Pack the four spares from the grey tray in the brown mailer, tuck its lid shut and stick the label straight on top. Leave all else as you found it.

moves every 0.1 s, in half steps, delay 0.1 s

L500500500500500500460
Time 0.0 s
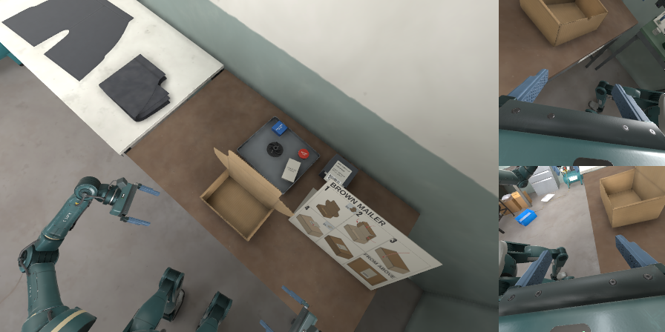C571 R531702202429544555563504578110e549712108 L423710279579557480494474404110e336707236

L512500503502494500460
L529500510504482502460
L545500513506474504460
L553498516508470505460
L557500518510468505466
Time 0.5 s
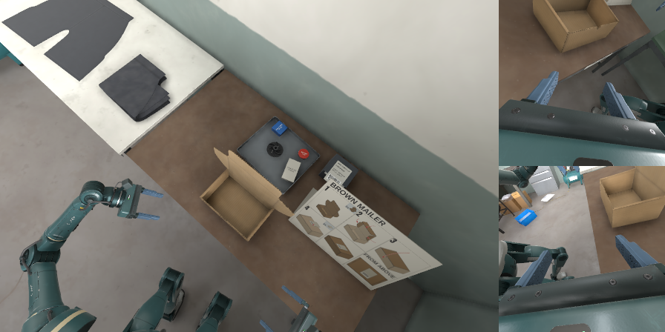C571 R531702202429544555563504578110e549712108 L430710281580560492508477403074e337707237

L557500520510466505500
L555500518510466505500
L555500518510466505500
L555500518508466505500
L555500518508466505500
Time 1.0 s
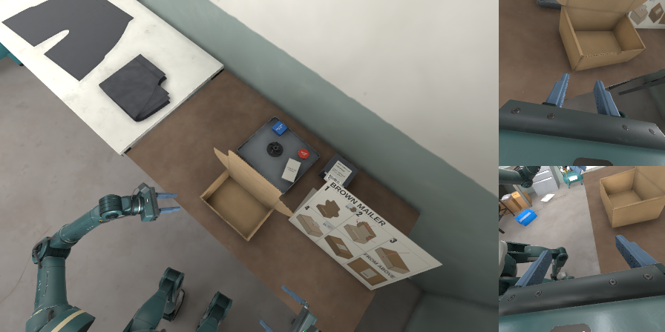C571 R531702202429544555563504578110e549712108 L445710286575563522538487409044e344709242

L553498518510466505500
L553498518510466505500
L553498518510466505500
L551498518510466505500
L545498515508470505500
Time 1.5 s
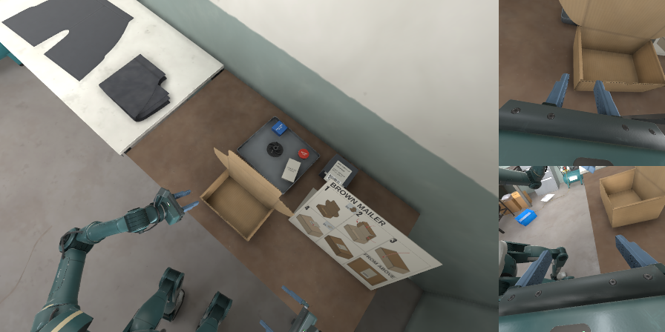C571 R531702202429544555563504578110e549712108 L460710291561563549565496424044e361712249

L535498511506476502500
L522498508506484502500
L510498503
hold
hold
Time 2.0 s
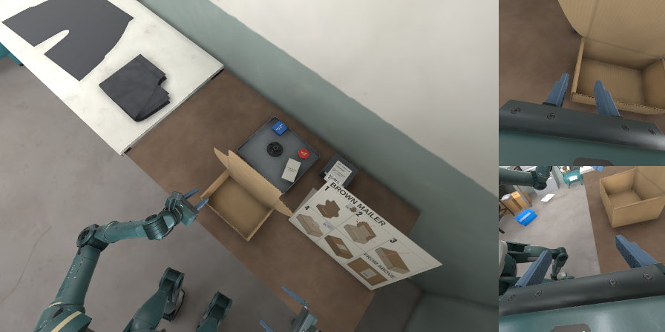C571 R531702202429544555563504578110e549712108 L467709293551561560576500435044e374713252

L507528519498500500486
L516556535
L519568539
L522560536500500498500
L520550529
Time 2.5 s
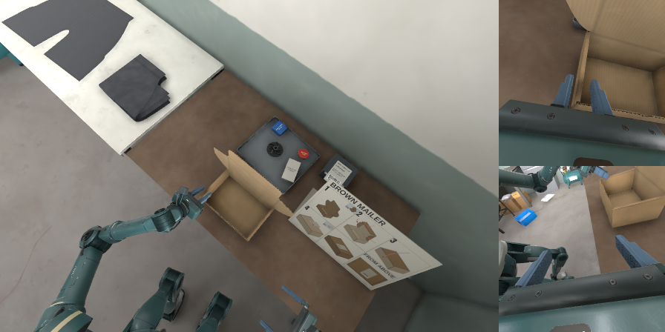C571 R531702202429544555563504578110e549712108 L470720300551562560576500435030e375716250

L517536521
L509520511
hold
hold
hold
L500500500500500500477
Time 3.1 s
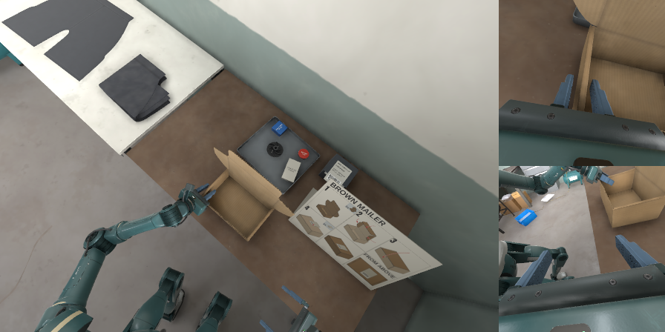C571 R531702202429544555563504578110e549712108 L473727304551562560576499435030e377718249

hold
hold
hold
hold
hold
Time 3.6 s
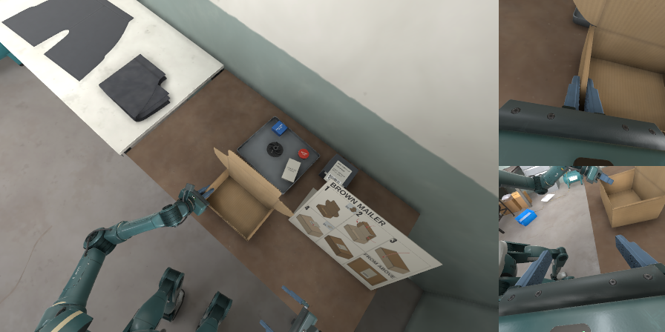C571 R531702202429544555563504578110e549712108 L473727304551562560576500435010e377718249

L500500500500500500496
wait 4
L477498518
L453498539
L440500552
L440500552
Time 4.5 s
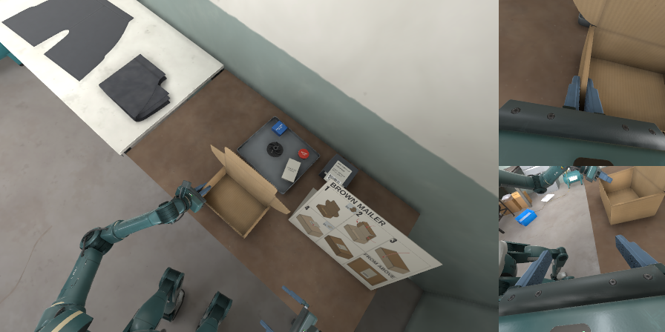C571 R531702202429544555563504578110e549712108 L468727308551562560576500435010e373717249

L438498554
L438498554
L438498554
L440498554
L438498554
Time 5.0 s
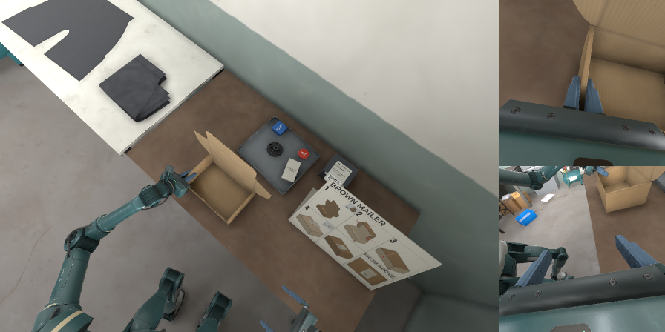C571 R531702202429543555563504578110e549712108 L451727322551562559576500435010e363713249

L438498552
L438498552
L440498552
L440500552
L438500554
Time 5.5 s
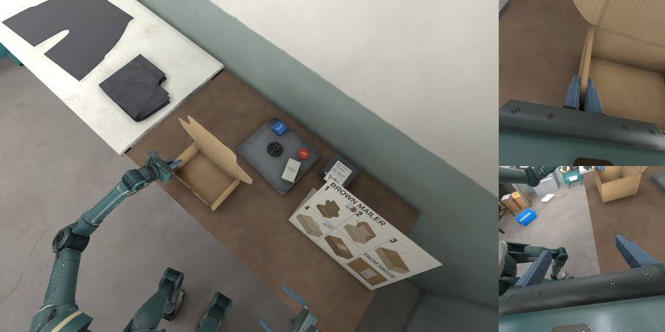C571 R531702202429544555563504578110e549712108 L435726336551562559576500435010e357708249

L438500554
L440498552
L447498546
L457500537
L477498520502500498500
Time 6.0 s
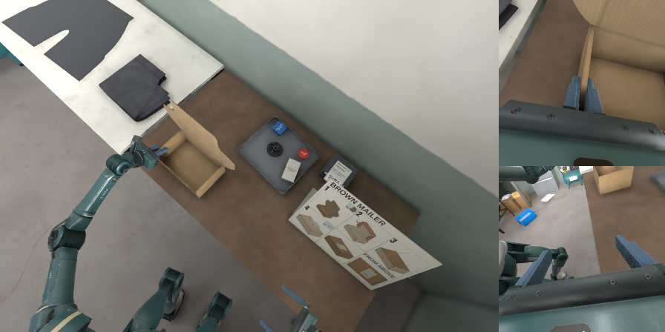C571 R531702202429544555563504578110e549712108 L419726350551562559576500435010e356704251

L491500507
hold
hold
R500500500500500500460 L500498498500500500535
R500500500500500500460
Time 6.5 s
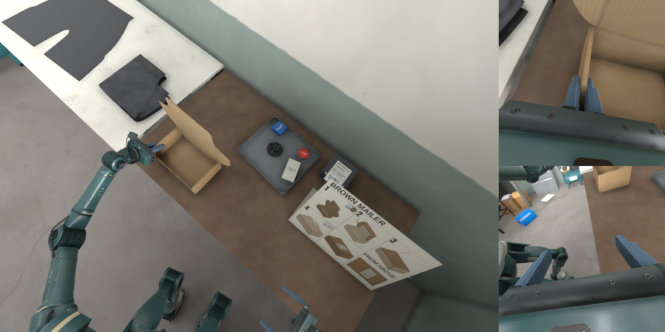C571 R531702202429544555563504578110e549712108 L415727353552561560576500435010e357704252

R500500500500500500461 L500500500
hold
hold
hold
hold
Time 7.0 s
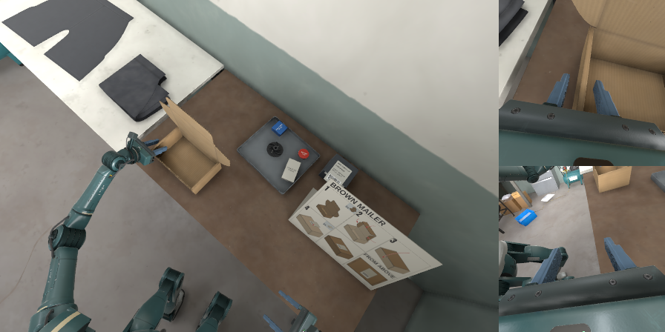C571 R531702202429544555563504578070e549712108 L416726352552561560576500435045e357704252

hold
L498496498
L491480489
L481460479
L476446472
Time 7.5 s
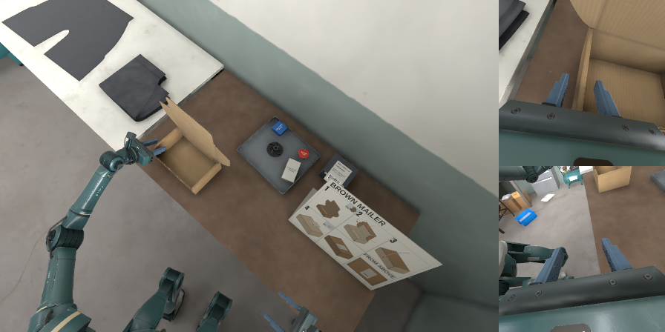C571 R531702202429544555563504578067e549712108 L414723351552561560576500435045e355703251

L474442470
L478448474
L483462479
L491480489
hold
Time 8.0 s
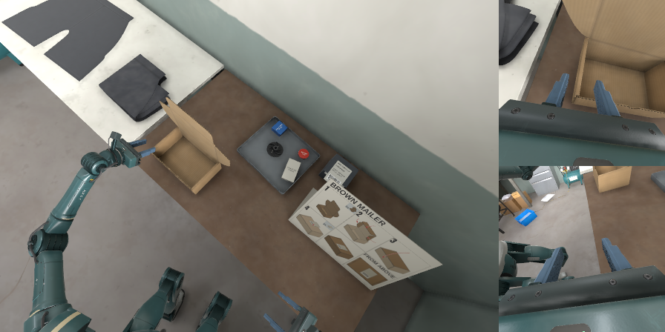C571 R531702202429544555562504578067e549712108 L409711344551561560576500435045e346699248

L500500500
hold
hold
B502502500
B506506499
B510511499
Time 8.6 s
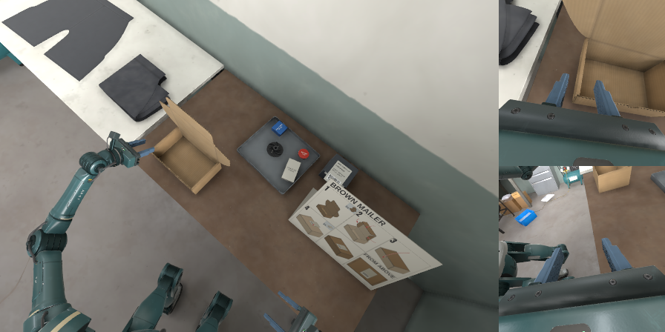C571 R531702202429543555563504578067e549712108 L408710345552561560576500435045e345699248

L500502502 B514515498
B518519497
B522522497
B525526497
B528529496
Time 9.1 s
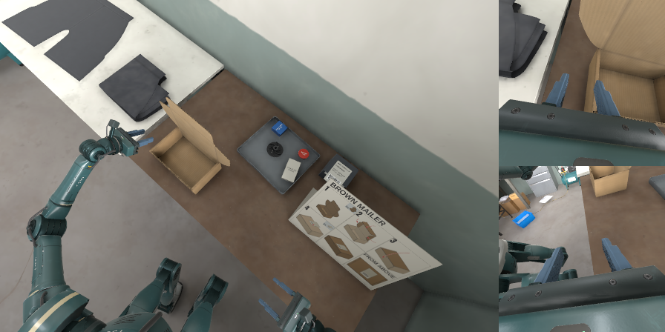C571 R526702214429543556563504577067e545712118 L405710357552561560575500434045e342699260

B530531496
B532533496
B534535495
B536537495
B537538495
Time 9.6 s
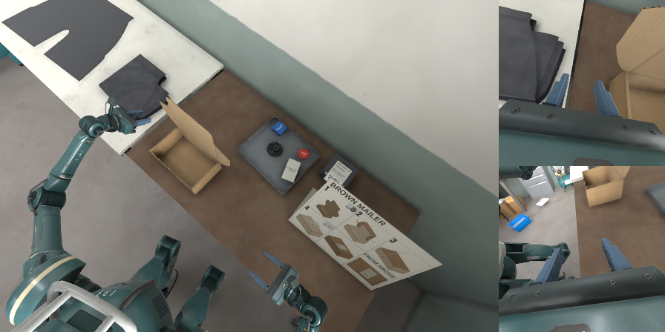C571 R519702235430543557565504576067e536712139 L400710381553561559574500433045e335699284

B537539495
B536538495
B536537495
B535536495
B534535496
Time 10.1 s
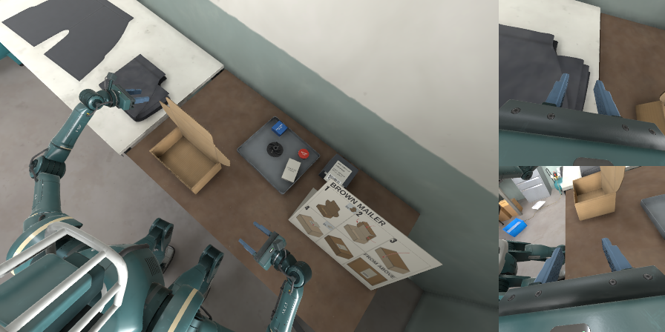C571 R510702260431544558566504575067e525712163 L394710408554561558573500431045e328699312

B531533496
B529530496
B526527496
B523524497
B520521498
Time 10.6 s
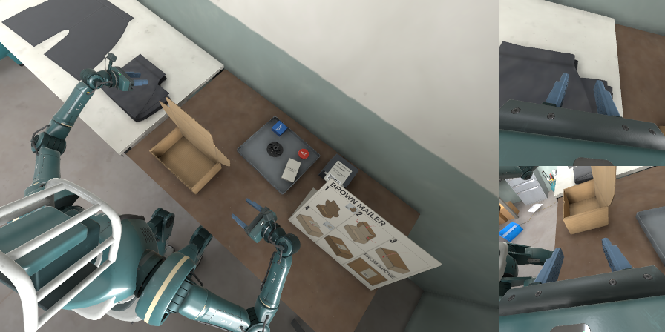C571 R503702281432544559567504574067e517712184 L390711430555561557572500430045e322699336

B516517498
B512512498
B508508499
hold
hold
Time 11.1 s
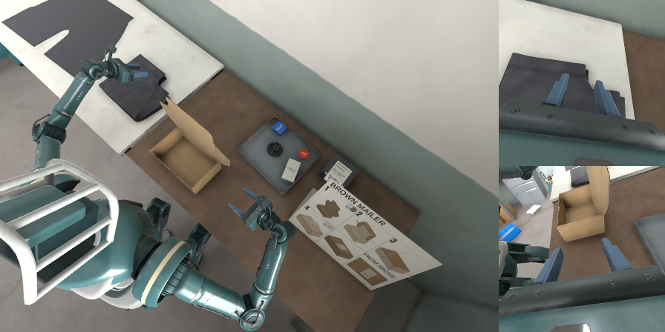C571 R501702290432544559567504574067e513712194 L388711439555561556571500430045e319699347

hold
hold
hold
R519506513494510498500
R538514527488522497500
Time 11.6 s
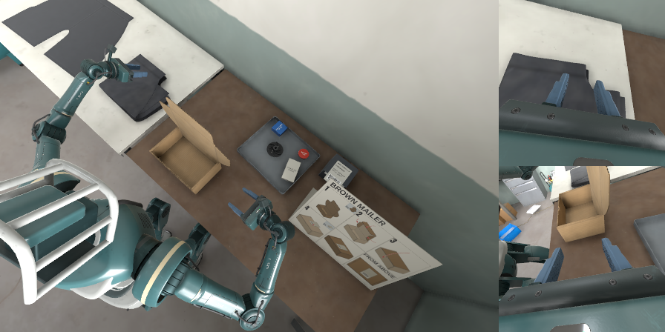C571 R501702290433544560568504573067e513712194 L388710439555561556571500430045e319699347

R552518534484530495500
R556518536482532495500
R557518538480534495500
R557520538480534495500
R557520538482534495500
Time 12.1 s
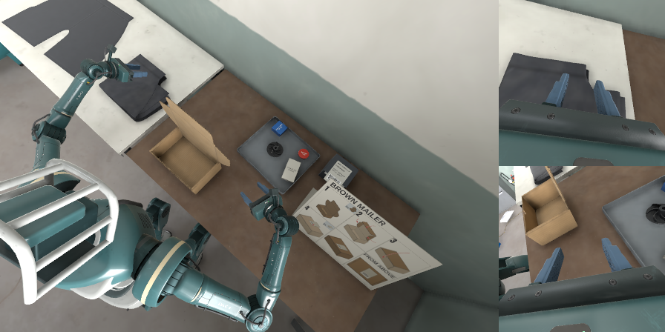C571 R515707299453557568586511550067e518703195 L388711439555561556571500430045e319699347

R557520538482534495500
R557518538482534495500
R558518534482534493500
R560518534482534493500
R560520536482534495500
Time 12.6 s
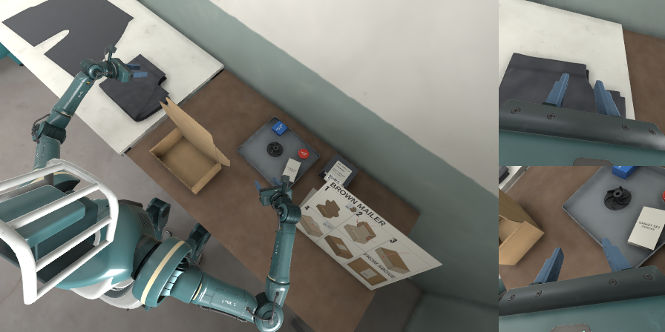C571 R531712309478570568597512520067e524690199 L388710439555561557571500430045e319699347

R558518536482534495500
R556518534480534493500
R556516534480534493500
R556518534482534495500
R558518534482534495500
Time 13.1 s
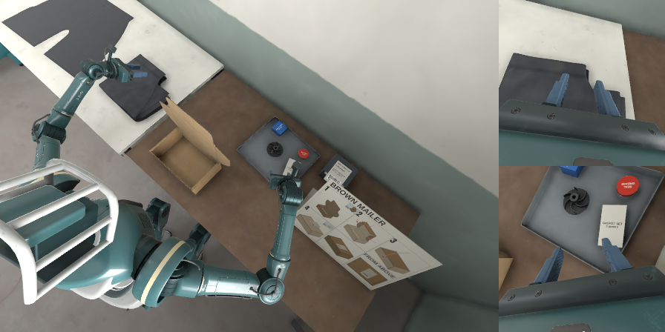C571 R546717318501582558599508487067e527697216 L388710439555561557571500430045e319699347

R556516532482532495500
R546514525484528495500
R535512518488522495500
R519506511492512495500
hold
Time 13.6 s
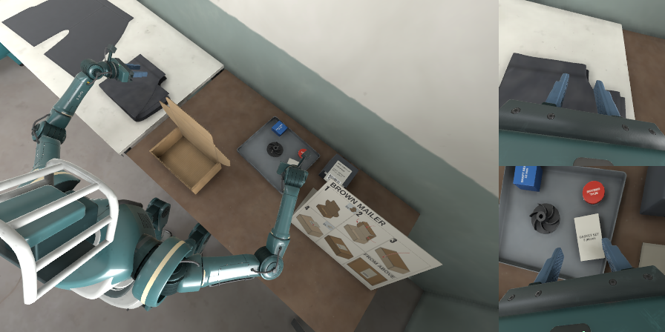C571 R559721325517588544592501462067e527698233 L388710439555561557571500430045e319699347

hold
hold
hold
R513526511502502500500
R525552522
R522566524500502502500
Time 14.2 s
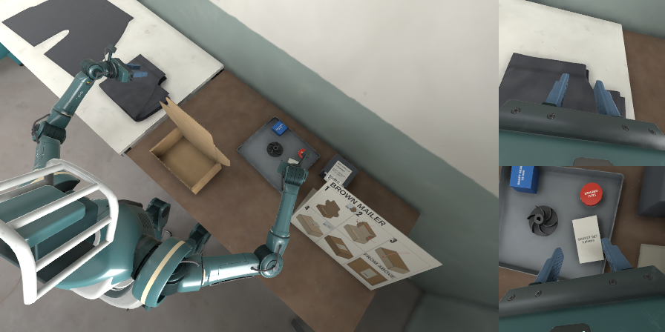C571 R560723326519588543592500461067e527699235 L387710439555561556571500430045e319699347

R517560519500504500500
R509548511
R504534504
R502518500
R500506500
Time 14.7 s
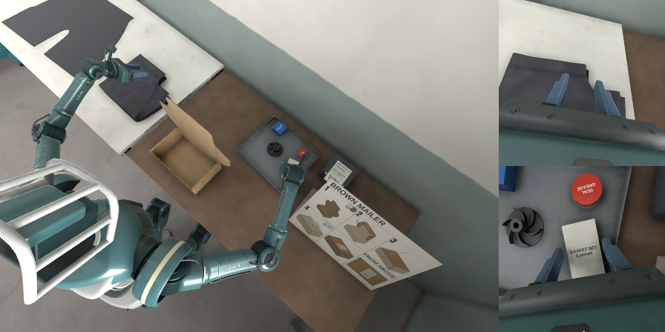C571 R564737330519588543591500459067e525703238 L388710439555561556571500430045e319699347

hold
hold
R500500500500500500486
hold
hold
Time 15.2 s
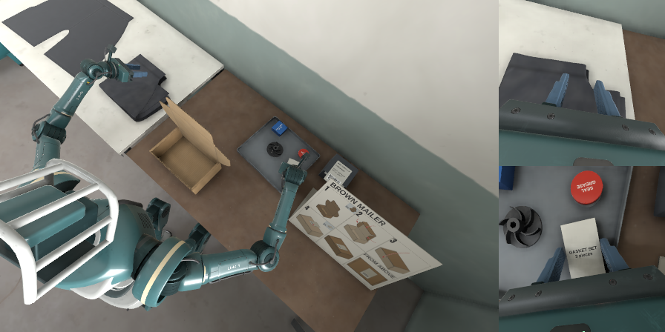C571 R564738330519588543591500459058e525704238 L388710439555561556571500430045e319699347

hold
hold
R500500500500500500495
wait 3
Re509482493
Re513470489
Re513468489
Re511468491
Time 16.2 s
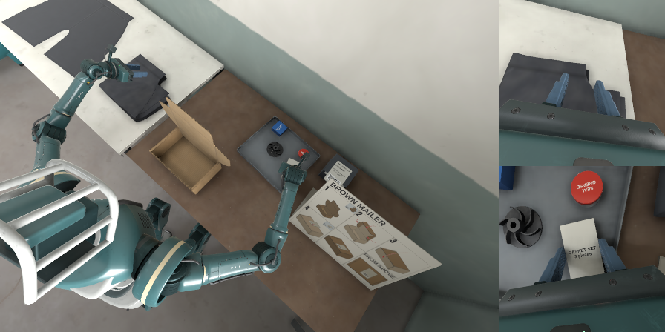C571 R564738330519588543591500459056e526700237 L388711439555561556571500430045e319699347

Re511466491
Re509470493
hold
hold
hold
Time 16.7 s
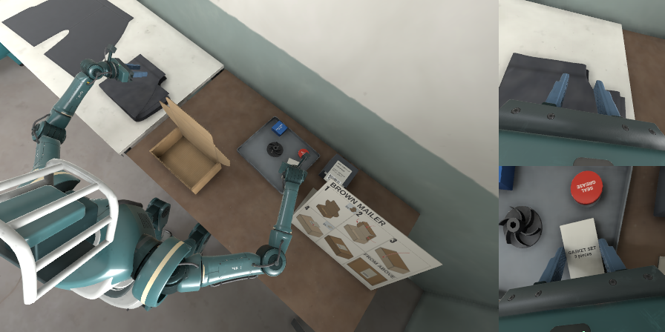C571 R564738330519588543591500459056e529693235 L388710439555561556571500430045e319699347

R495468488
R486434473
R471414462
R453420461498498502500
R427444459496494504500
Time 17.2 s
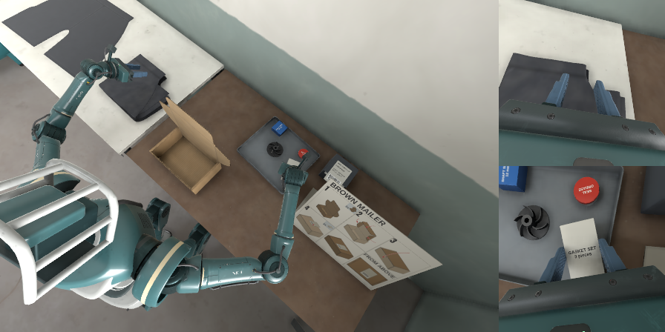C571 R561726325520588543591500459056e530689230 L388710439555561556571500430045e319699347

R407472459494494504500
R397486461494494502500
R395490460494494504500
R392492462494494504500
R392490464494492504500
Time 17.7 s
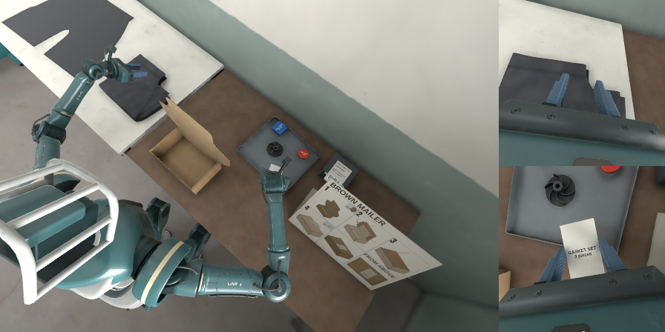C571 R537717314516590541593500463056e530685219 L388711439555561556571500430045e319699347

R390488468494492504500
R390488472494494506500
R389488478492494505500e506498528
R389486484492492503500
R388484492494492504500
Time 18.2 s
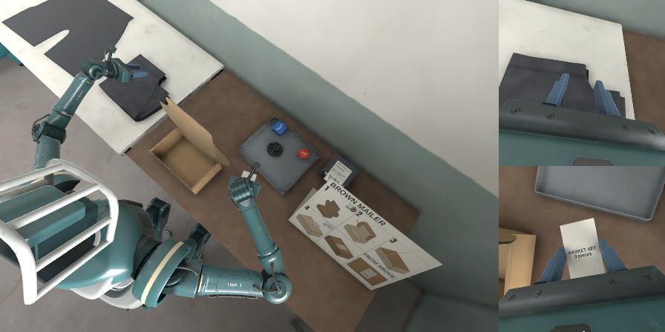C571 R508714306511593536595501469056e531684220 L388710439555561556571500430045e319699347

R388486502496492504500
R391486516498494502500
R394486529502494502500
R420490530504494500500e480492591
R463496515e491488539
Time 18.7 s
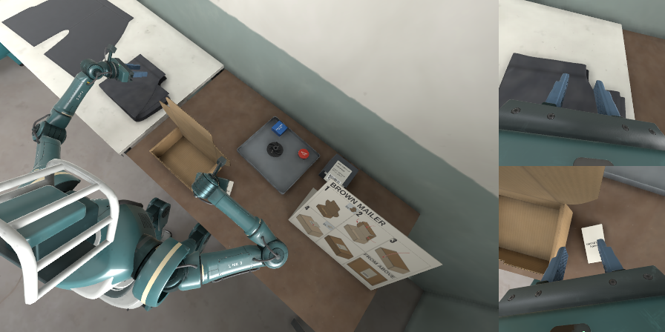C571 R479710308507594535597502475052e529686245 L388710439555561557571500430045e319699348

hold
hold
R523514492500502500524
R545530481498504498500
R556548474
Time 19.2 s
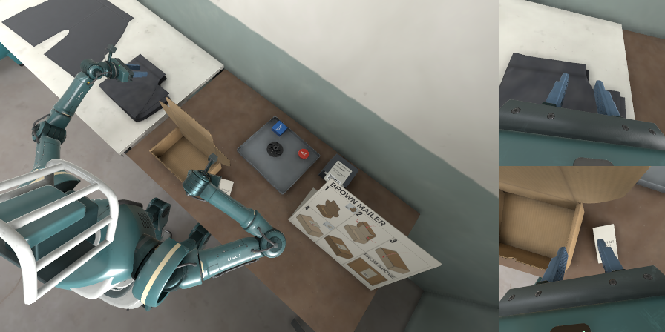C571 R475711310508593536597501476053e528685248 L387711439555561556571500430045e319699347

R552562476500504500500
R537576483
R521582491
R508574497
R502560498
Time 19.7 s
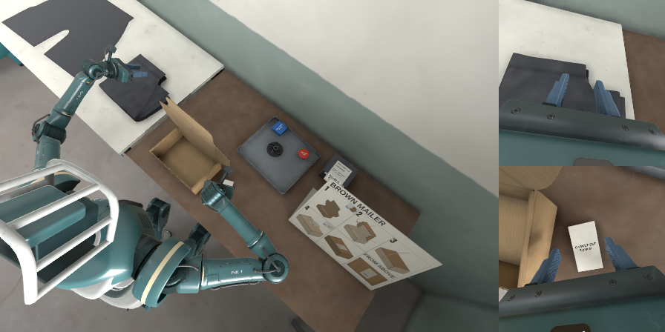C571 R487728305509593535596501473076e530690230 L388710439555561556571500430045e319699347

R500544500
R500532500
R500518500
hold
hold
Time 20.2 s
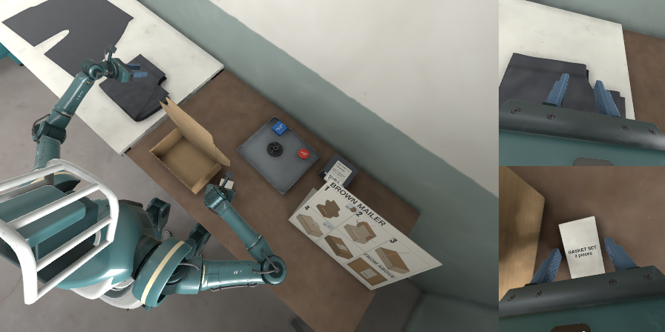C571 R487739305509593535596500473076e529694227 L388711439555561556571500430045e319699347

hold
R500500500500500500476
hold
hold
hold
hold
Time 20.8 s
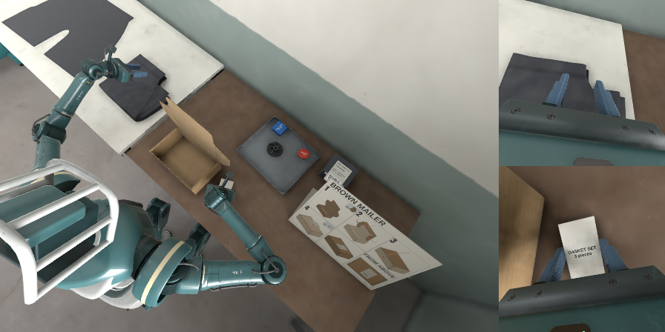C571 R487739305509593535596500473057e529694227 L388710439555561556571500430045e319699347

hold
R500500500498500500493
R500500500498500500504
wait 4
R500466500
R500430500
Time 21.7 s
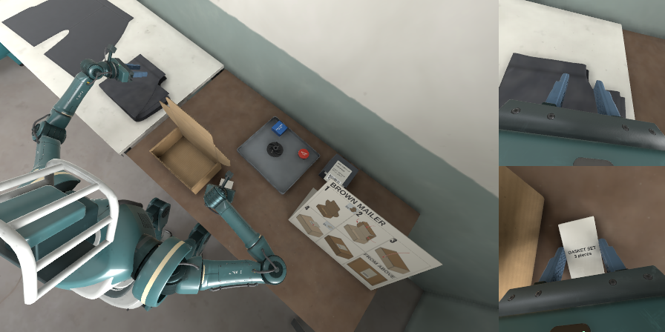C571 R487739305509593534596500473056e529694228 L388710439555561556571500430045e319699347

R500406500e509460517
R498400502
R479410509
R457430517498498500500
R433460533
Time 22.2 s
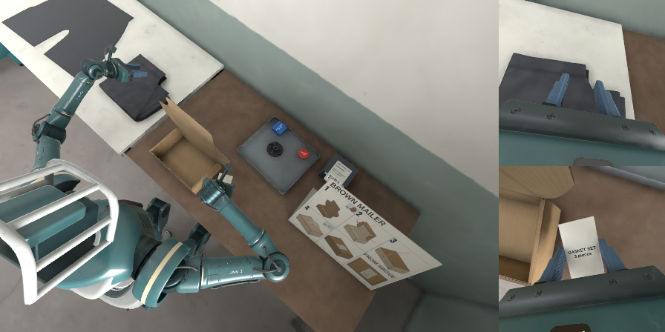C571 R485717305509593534596501473056e530686234 L388710439555561557571500430045e319699347

R418482550500496500500e474486614
R413492562500494500500e464472616
R417492568502494500500e457460605
R421490571504494500500e451464595
R425494569504494500500e448478585
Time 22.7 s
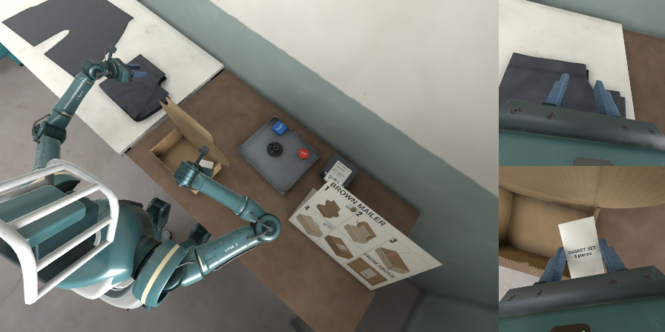C571 R467711317508594533597500476056e522680264 L388711439555561557571500430045e319699347

R442524560502496500500e455504563
R461554547500496500500
R482578531
R497588520
R503590512
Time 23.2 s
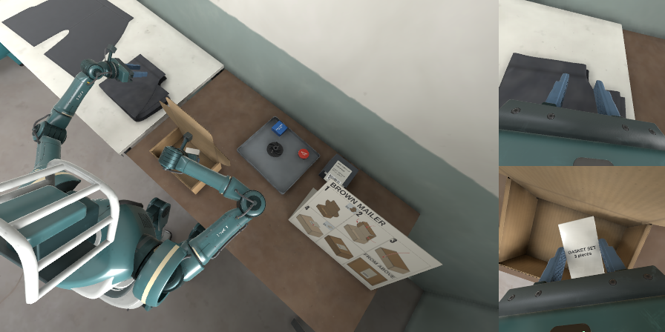C571 R451719333508594535598499480056e512682279 L388711439555561557571500430045e319699348

R503582508
R502562504
R502540502
R500520500
R500506500
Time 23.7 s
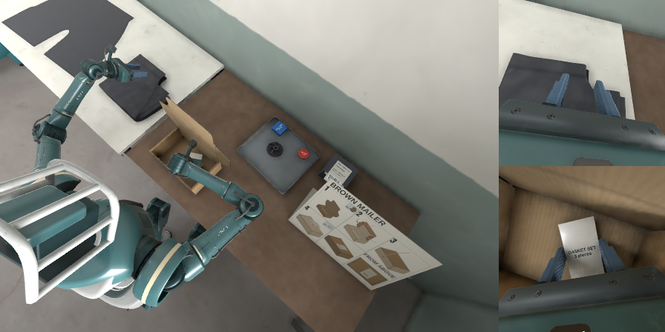C571 R452738335507593535598499481056e511692277 L388710439555561556571500430045e319699348

hold
hold
R500500500
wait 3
R500500500500500500513
hold
hold
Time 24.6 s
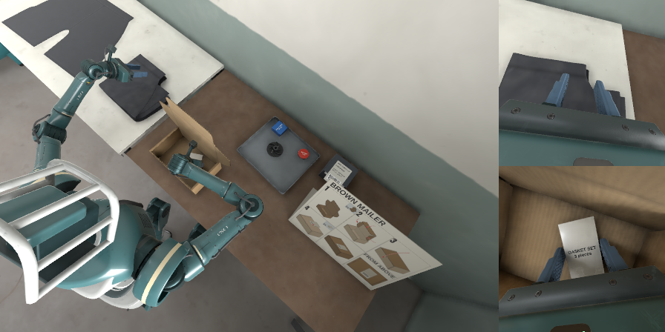C571 R452739335507593535598500481065e511692277 L388711439555561556571500430045e319699348

hold
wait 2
R500486498
R498454494
R499422490
R499402488
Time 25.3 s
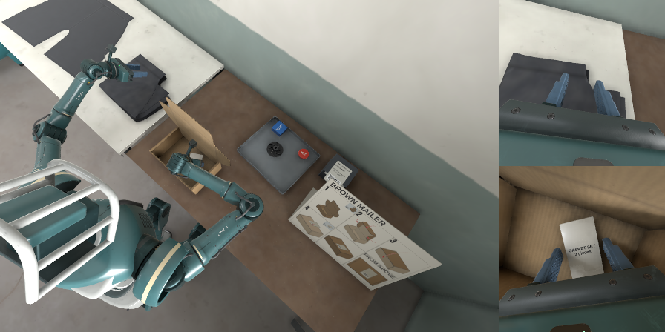C571 R452734335507593535598500481069e512690277 L388711439555561556571500430045e319699348

R509400483502502500500
R530412470504502498500
R557436460506504496500
R581474454508504495500
R596504453510506495500
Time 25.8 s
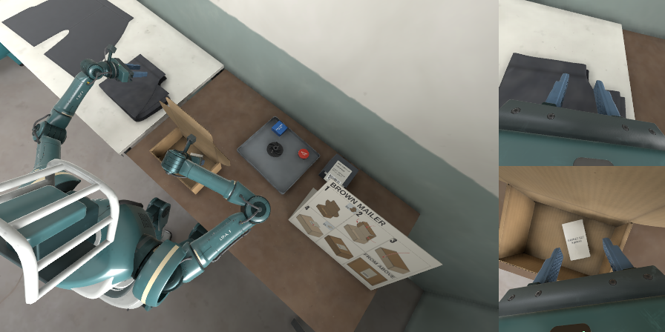C571 R456712329508592537598500480069e517679273 L388711439555561556571500430045e319699348

R601516455512506495500
R603516459512508495500
R605516465510508495500
R608518476510510495500e521500377
R609518490512512497500e510494390
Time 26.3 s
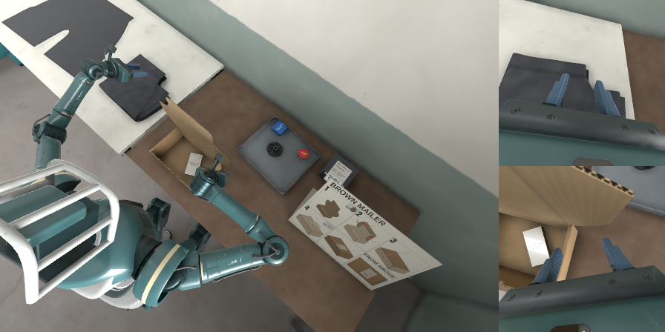C571 R485713317516587547596497473069e530682241 L388710439555561556571500430045e319699348

R610516506512514497500
R609514524512514495500
R603512543512516495500
R592510563512518495500
R581508580512518495500
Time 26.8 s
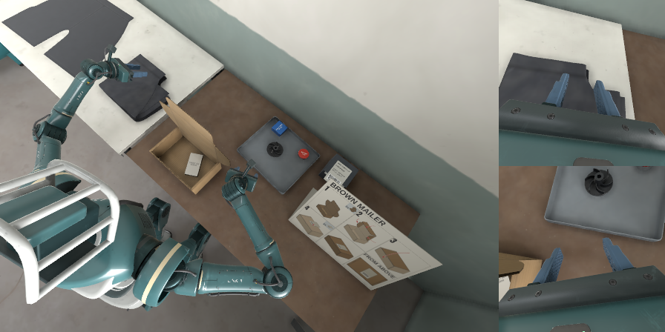C571 R514718320525580554592498461069e531682222 L388710439555561556571500430045e319699348

R568504593512518497500
R559502600512518497500
R551500604510518495500e488510591
R547498606510518495500e481508597
R545496607511518493500e475504596
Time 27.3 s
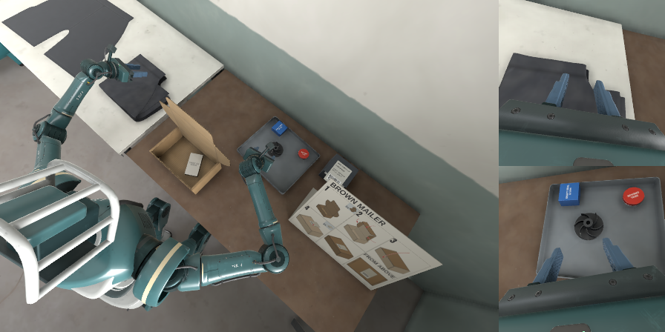C571 R533719344537574556584499446069e530686240 L388710439555561557571500430045e319699348

R543500605511518493500
R543498605511518493500
R541498599510516495500
R534498585508514495500
R524498562506510494500
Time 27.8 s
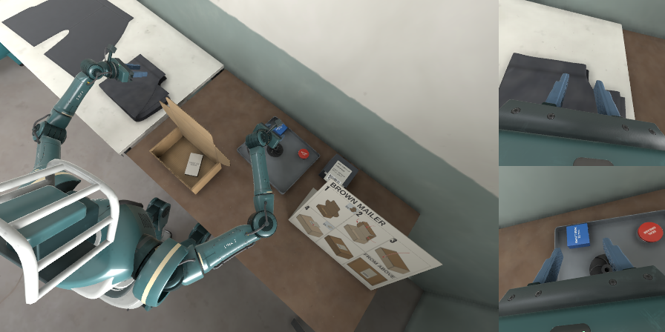C571 R546719371550567555574500433069e520687266 L388711439555561557571500430045e319699348

R510496533
R499498510502502500500
R496498502
hold
hold
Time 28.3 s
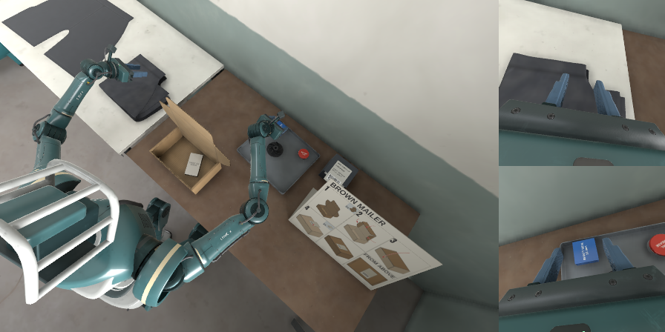C571 R549719378554564554571500429069e515687274 L388710439555561557571500430045e319699348

hold
R498500502
hold
R500500502
hold
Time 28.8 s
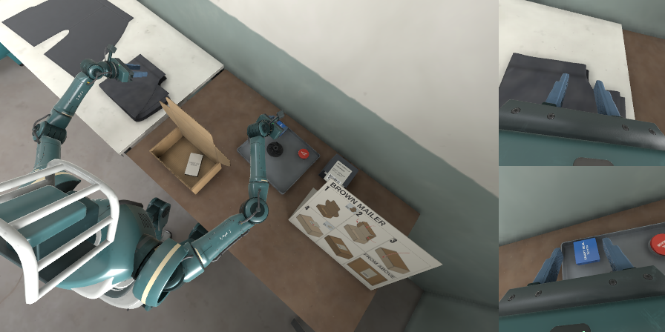C571 R549719379554564554571500429069e515687274 L388710439555561556571500430045e319699348

hold
R509526511500500500505
R521554521
R523568522500500498500
R519562517
R511552509
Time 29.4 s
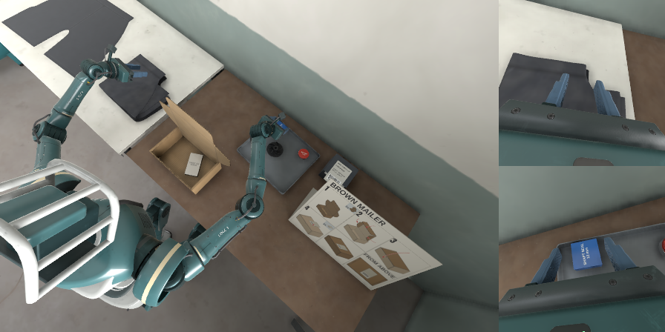C571 R552727382554565554571500429074e511690278 L388711439555561556571500430045e319699348

R504538504
R500520500
hold
hold
hold
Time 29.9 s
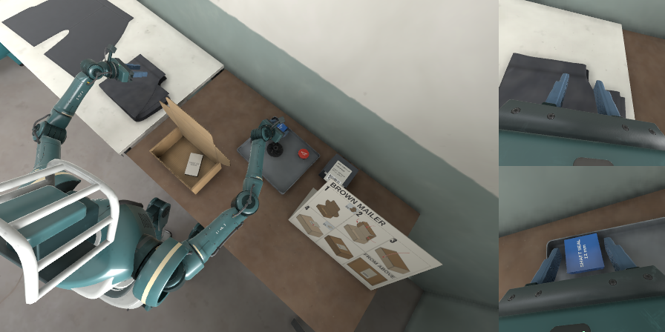C571 R554737383555564554571500429074e507693281 L388710439555561556571500430045e319699348

hold
hold
R502500500
R502500498
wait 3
R500500500500500500477
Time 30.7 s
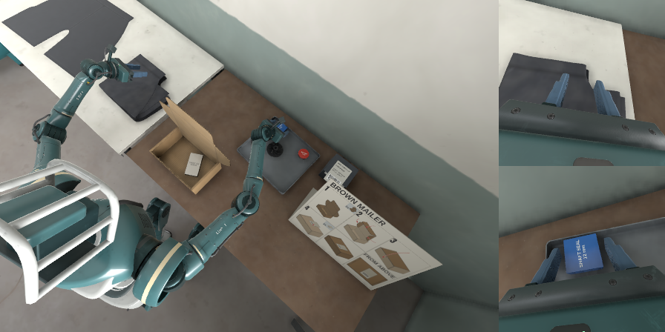C571 R554737383555564554571500429074e508693280 L388710439555561556571500430045e319699348

hold
hold
hold
R500500500500500500493
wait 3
R491466491
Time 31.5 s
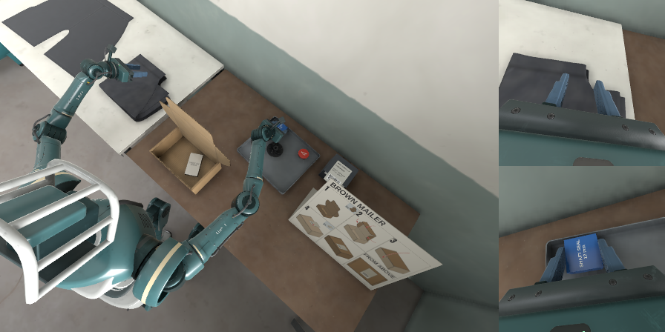C571 R554737383555564554571500429055e508693280 L388710439555561556571500430045e319699348

R479430479
R471414460500496502500
R462424443498492506500
R457446423495488510500
R452472406493482512500
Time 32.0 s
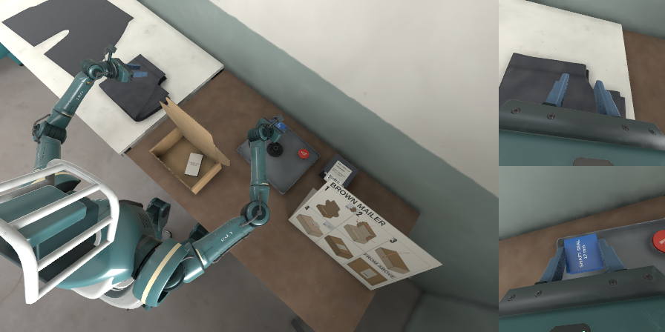C571 R548721375552565556573501432055e518689270 L388711439555561556571500430045e319699348

R451490398491480511500e547488399
R449496396491480511500
R445496398489480511500
R445498398489480511500
R443496400487480511500
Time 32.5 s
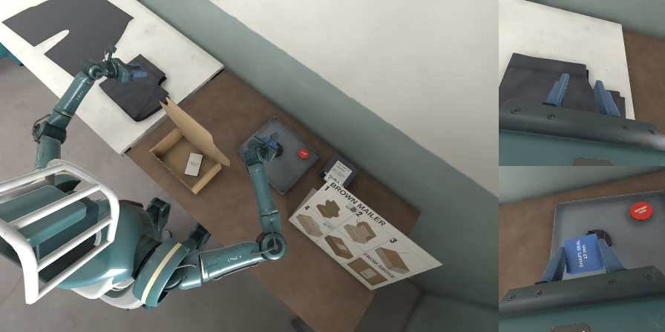C571 R534717349536573559583504445055e529686244 L388710439555561556571500430045e319699348

R439498399487480511500
R431496403487478511500
R424496408485478511500
R416492418485478511500
R407490431485478509500e500482470
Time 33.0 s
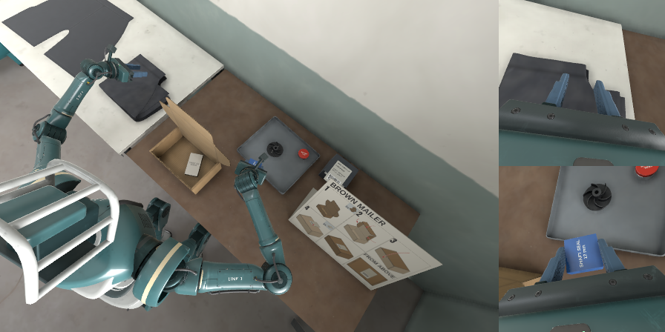C571 R517715324518581556592507461055e531682223 L388710439555561556571500430045e319699348

R397486451487478507500
R392486472490478505500
R388484496494480504500
R388484518498480502500
R393484537504482498500e492500608
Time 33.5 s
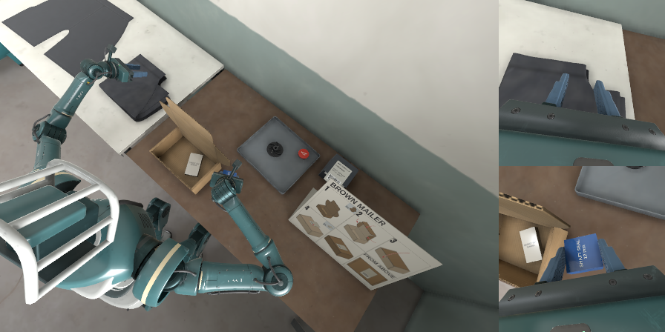C571 R490712313503587550597509479055e531680227 L388710439555561556571500430045e319699348

R396486547506484498500e484498613
R402488555508486497500e472500618
R405490564510486495500e464502616
R409492570512486495500e452498609
R411492572514488495500
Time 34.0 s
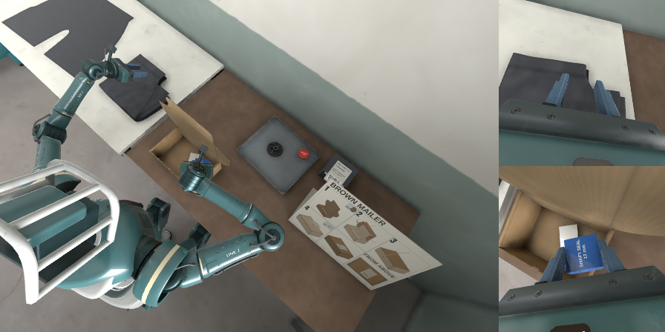C571 R462709326498584554600507494055e525681258 L388711439555561557571500430045e319699348

R415496572514488495500
R421508573515488493500
R435532570512490495500
R454560559510494497500
R477580544
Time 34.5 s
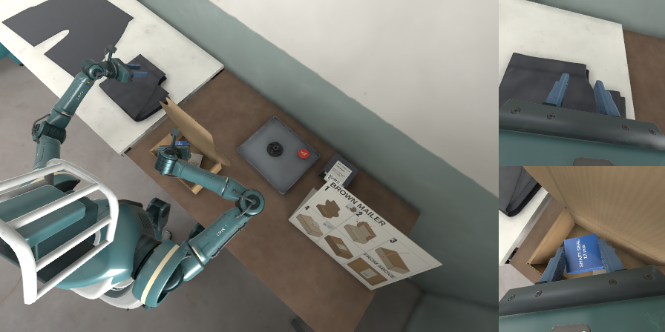C571 R441711346496577563600501505055e510682281 L388711439555561556571500430045e319699347

R492590531e488546503
R500588524e494544496
R501578516e496538494
R501558508
R502540502
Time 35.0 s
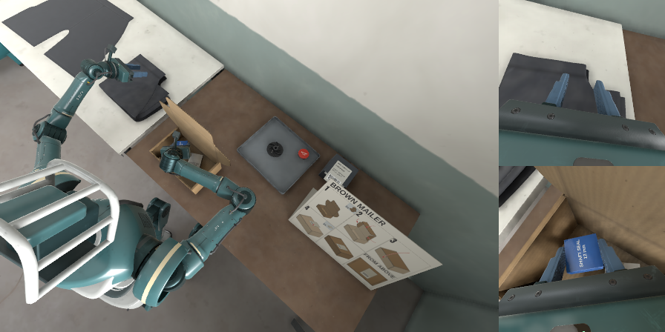C571 R437732354496576565600500506055e505693283 L388711439555561556571500430045e319699348

R502522500
hold
hold
R500500502500500500500
hold
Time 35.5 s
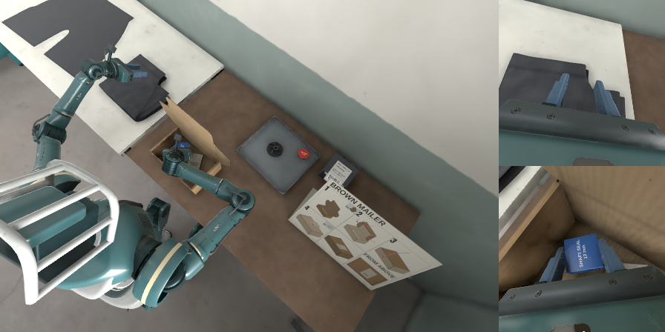C571 R437736355496574567600500506055e505696282 L388710439555561557571500430045e319699348

hold
hold
hold
R500502498500500500512
hold
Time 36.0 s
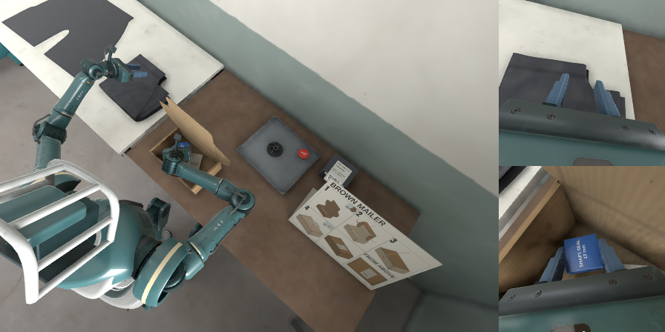C571 R437736355496574567600500506055e505696282 L388710439555561556571500430045e319699348

R500500500
hold
hold
hold
R500492496498500500500
R501466488496498502500
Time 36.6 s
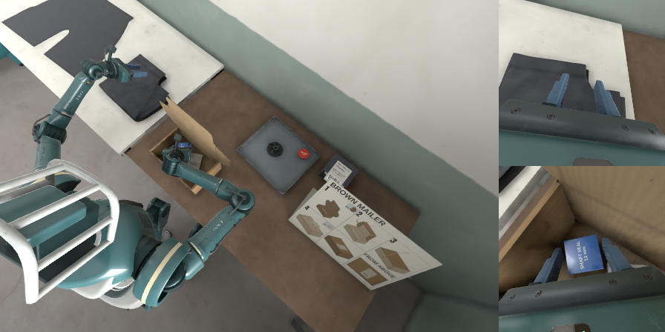C571 R437736355496574567600500506067e505696282 L388710439555561556571500430045e319699348

R503436482
R504414478
R508406472498502500500
R523412460496504500500e521444489
R544432447494504502500
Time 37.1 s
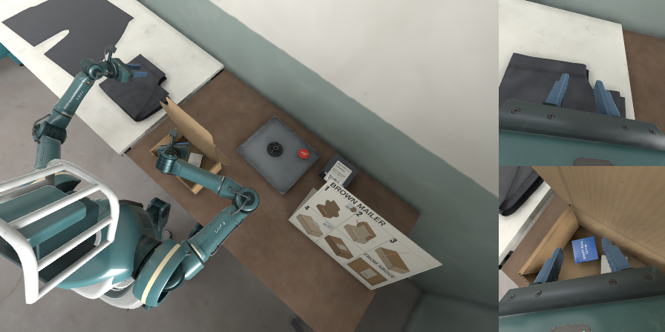C571 R438717349495576565600501506067e508687282 L388711439555561556571500430045e319699348

R564466438490506503500
R579494431488510505500
R585508432488510505500
R589514434488510503500
R591516436488510501500
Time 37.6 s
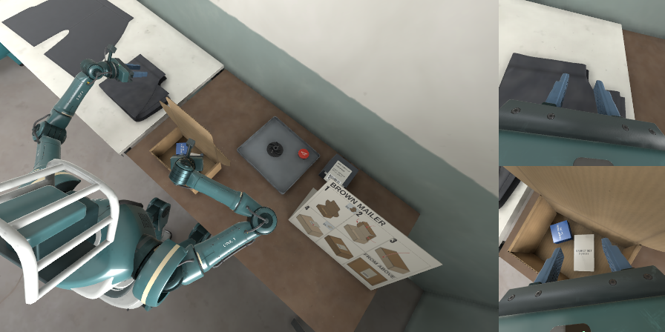C571 R457711332497581558600505499067e521682266 L388710439555561556571500430045e319699348

R592514440490510501500
R596512447492510501500e532492384
R599512455494512502500e522490385
R601512465498512500500e512492391
R604512473502510498500
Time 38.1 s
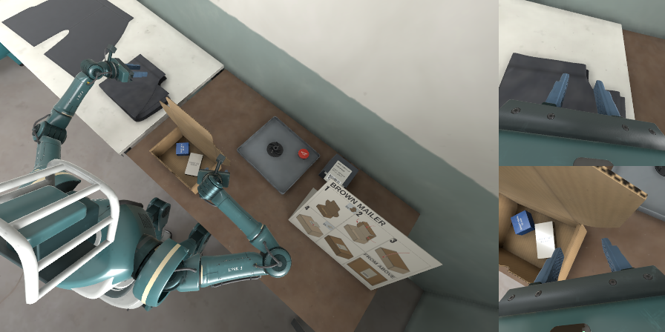C571 R480714318500585553599506490067e531681236 L388711439555561556571500430045e319699348

R607510485504512496500
R610510498506512494500
R609508512510512495500
R609508520512512495500
R606506530513512493500
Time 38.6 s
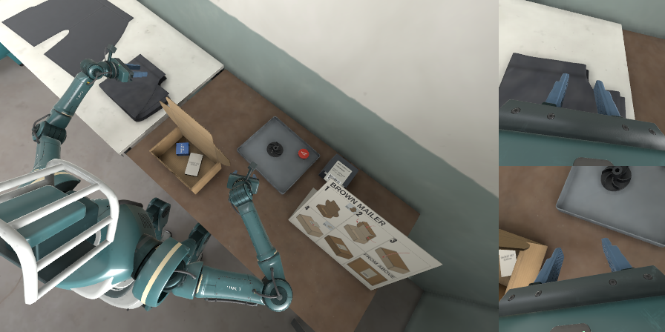C571 R512716316510581558598504479067e530680215 L388710439555561556571500430045e319699348

R604506537515514493500
R601506543515514493500
R601506547515514493500
R601504551517512493500
R599506551515512493500e504510532
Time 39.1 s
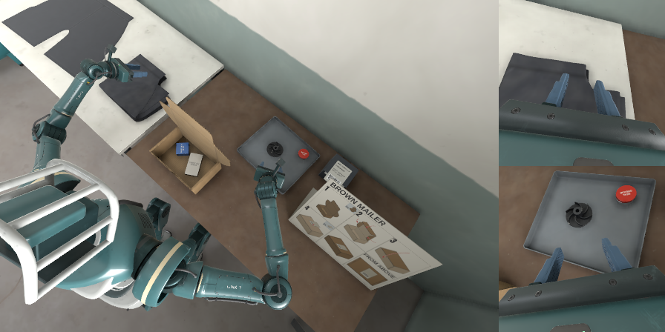C571 R540718327522572565594501467067e530682215 L388710439555561556571500430045e319699348

R599506551515514493500e505506544
R599504553515514493500e503512548
R599504551513514493500
R593504549510514495500
R577504540510512495500
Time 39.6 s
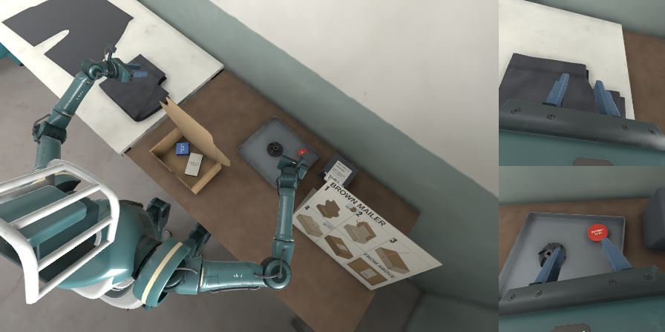C571 R567720339534563570590500456067e531685227 L388710439555561557571500430045e319699348

R556502530508510497500
R529502516
hold
R498498502500500498500
hold
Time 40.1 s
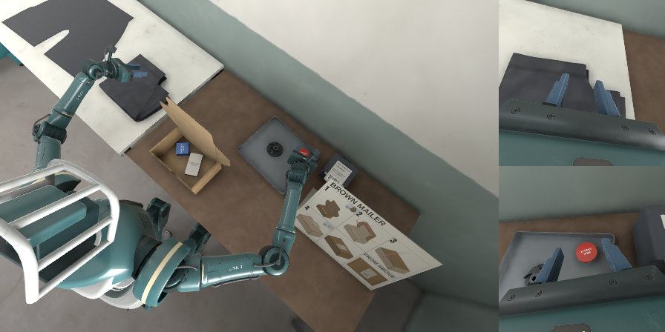C571 R577720344539559571587501451067e530687235 L388710439555561556571500430045e319699348

hold
R511526515502502500503
R520550529504502498500
R518564531504500498500
R514558523504500496500
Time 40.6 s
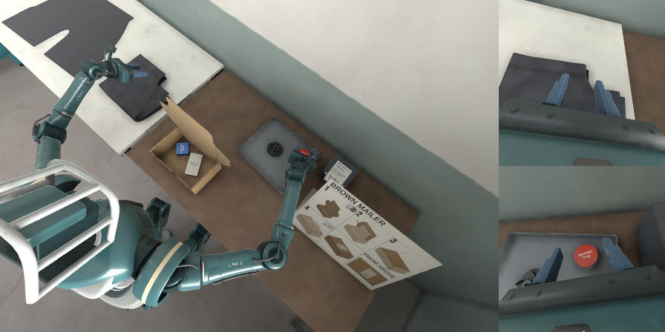C571 R580727348540557571587500451070e529690239 L388711439555561556571500430045e319699348

R507548513
R502538504
R500518500
R500506500
hold
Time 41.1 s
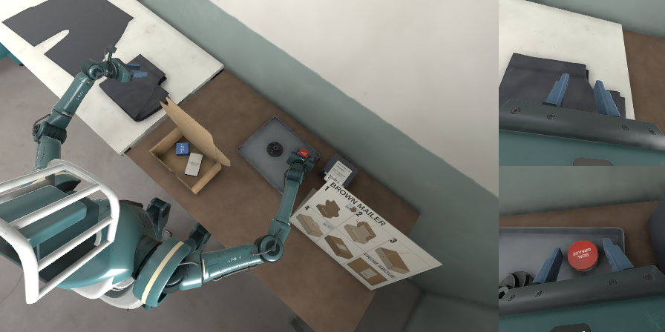C571 R581737351541556572587500451070e527695244 L388710439555561556571500430045e319699348

R500500500
R500500500500500500476
hold
hold
hold
hold
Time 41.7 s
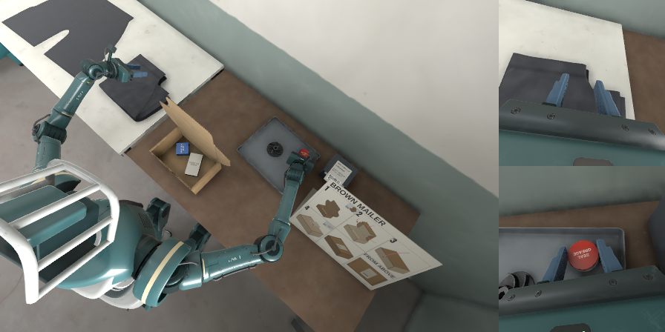C571 R581737351541556572587500451050e527695244 L388710439555561556571500430045e319699348

hold
R500500500500500500494
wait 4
R493466487
R484434475
R470416464498500502500
R453424461496498502500e514460443
R429446457492496503500
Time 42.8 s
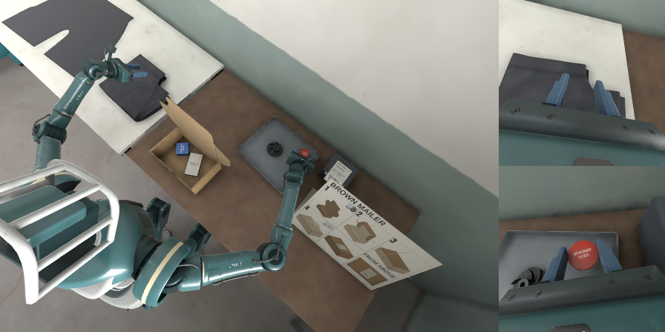C571 R578726346541556572587500451050e529691236 L388710439555561556571500430045e319699348

R407474455488496505500
R399490455486494505500
R399496453484494505500
R399498449483494507500
R399498449483494507500
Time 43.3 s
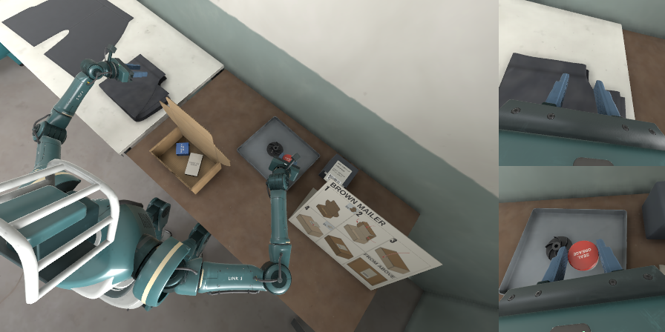C571 R554717334536565567589498454050e531685223 L388711439555561556571500430045e319699348

R399500447483494507500
R397500447483494509500
R397498449481494509500
R397494455481494509500
R394492462483492509500e503486518
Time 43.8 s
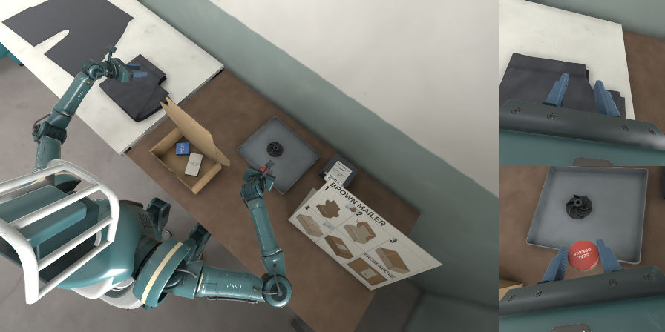C571 R527717320529576558591497459050e530682216 L388710439555561556571500430045e319699348

R392490468485492507500e504490532
R391486480487492507500
R388484494489492507500
R389484510494492506500
R392482522496494504500
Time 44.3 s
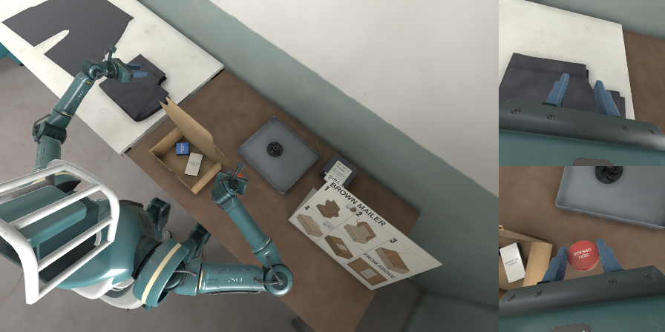C571 R499713314520584550594498466050e531681227 L388710439555561557571500430045e319699348

R395482533500494504500
R399484541504492502500e472492614
R402486549506492500500
R404488555508494499500
R406490560510494499500
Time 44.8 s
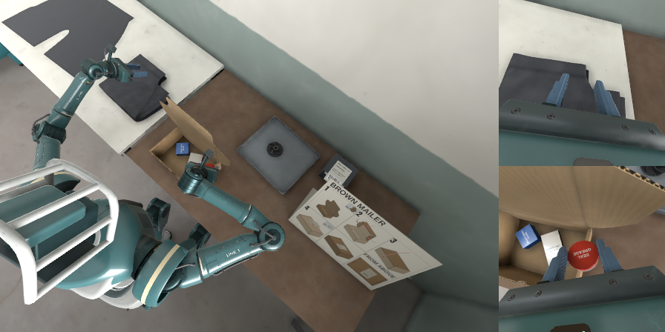C571 R471709323515584552596500472050e525680257 L388710439555561557571500430045e319698347

R409490562512494499500
R411492564514494497500
R413498566516492497500
R421514569514494497500e435500564
R433534565512494497500
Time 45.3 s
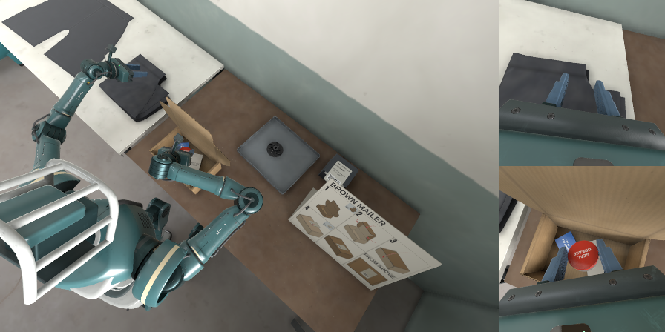C571 R446707340514577562597501477050e508680283 L388711439555561557571500430045e319699347

R460558553508496499500
R487578539
R502582526502498500500
R505572516
R504554506
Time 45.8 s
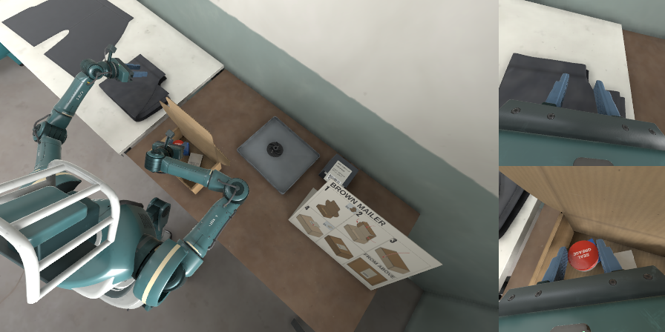C571 R437723353514573567598500480050e499687290 L388710439555561557571500430045e319699348

R502538502
R502520500
hold
hold
hold
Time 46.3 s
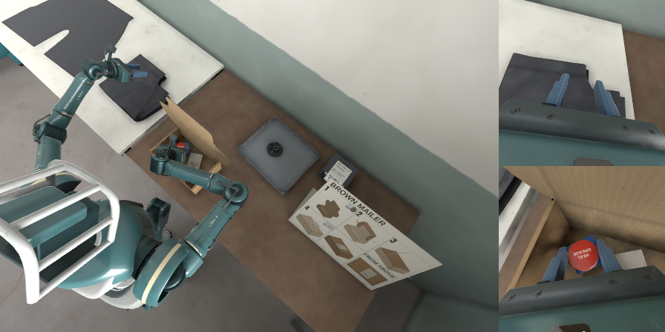C571 R437731354513573567598500480050e499692289 L388710439555561557571500430045e319699348

R502504500500502500512
hold
hold
hold
hold
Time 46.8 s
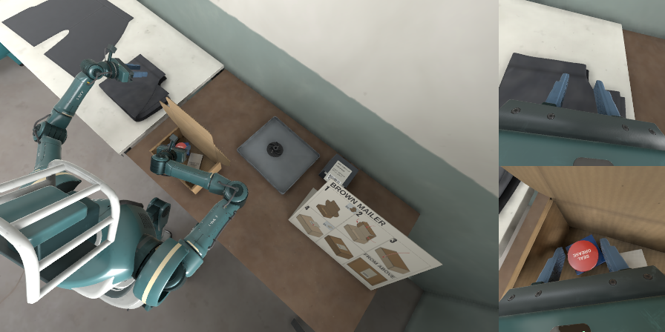C571 R437732354514573567598500480062e499692289 L388711439555561556571500430045e319700348

hold
R498482494
R497450488
R499422480e506454504
R502406476498500500500
R516414465496500502500
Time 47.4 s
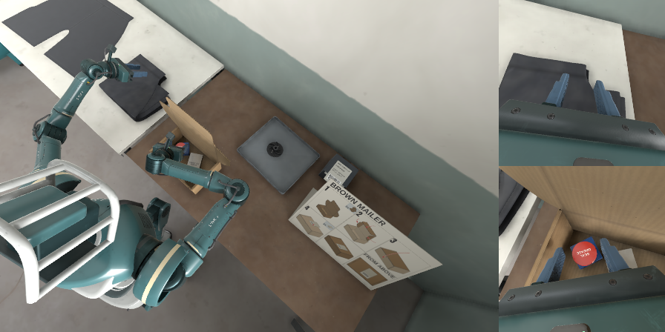C571 R437719351514573567598500479062e500687289 L388710439555561556571500430045e319699348

R542440449490500503500
R566468439488500505500
R579492437486500505500
R585508438486498505500
R587514438486498505500
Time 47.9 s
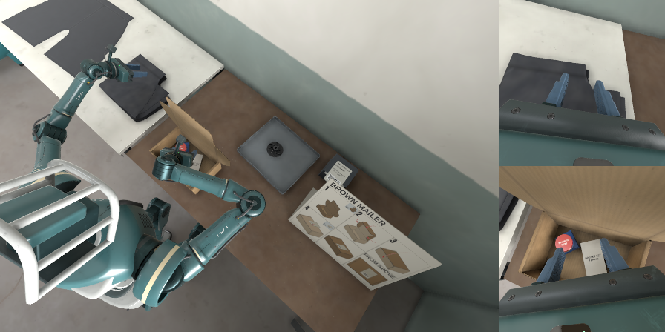C571 R451708337510579560598502480062e512681279 L388710439555561556571500430045e319699348

R589516438488500505500
R588516442490502503500
R590516446492500501500e546498381
R592516450e535494376
R595516459
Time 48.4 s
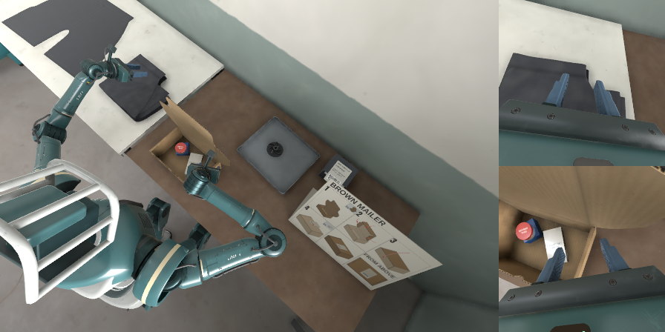C571 R475712321507585553598504480062e528682250 L388710439555561556571500430045e319699348

R598518469502502498500
R601520483506504496500
R604518499511504493500
R603516517513504493500
R600514535515504493500
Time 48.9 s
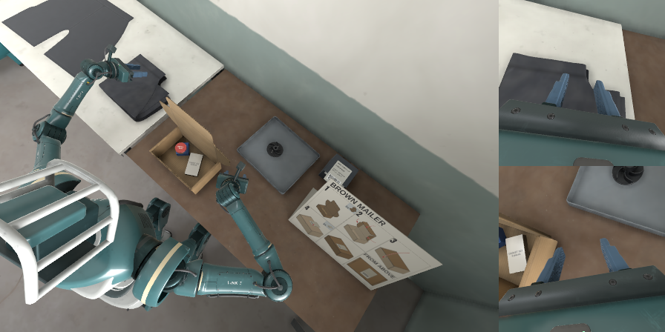C571 R500717316510582556598502479062e531682220 L388710439555561556571500430045e319699348

R593512551517504493500
R588510562519506493500
R581506572521506493500e502510528
R577504578519506493500
R577502580519506493500
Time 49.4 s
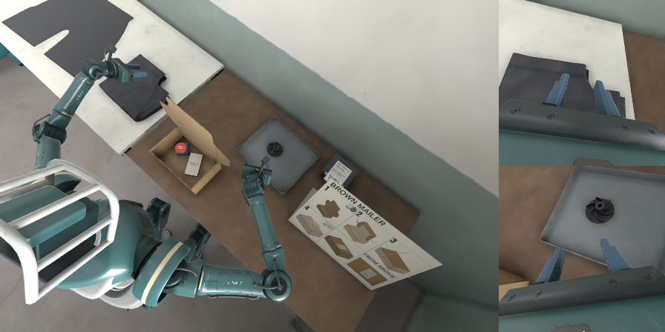C571 R527720331519570569597500474062e530684219 L388710439555561556571500430045e319699348

R574502581518506495500
R565500575516506497500
R552500562512504499500
R533498540508504499500
R513498519
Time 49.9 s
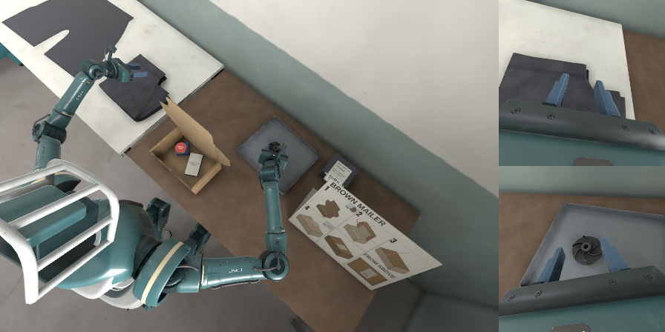C571 R543720348524561576595500470062e530689232 L388711439555561556571500430045e319699348

hold
R498500502502500500500
hold
hold
R500500500500500500536
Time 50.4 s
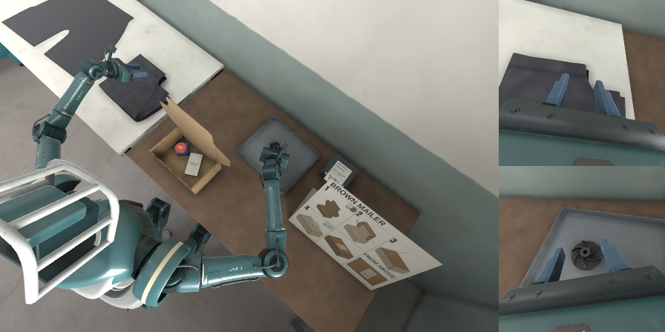C571 R545720351525559577595500469062e530689233 L388710439555561556571500430045e319699348

R500500500
hold
hold
hold
hold
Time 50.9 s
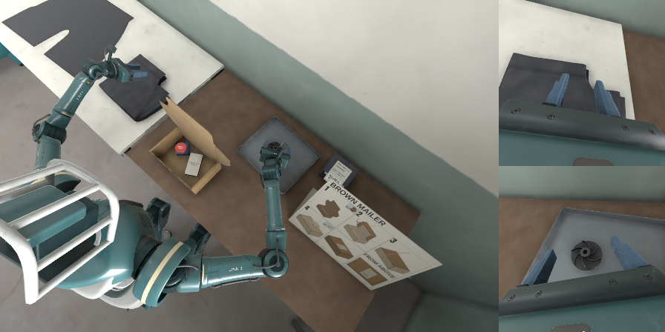C571 R545720351525559577595500469098e530689233 L388710439555561556571500430045e319699348

R501514510
R506540525500498500500
R508560533e492520531
R508564529e492520531
R505556518e492520522
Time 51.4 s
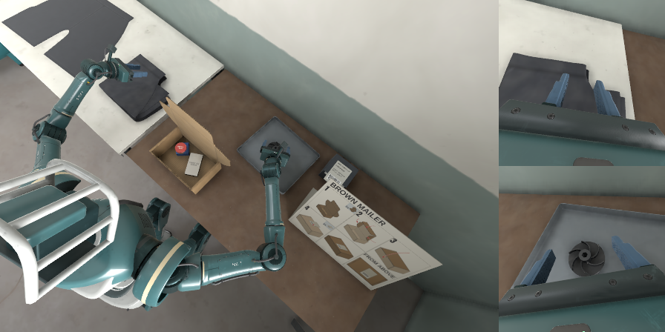C571 R546729356524559577595500470098e529692238 L388710439555561556571500430045e319699348

R503546508e493518512
R502528502
hold
hold
hold
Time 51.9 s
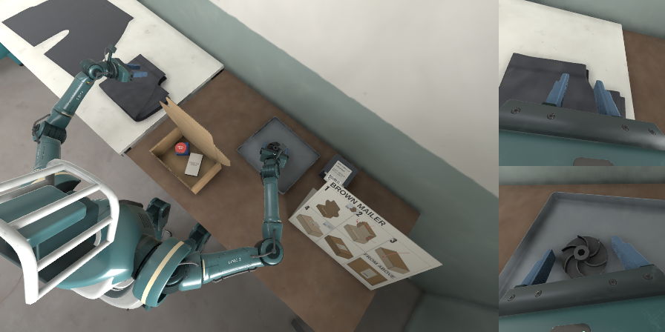C571 R547738357524559577595500470098e527696241 L388710439555561556571500430045e319699348

R500502500
R500506500
R500508500
R500508500
R500508500
R500500500
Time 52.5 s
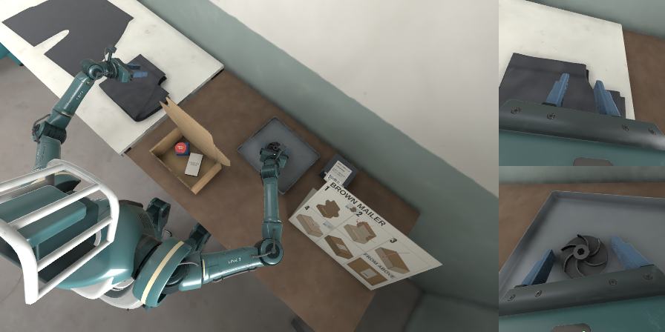C571 R547739357524559577595500470098e527696241 L388710439555561556571500430045e319699348

hold
hold
hold
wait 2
R500500500500500500477
hold
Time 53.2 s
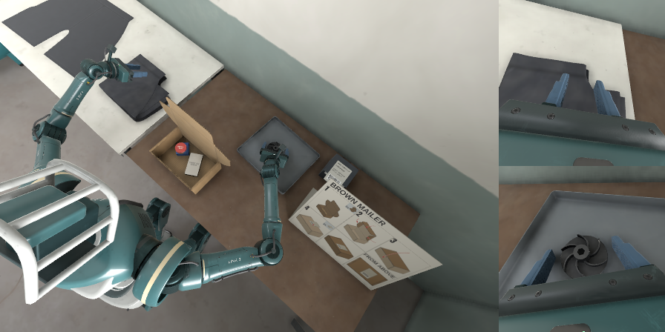C571 R547739357524559577595500470096e527696241 L388710439555561556571500430045e319699348

hold
hold
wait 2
R500500500500500500492
hold
hold
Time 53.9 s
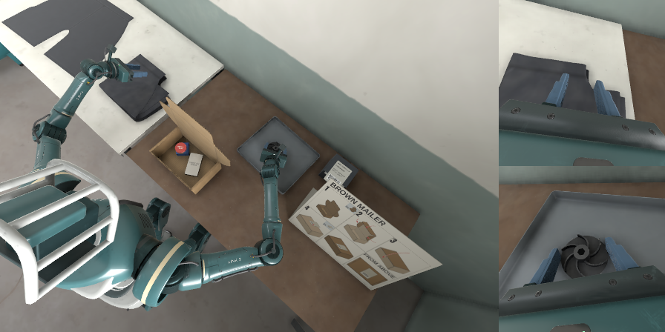C571 R547738358524559577595500470076e527696241 L388710439555561556571500430045e319699348

hold
R498498496
R495474486
R497470488500500500500
R500484494500500500503
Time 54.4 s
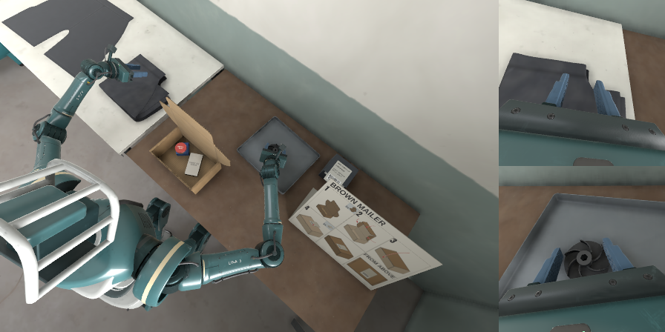C571 R547734356524559577595500470070e528695240 L388711439555561556571500430045e319699348

hold
hold
hold
R498502500498490500525
R498502498494478500500
R500502498492470499500
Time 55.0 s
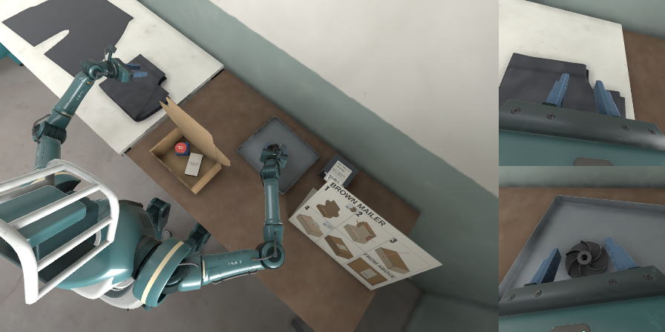C571 R546734356522559577596500473081e528694239 L388710439555561556571500430045e319699348

R498502498492468499500
R496502498492466499500
R496500496492466499500
R496502496492464501500
R496504496492466501500
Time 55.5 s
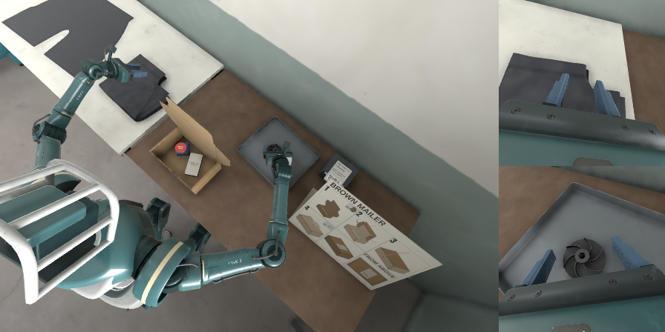C571 R546735355500565576600499502098e528692241 L388710439555561556571500430045e319699348

R498506498494468500500
R498508498494472500500
R498516498496480500500
R498520498498490500500
R500516498
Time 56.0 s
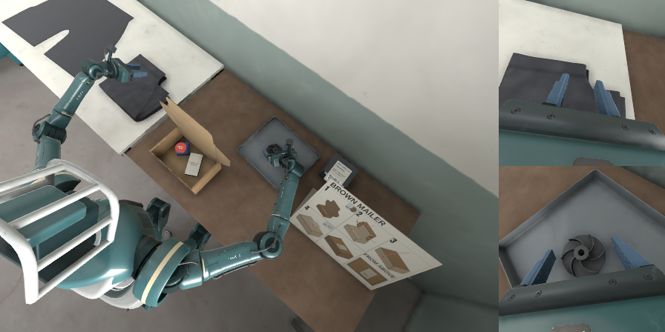C571 R545737354480569569596500528098e526694247 L388711439555561556571500430045e319699348

hold
R500500500
hold
R500500500500500498475
hold
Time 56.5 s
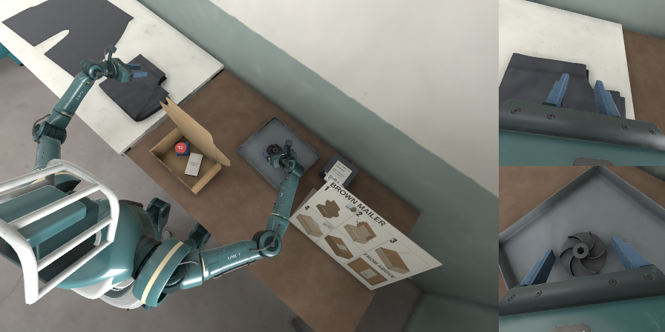C571 R545739354479569569596500529098e526695248 L388710439555561556571500430045e319699348

R502502500500500500500
hold
hold
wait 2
R498502500500500500490
hold
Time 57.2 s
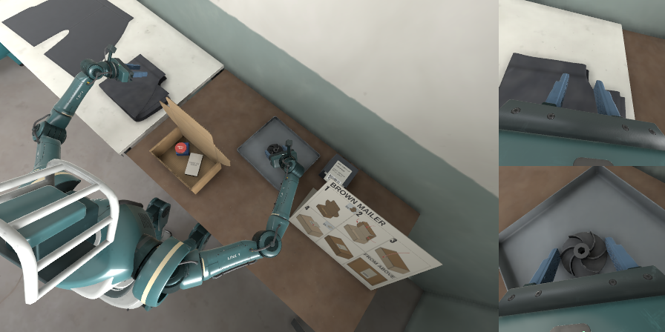C571 R545739354479569569596500529078e526695248 L388710439555561556571500430045e319699348

hold
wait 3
R505470488
R506436474
R499412460500500500500
R481418451496500500500
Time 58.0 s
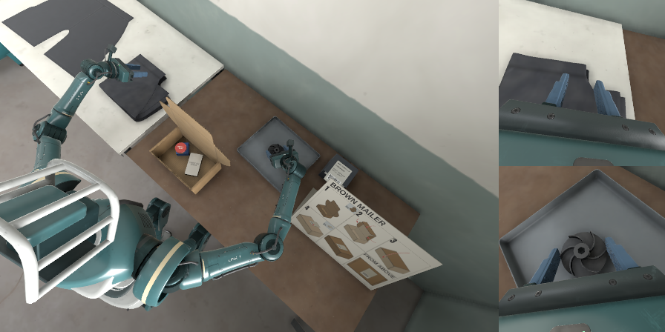C571 R546732351479569569596500529078e528692244 L388711439555561556571500430045e319699348

R454442443494502502500
R428468437492504501500
R419484432490506501500
R417488432488504501500
R415490432488504501500
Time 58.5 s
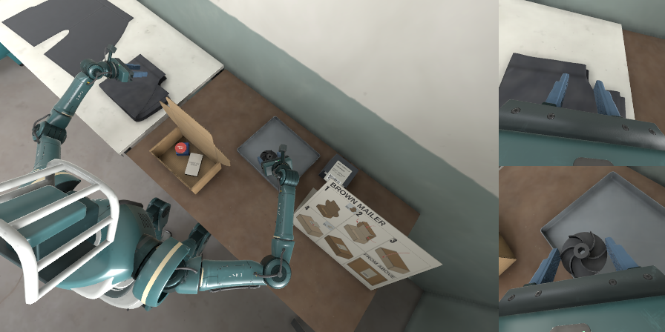C571 R533719336482573566597501526078e531684226 L388710439555561556571500430045e319699348

R415490432488504501500
R415488432486504503500
R414486434486504503500
R410484442486506503500
R405482449486506503500
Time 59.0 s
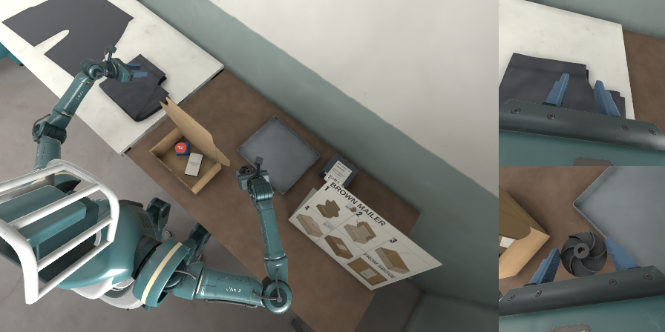C571 R510716317484580557598505521078e530680212 L388711439555561556571500430045e319699348

R402482467488508501500e504490526
R399480489490510499500e512492555
R401482513494510500500
R403484533498512498500
R408484550504514496500
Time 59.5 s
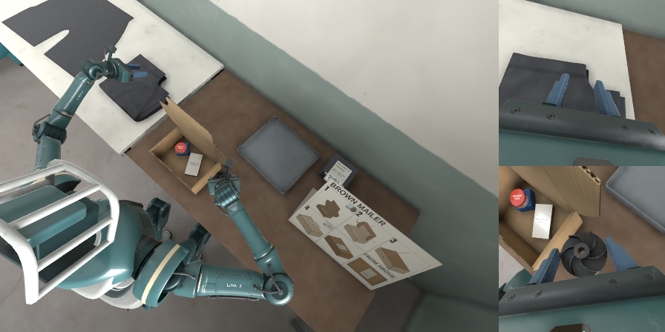C571 R484711311488585551599507512078e531678222 L388711439555561556571500430045e319699348

R412486558508514497500
R413488562512514495500
R417496562517516493500e455492631
R432520561516514495500
R448548554512510497500
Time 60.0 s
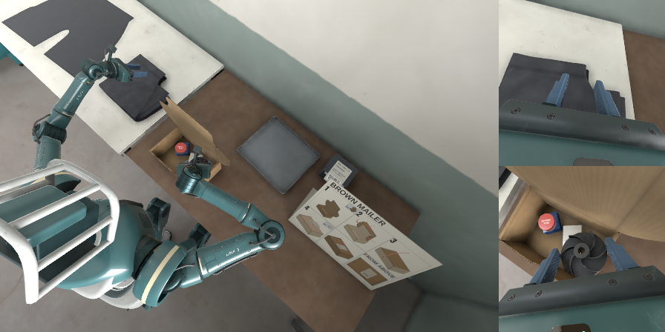C571 R462708325498582557600502501078e525677259 L388710439555561557571500430045e319699348

R473574542506506498500
R490584531
R501582520
R503570512e496536496
R502554506e500524496
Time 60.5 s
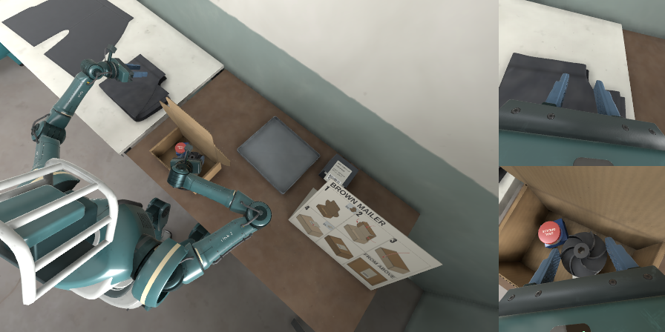C571 R453726337504578563600500494078e518688270 L388711439555561556571500430045e319698347

R502538502
R502518500
hold
R500502500
hold
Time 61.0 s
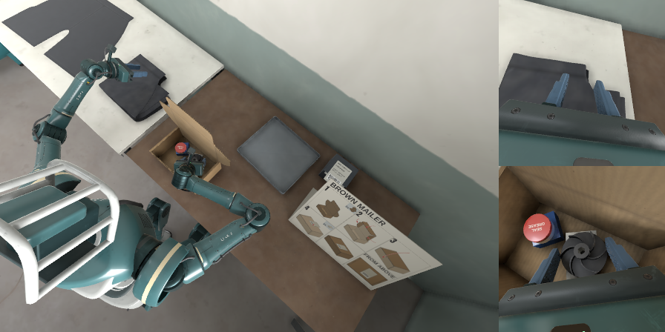C571 R453734338504578563600500494078e517692269 L388710439555561557571500430045e319699348

R500502500500500500512
hold
hold
hold
hold
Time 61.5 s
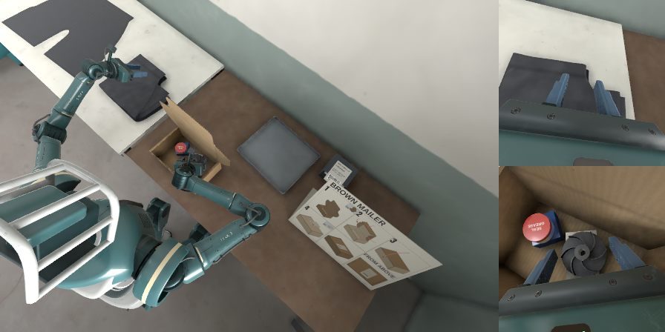C571 R453735338504578563600500494090e517692269 L388711439555561556571500430045e319699348

hold
R500494498 L502498494
R499464492 L512484471500498500500
R499428484 L522470443502496500500
R502404478 L530458422502496498500
R504398472498498500500e510440497 L532454412500496498500
R517404463496490502500e522436469 L534452410500496498500
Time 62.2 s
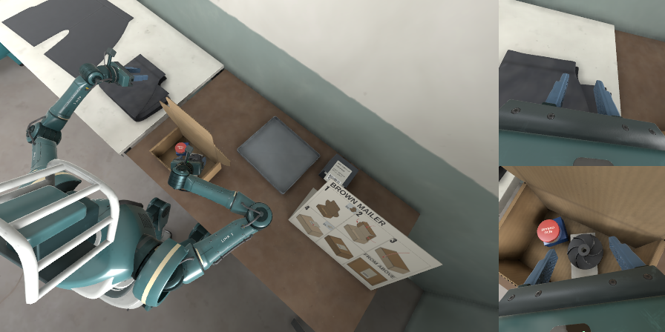C571 R453721335504578563600500494090e519686269 L392705429554560559573500432045e314698345

R533416452494482504500e541450433 L536450410502496498500
R552438440489474507500 L536450410502496498500
R563456430489468507500 L536450410500494498500
R569462425491464507500 L536448410500494498500
R571466425496464506500 L536452412
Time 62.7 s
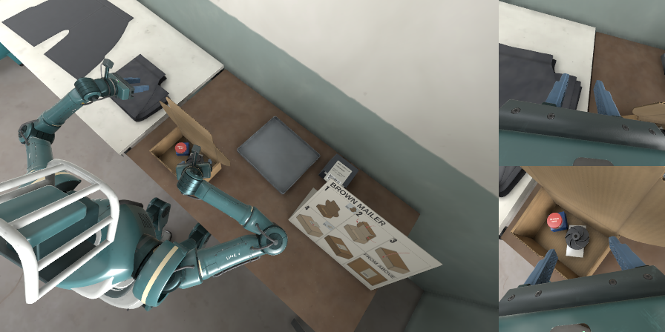C571 R463701321489581557599504512090e529675248 L401692405552558562576500435045e311695345

R579466433500464506500 L529460426502498500500
R586468444504464504500 L522470443502496500500
R595470463506464502500 L512482469500498500500
R602470481508464503500 L505494490
R604472497510464501500
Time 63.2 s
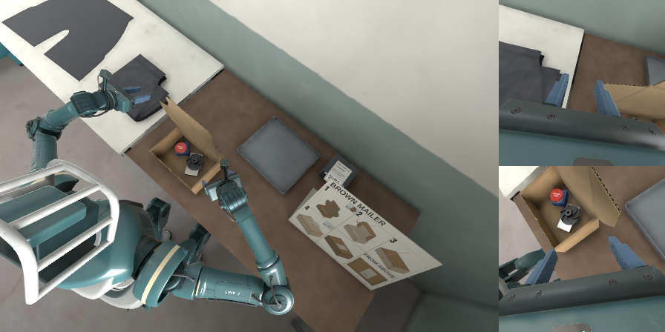C571 R485692305468580551589508544090e530675212 L408682387551557565578500438045e318693349

R606474509512464501500 L502502500
R605474517510466501500
R601476519510468499500e511500547
R587480518508472499500e510494551
R567484513506476498500e507496549
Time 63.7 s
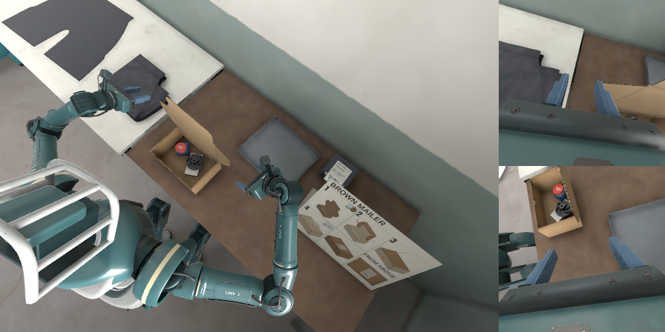C571 R513684306451574546570503571090e530676215 L408682387551557564578500438045e318693349

R537492509504486498500
hold
hold
hold
hold
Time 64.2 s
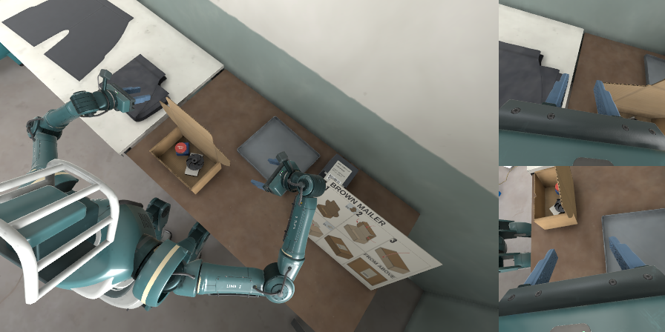C571 R522682308446573542562500579090e531676221 L408682387551557564578500438045e318693349

hold
B498502500
B492507498
B483514496
B475522494
B468528493
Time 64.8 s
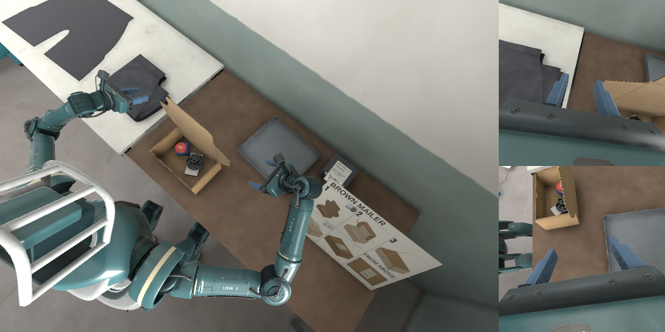C571 R519682306447573542563500578090e527676219 L405682386551558564578500437045e315693348

B464531492
B462533491
B463533491
B466530492
B470526493
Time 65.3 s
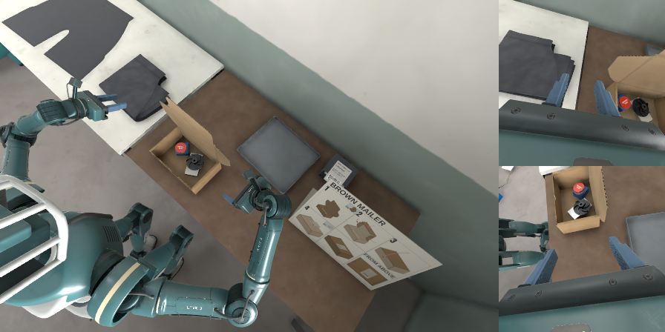C571 R497682294448573544565500576090e503676206 L386682377553557562576500435045e294693342

B477520494
B485513496
B494506499
hold
hold
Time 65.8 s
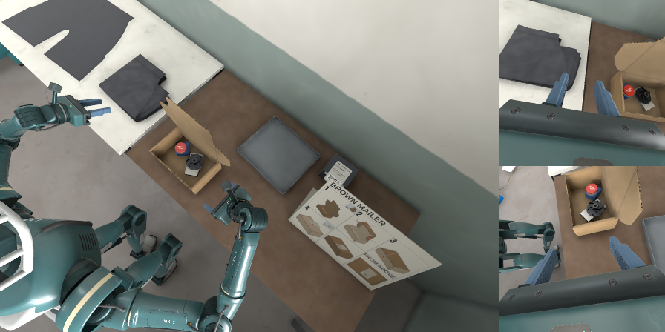C571 R484682287449573545566500575090e488676199 L374682372555557561575500434045e283693339

hold
hold
hold
R501498512 L530484496500506500460
R504496526 L563468492500512500460
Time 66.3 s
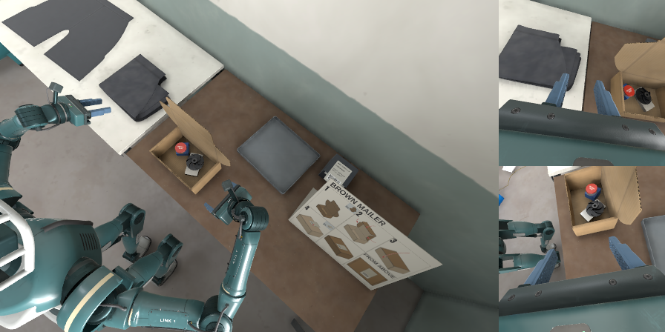C571 R484682287449573545566500575090e489676200 L375682372554557561575500433044e283693339

R507496539 L585460492500516500460
R507496543 L591458490502518500500
R507494547502502498500 L595454487502518498500
R509492549 L595454487500518498500
R506492551 L595456487500518498500
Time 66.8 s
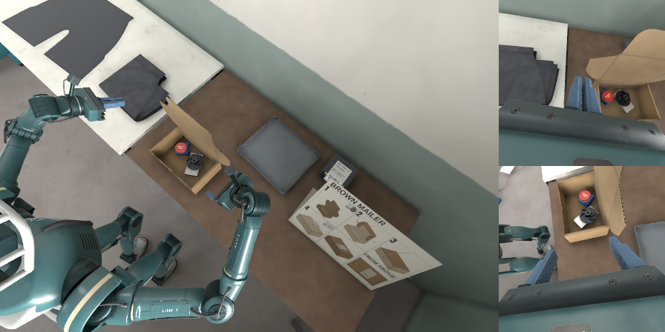C571 R486681298450573546567499575090e489675210 L399671369564557552563500423000e305689346

R506494551 L595456487502518498500
R504496550 L595454487502518496500
R502498550502502498500 L595454487500518496500
R498500550 L595456489500518498500
R498502550 L597462489502518498500
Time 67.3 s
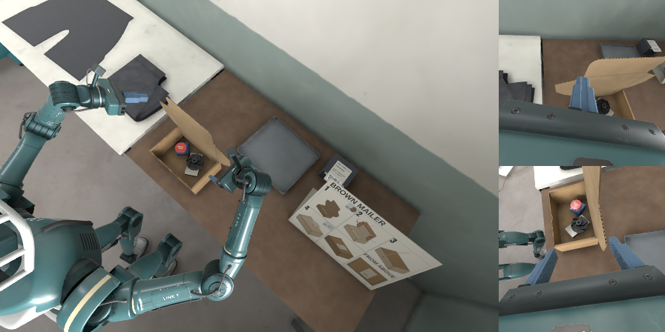C571 R487679312450573547567499574090e488673224 L424659366572556541549499413000e327680347

R496506550500500500500 L599474487502520498500
R493508548 L601488485500520500500
R493508542498500500500 L599508483500520500500
R493508536 L596524481500520500500
R494508530500500502500 L577532483500516500500
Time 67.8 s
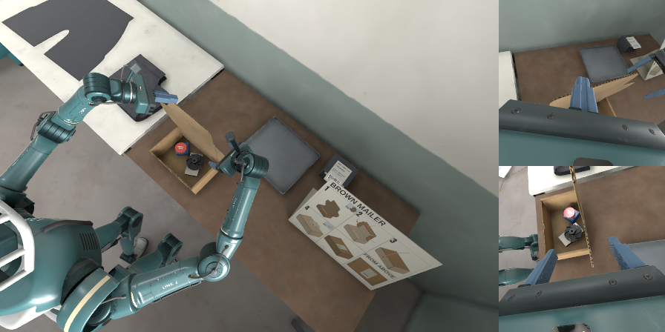C571 R486681324450573546567500574090e485671236 L451656362578557527532500405000e348671340

R494506522500498502500 L557528488500512500500
L530518494500508500500
R498500504
R500500500
hold
hold
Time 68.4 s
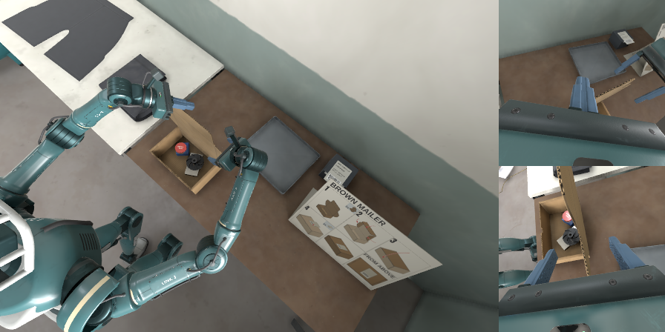C571 R485682328449573545566500575090e483671241 L461661359579557520525500403000e357671335

hold
R485522513500500500460 L512508503
R472542526500500500460 L524518508
R470546530500500500460 L530520508
R472538524500502500460 L524516506498498500500
R479528519500502500460 L518512501
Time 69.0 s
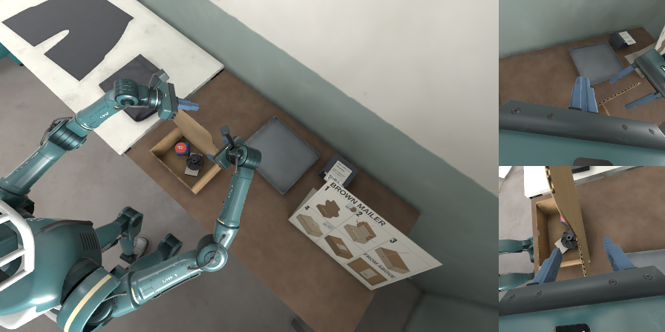C571 R480689332449573545566500575067e482674242 L465664361579557520525500403000e359671333

R485520513500500500460 L512510501
R494510506500500500460 L506508500
R498504502500500500460 L502504496
L499502492
L495502490
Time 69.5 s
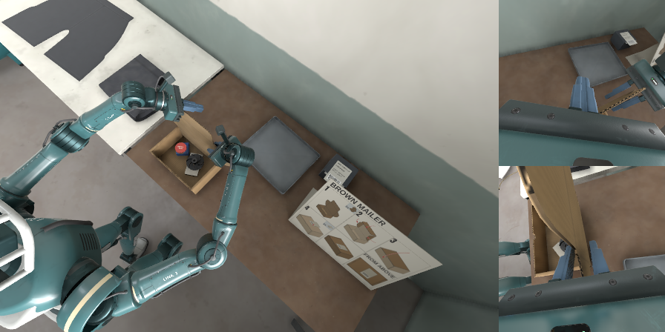C571 R477694335449573545567500574022e482677243 L468666361579557520525499403000e361671332

L485498483
L476494472
R498500498504500498500 L461494457
R496500494506500494500 L450498442
R493500491511502491500 L439512430
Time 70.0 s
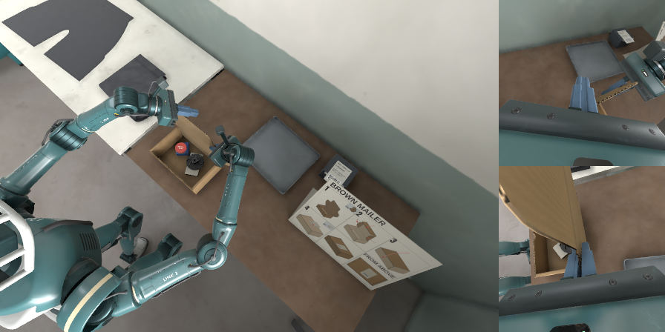C571 R477694335449573546566499575003e482677242 L463665354579557521526499403000e356674335

R491502487513502489500 L435528423500502502500e456550521
R489502483515502487500 L437544425e461554515
R487504481517502483500 L445556432e465554510
R485506481519502481500 L452566442
R485508479521502481500 L457572449
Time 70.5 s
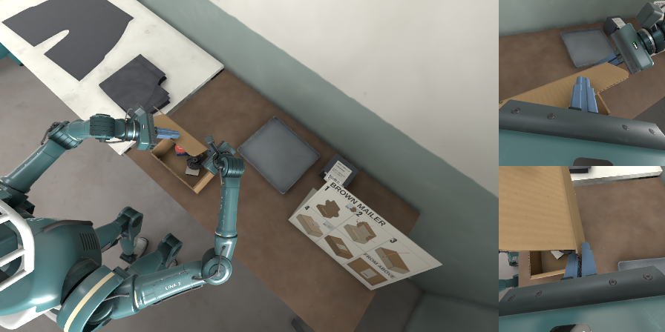C571 R473694331459571557565479573003e486681231 L447673336579557521526500403000e345686340

R484510477521502479500 L467576460
R482512477526502478500 L476578470
R482516477526502476500e504506436 L483578481
R481516479526502476500e502502440 L489576485
R481518481526502478500 L495572492
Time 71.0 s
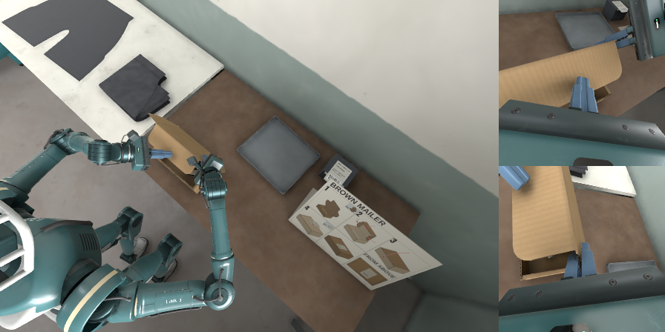C571 R468697325473563573557449564003e489684214 L439692326580557521525500403000e336700340

R483520481526500478500 L496566496
R483522481526500476500 L500560498
R481522481526500478500 L502556502
R483520483523498480500 L504552504
R483516487519496483500 L506544506
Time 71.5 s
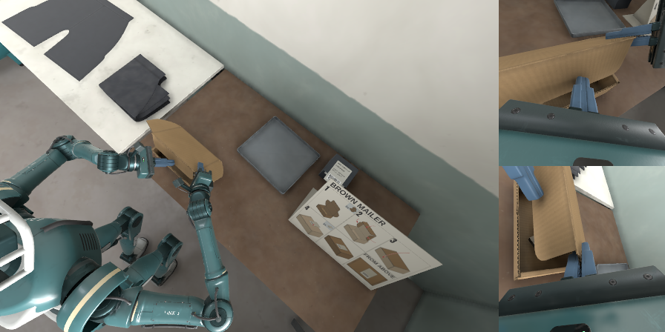C571 R464703320488547588543423547003e488686200 L437708324580557520525500403000e331709338

R486510493513496491500 L505528508
R490504497 L504514506
R494500500500496502500 L502502504
R496496502496496506500 L498494500
R502488506489498513500 L492478495
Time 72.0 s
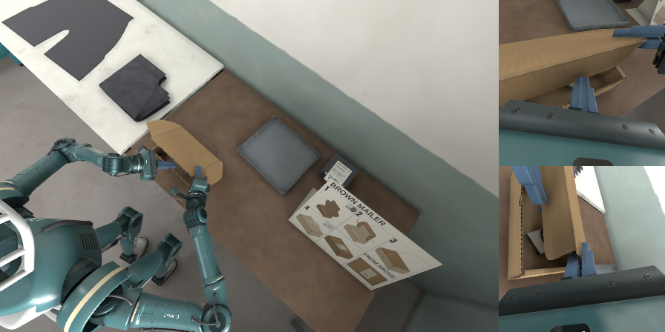C571 R463706319492540591536416540003e487688196 L437713324579557520525500403000e329712337

R507482511483498519500 L489462491
R511478515477498520500 L488444493
R515478517474498522500 L490432495
R517478519474500524500 L494420500
R519480519472500524500 L498412504
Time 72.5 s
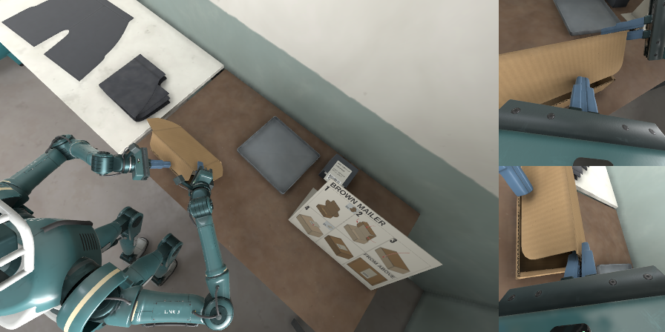C571 R465701322483553583548431554003e488685204 L434702321579558520525500403000e332707339

R519482521472500524500 L507406513
R519484519474500522500 L513410517
R511492513483500513500 L509442513
hold
R500502500500502500500
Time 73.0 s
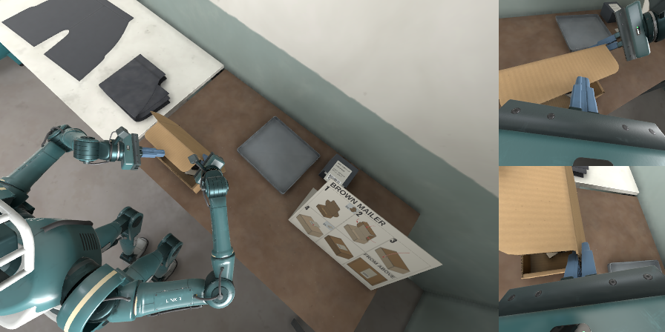C571 R469696326470565569560456567003e488683217 L435681324579558520525500403000e339694341

L502500500
hold
R500502500498500500540 L500500500500500500540
R500502500498500500540 L500500500500500500540
R500500502498500500540 L500500500500500500540
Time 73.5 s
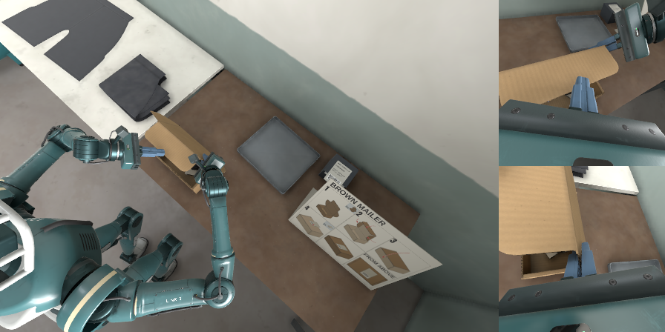C571 R469696326470565570560456567004e488683217 L435680324579558520525500403000e339693341

R500498502500500500532 L500500500500500500537
hold
hold
hold
hold
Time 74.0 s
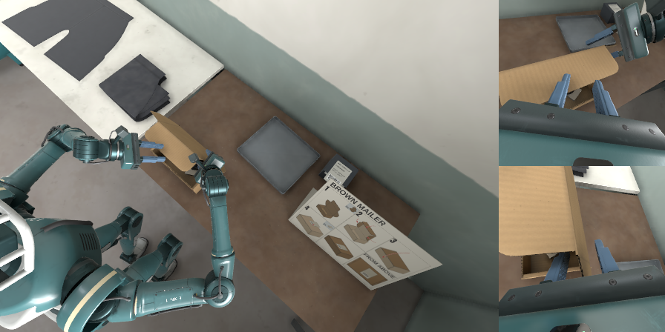C571 R469696327470566569560456567045e488683217 L435680324579558520525500403045e339693341

R502496494 L498500504
R512476475 L488498521504500500500
R521456453500502500500 L477494540506502498500
R532448440502508502500 L466488554508502499500
R538456439504514504500e501476434 L461486563510502499500
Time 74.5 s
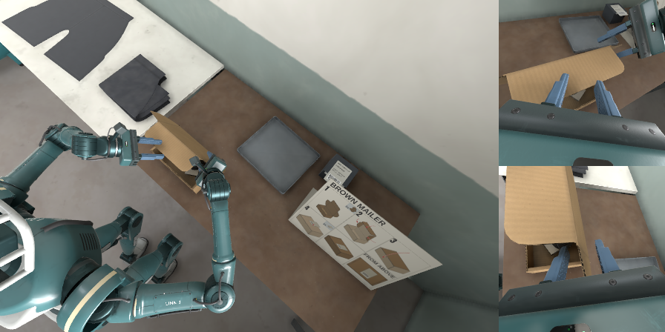C571 R472691321471566570560456567045e489681213 L433680328579557521525502403046e335694343

R539478455506522506500 L461486567510504499500
R536502472505532508500 L461488569510504499500
R531514484505536510500 L461492569510504501500
R527512488507536511500 L461498567512502501500
R521512489507534511500 L463508568512502499500
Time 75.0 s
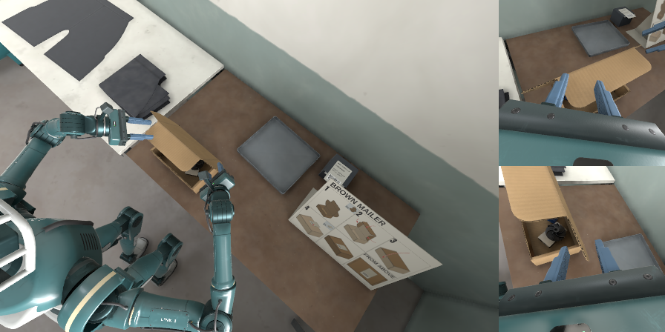C571 R481687311484561578577458548045e488679197 L422677346580554524521511403046e321694346

R517514489507534511500 L467522568512504501500
R511514491507536511500 L471536564514504501500
R505516492507536511500 L476548558514502501500
R498516496507536511500 L480556551512502501500
R494516498507534511500 L487556545512502503500
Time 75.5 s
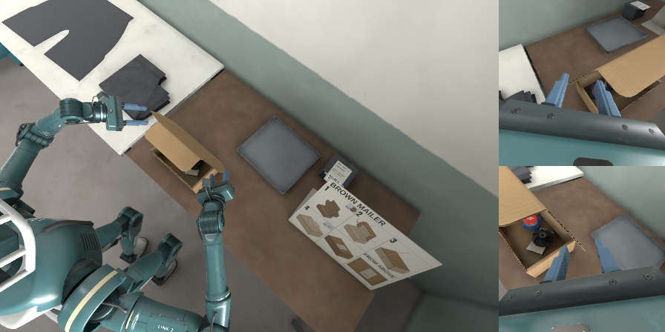C571 R485691308505554584591464518045e486679189 L414684364581552528519523404046e308698344

R492514497505528508500 L489548535510502503500
R494510500505522508500 L492536526508502501500
R496506500504514504500 L497518514
hold
L500500500
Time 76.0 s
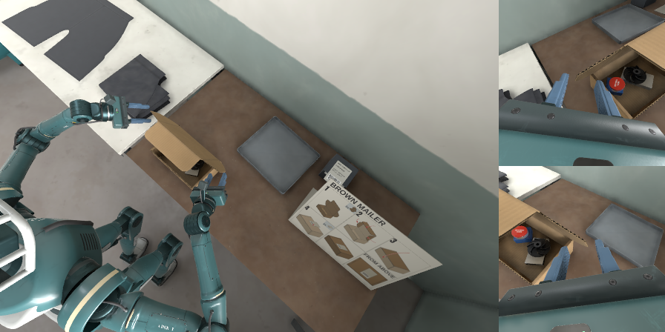C571 R484694308521551583595470494045e486680189 L411695372581550530516531406046e302702342

hold
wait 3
R500502502
hold
hold
hold
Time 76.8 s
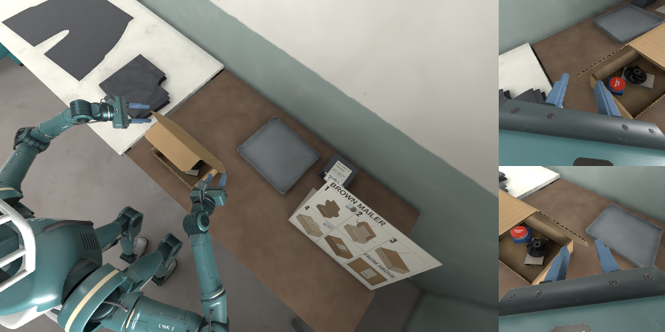C571 R484694308522551583595470494045e486680190 L411695372581550531516530406046e302702342

R504514524 L522514506500498500500
R507528547500502502500 L543528511
R504532550 L547532511498496500500
R501522538502504502500 L536524507498492498500
R496514526506510502500 L522514502496488496500
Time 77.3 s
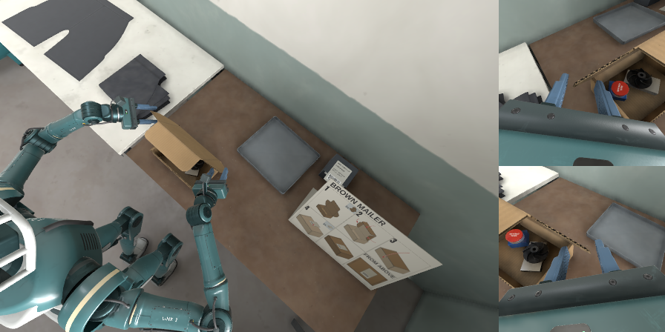C571 R485699315522551583595471493045e488683197 L418699374580551532518530406046e308704342

R497510518506516504500 L516512499494484494500
R495506510507522509500 L508506499493476491500
R498504502509528513500 L502504498491472489500
R498502498511532513500 L498502498489470487500
R496502498511532513500 L496502496487468487500
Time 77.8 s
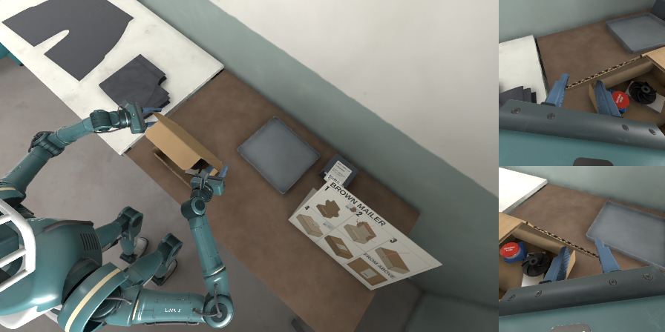C571 R484701319532548581594478476046e488687204 L422702374577548543536523410046e313709340

R492502495511532513500 L495504492489468487500
R488504493511528511500e498510522 L495504486491472489500
R478504492507516509500e499504514 L498506476492484493500
R468506496502504506500e499506512 L500508468494496498500
R458506501498496504500 L507508456494506502500
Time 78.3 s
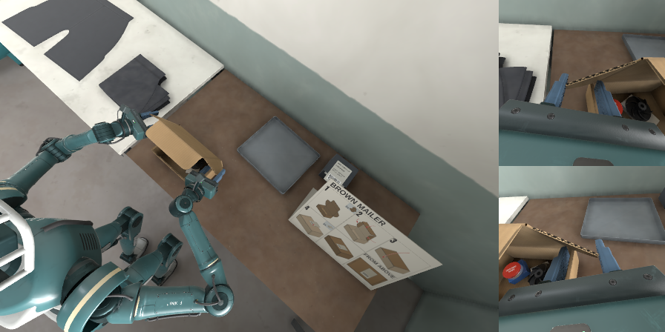C571 R482703317548545575587491451047e488690209 L420703372568545558560510421047e317715337

R452504505496490504500 L514506449494510504500
R449504508494484502500 L516504449496516506500
R451504511494480500500 L515504453500520506500
R461504509494476498500 L515502463502524506500
R472502506494472496500 L512502471504528506500
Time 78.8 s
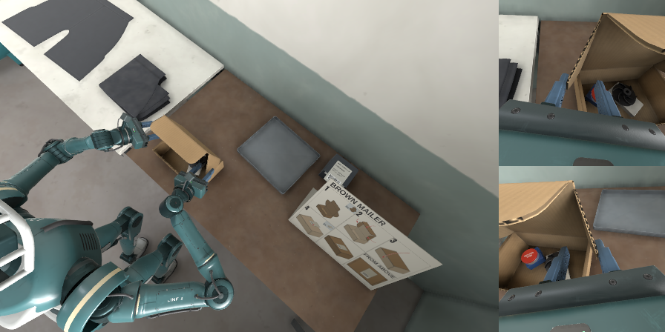C571 R470704319539549578591491460046e487692213 L422705360571549550552509415046e318715336

R478502504492468493500 L508502478506532506500
R480502505493466491500 L505504480508536507500
R484504503493466491500 L505504484508536507500
R488504501495468492500 L503504486507532509500
R490508497495476490500 L499506490509524509500
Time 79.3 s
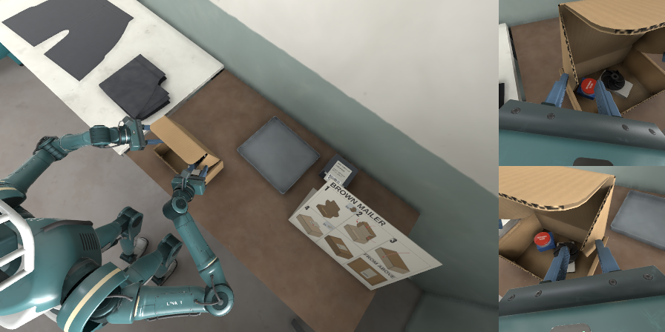C571 R464705320520553583598483487046e488689209 L424705354580552530525517405046e314712339

R493514491495486488500 L495512492514516507500
R491524489495494480500 L491522491520506505500
R491530487496498474500 L489532491526500506500
R493532489498502474500 L491534491526496506500
R497528492500504476500e499510508 L490530493522496506500
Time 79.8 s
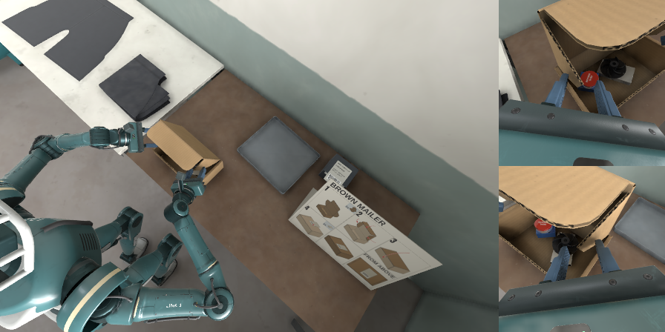C571 R462709318518554582595467500045e488689207 L423710352579553529512533406046e311711339

R503518492499504486500 L490520501514496503500
R511504491500502494500 L489506509506498500500
R517494487500500500500 L485494515500500500500
R519484481 L479484519498502500500
R510472467502498504500 L465472508496504498500
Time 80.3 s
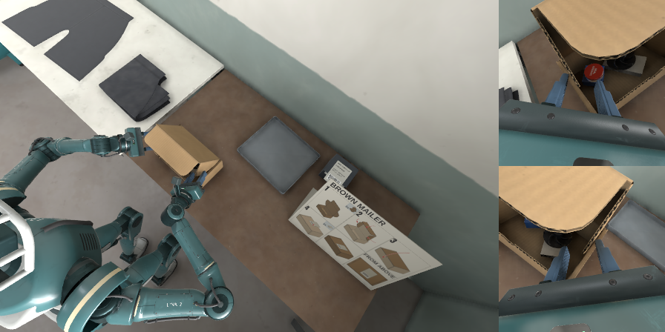C571 R464713315526552582590457498045e488690206 L420713353578551537513543411046e307713338

R501466456502498504500 L458466495
R496474470 L470474492498502500500
R499492490500498502500
hold
L500500500
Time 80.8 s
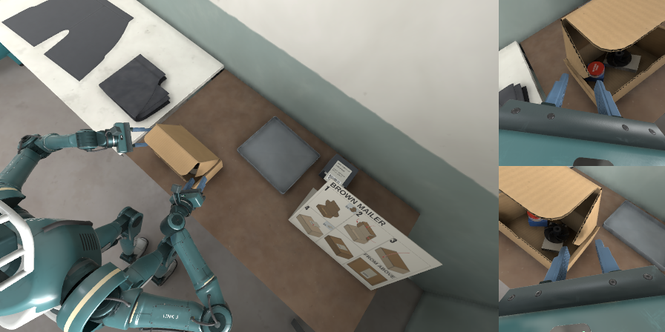C571 R464707308523552582591459500045e487685197 L412707353579552534512541410046e301709339

R502496498498500502540 L498498498498500500460
R519474493493500510540 L497488492496500500460
R537448491491498519540 L495476482496500500460
R547430491488498527540 L492466473494500498467
R548426495486498533540 L490460469492500497500
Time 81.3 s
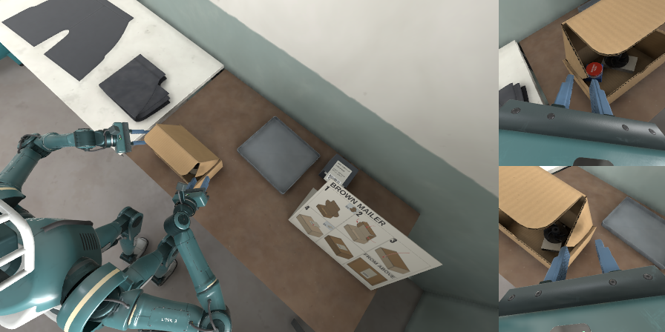C571 R468701306519556580594466502045e487682194 L412705351579552533512539409024e301708339

R542430507486496535540 L492456469490500499500
R535440518486496535500 L496452468490500499500
R524456536484498533500 L500452470490500499500
R512470551484500533500 L504452472488500497500
R497492566486500533500 L514454475486500497500
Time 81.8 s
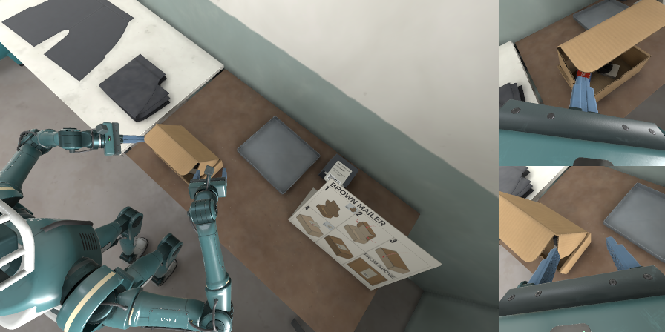C571 R479684310497569572600498507085e489677202 L410693343580553528513531406000e305704342

R489510575486502533500e498496592 L524458474486498497500
R480532583484504533500e492498592 L536466474484498495500
R472546586484504531500e485508593 L546478475482498495500e552488504
R468558584486502527500 L552490478482498497500
R468564580486502525500 L552494478482498497500
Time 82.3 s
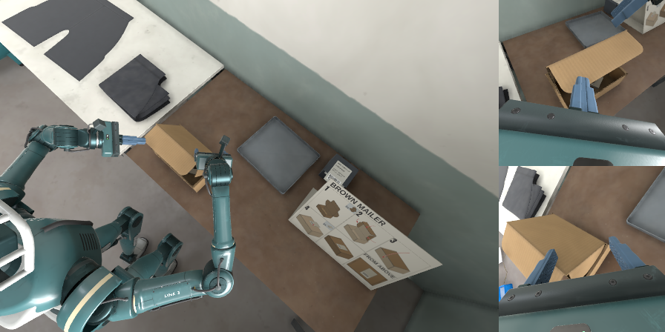C571 R475689330475575562596529503089e487677227 L418683336581554522515517403000e317700344

R470570578486502523500 L548500479484500497500
R471568576486502521500 L543500483486500497500
R476560562489502517500 L535502486488500497500
R483544547493502514500 L525500488490500497500
R492524526 L513500493
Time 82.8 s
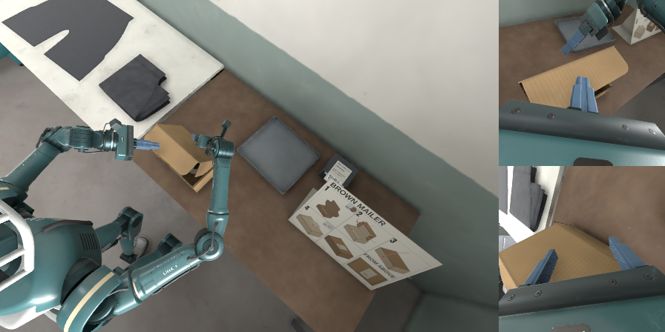C571 R467706350459575552587549498089e478682250 L430683331583554515516503401000e329699342

R497510510 L504500498
hold
hold
R498504500 L502512500
R494508502 L502522502
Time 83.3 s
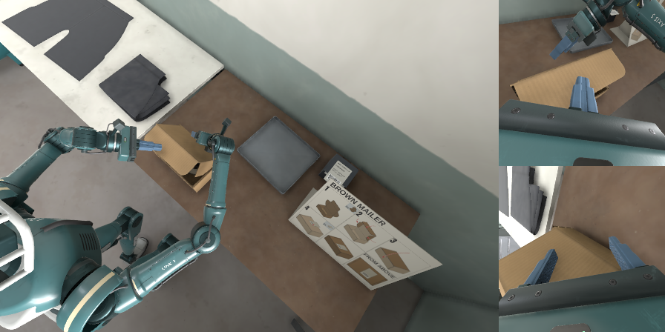C571 R466709354457574552586551497089e476683253 L432683330583554513516500401000e331700342

R492510501 L502524502
R492508501 L500520502500502500500
R492508499 L500524500
R490510499 L498532498
R490508497 L498536498
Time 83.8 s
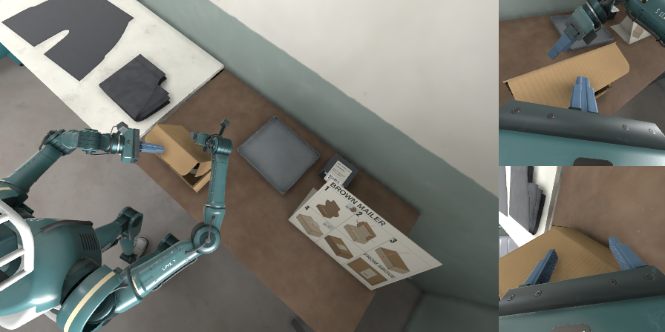C571 R464711354458574552586551496089e476685253 L432688330583554513515500401000e329703341

R490506493 L500536500
R493506491 L500540500
R493508491 L498540498
R493508491 L500538500
R493508491 L502538502
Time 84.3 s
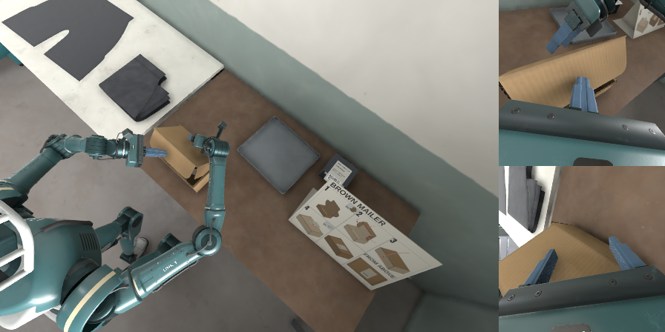C571 R462713352458574552586551496089e477686251 L432698330583554513515500401000e325709339

R494506494 L504532504
R494506494 L504530504
R494506494500498500500 L504526504
R496506496500496498500 L502526502
R494506496502494496500 L502526502
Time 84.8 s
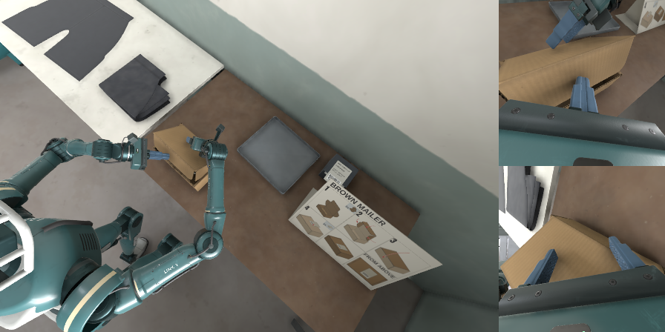C571 R460714350458574552586551497090e478688248 L432706330583554512515500401000e322713337

R494506496504492494500 L502524502
R492506495504490494500 L500522500
R492506495504488494500 L498522498
R492508495504486494500 L496522496
R492506495506486494500 L496520496498500502500
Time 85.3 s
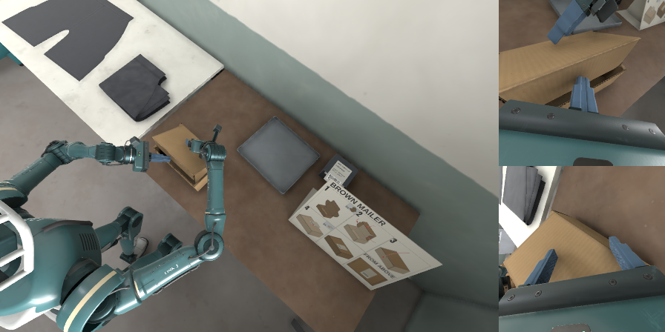C571 R459715349458575552589545506090e479688247 L431712330583554513515500401000e320716336

R490506495507486492500 L496520496
R490506497504488494500 L496518496
R492506497502492496500 L498512496
R494504500
hold
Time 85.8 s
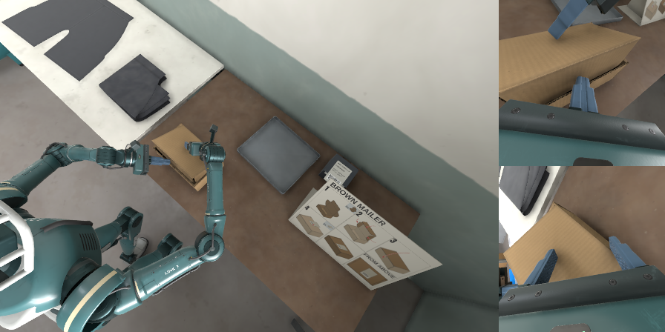C571 R458716348458575552591538517090e479689246 L430716328583554512514500401000e318718334

hold
R492504497502494500500 L490494495500498500500
R490506497504488496500 L481486491
R490508495507484492500 L474476494
R490512495507482490500 L470470498
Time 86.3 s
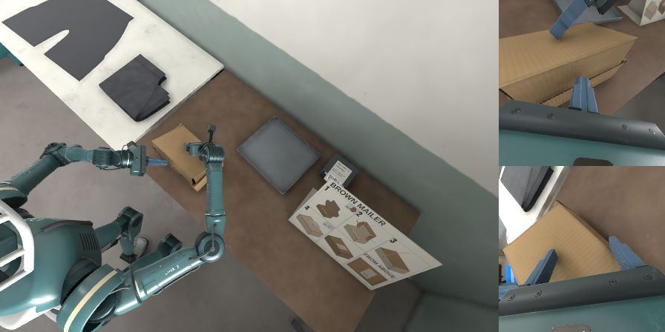C571 R457716348457574552590536523090e479689246 L427714327583554513515500401000e317718334

R490514493509480489500 L465464508
R490514493509480487500 L463460515
R492514495509480487500 L460458521
R494514496509482487500 L460458523
R496512496509482489500 L460458527
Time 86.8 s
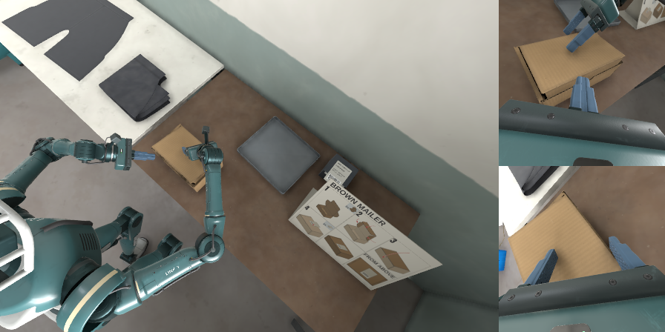C571 R455718347456574551588524541089e479691246 L417704330583554513516500401000e310713338

R496512496509482489500 L460460527
R498510496509484489500 L462462531
R498510496507486488500 L464468530
R500508496505490492500 L477480520
R500506498
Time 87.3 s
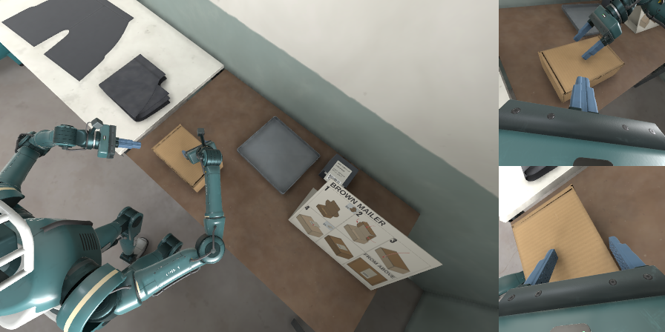C571 R454720346456574551583512554089e479692245 L407694337583554513515500401000e301707340

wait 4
L502500500
hold
L502500500
hold
hold
hold
R500508500
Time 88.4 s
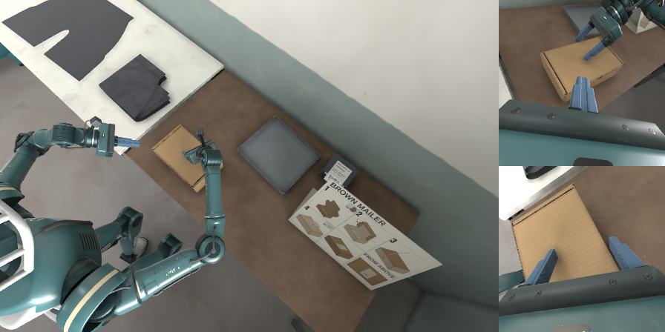C571 R454720346456574551583512555089e479692245 L407694338583554513515500401000e300706340

R500512500
R500514500
R500516500
R500518500
R500500500500500500500
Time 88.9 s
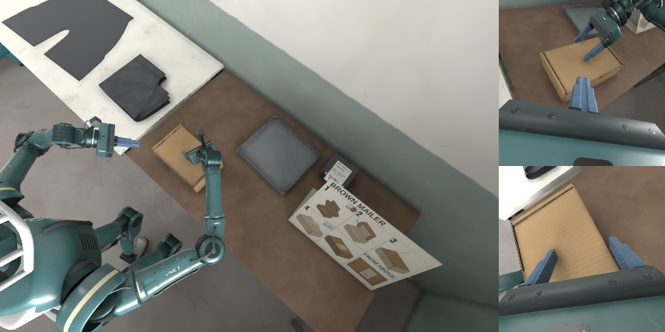C571 R454721346455573551583512555089e479693244 L407693338583554513515500401000e300706340

R502500500498500498500
hold
hold
R500502502
hold
R500498500 L500500502500500500536
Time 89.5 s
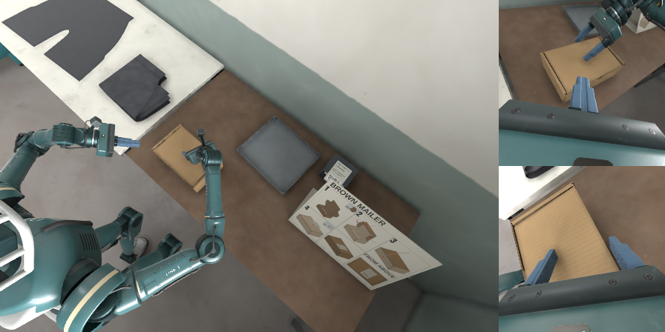C571 R454720346456574550583512555090e479693245 L407694338583554513515500401000e300706340

R502478498500502498500 L493504520492494495500
R504454494502506498500 L485506539485486491500
R511450483504516496500 L476508552477480488500
R518464469506526496500 L474510560473478488500
R523476462508532497500 L475510564473476486500
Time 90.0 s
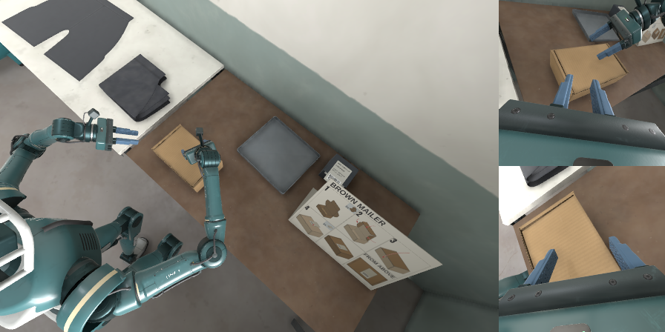C571 R456712344462574555587509548089e481689242 L403695347585551515526486404035e295708338

R525482460508532497500 L475510566473476486500
R525482458508532499500 L473510564473476486500
R525482458510534499500 L474510562473476486500
R523482458510534497500 L476510560473476486500
R523482458508534497500 L476510562473474486500
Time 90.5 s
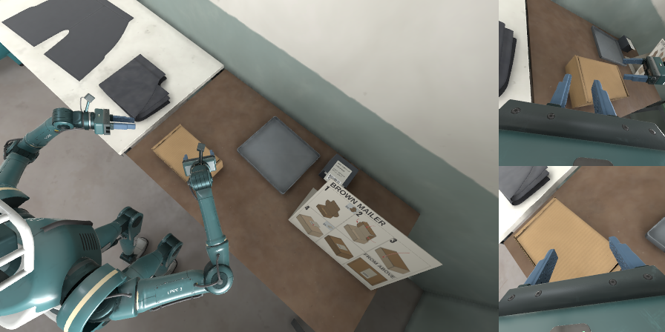C571 R463707332484569570598504519089e487687224 L396698364587544522541458419036e287711333

R525482458508534497500 L474510562473474486500
R525482458508534497500 L474510562473476486500
R525480458508532497500 L474510562473476486500
R525480458508532497500 L474512562473476486500
R527482456508534497500 L473510564473476486500
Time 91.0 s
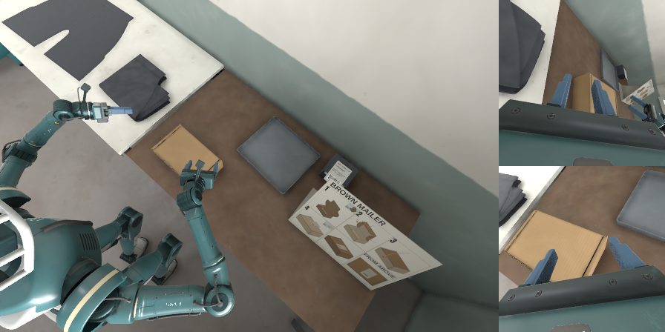C571 R469702322507564577600500492089e489685211 L390700379587540530550436441036e284714330

R525482456508534499500 L473510564473476486500
R521484461508528499500 L474512562473476486500
R516488471506522498500 L474512562473478486500
R511494485502512498500 L476510556477480488500
L481508545483484491500
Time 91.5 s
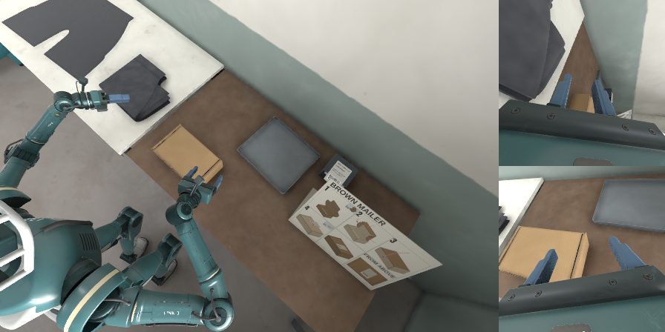C571 R475697311530558576593500464089e488684203 L382703397584537539549417473036e285715330

L490504525490490495500
L495502510
hold
L500500500
hold
hold
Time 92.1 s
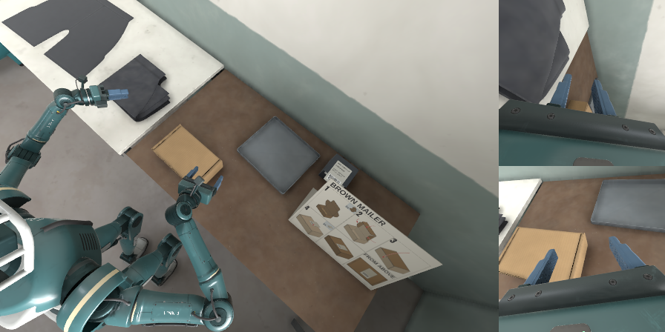C571 R475697311530558576593499463089e488684203 L380704402583537542548414482036e286716330

hold
L500498500
hold
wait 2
R500498500e500492500 L498498500
R500490500e500484498 L498490500e498488500
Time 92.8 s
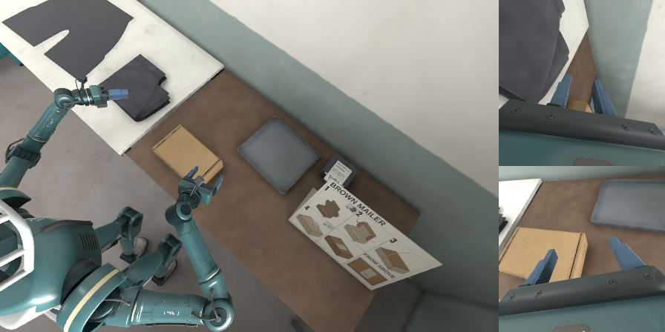C571 R475697311530558576593499463089e488684203 L380704402583537542548414481036e286715330

R500478498e500474498 L500478500e500476500
R500464498e500464500 L502464500e500464500
R500454500e500458502 L500454500e502458502
R500448500e500456504 L500448500e502456502
R500450500e500456502 L500450500e502456502
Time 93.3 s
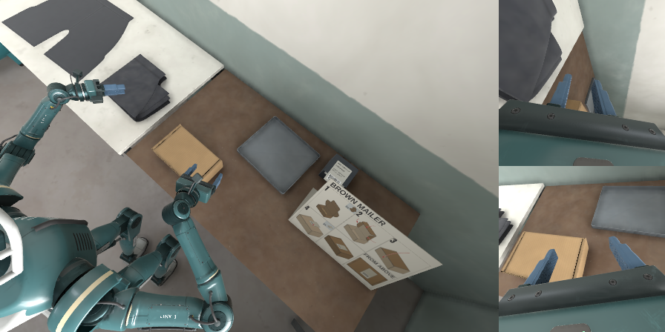C571 R475689311530558576593499463089e488676203 L380695402583537542548414481036e286708331

R500456500e500456502 L500456500e500456500
R500460500e500456500 L500460500e498456500
R500460500e500458500 L500460500e498458500
R500458500e500460502 L500458500e500460500
R500460500e500460500 L500460500e500462498
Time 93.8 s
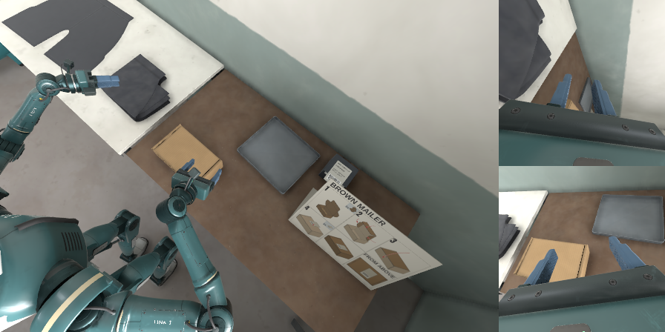C571 R475676311530558576593499463089e488664203 L380683402583537542548414481036e286696331

R500460500e500458500 L500458500e500460500
R500462500e500460500 L500462500e500460500
R500460500e500460500 L500462500e500460500
R500462500e500460500 L500462500e500460498
R500458500e500458500 L500458500e500458500
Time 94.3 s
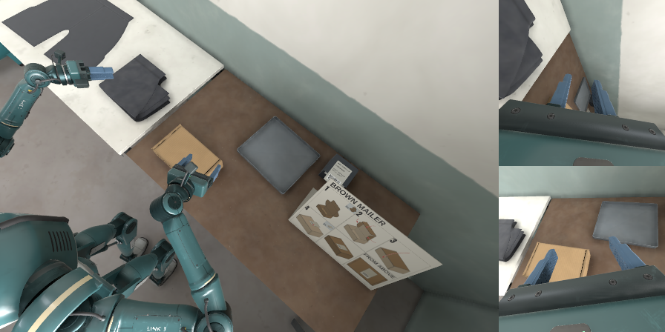C571 R475666311530558576593499463089e488653203 L380672402583537542548414481036e286686331

R500458500e500458500 L500458500e500458500
R500466500e500460500 L500466500e498462498
R500480500e500470498 L500480500e498472496
hold
hold
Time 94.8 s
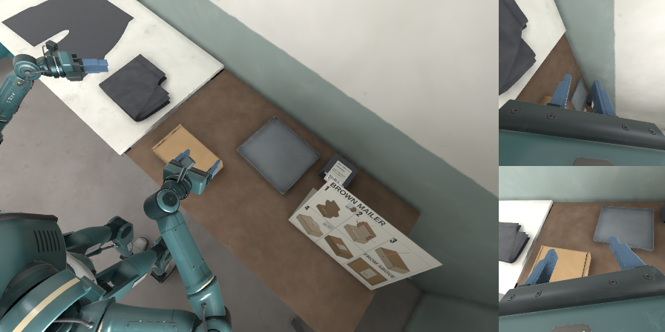C571 R475657311530558576593499463089e488643203 L380664402583537542548414481036e286676330

hold
R500498500
hold
hold
B501498498
B503494496
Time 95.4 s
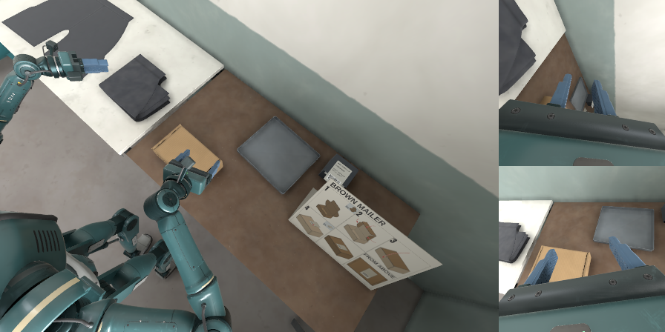C571 R475658311530558576593499463089e488643202 L380664402583537542548414481036e286675330

B505490494
B507486492
B508482490
B510479488
B511476486
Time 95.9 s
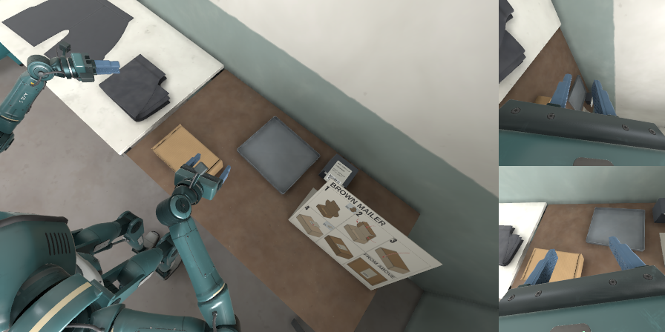C571 R485657306533558575592499461089e494643198 L393664400584537540547414480036e295675331

B513473484
B514470482
B515468481
B516466480
B517464479
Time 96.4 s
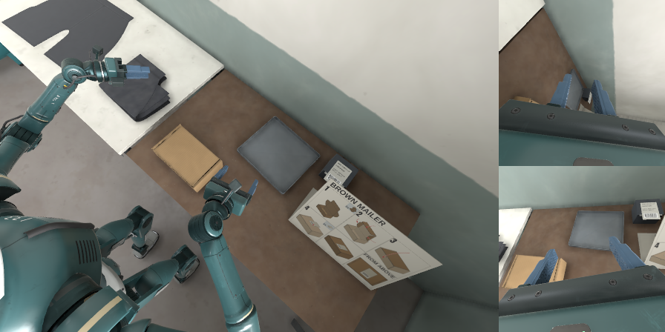C571 R507657296537558573589499455089e508643188 L421664395586537534546414477036e318675333

B517463478
B518462477
B518461476
B518460476
B518460477
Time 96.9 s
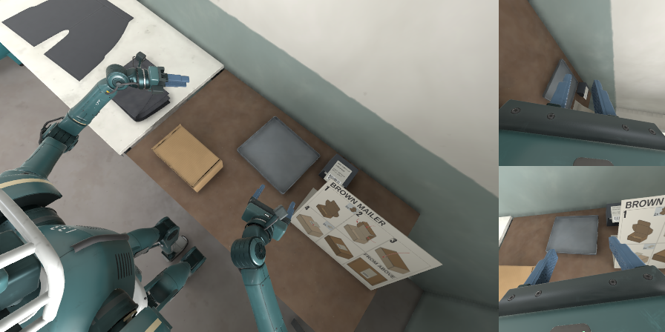C571 R531657281543558570586499448089e526643172 L453664387589537528544414474036e349675333

B518461477
B518462478
B517463478
B517465479
B516467480
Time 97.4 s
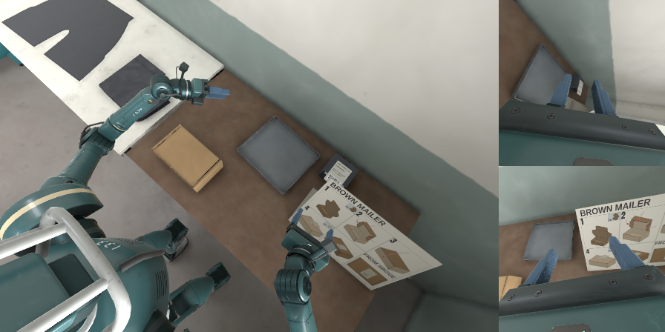C571 R560658261549558565580499440089e544643155 L493664374591537519541414470036e381675330

B515469482
B513471483
B512474484
B511477486
B509481489
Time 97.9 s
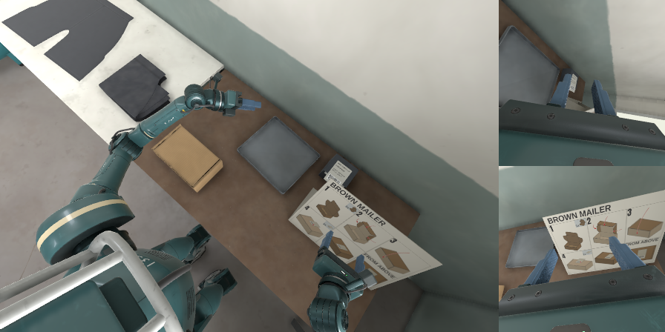C571 R579658245553558562576499435089e556643140 L519664362592537513539414467036e405675326

B507485491
B506488493
B504491495
B502495497
hold
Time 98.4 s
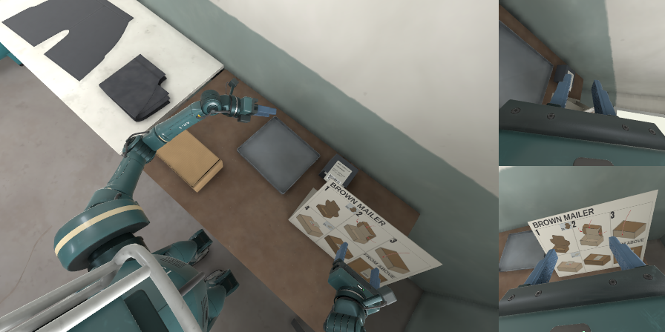C571 R587658238555558560574499433089e562643132 L530664357592537511538414466036e417675323

B501500499
B501499499
B501497499
B502496498
B502496498
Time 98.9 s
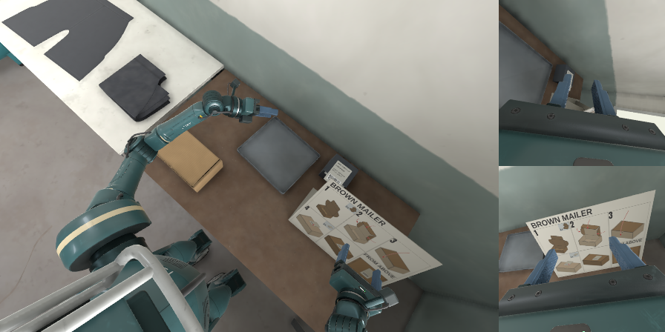C571 R588657237555558560574499433089e562643132 L531664356592537510538414466036e418675323

B502495497
B503494497
B503494496
B503493496
B504493495
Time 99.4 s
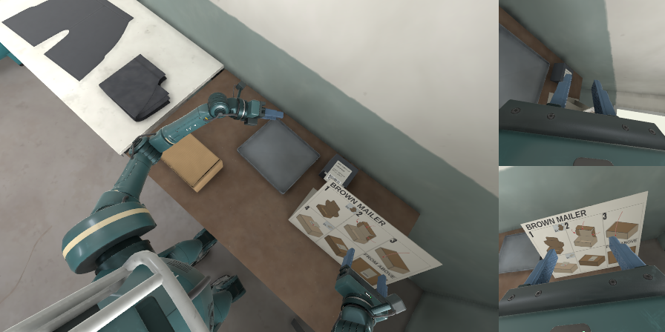C571 R591658234556558560573499432089e564643129 L536664354592537509538414465036e422675322

B504492495
B504491495
B504491495
B505491495
B505491494
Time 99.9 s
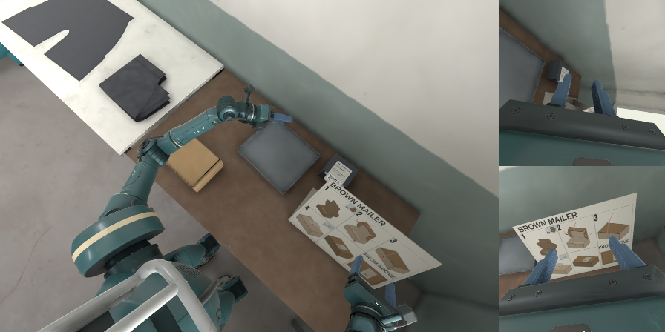C571 R596657229557558558572499431089e567643125 L543664350593537507537414465036e429675320

B505490494
B504490494
B504490494
B505490494
B505491494
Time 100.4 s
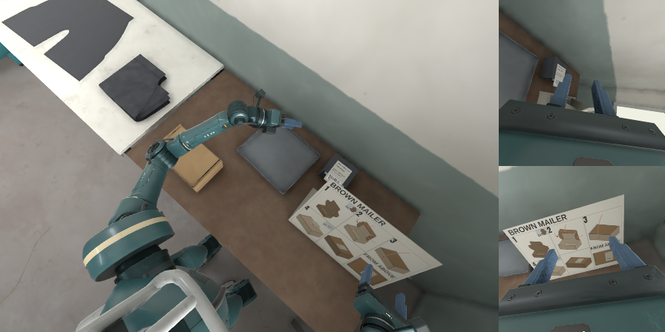C571 R602657223558558557570499429089e571643119 L552664345593537505536414464036e437675318

B505491495
B504491495
B504491495
B504491495
B504492495
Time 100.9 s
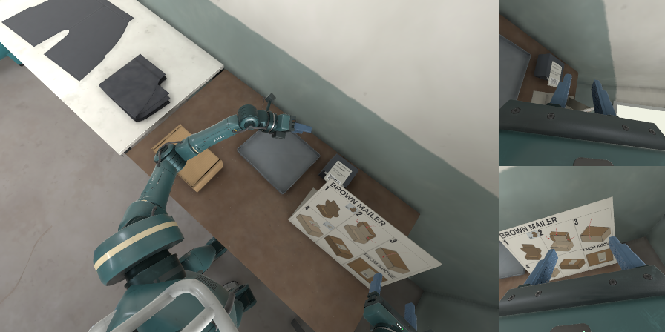C571 R607657218559558556569499428089e574643114 L560664340593537503535414463036e444675315

B504493495
B503493496
B503493496
B503494497
B503495497
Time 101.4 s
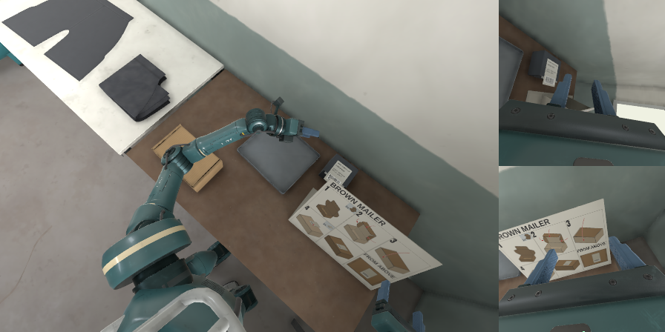C571 R611657213560558555568499427089e576643110 L566664337593537502535414462036e450675313

B502496498
B501497498
B501498498
hold
hold
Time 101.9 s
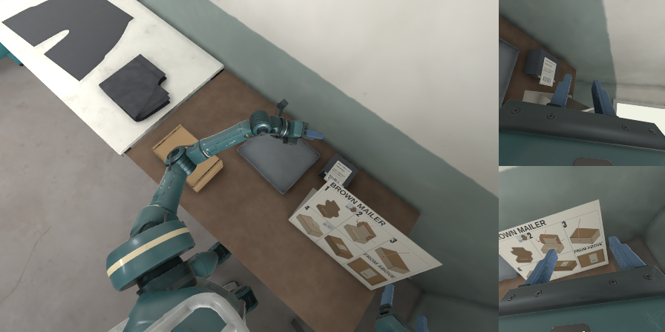C571 R613657211561558555567499426089e577643108 L569664335593537501535414462036e453675312

hold
hold
hold
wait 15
L509530489488496499500
L518562475476490500500
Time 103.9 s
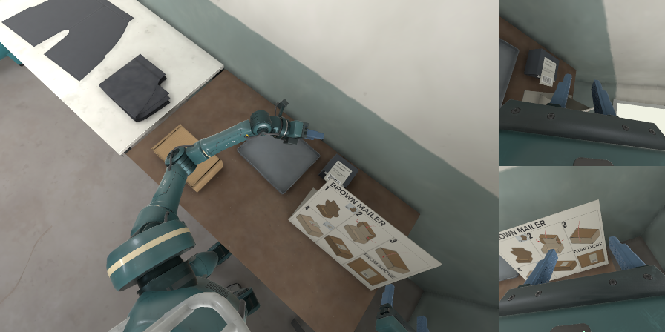C571 R613657211561558555567499426089e577643108 L569664335593537501535414462036e453675312

L524584468468488502500
L526588466466486500500
L526594466464486499500
L527594464464486499500
L527592464464486499500
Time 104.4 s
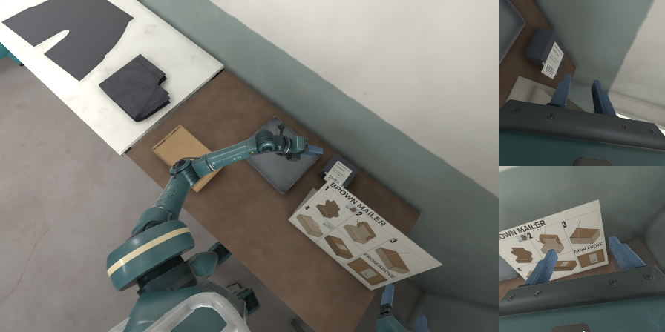C571 R613657211561558555567499426089e578643108 L575685327593537501537407491036e455686304

L527592464464486499500
L526592466464486501500
L526590466466486502500
L522576471470488500500
L516560477476492500500
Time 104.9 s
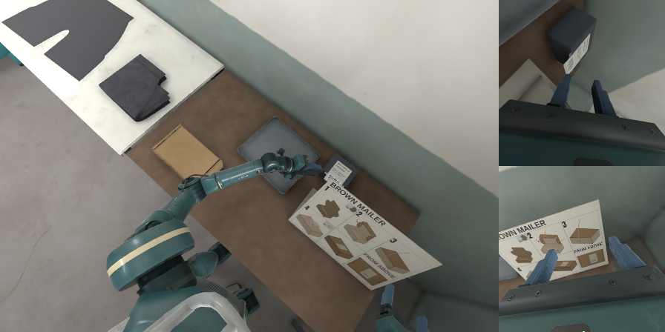C571 R613657211561558554567499426089e577643108 L582710318593537500536411527036e461697292

L509532489
L504512496496498500500
L500500500
hold
L502502500
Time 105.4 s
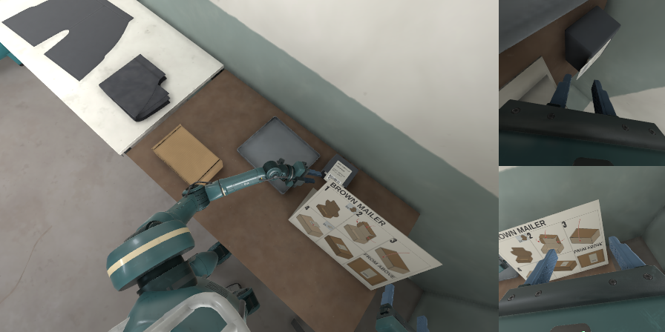C571 R613657211561558555567499426089e577643108 L584718314593537500534414539036e463700287

L522512500
L544522497
L552520496
L548514497
L542506501
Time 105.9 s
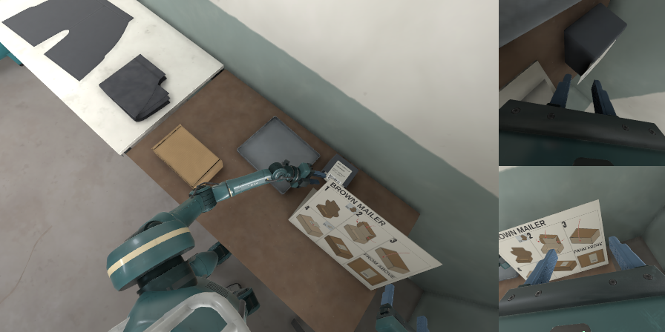C571 R613658211561558554567499426089e577643108 L592722314593537500534414539036e471699286

L536504501
L522502502
L506500500
hold
hold
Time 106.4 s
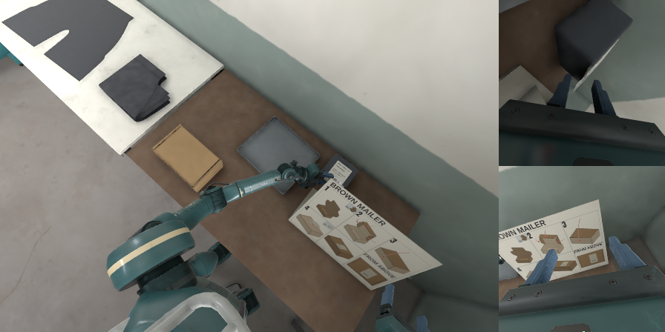C571 R613657211561558555567499426089e577643108 L599723314593537500534414538036e479696285

hold
hold
L500500502
L500502502
hold
L500500500
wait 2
R500500500500500500460 L500500500500500502464
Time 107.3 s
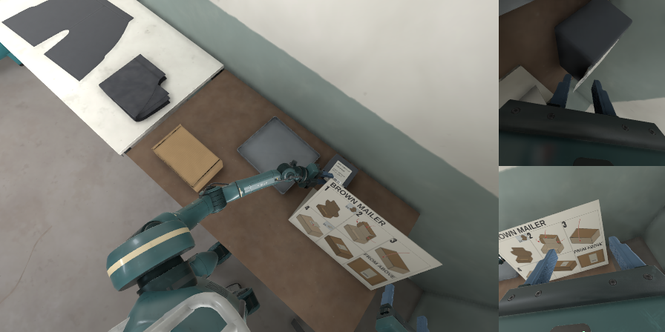C571 R613657211561558555567499426089e577643108 L599723314593537500534414539036e479696285

R500500500500500500460
R500500500500500500460
R500500500500500500460
R500500500500500500460
R500500500500500500460
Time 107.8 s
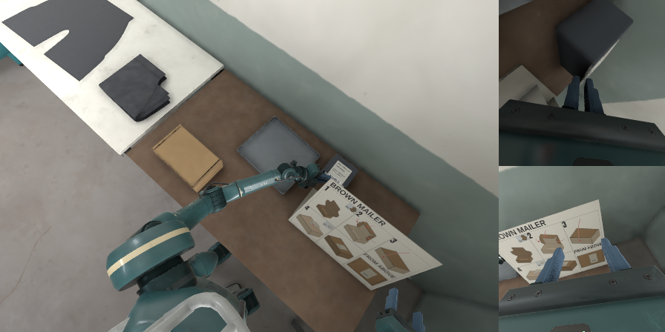C571 R613657211561558555567499426060e577643108 L599722314593537500535414539008e479696286

R502502502500500500460 L498522498500500504500
R502502502500500500460
R502502502500500500467
hold
hold
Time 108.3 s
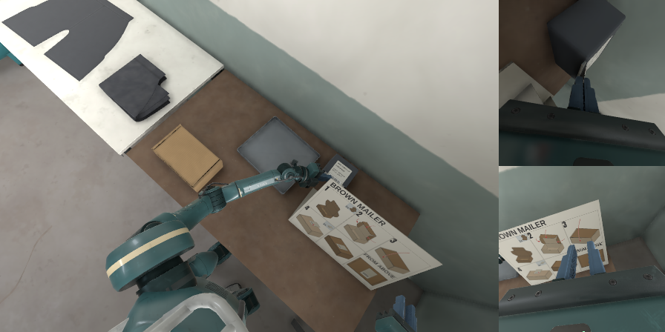C571 R613657211561557555567499426015e577643108 L599720315594535501532413537000e479696285

hold
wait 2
L498520498
L498516498
L498512498
L498508498
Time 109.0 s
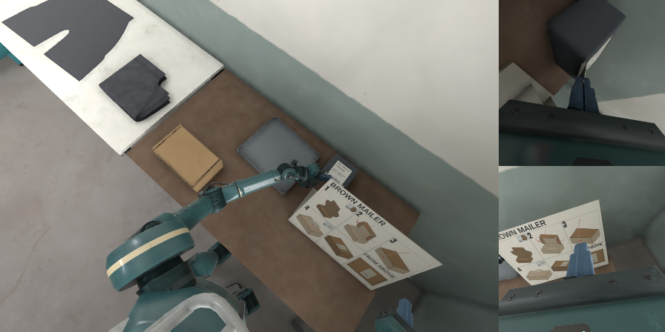C571 R613657211561557555567499426000e577643108 L599720315594535501532413538000e479696285

L496506498
L496504498
L500492500
L504472504
L507454509
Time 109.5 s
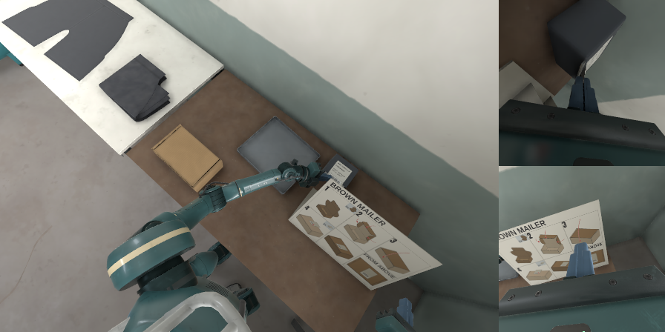C571 R613658211561557555567499426000e578643108 L599719315593537500534414538000e479696286

L509450509
L509446509
L507446511
L503446514
L493448518
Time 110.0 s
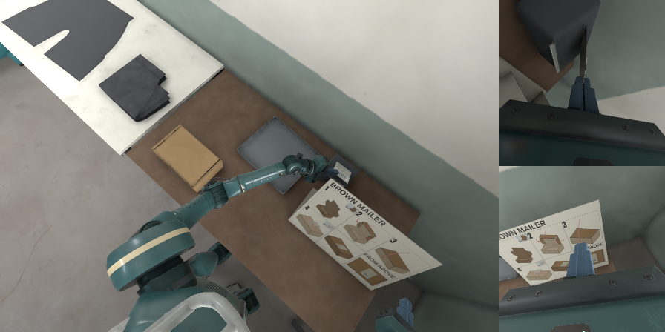C571 R613657211561557555567499426000e577643108 L601706317593537501534414538000e481692289

L491458515
L495480508
hold
L500502500
hold
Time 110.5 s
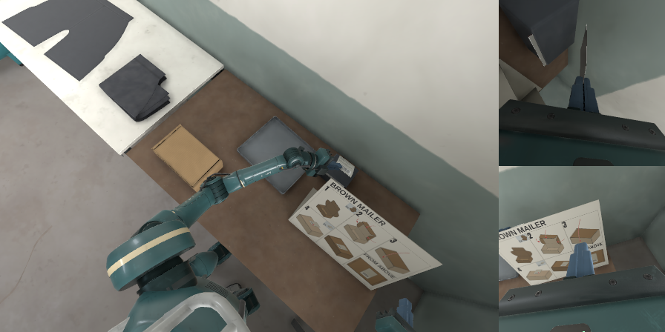C571 R613658211561557555567499426000e577643108 L600698320593537501534414538000e481690292

B499501501
B497504502
B495508504
B492512507
B488516510
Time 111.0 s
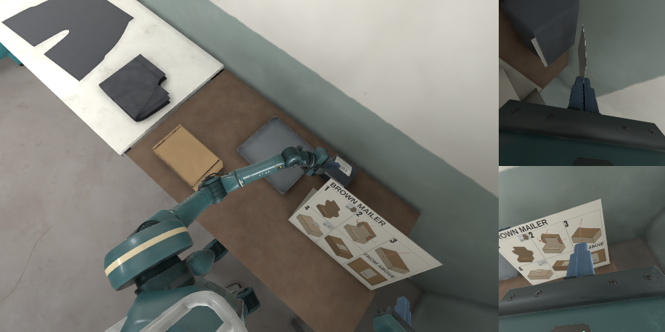C571 R612658213561557555568499426000e576643110 L598698321593537501534414538000e478690293

B485520512
L498498500 B483524514
B481527516
B479530517
B477532519
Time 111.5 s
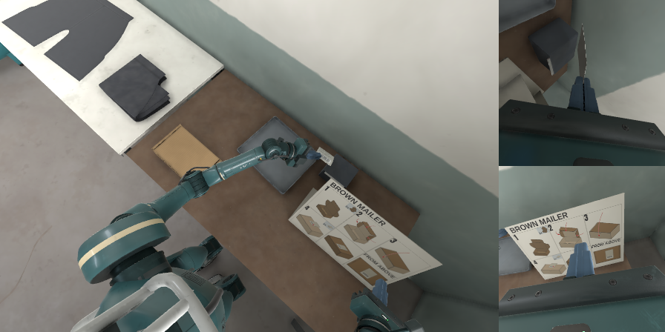C571 R597658224558557558571499430000e567643120 L579698332593537506532414540000e460690298

B476534520
B474535521
B473537522
B472538523
B473538523
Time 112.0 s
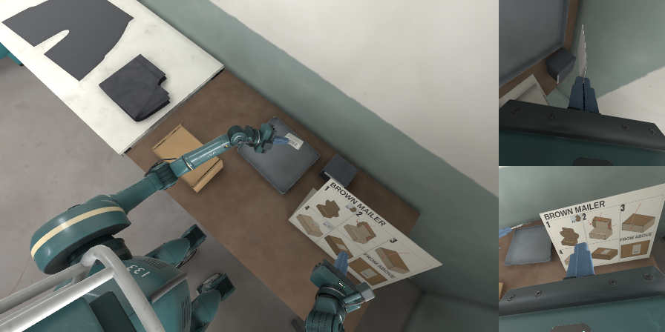C571 R573658242553557562576499435000e551643135 L546698348592537512529414542000e431690305

B473538522
B473537522
B474536521
B475534520
B477532519
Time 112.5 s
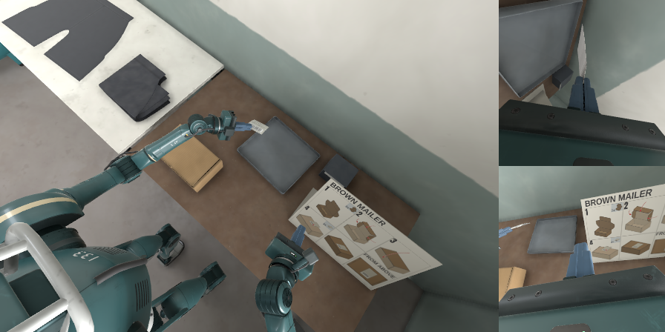C571 R545657259548557566581499442000e532643151 L509698363591537520525414545000e398690311

B478530518
B480528516
B483524514
B486521512
B488517510
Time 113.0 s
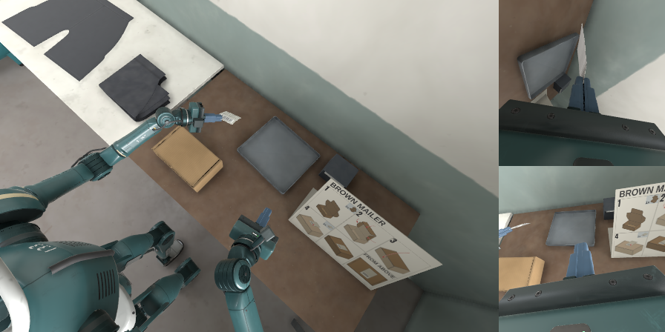C571 R522657271544557569585499447000e516643162 L480698372589537526522414546000e373690313

B490513508
B493509506
hold
hold
hold
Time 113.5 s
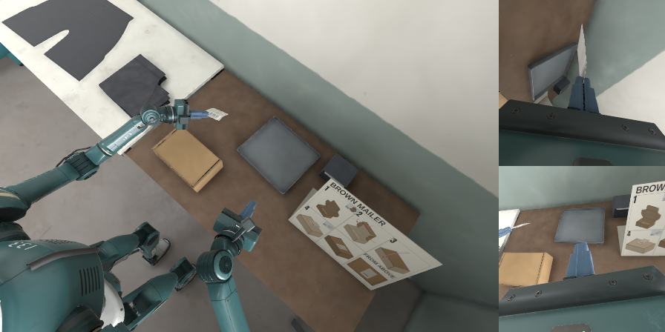C571 R513657275542557570586499449000e510643166 L468698375588537528521414547000e362690313

hold
hold
R480518525500490500500 L489500487500504500500
R462538551500480500500 L478500472500506500500
R447552570500474500500 L467500462500508500500
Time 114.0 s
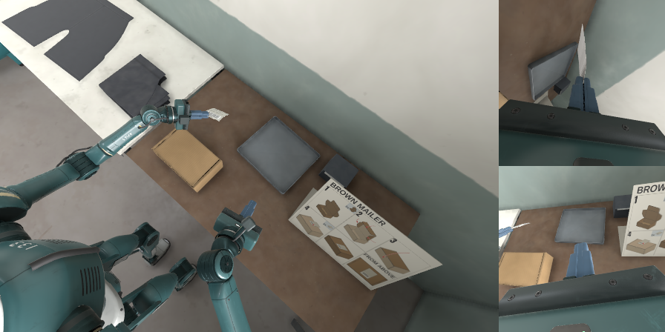C571 R512659277540557571588499452000e510644167 L468698374589537527522414546000e362691313

R443554576500470500500 L463498453500510500500
R441558576500468500500 L461498449500512498500
R441558576502470500500e498530560 L461498449500512498500
R441558576502470500500 L461500451500512500500
R441556574500468500500 L461498451500512500500
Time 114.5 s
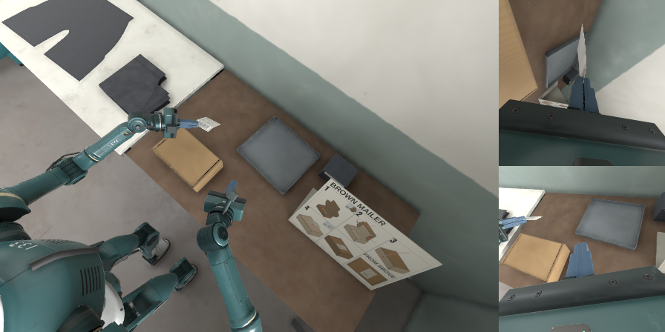C571 R497674297520558579597499476000e511653183 L458697362591537520525414544000e348695309

R441558574500468502500 L461498451500514498500
R441556574500470502500 L459498449500514498500
R441556574500470500500e483518569 L459500451498512500500
R441556574502470500500e481512571 L461502451498512500500
R443556574502470500500 L463504453500512500500
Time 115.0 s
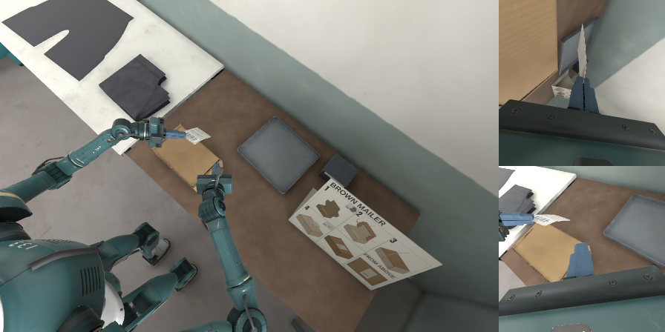C571 R481689317496558581600500505000e507660201 L447697348593536509530414541000e335697305

R445554570500470500500 L467504458500510500500
R452546561500474500500 L472504466500508502500
R463536547500480500500 L480504475498506502500
R482518525 L491502487
R495504508
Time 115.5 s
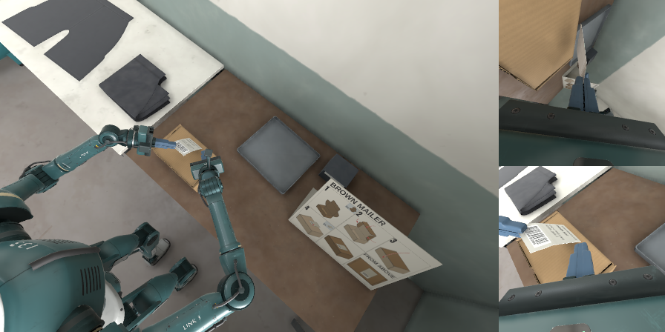C571 R468703334476558578596500529000e500662220 L439698338593537502534414539000e325696302

hold
L500500500
L500502500
R500500502500498500500 L498514502
R498502502 L498524502
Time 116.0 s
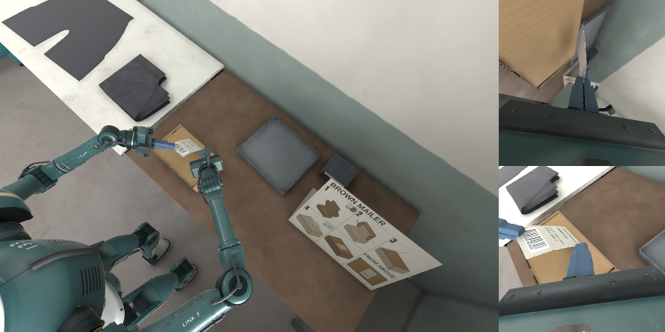C571 R467703335475557578595500530000e499662221 L439698338593537501534415539000e324696302

R494504506 L498526502502500500500
R491506507 L496520502
R491506509 L494518498
R489508511 L492516493500498500500
R481512519 L489522489
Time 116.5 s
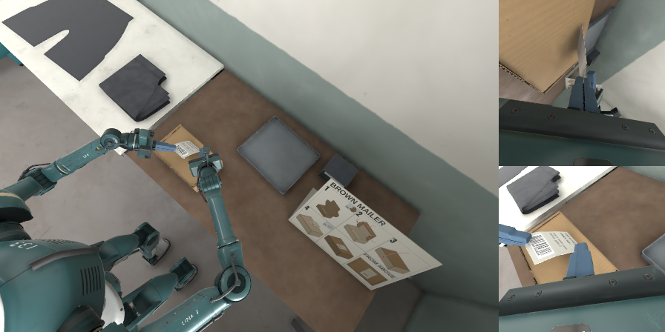C571 R465704337475557578595500531000e498663222 L438704338593537501534414538000e323697300

R474518526 L487532487
R468524532 L489538489
R466530534 L493540491
R470530530 L496532494
R476528524 L498522496
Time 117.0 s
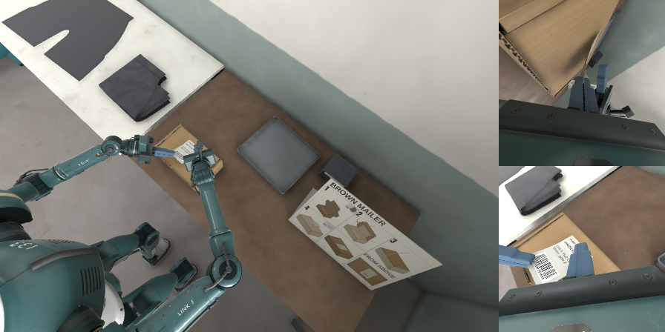C571 R458710344475558578595500531000e491666230 L435712335593537502534414539000e320699295

R483526519 L498516498
R487526513 L498514500
R491522509 L500508500
R496518504
R500514502
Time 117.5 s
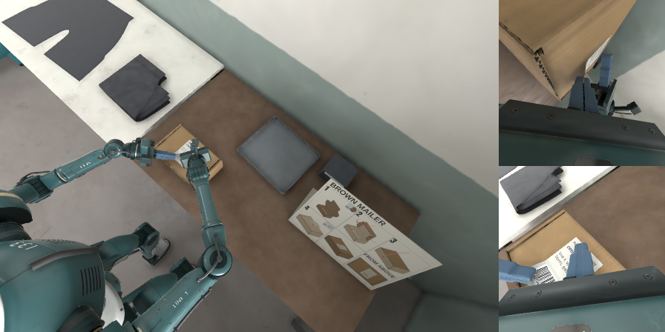C571 R454717349475558578595500531000e485669235 L435717334593537502534414539000e320700293

R502510500
hold
R500506498
hold
hold
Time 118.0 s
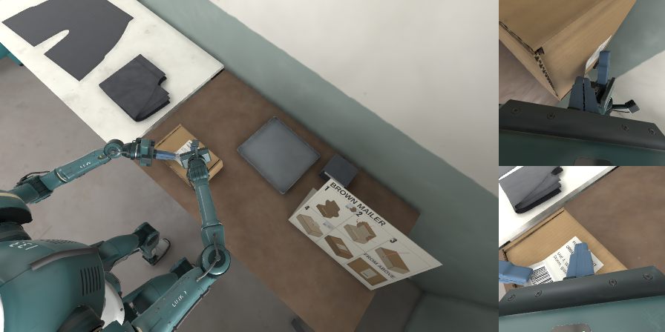C571 R453718349475557578595500531000e484670235 L435717334593537502534414539000e320700293

R500508500 L500498500500500500512
R500510500 L500496500
L500496500
L500498500
R502512498498500500500 L494498496
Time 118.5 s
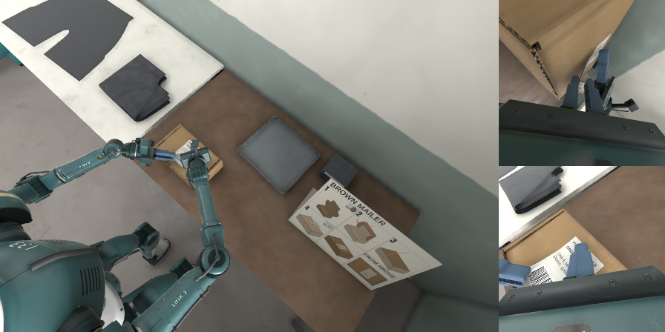C571 R453718349475557578595500531000e484670235 L435716334593537502534414539013e320699293

R502508496 L487498489
R500498494 L479498484
R493486489 L471496486
R476484472 L463490491
R461492455e518512471 L452486501
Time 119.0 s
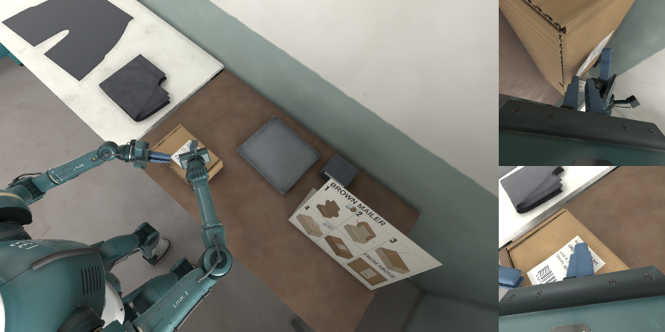C571 R452717347475557578595500531000e485670234 L429715331593538502534414539013e315698291

R467512462 L441480516
R483526481 L434476527
R492522493 L437476534
R498508498 L443478534
R498494496 L449480537
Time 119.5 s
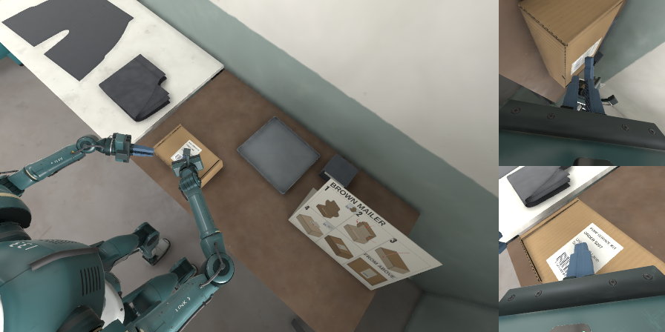C571 R446719341475556578595500531000e487674229 L413709337593537502534414538013e303691290

R495480492 L451480537
R478474474 L453480537
R465484459 L453480537
R470508464 L455482537
R483524481 L457484535
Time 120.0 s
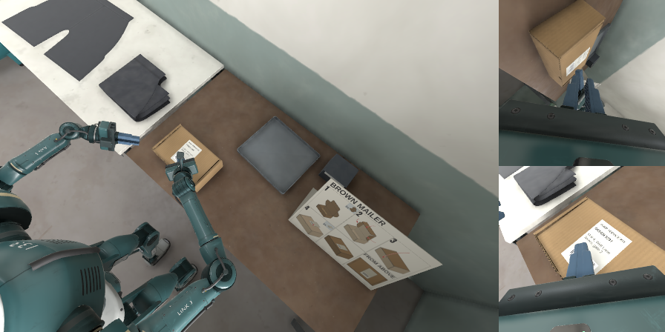C571 R441715335475557578595500531000e488676226 L400703347593537502534414539013e298686291

R492528493 L474490524
R496520500
R498510500
hold
R502496498
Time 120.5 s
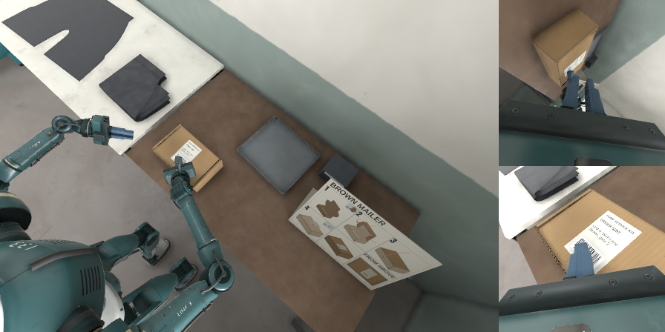C571 R439719333474557578595500531000e487680224 L396702350593537502534414539013e297684292

R502484498
R502482500
R500492500
hold
hold
R506470496500502500540e512484499 L500500500500500500540
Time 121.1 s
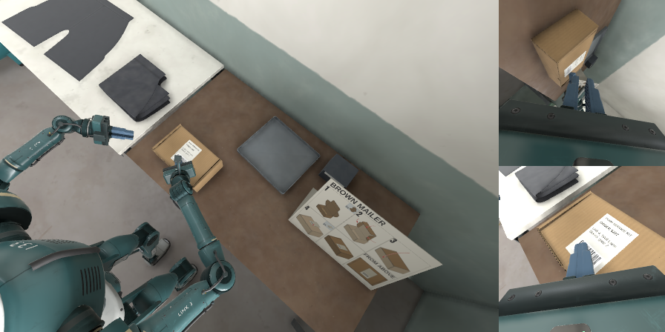C571 R440717333475557578595500531000e487679224 L396702350593537502534414539013e297684292

R515438487500506500540e525474492 L500500500500500500540
R536422470500512500540 L500500500500500500540
R555424456500518502540 L500500500500500500540
R568424449500524500540 L500500500500500500540
R566426448500524500540
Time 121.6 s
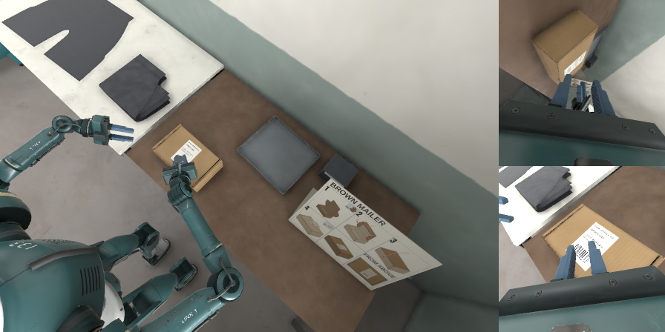C571 R447702327481557580597500523027e494674218 L396702350593537502534414539039e297684292

R557436456500520500534e533474458
R545450465500516500500e526474470
R525472480
hold
hold
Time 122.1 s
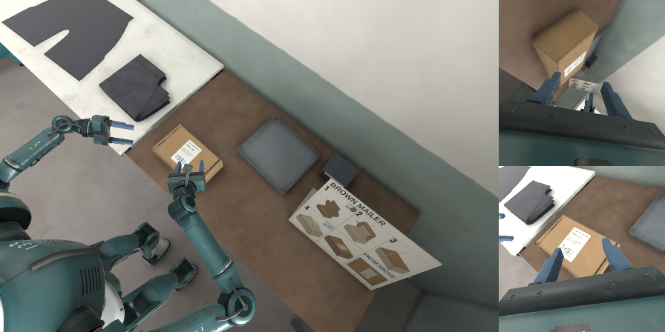C571 R460687316494557582600500507070e502668209 L396702350593537502534414539070e297684292

hold
R500500500
hold
hold
hold
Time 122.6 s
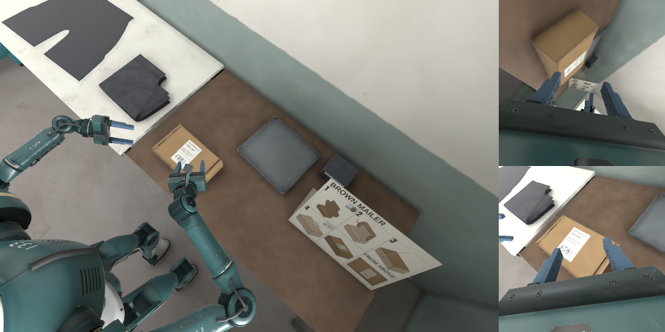C571 R460687317494557582600500507070e502668209 L396702350593537502534414539070e297684292

hold
hold
hold
hold
hold
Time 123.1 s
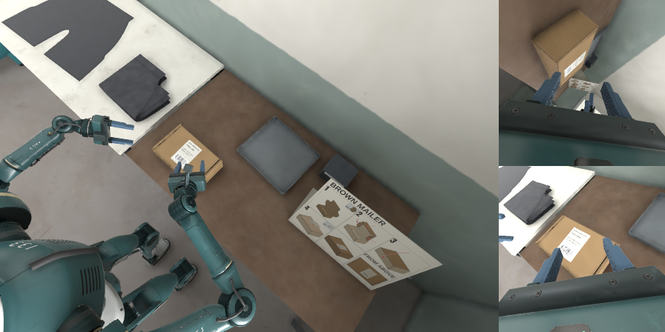C571 R460687317494557582600500507070e502668209 L396702350593537502534414539070e297684292

done
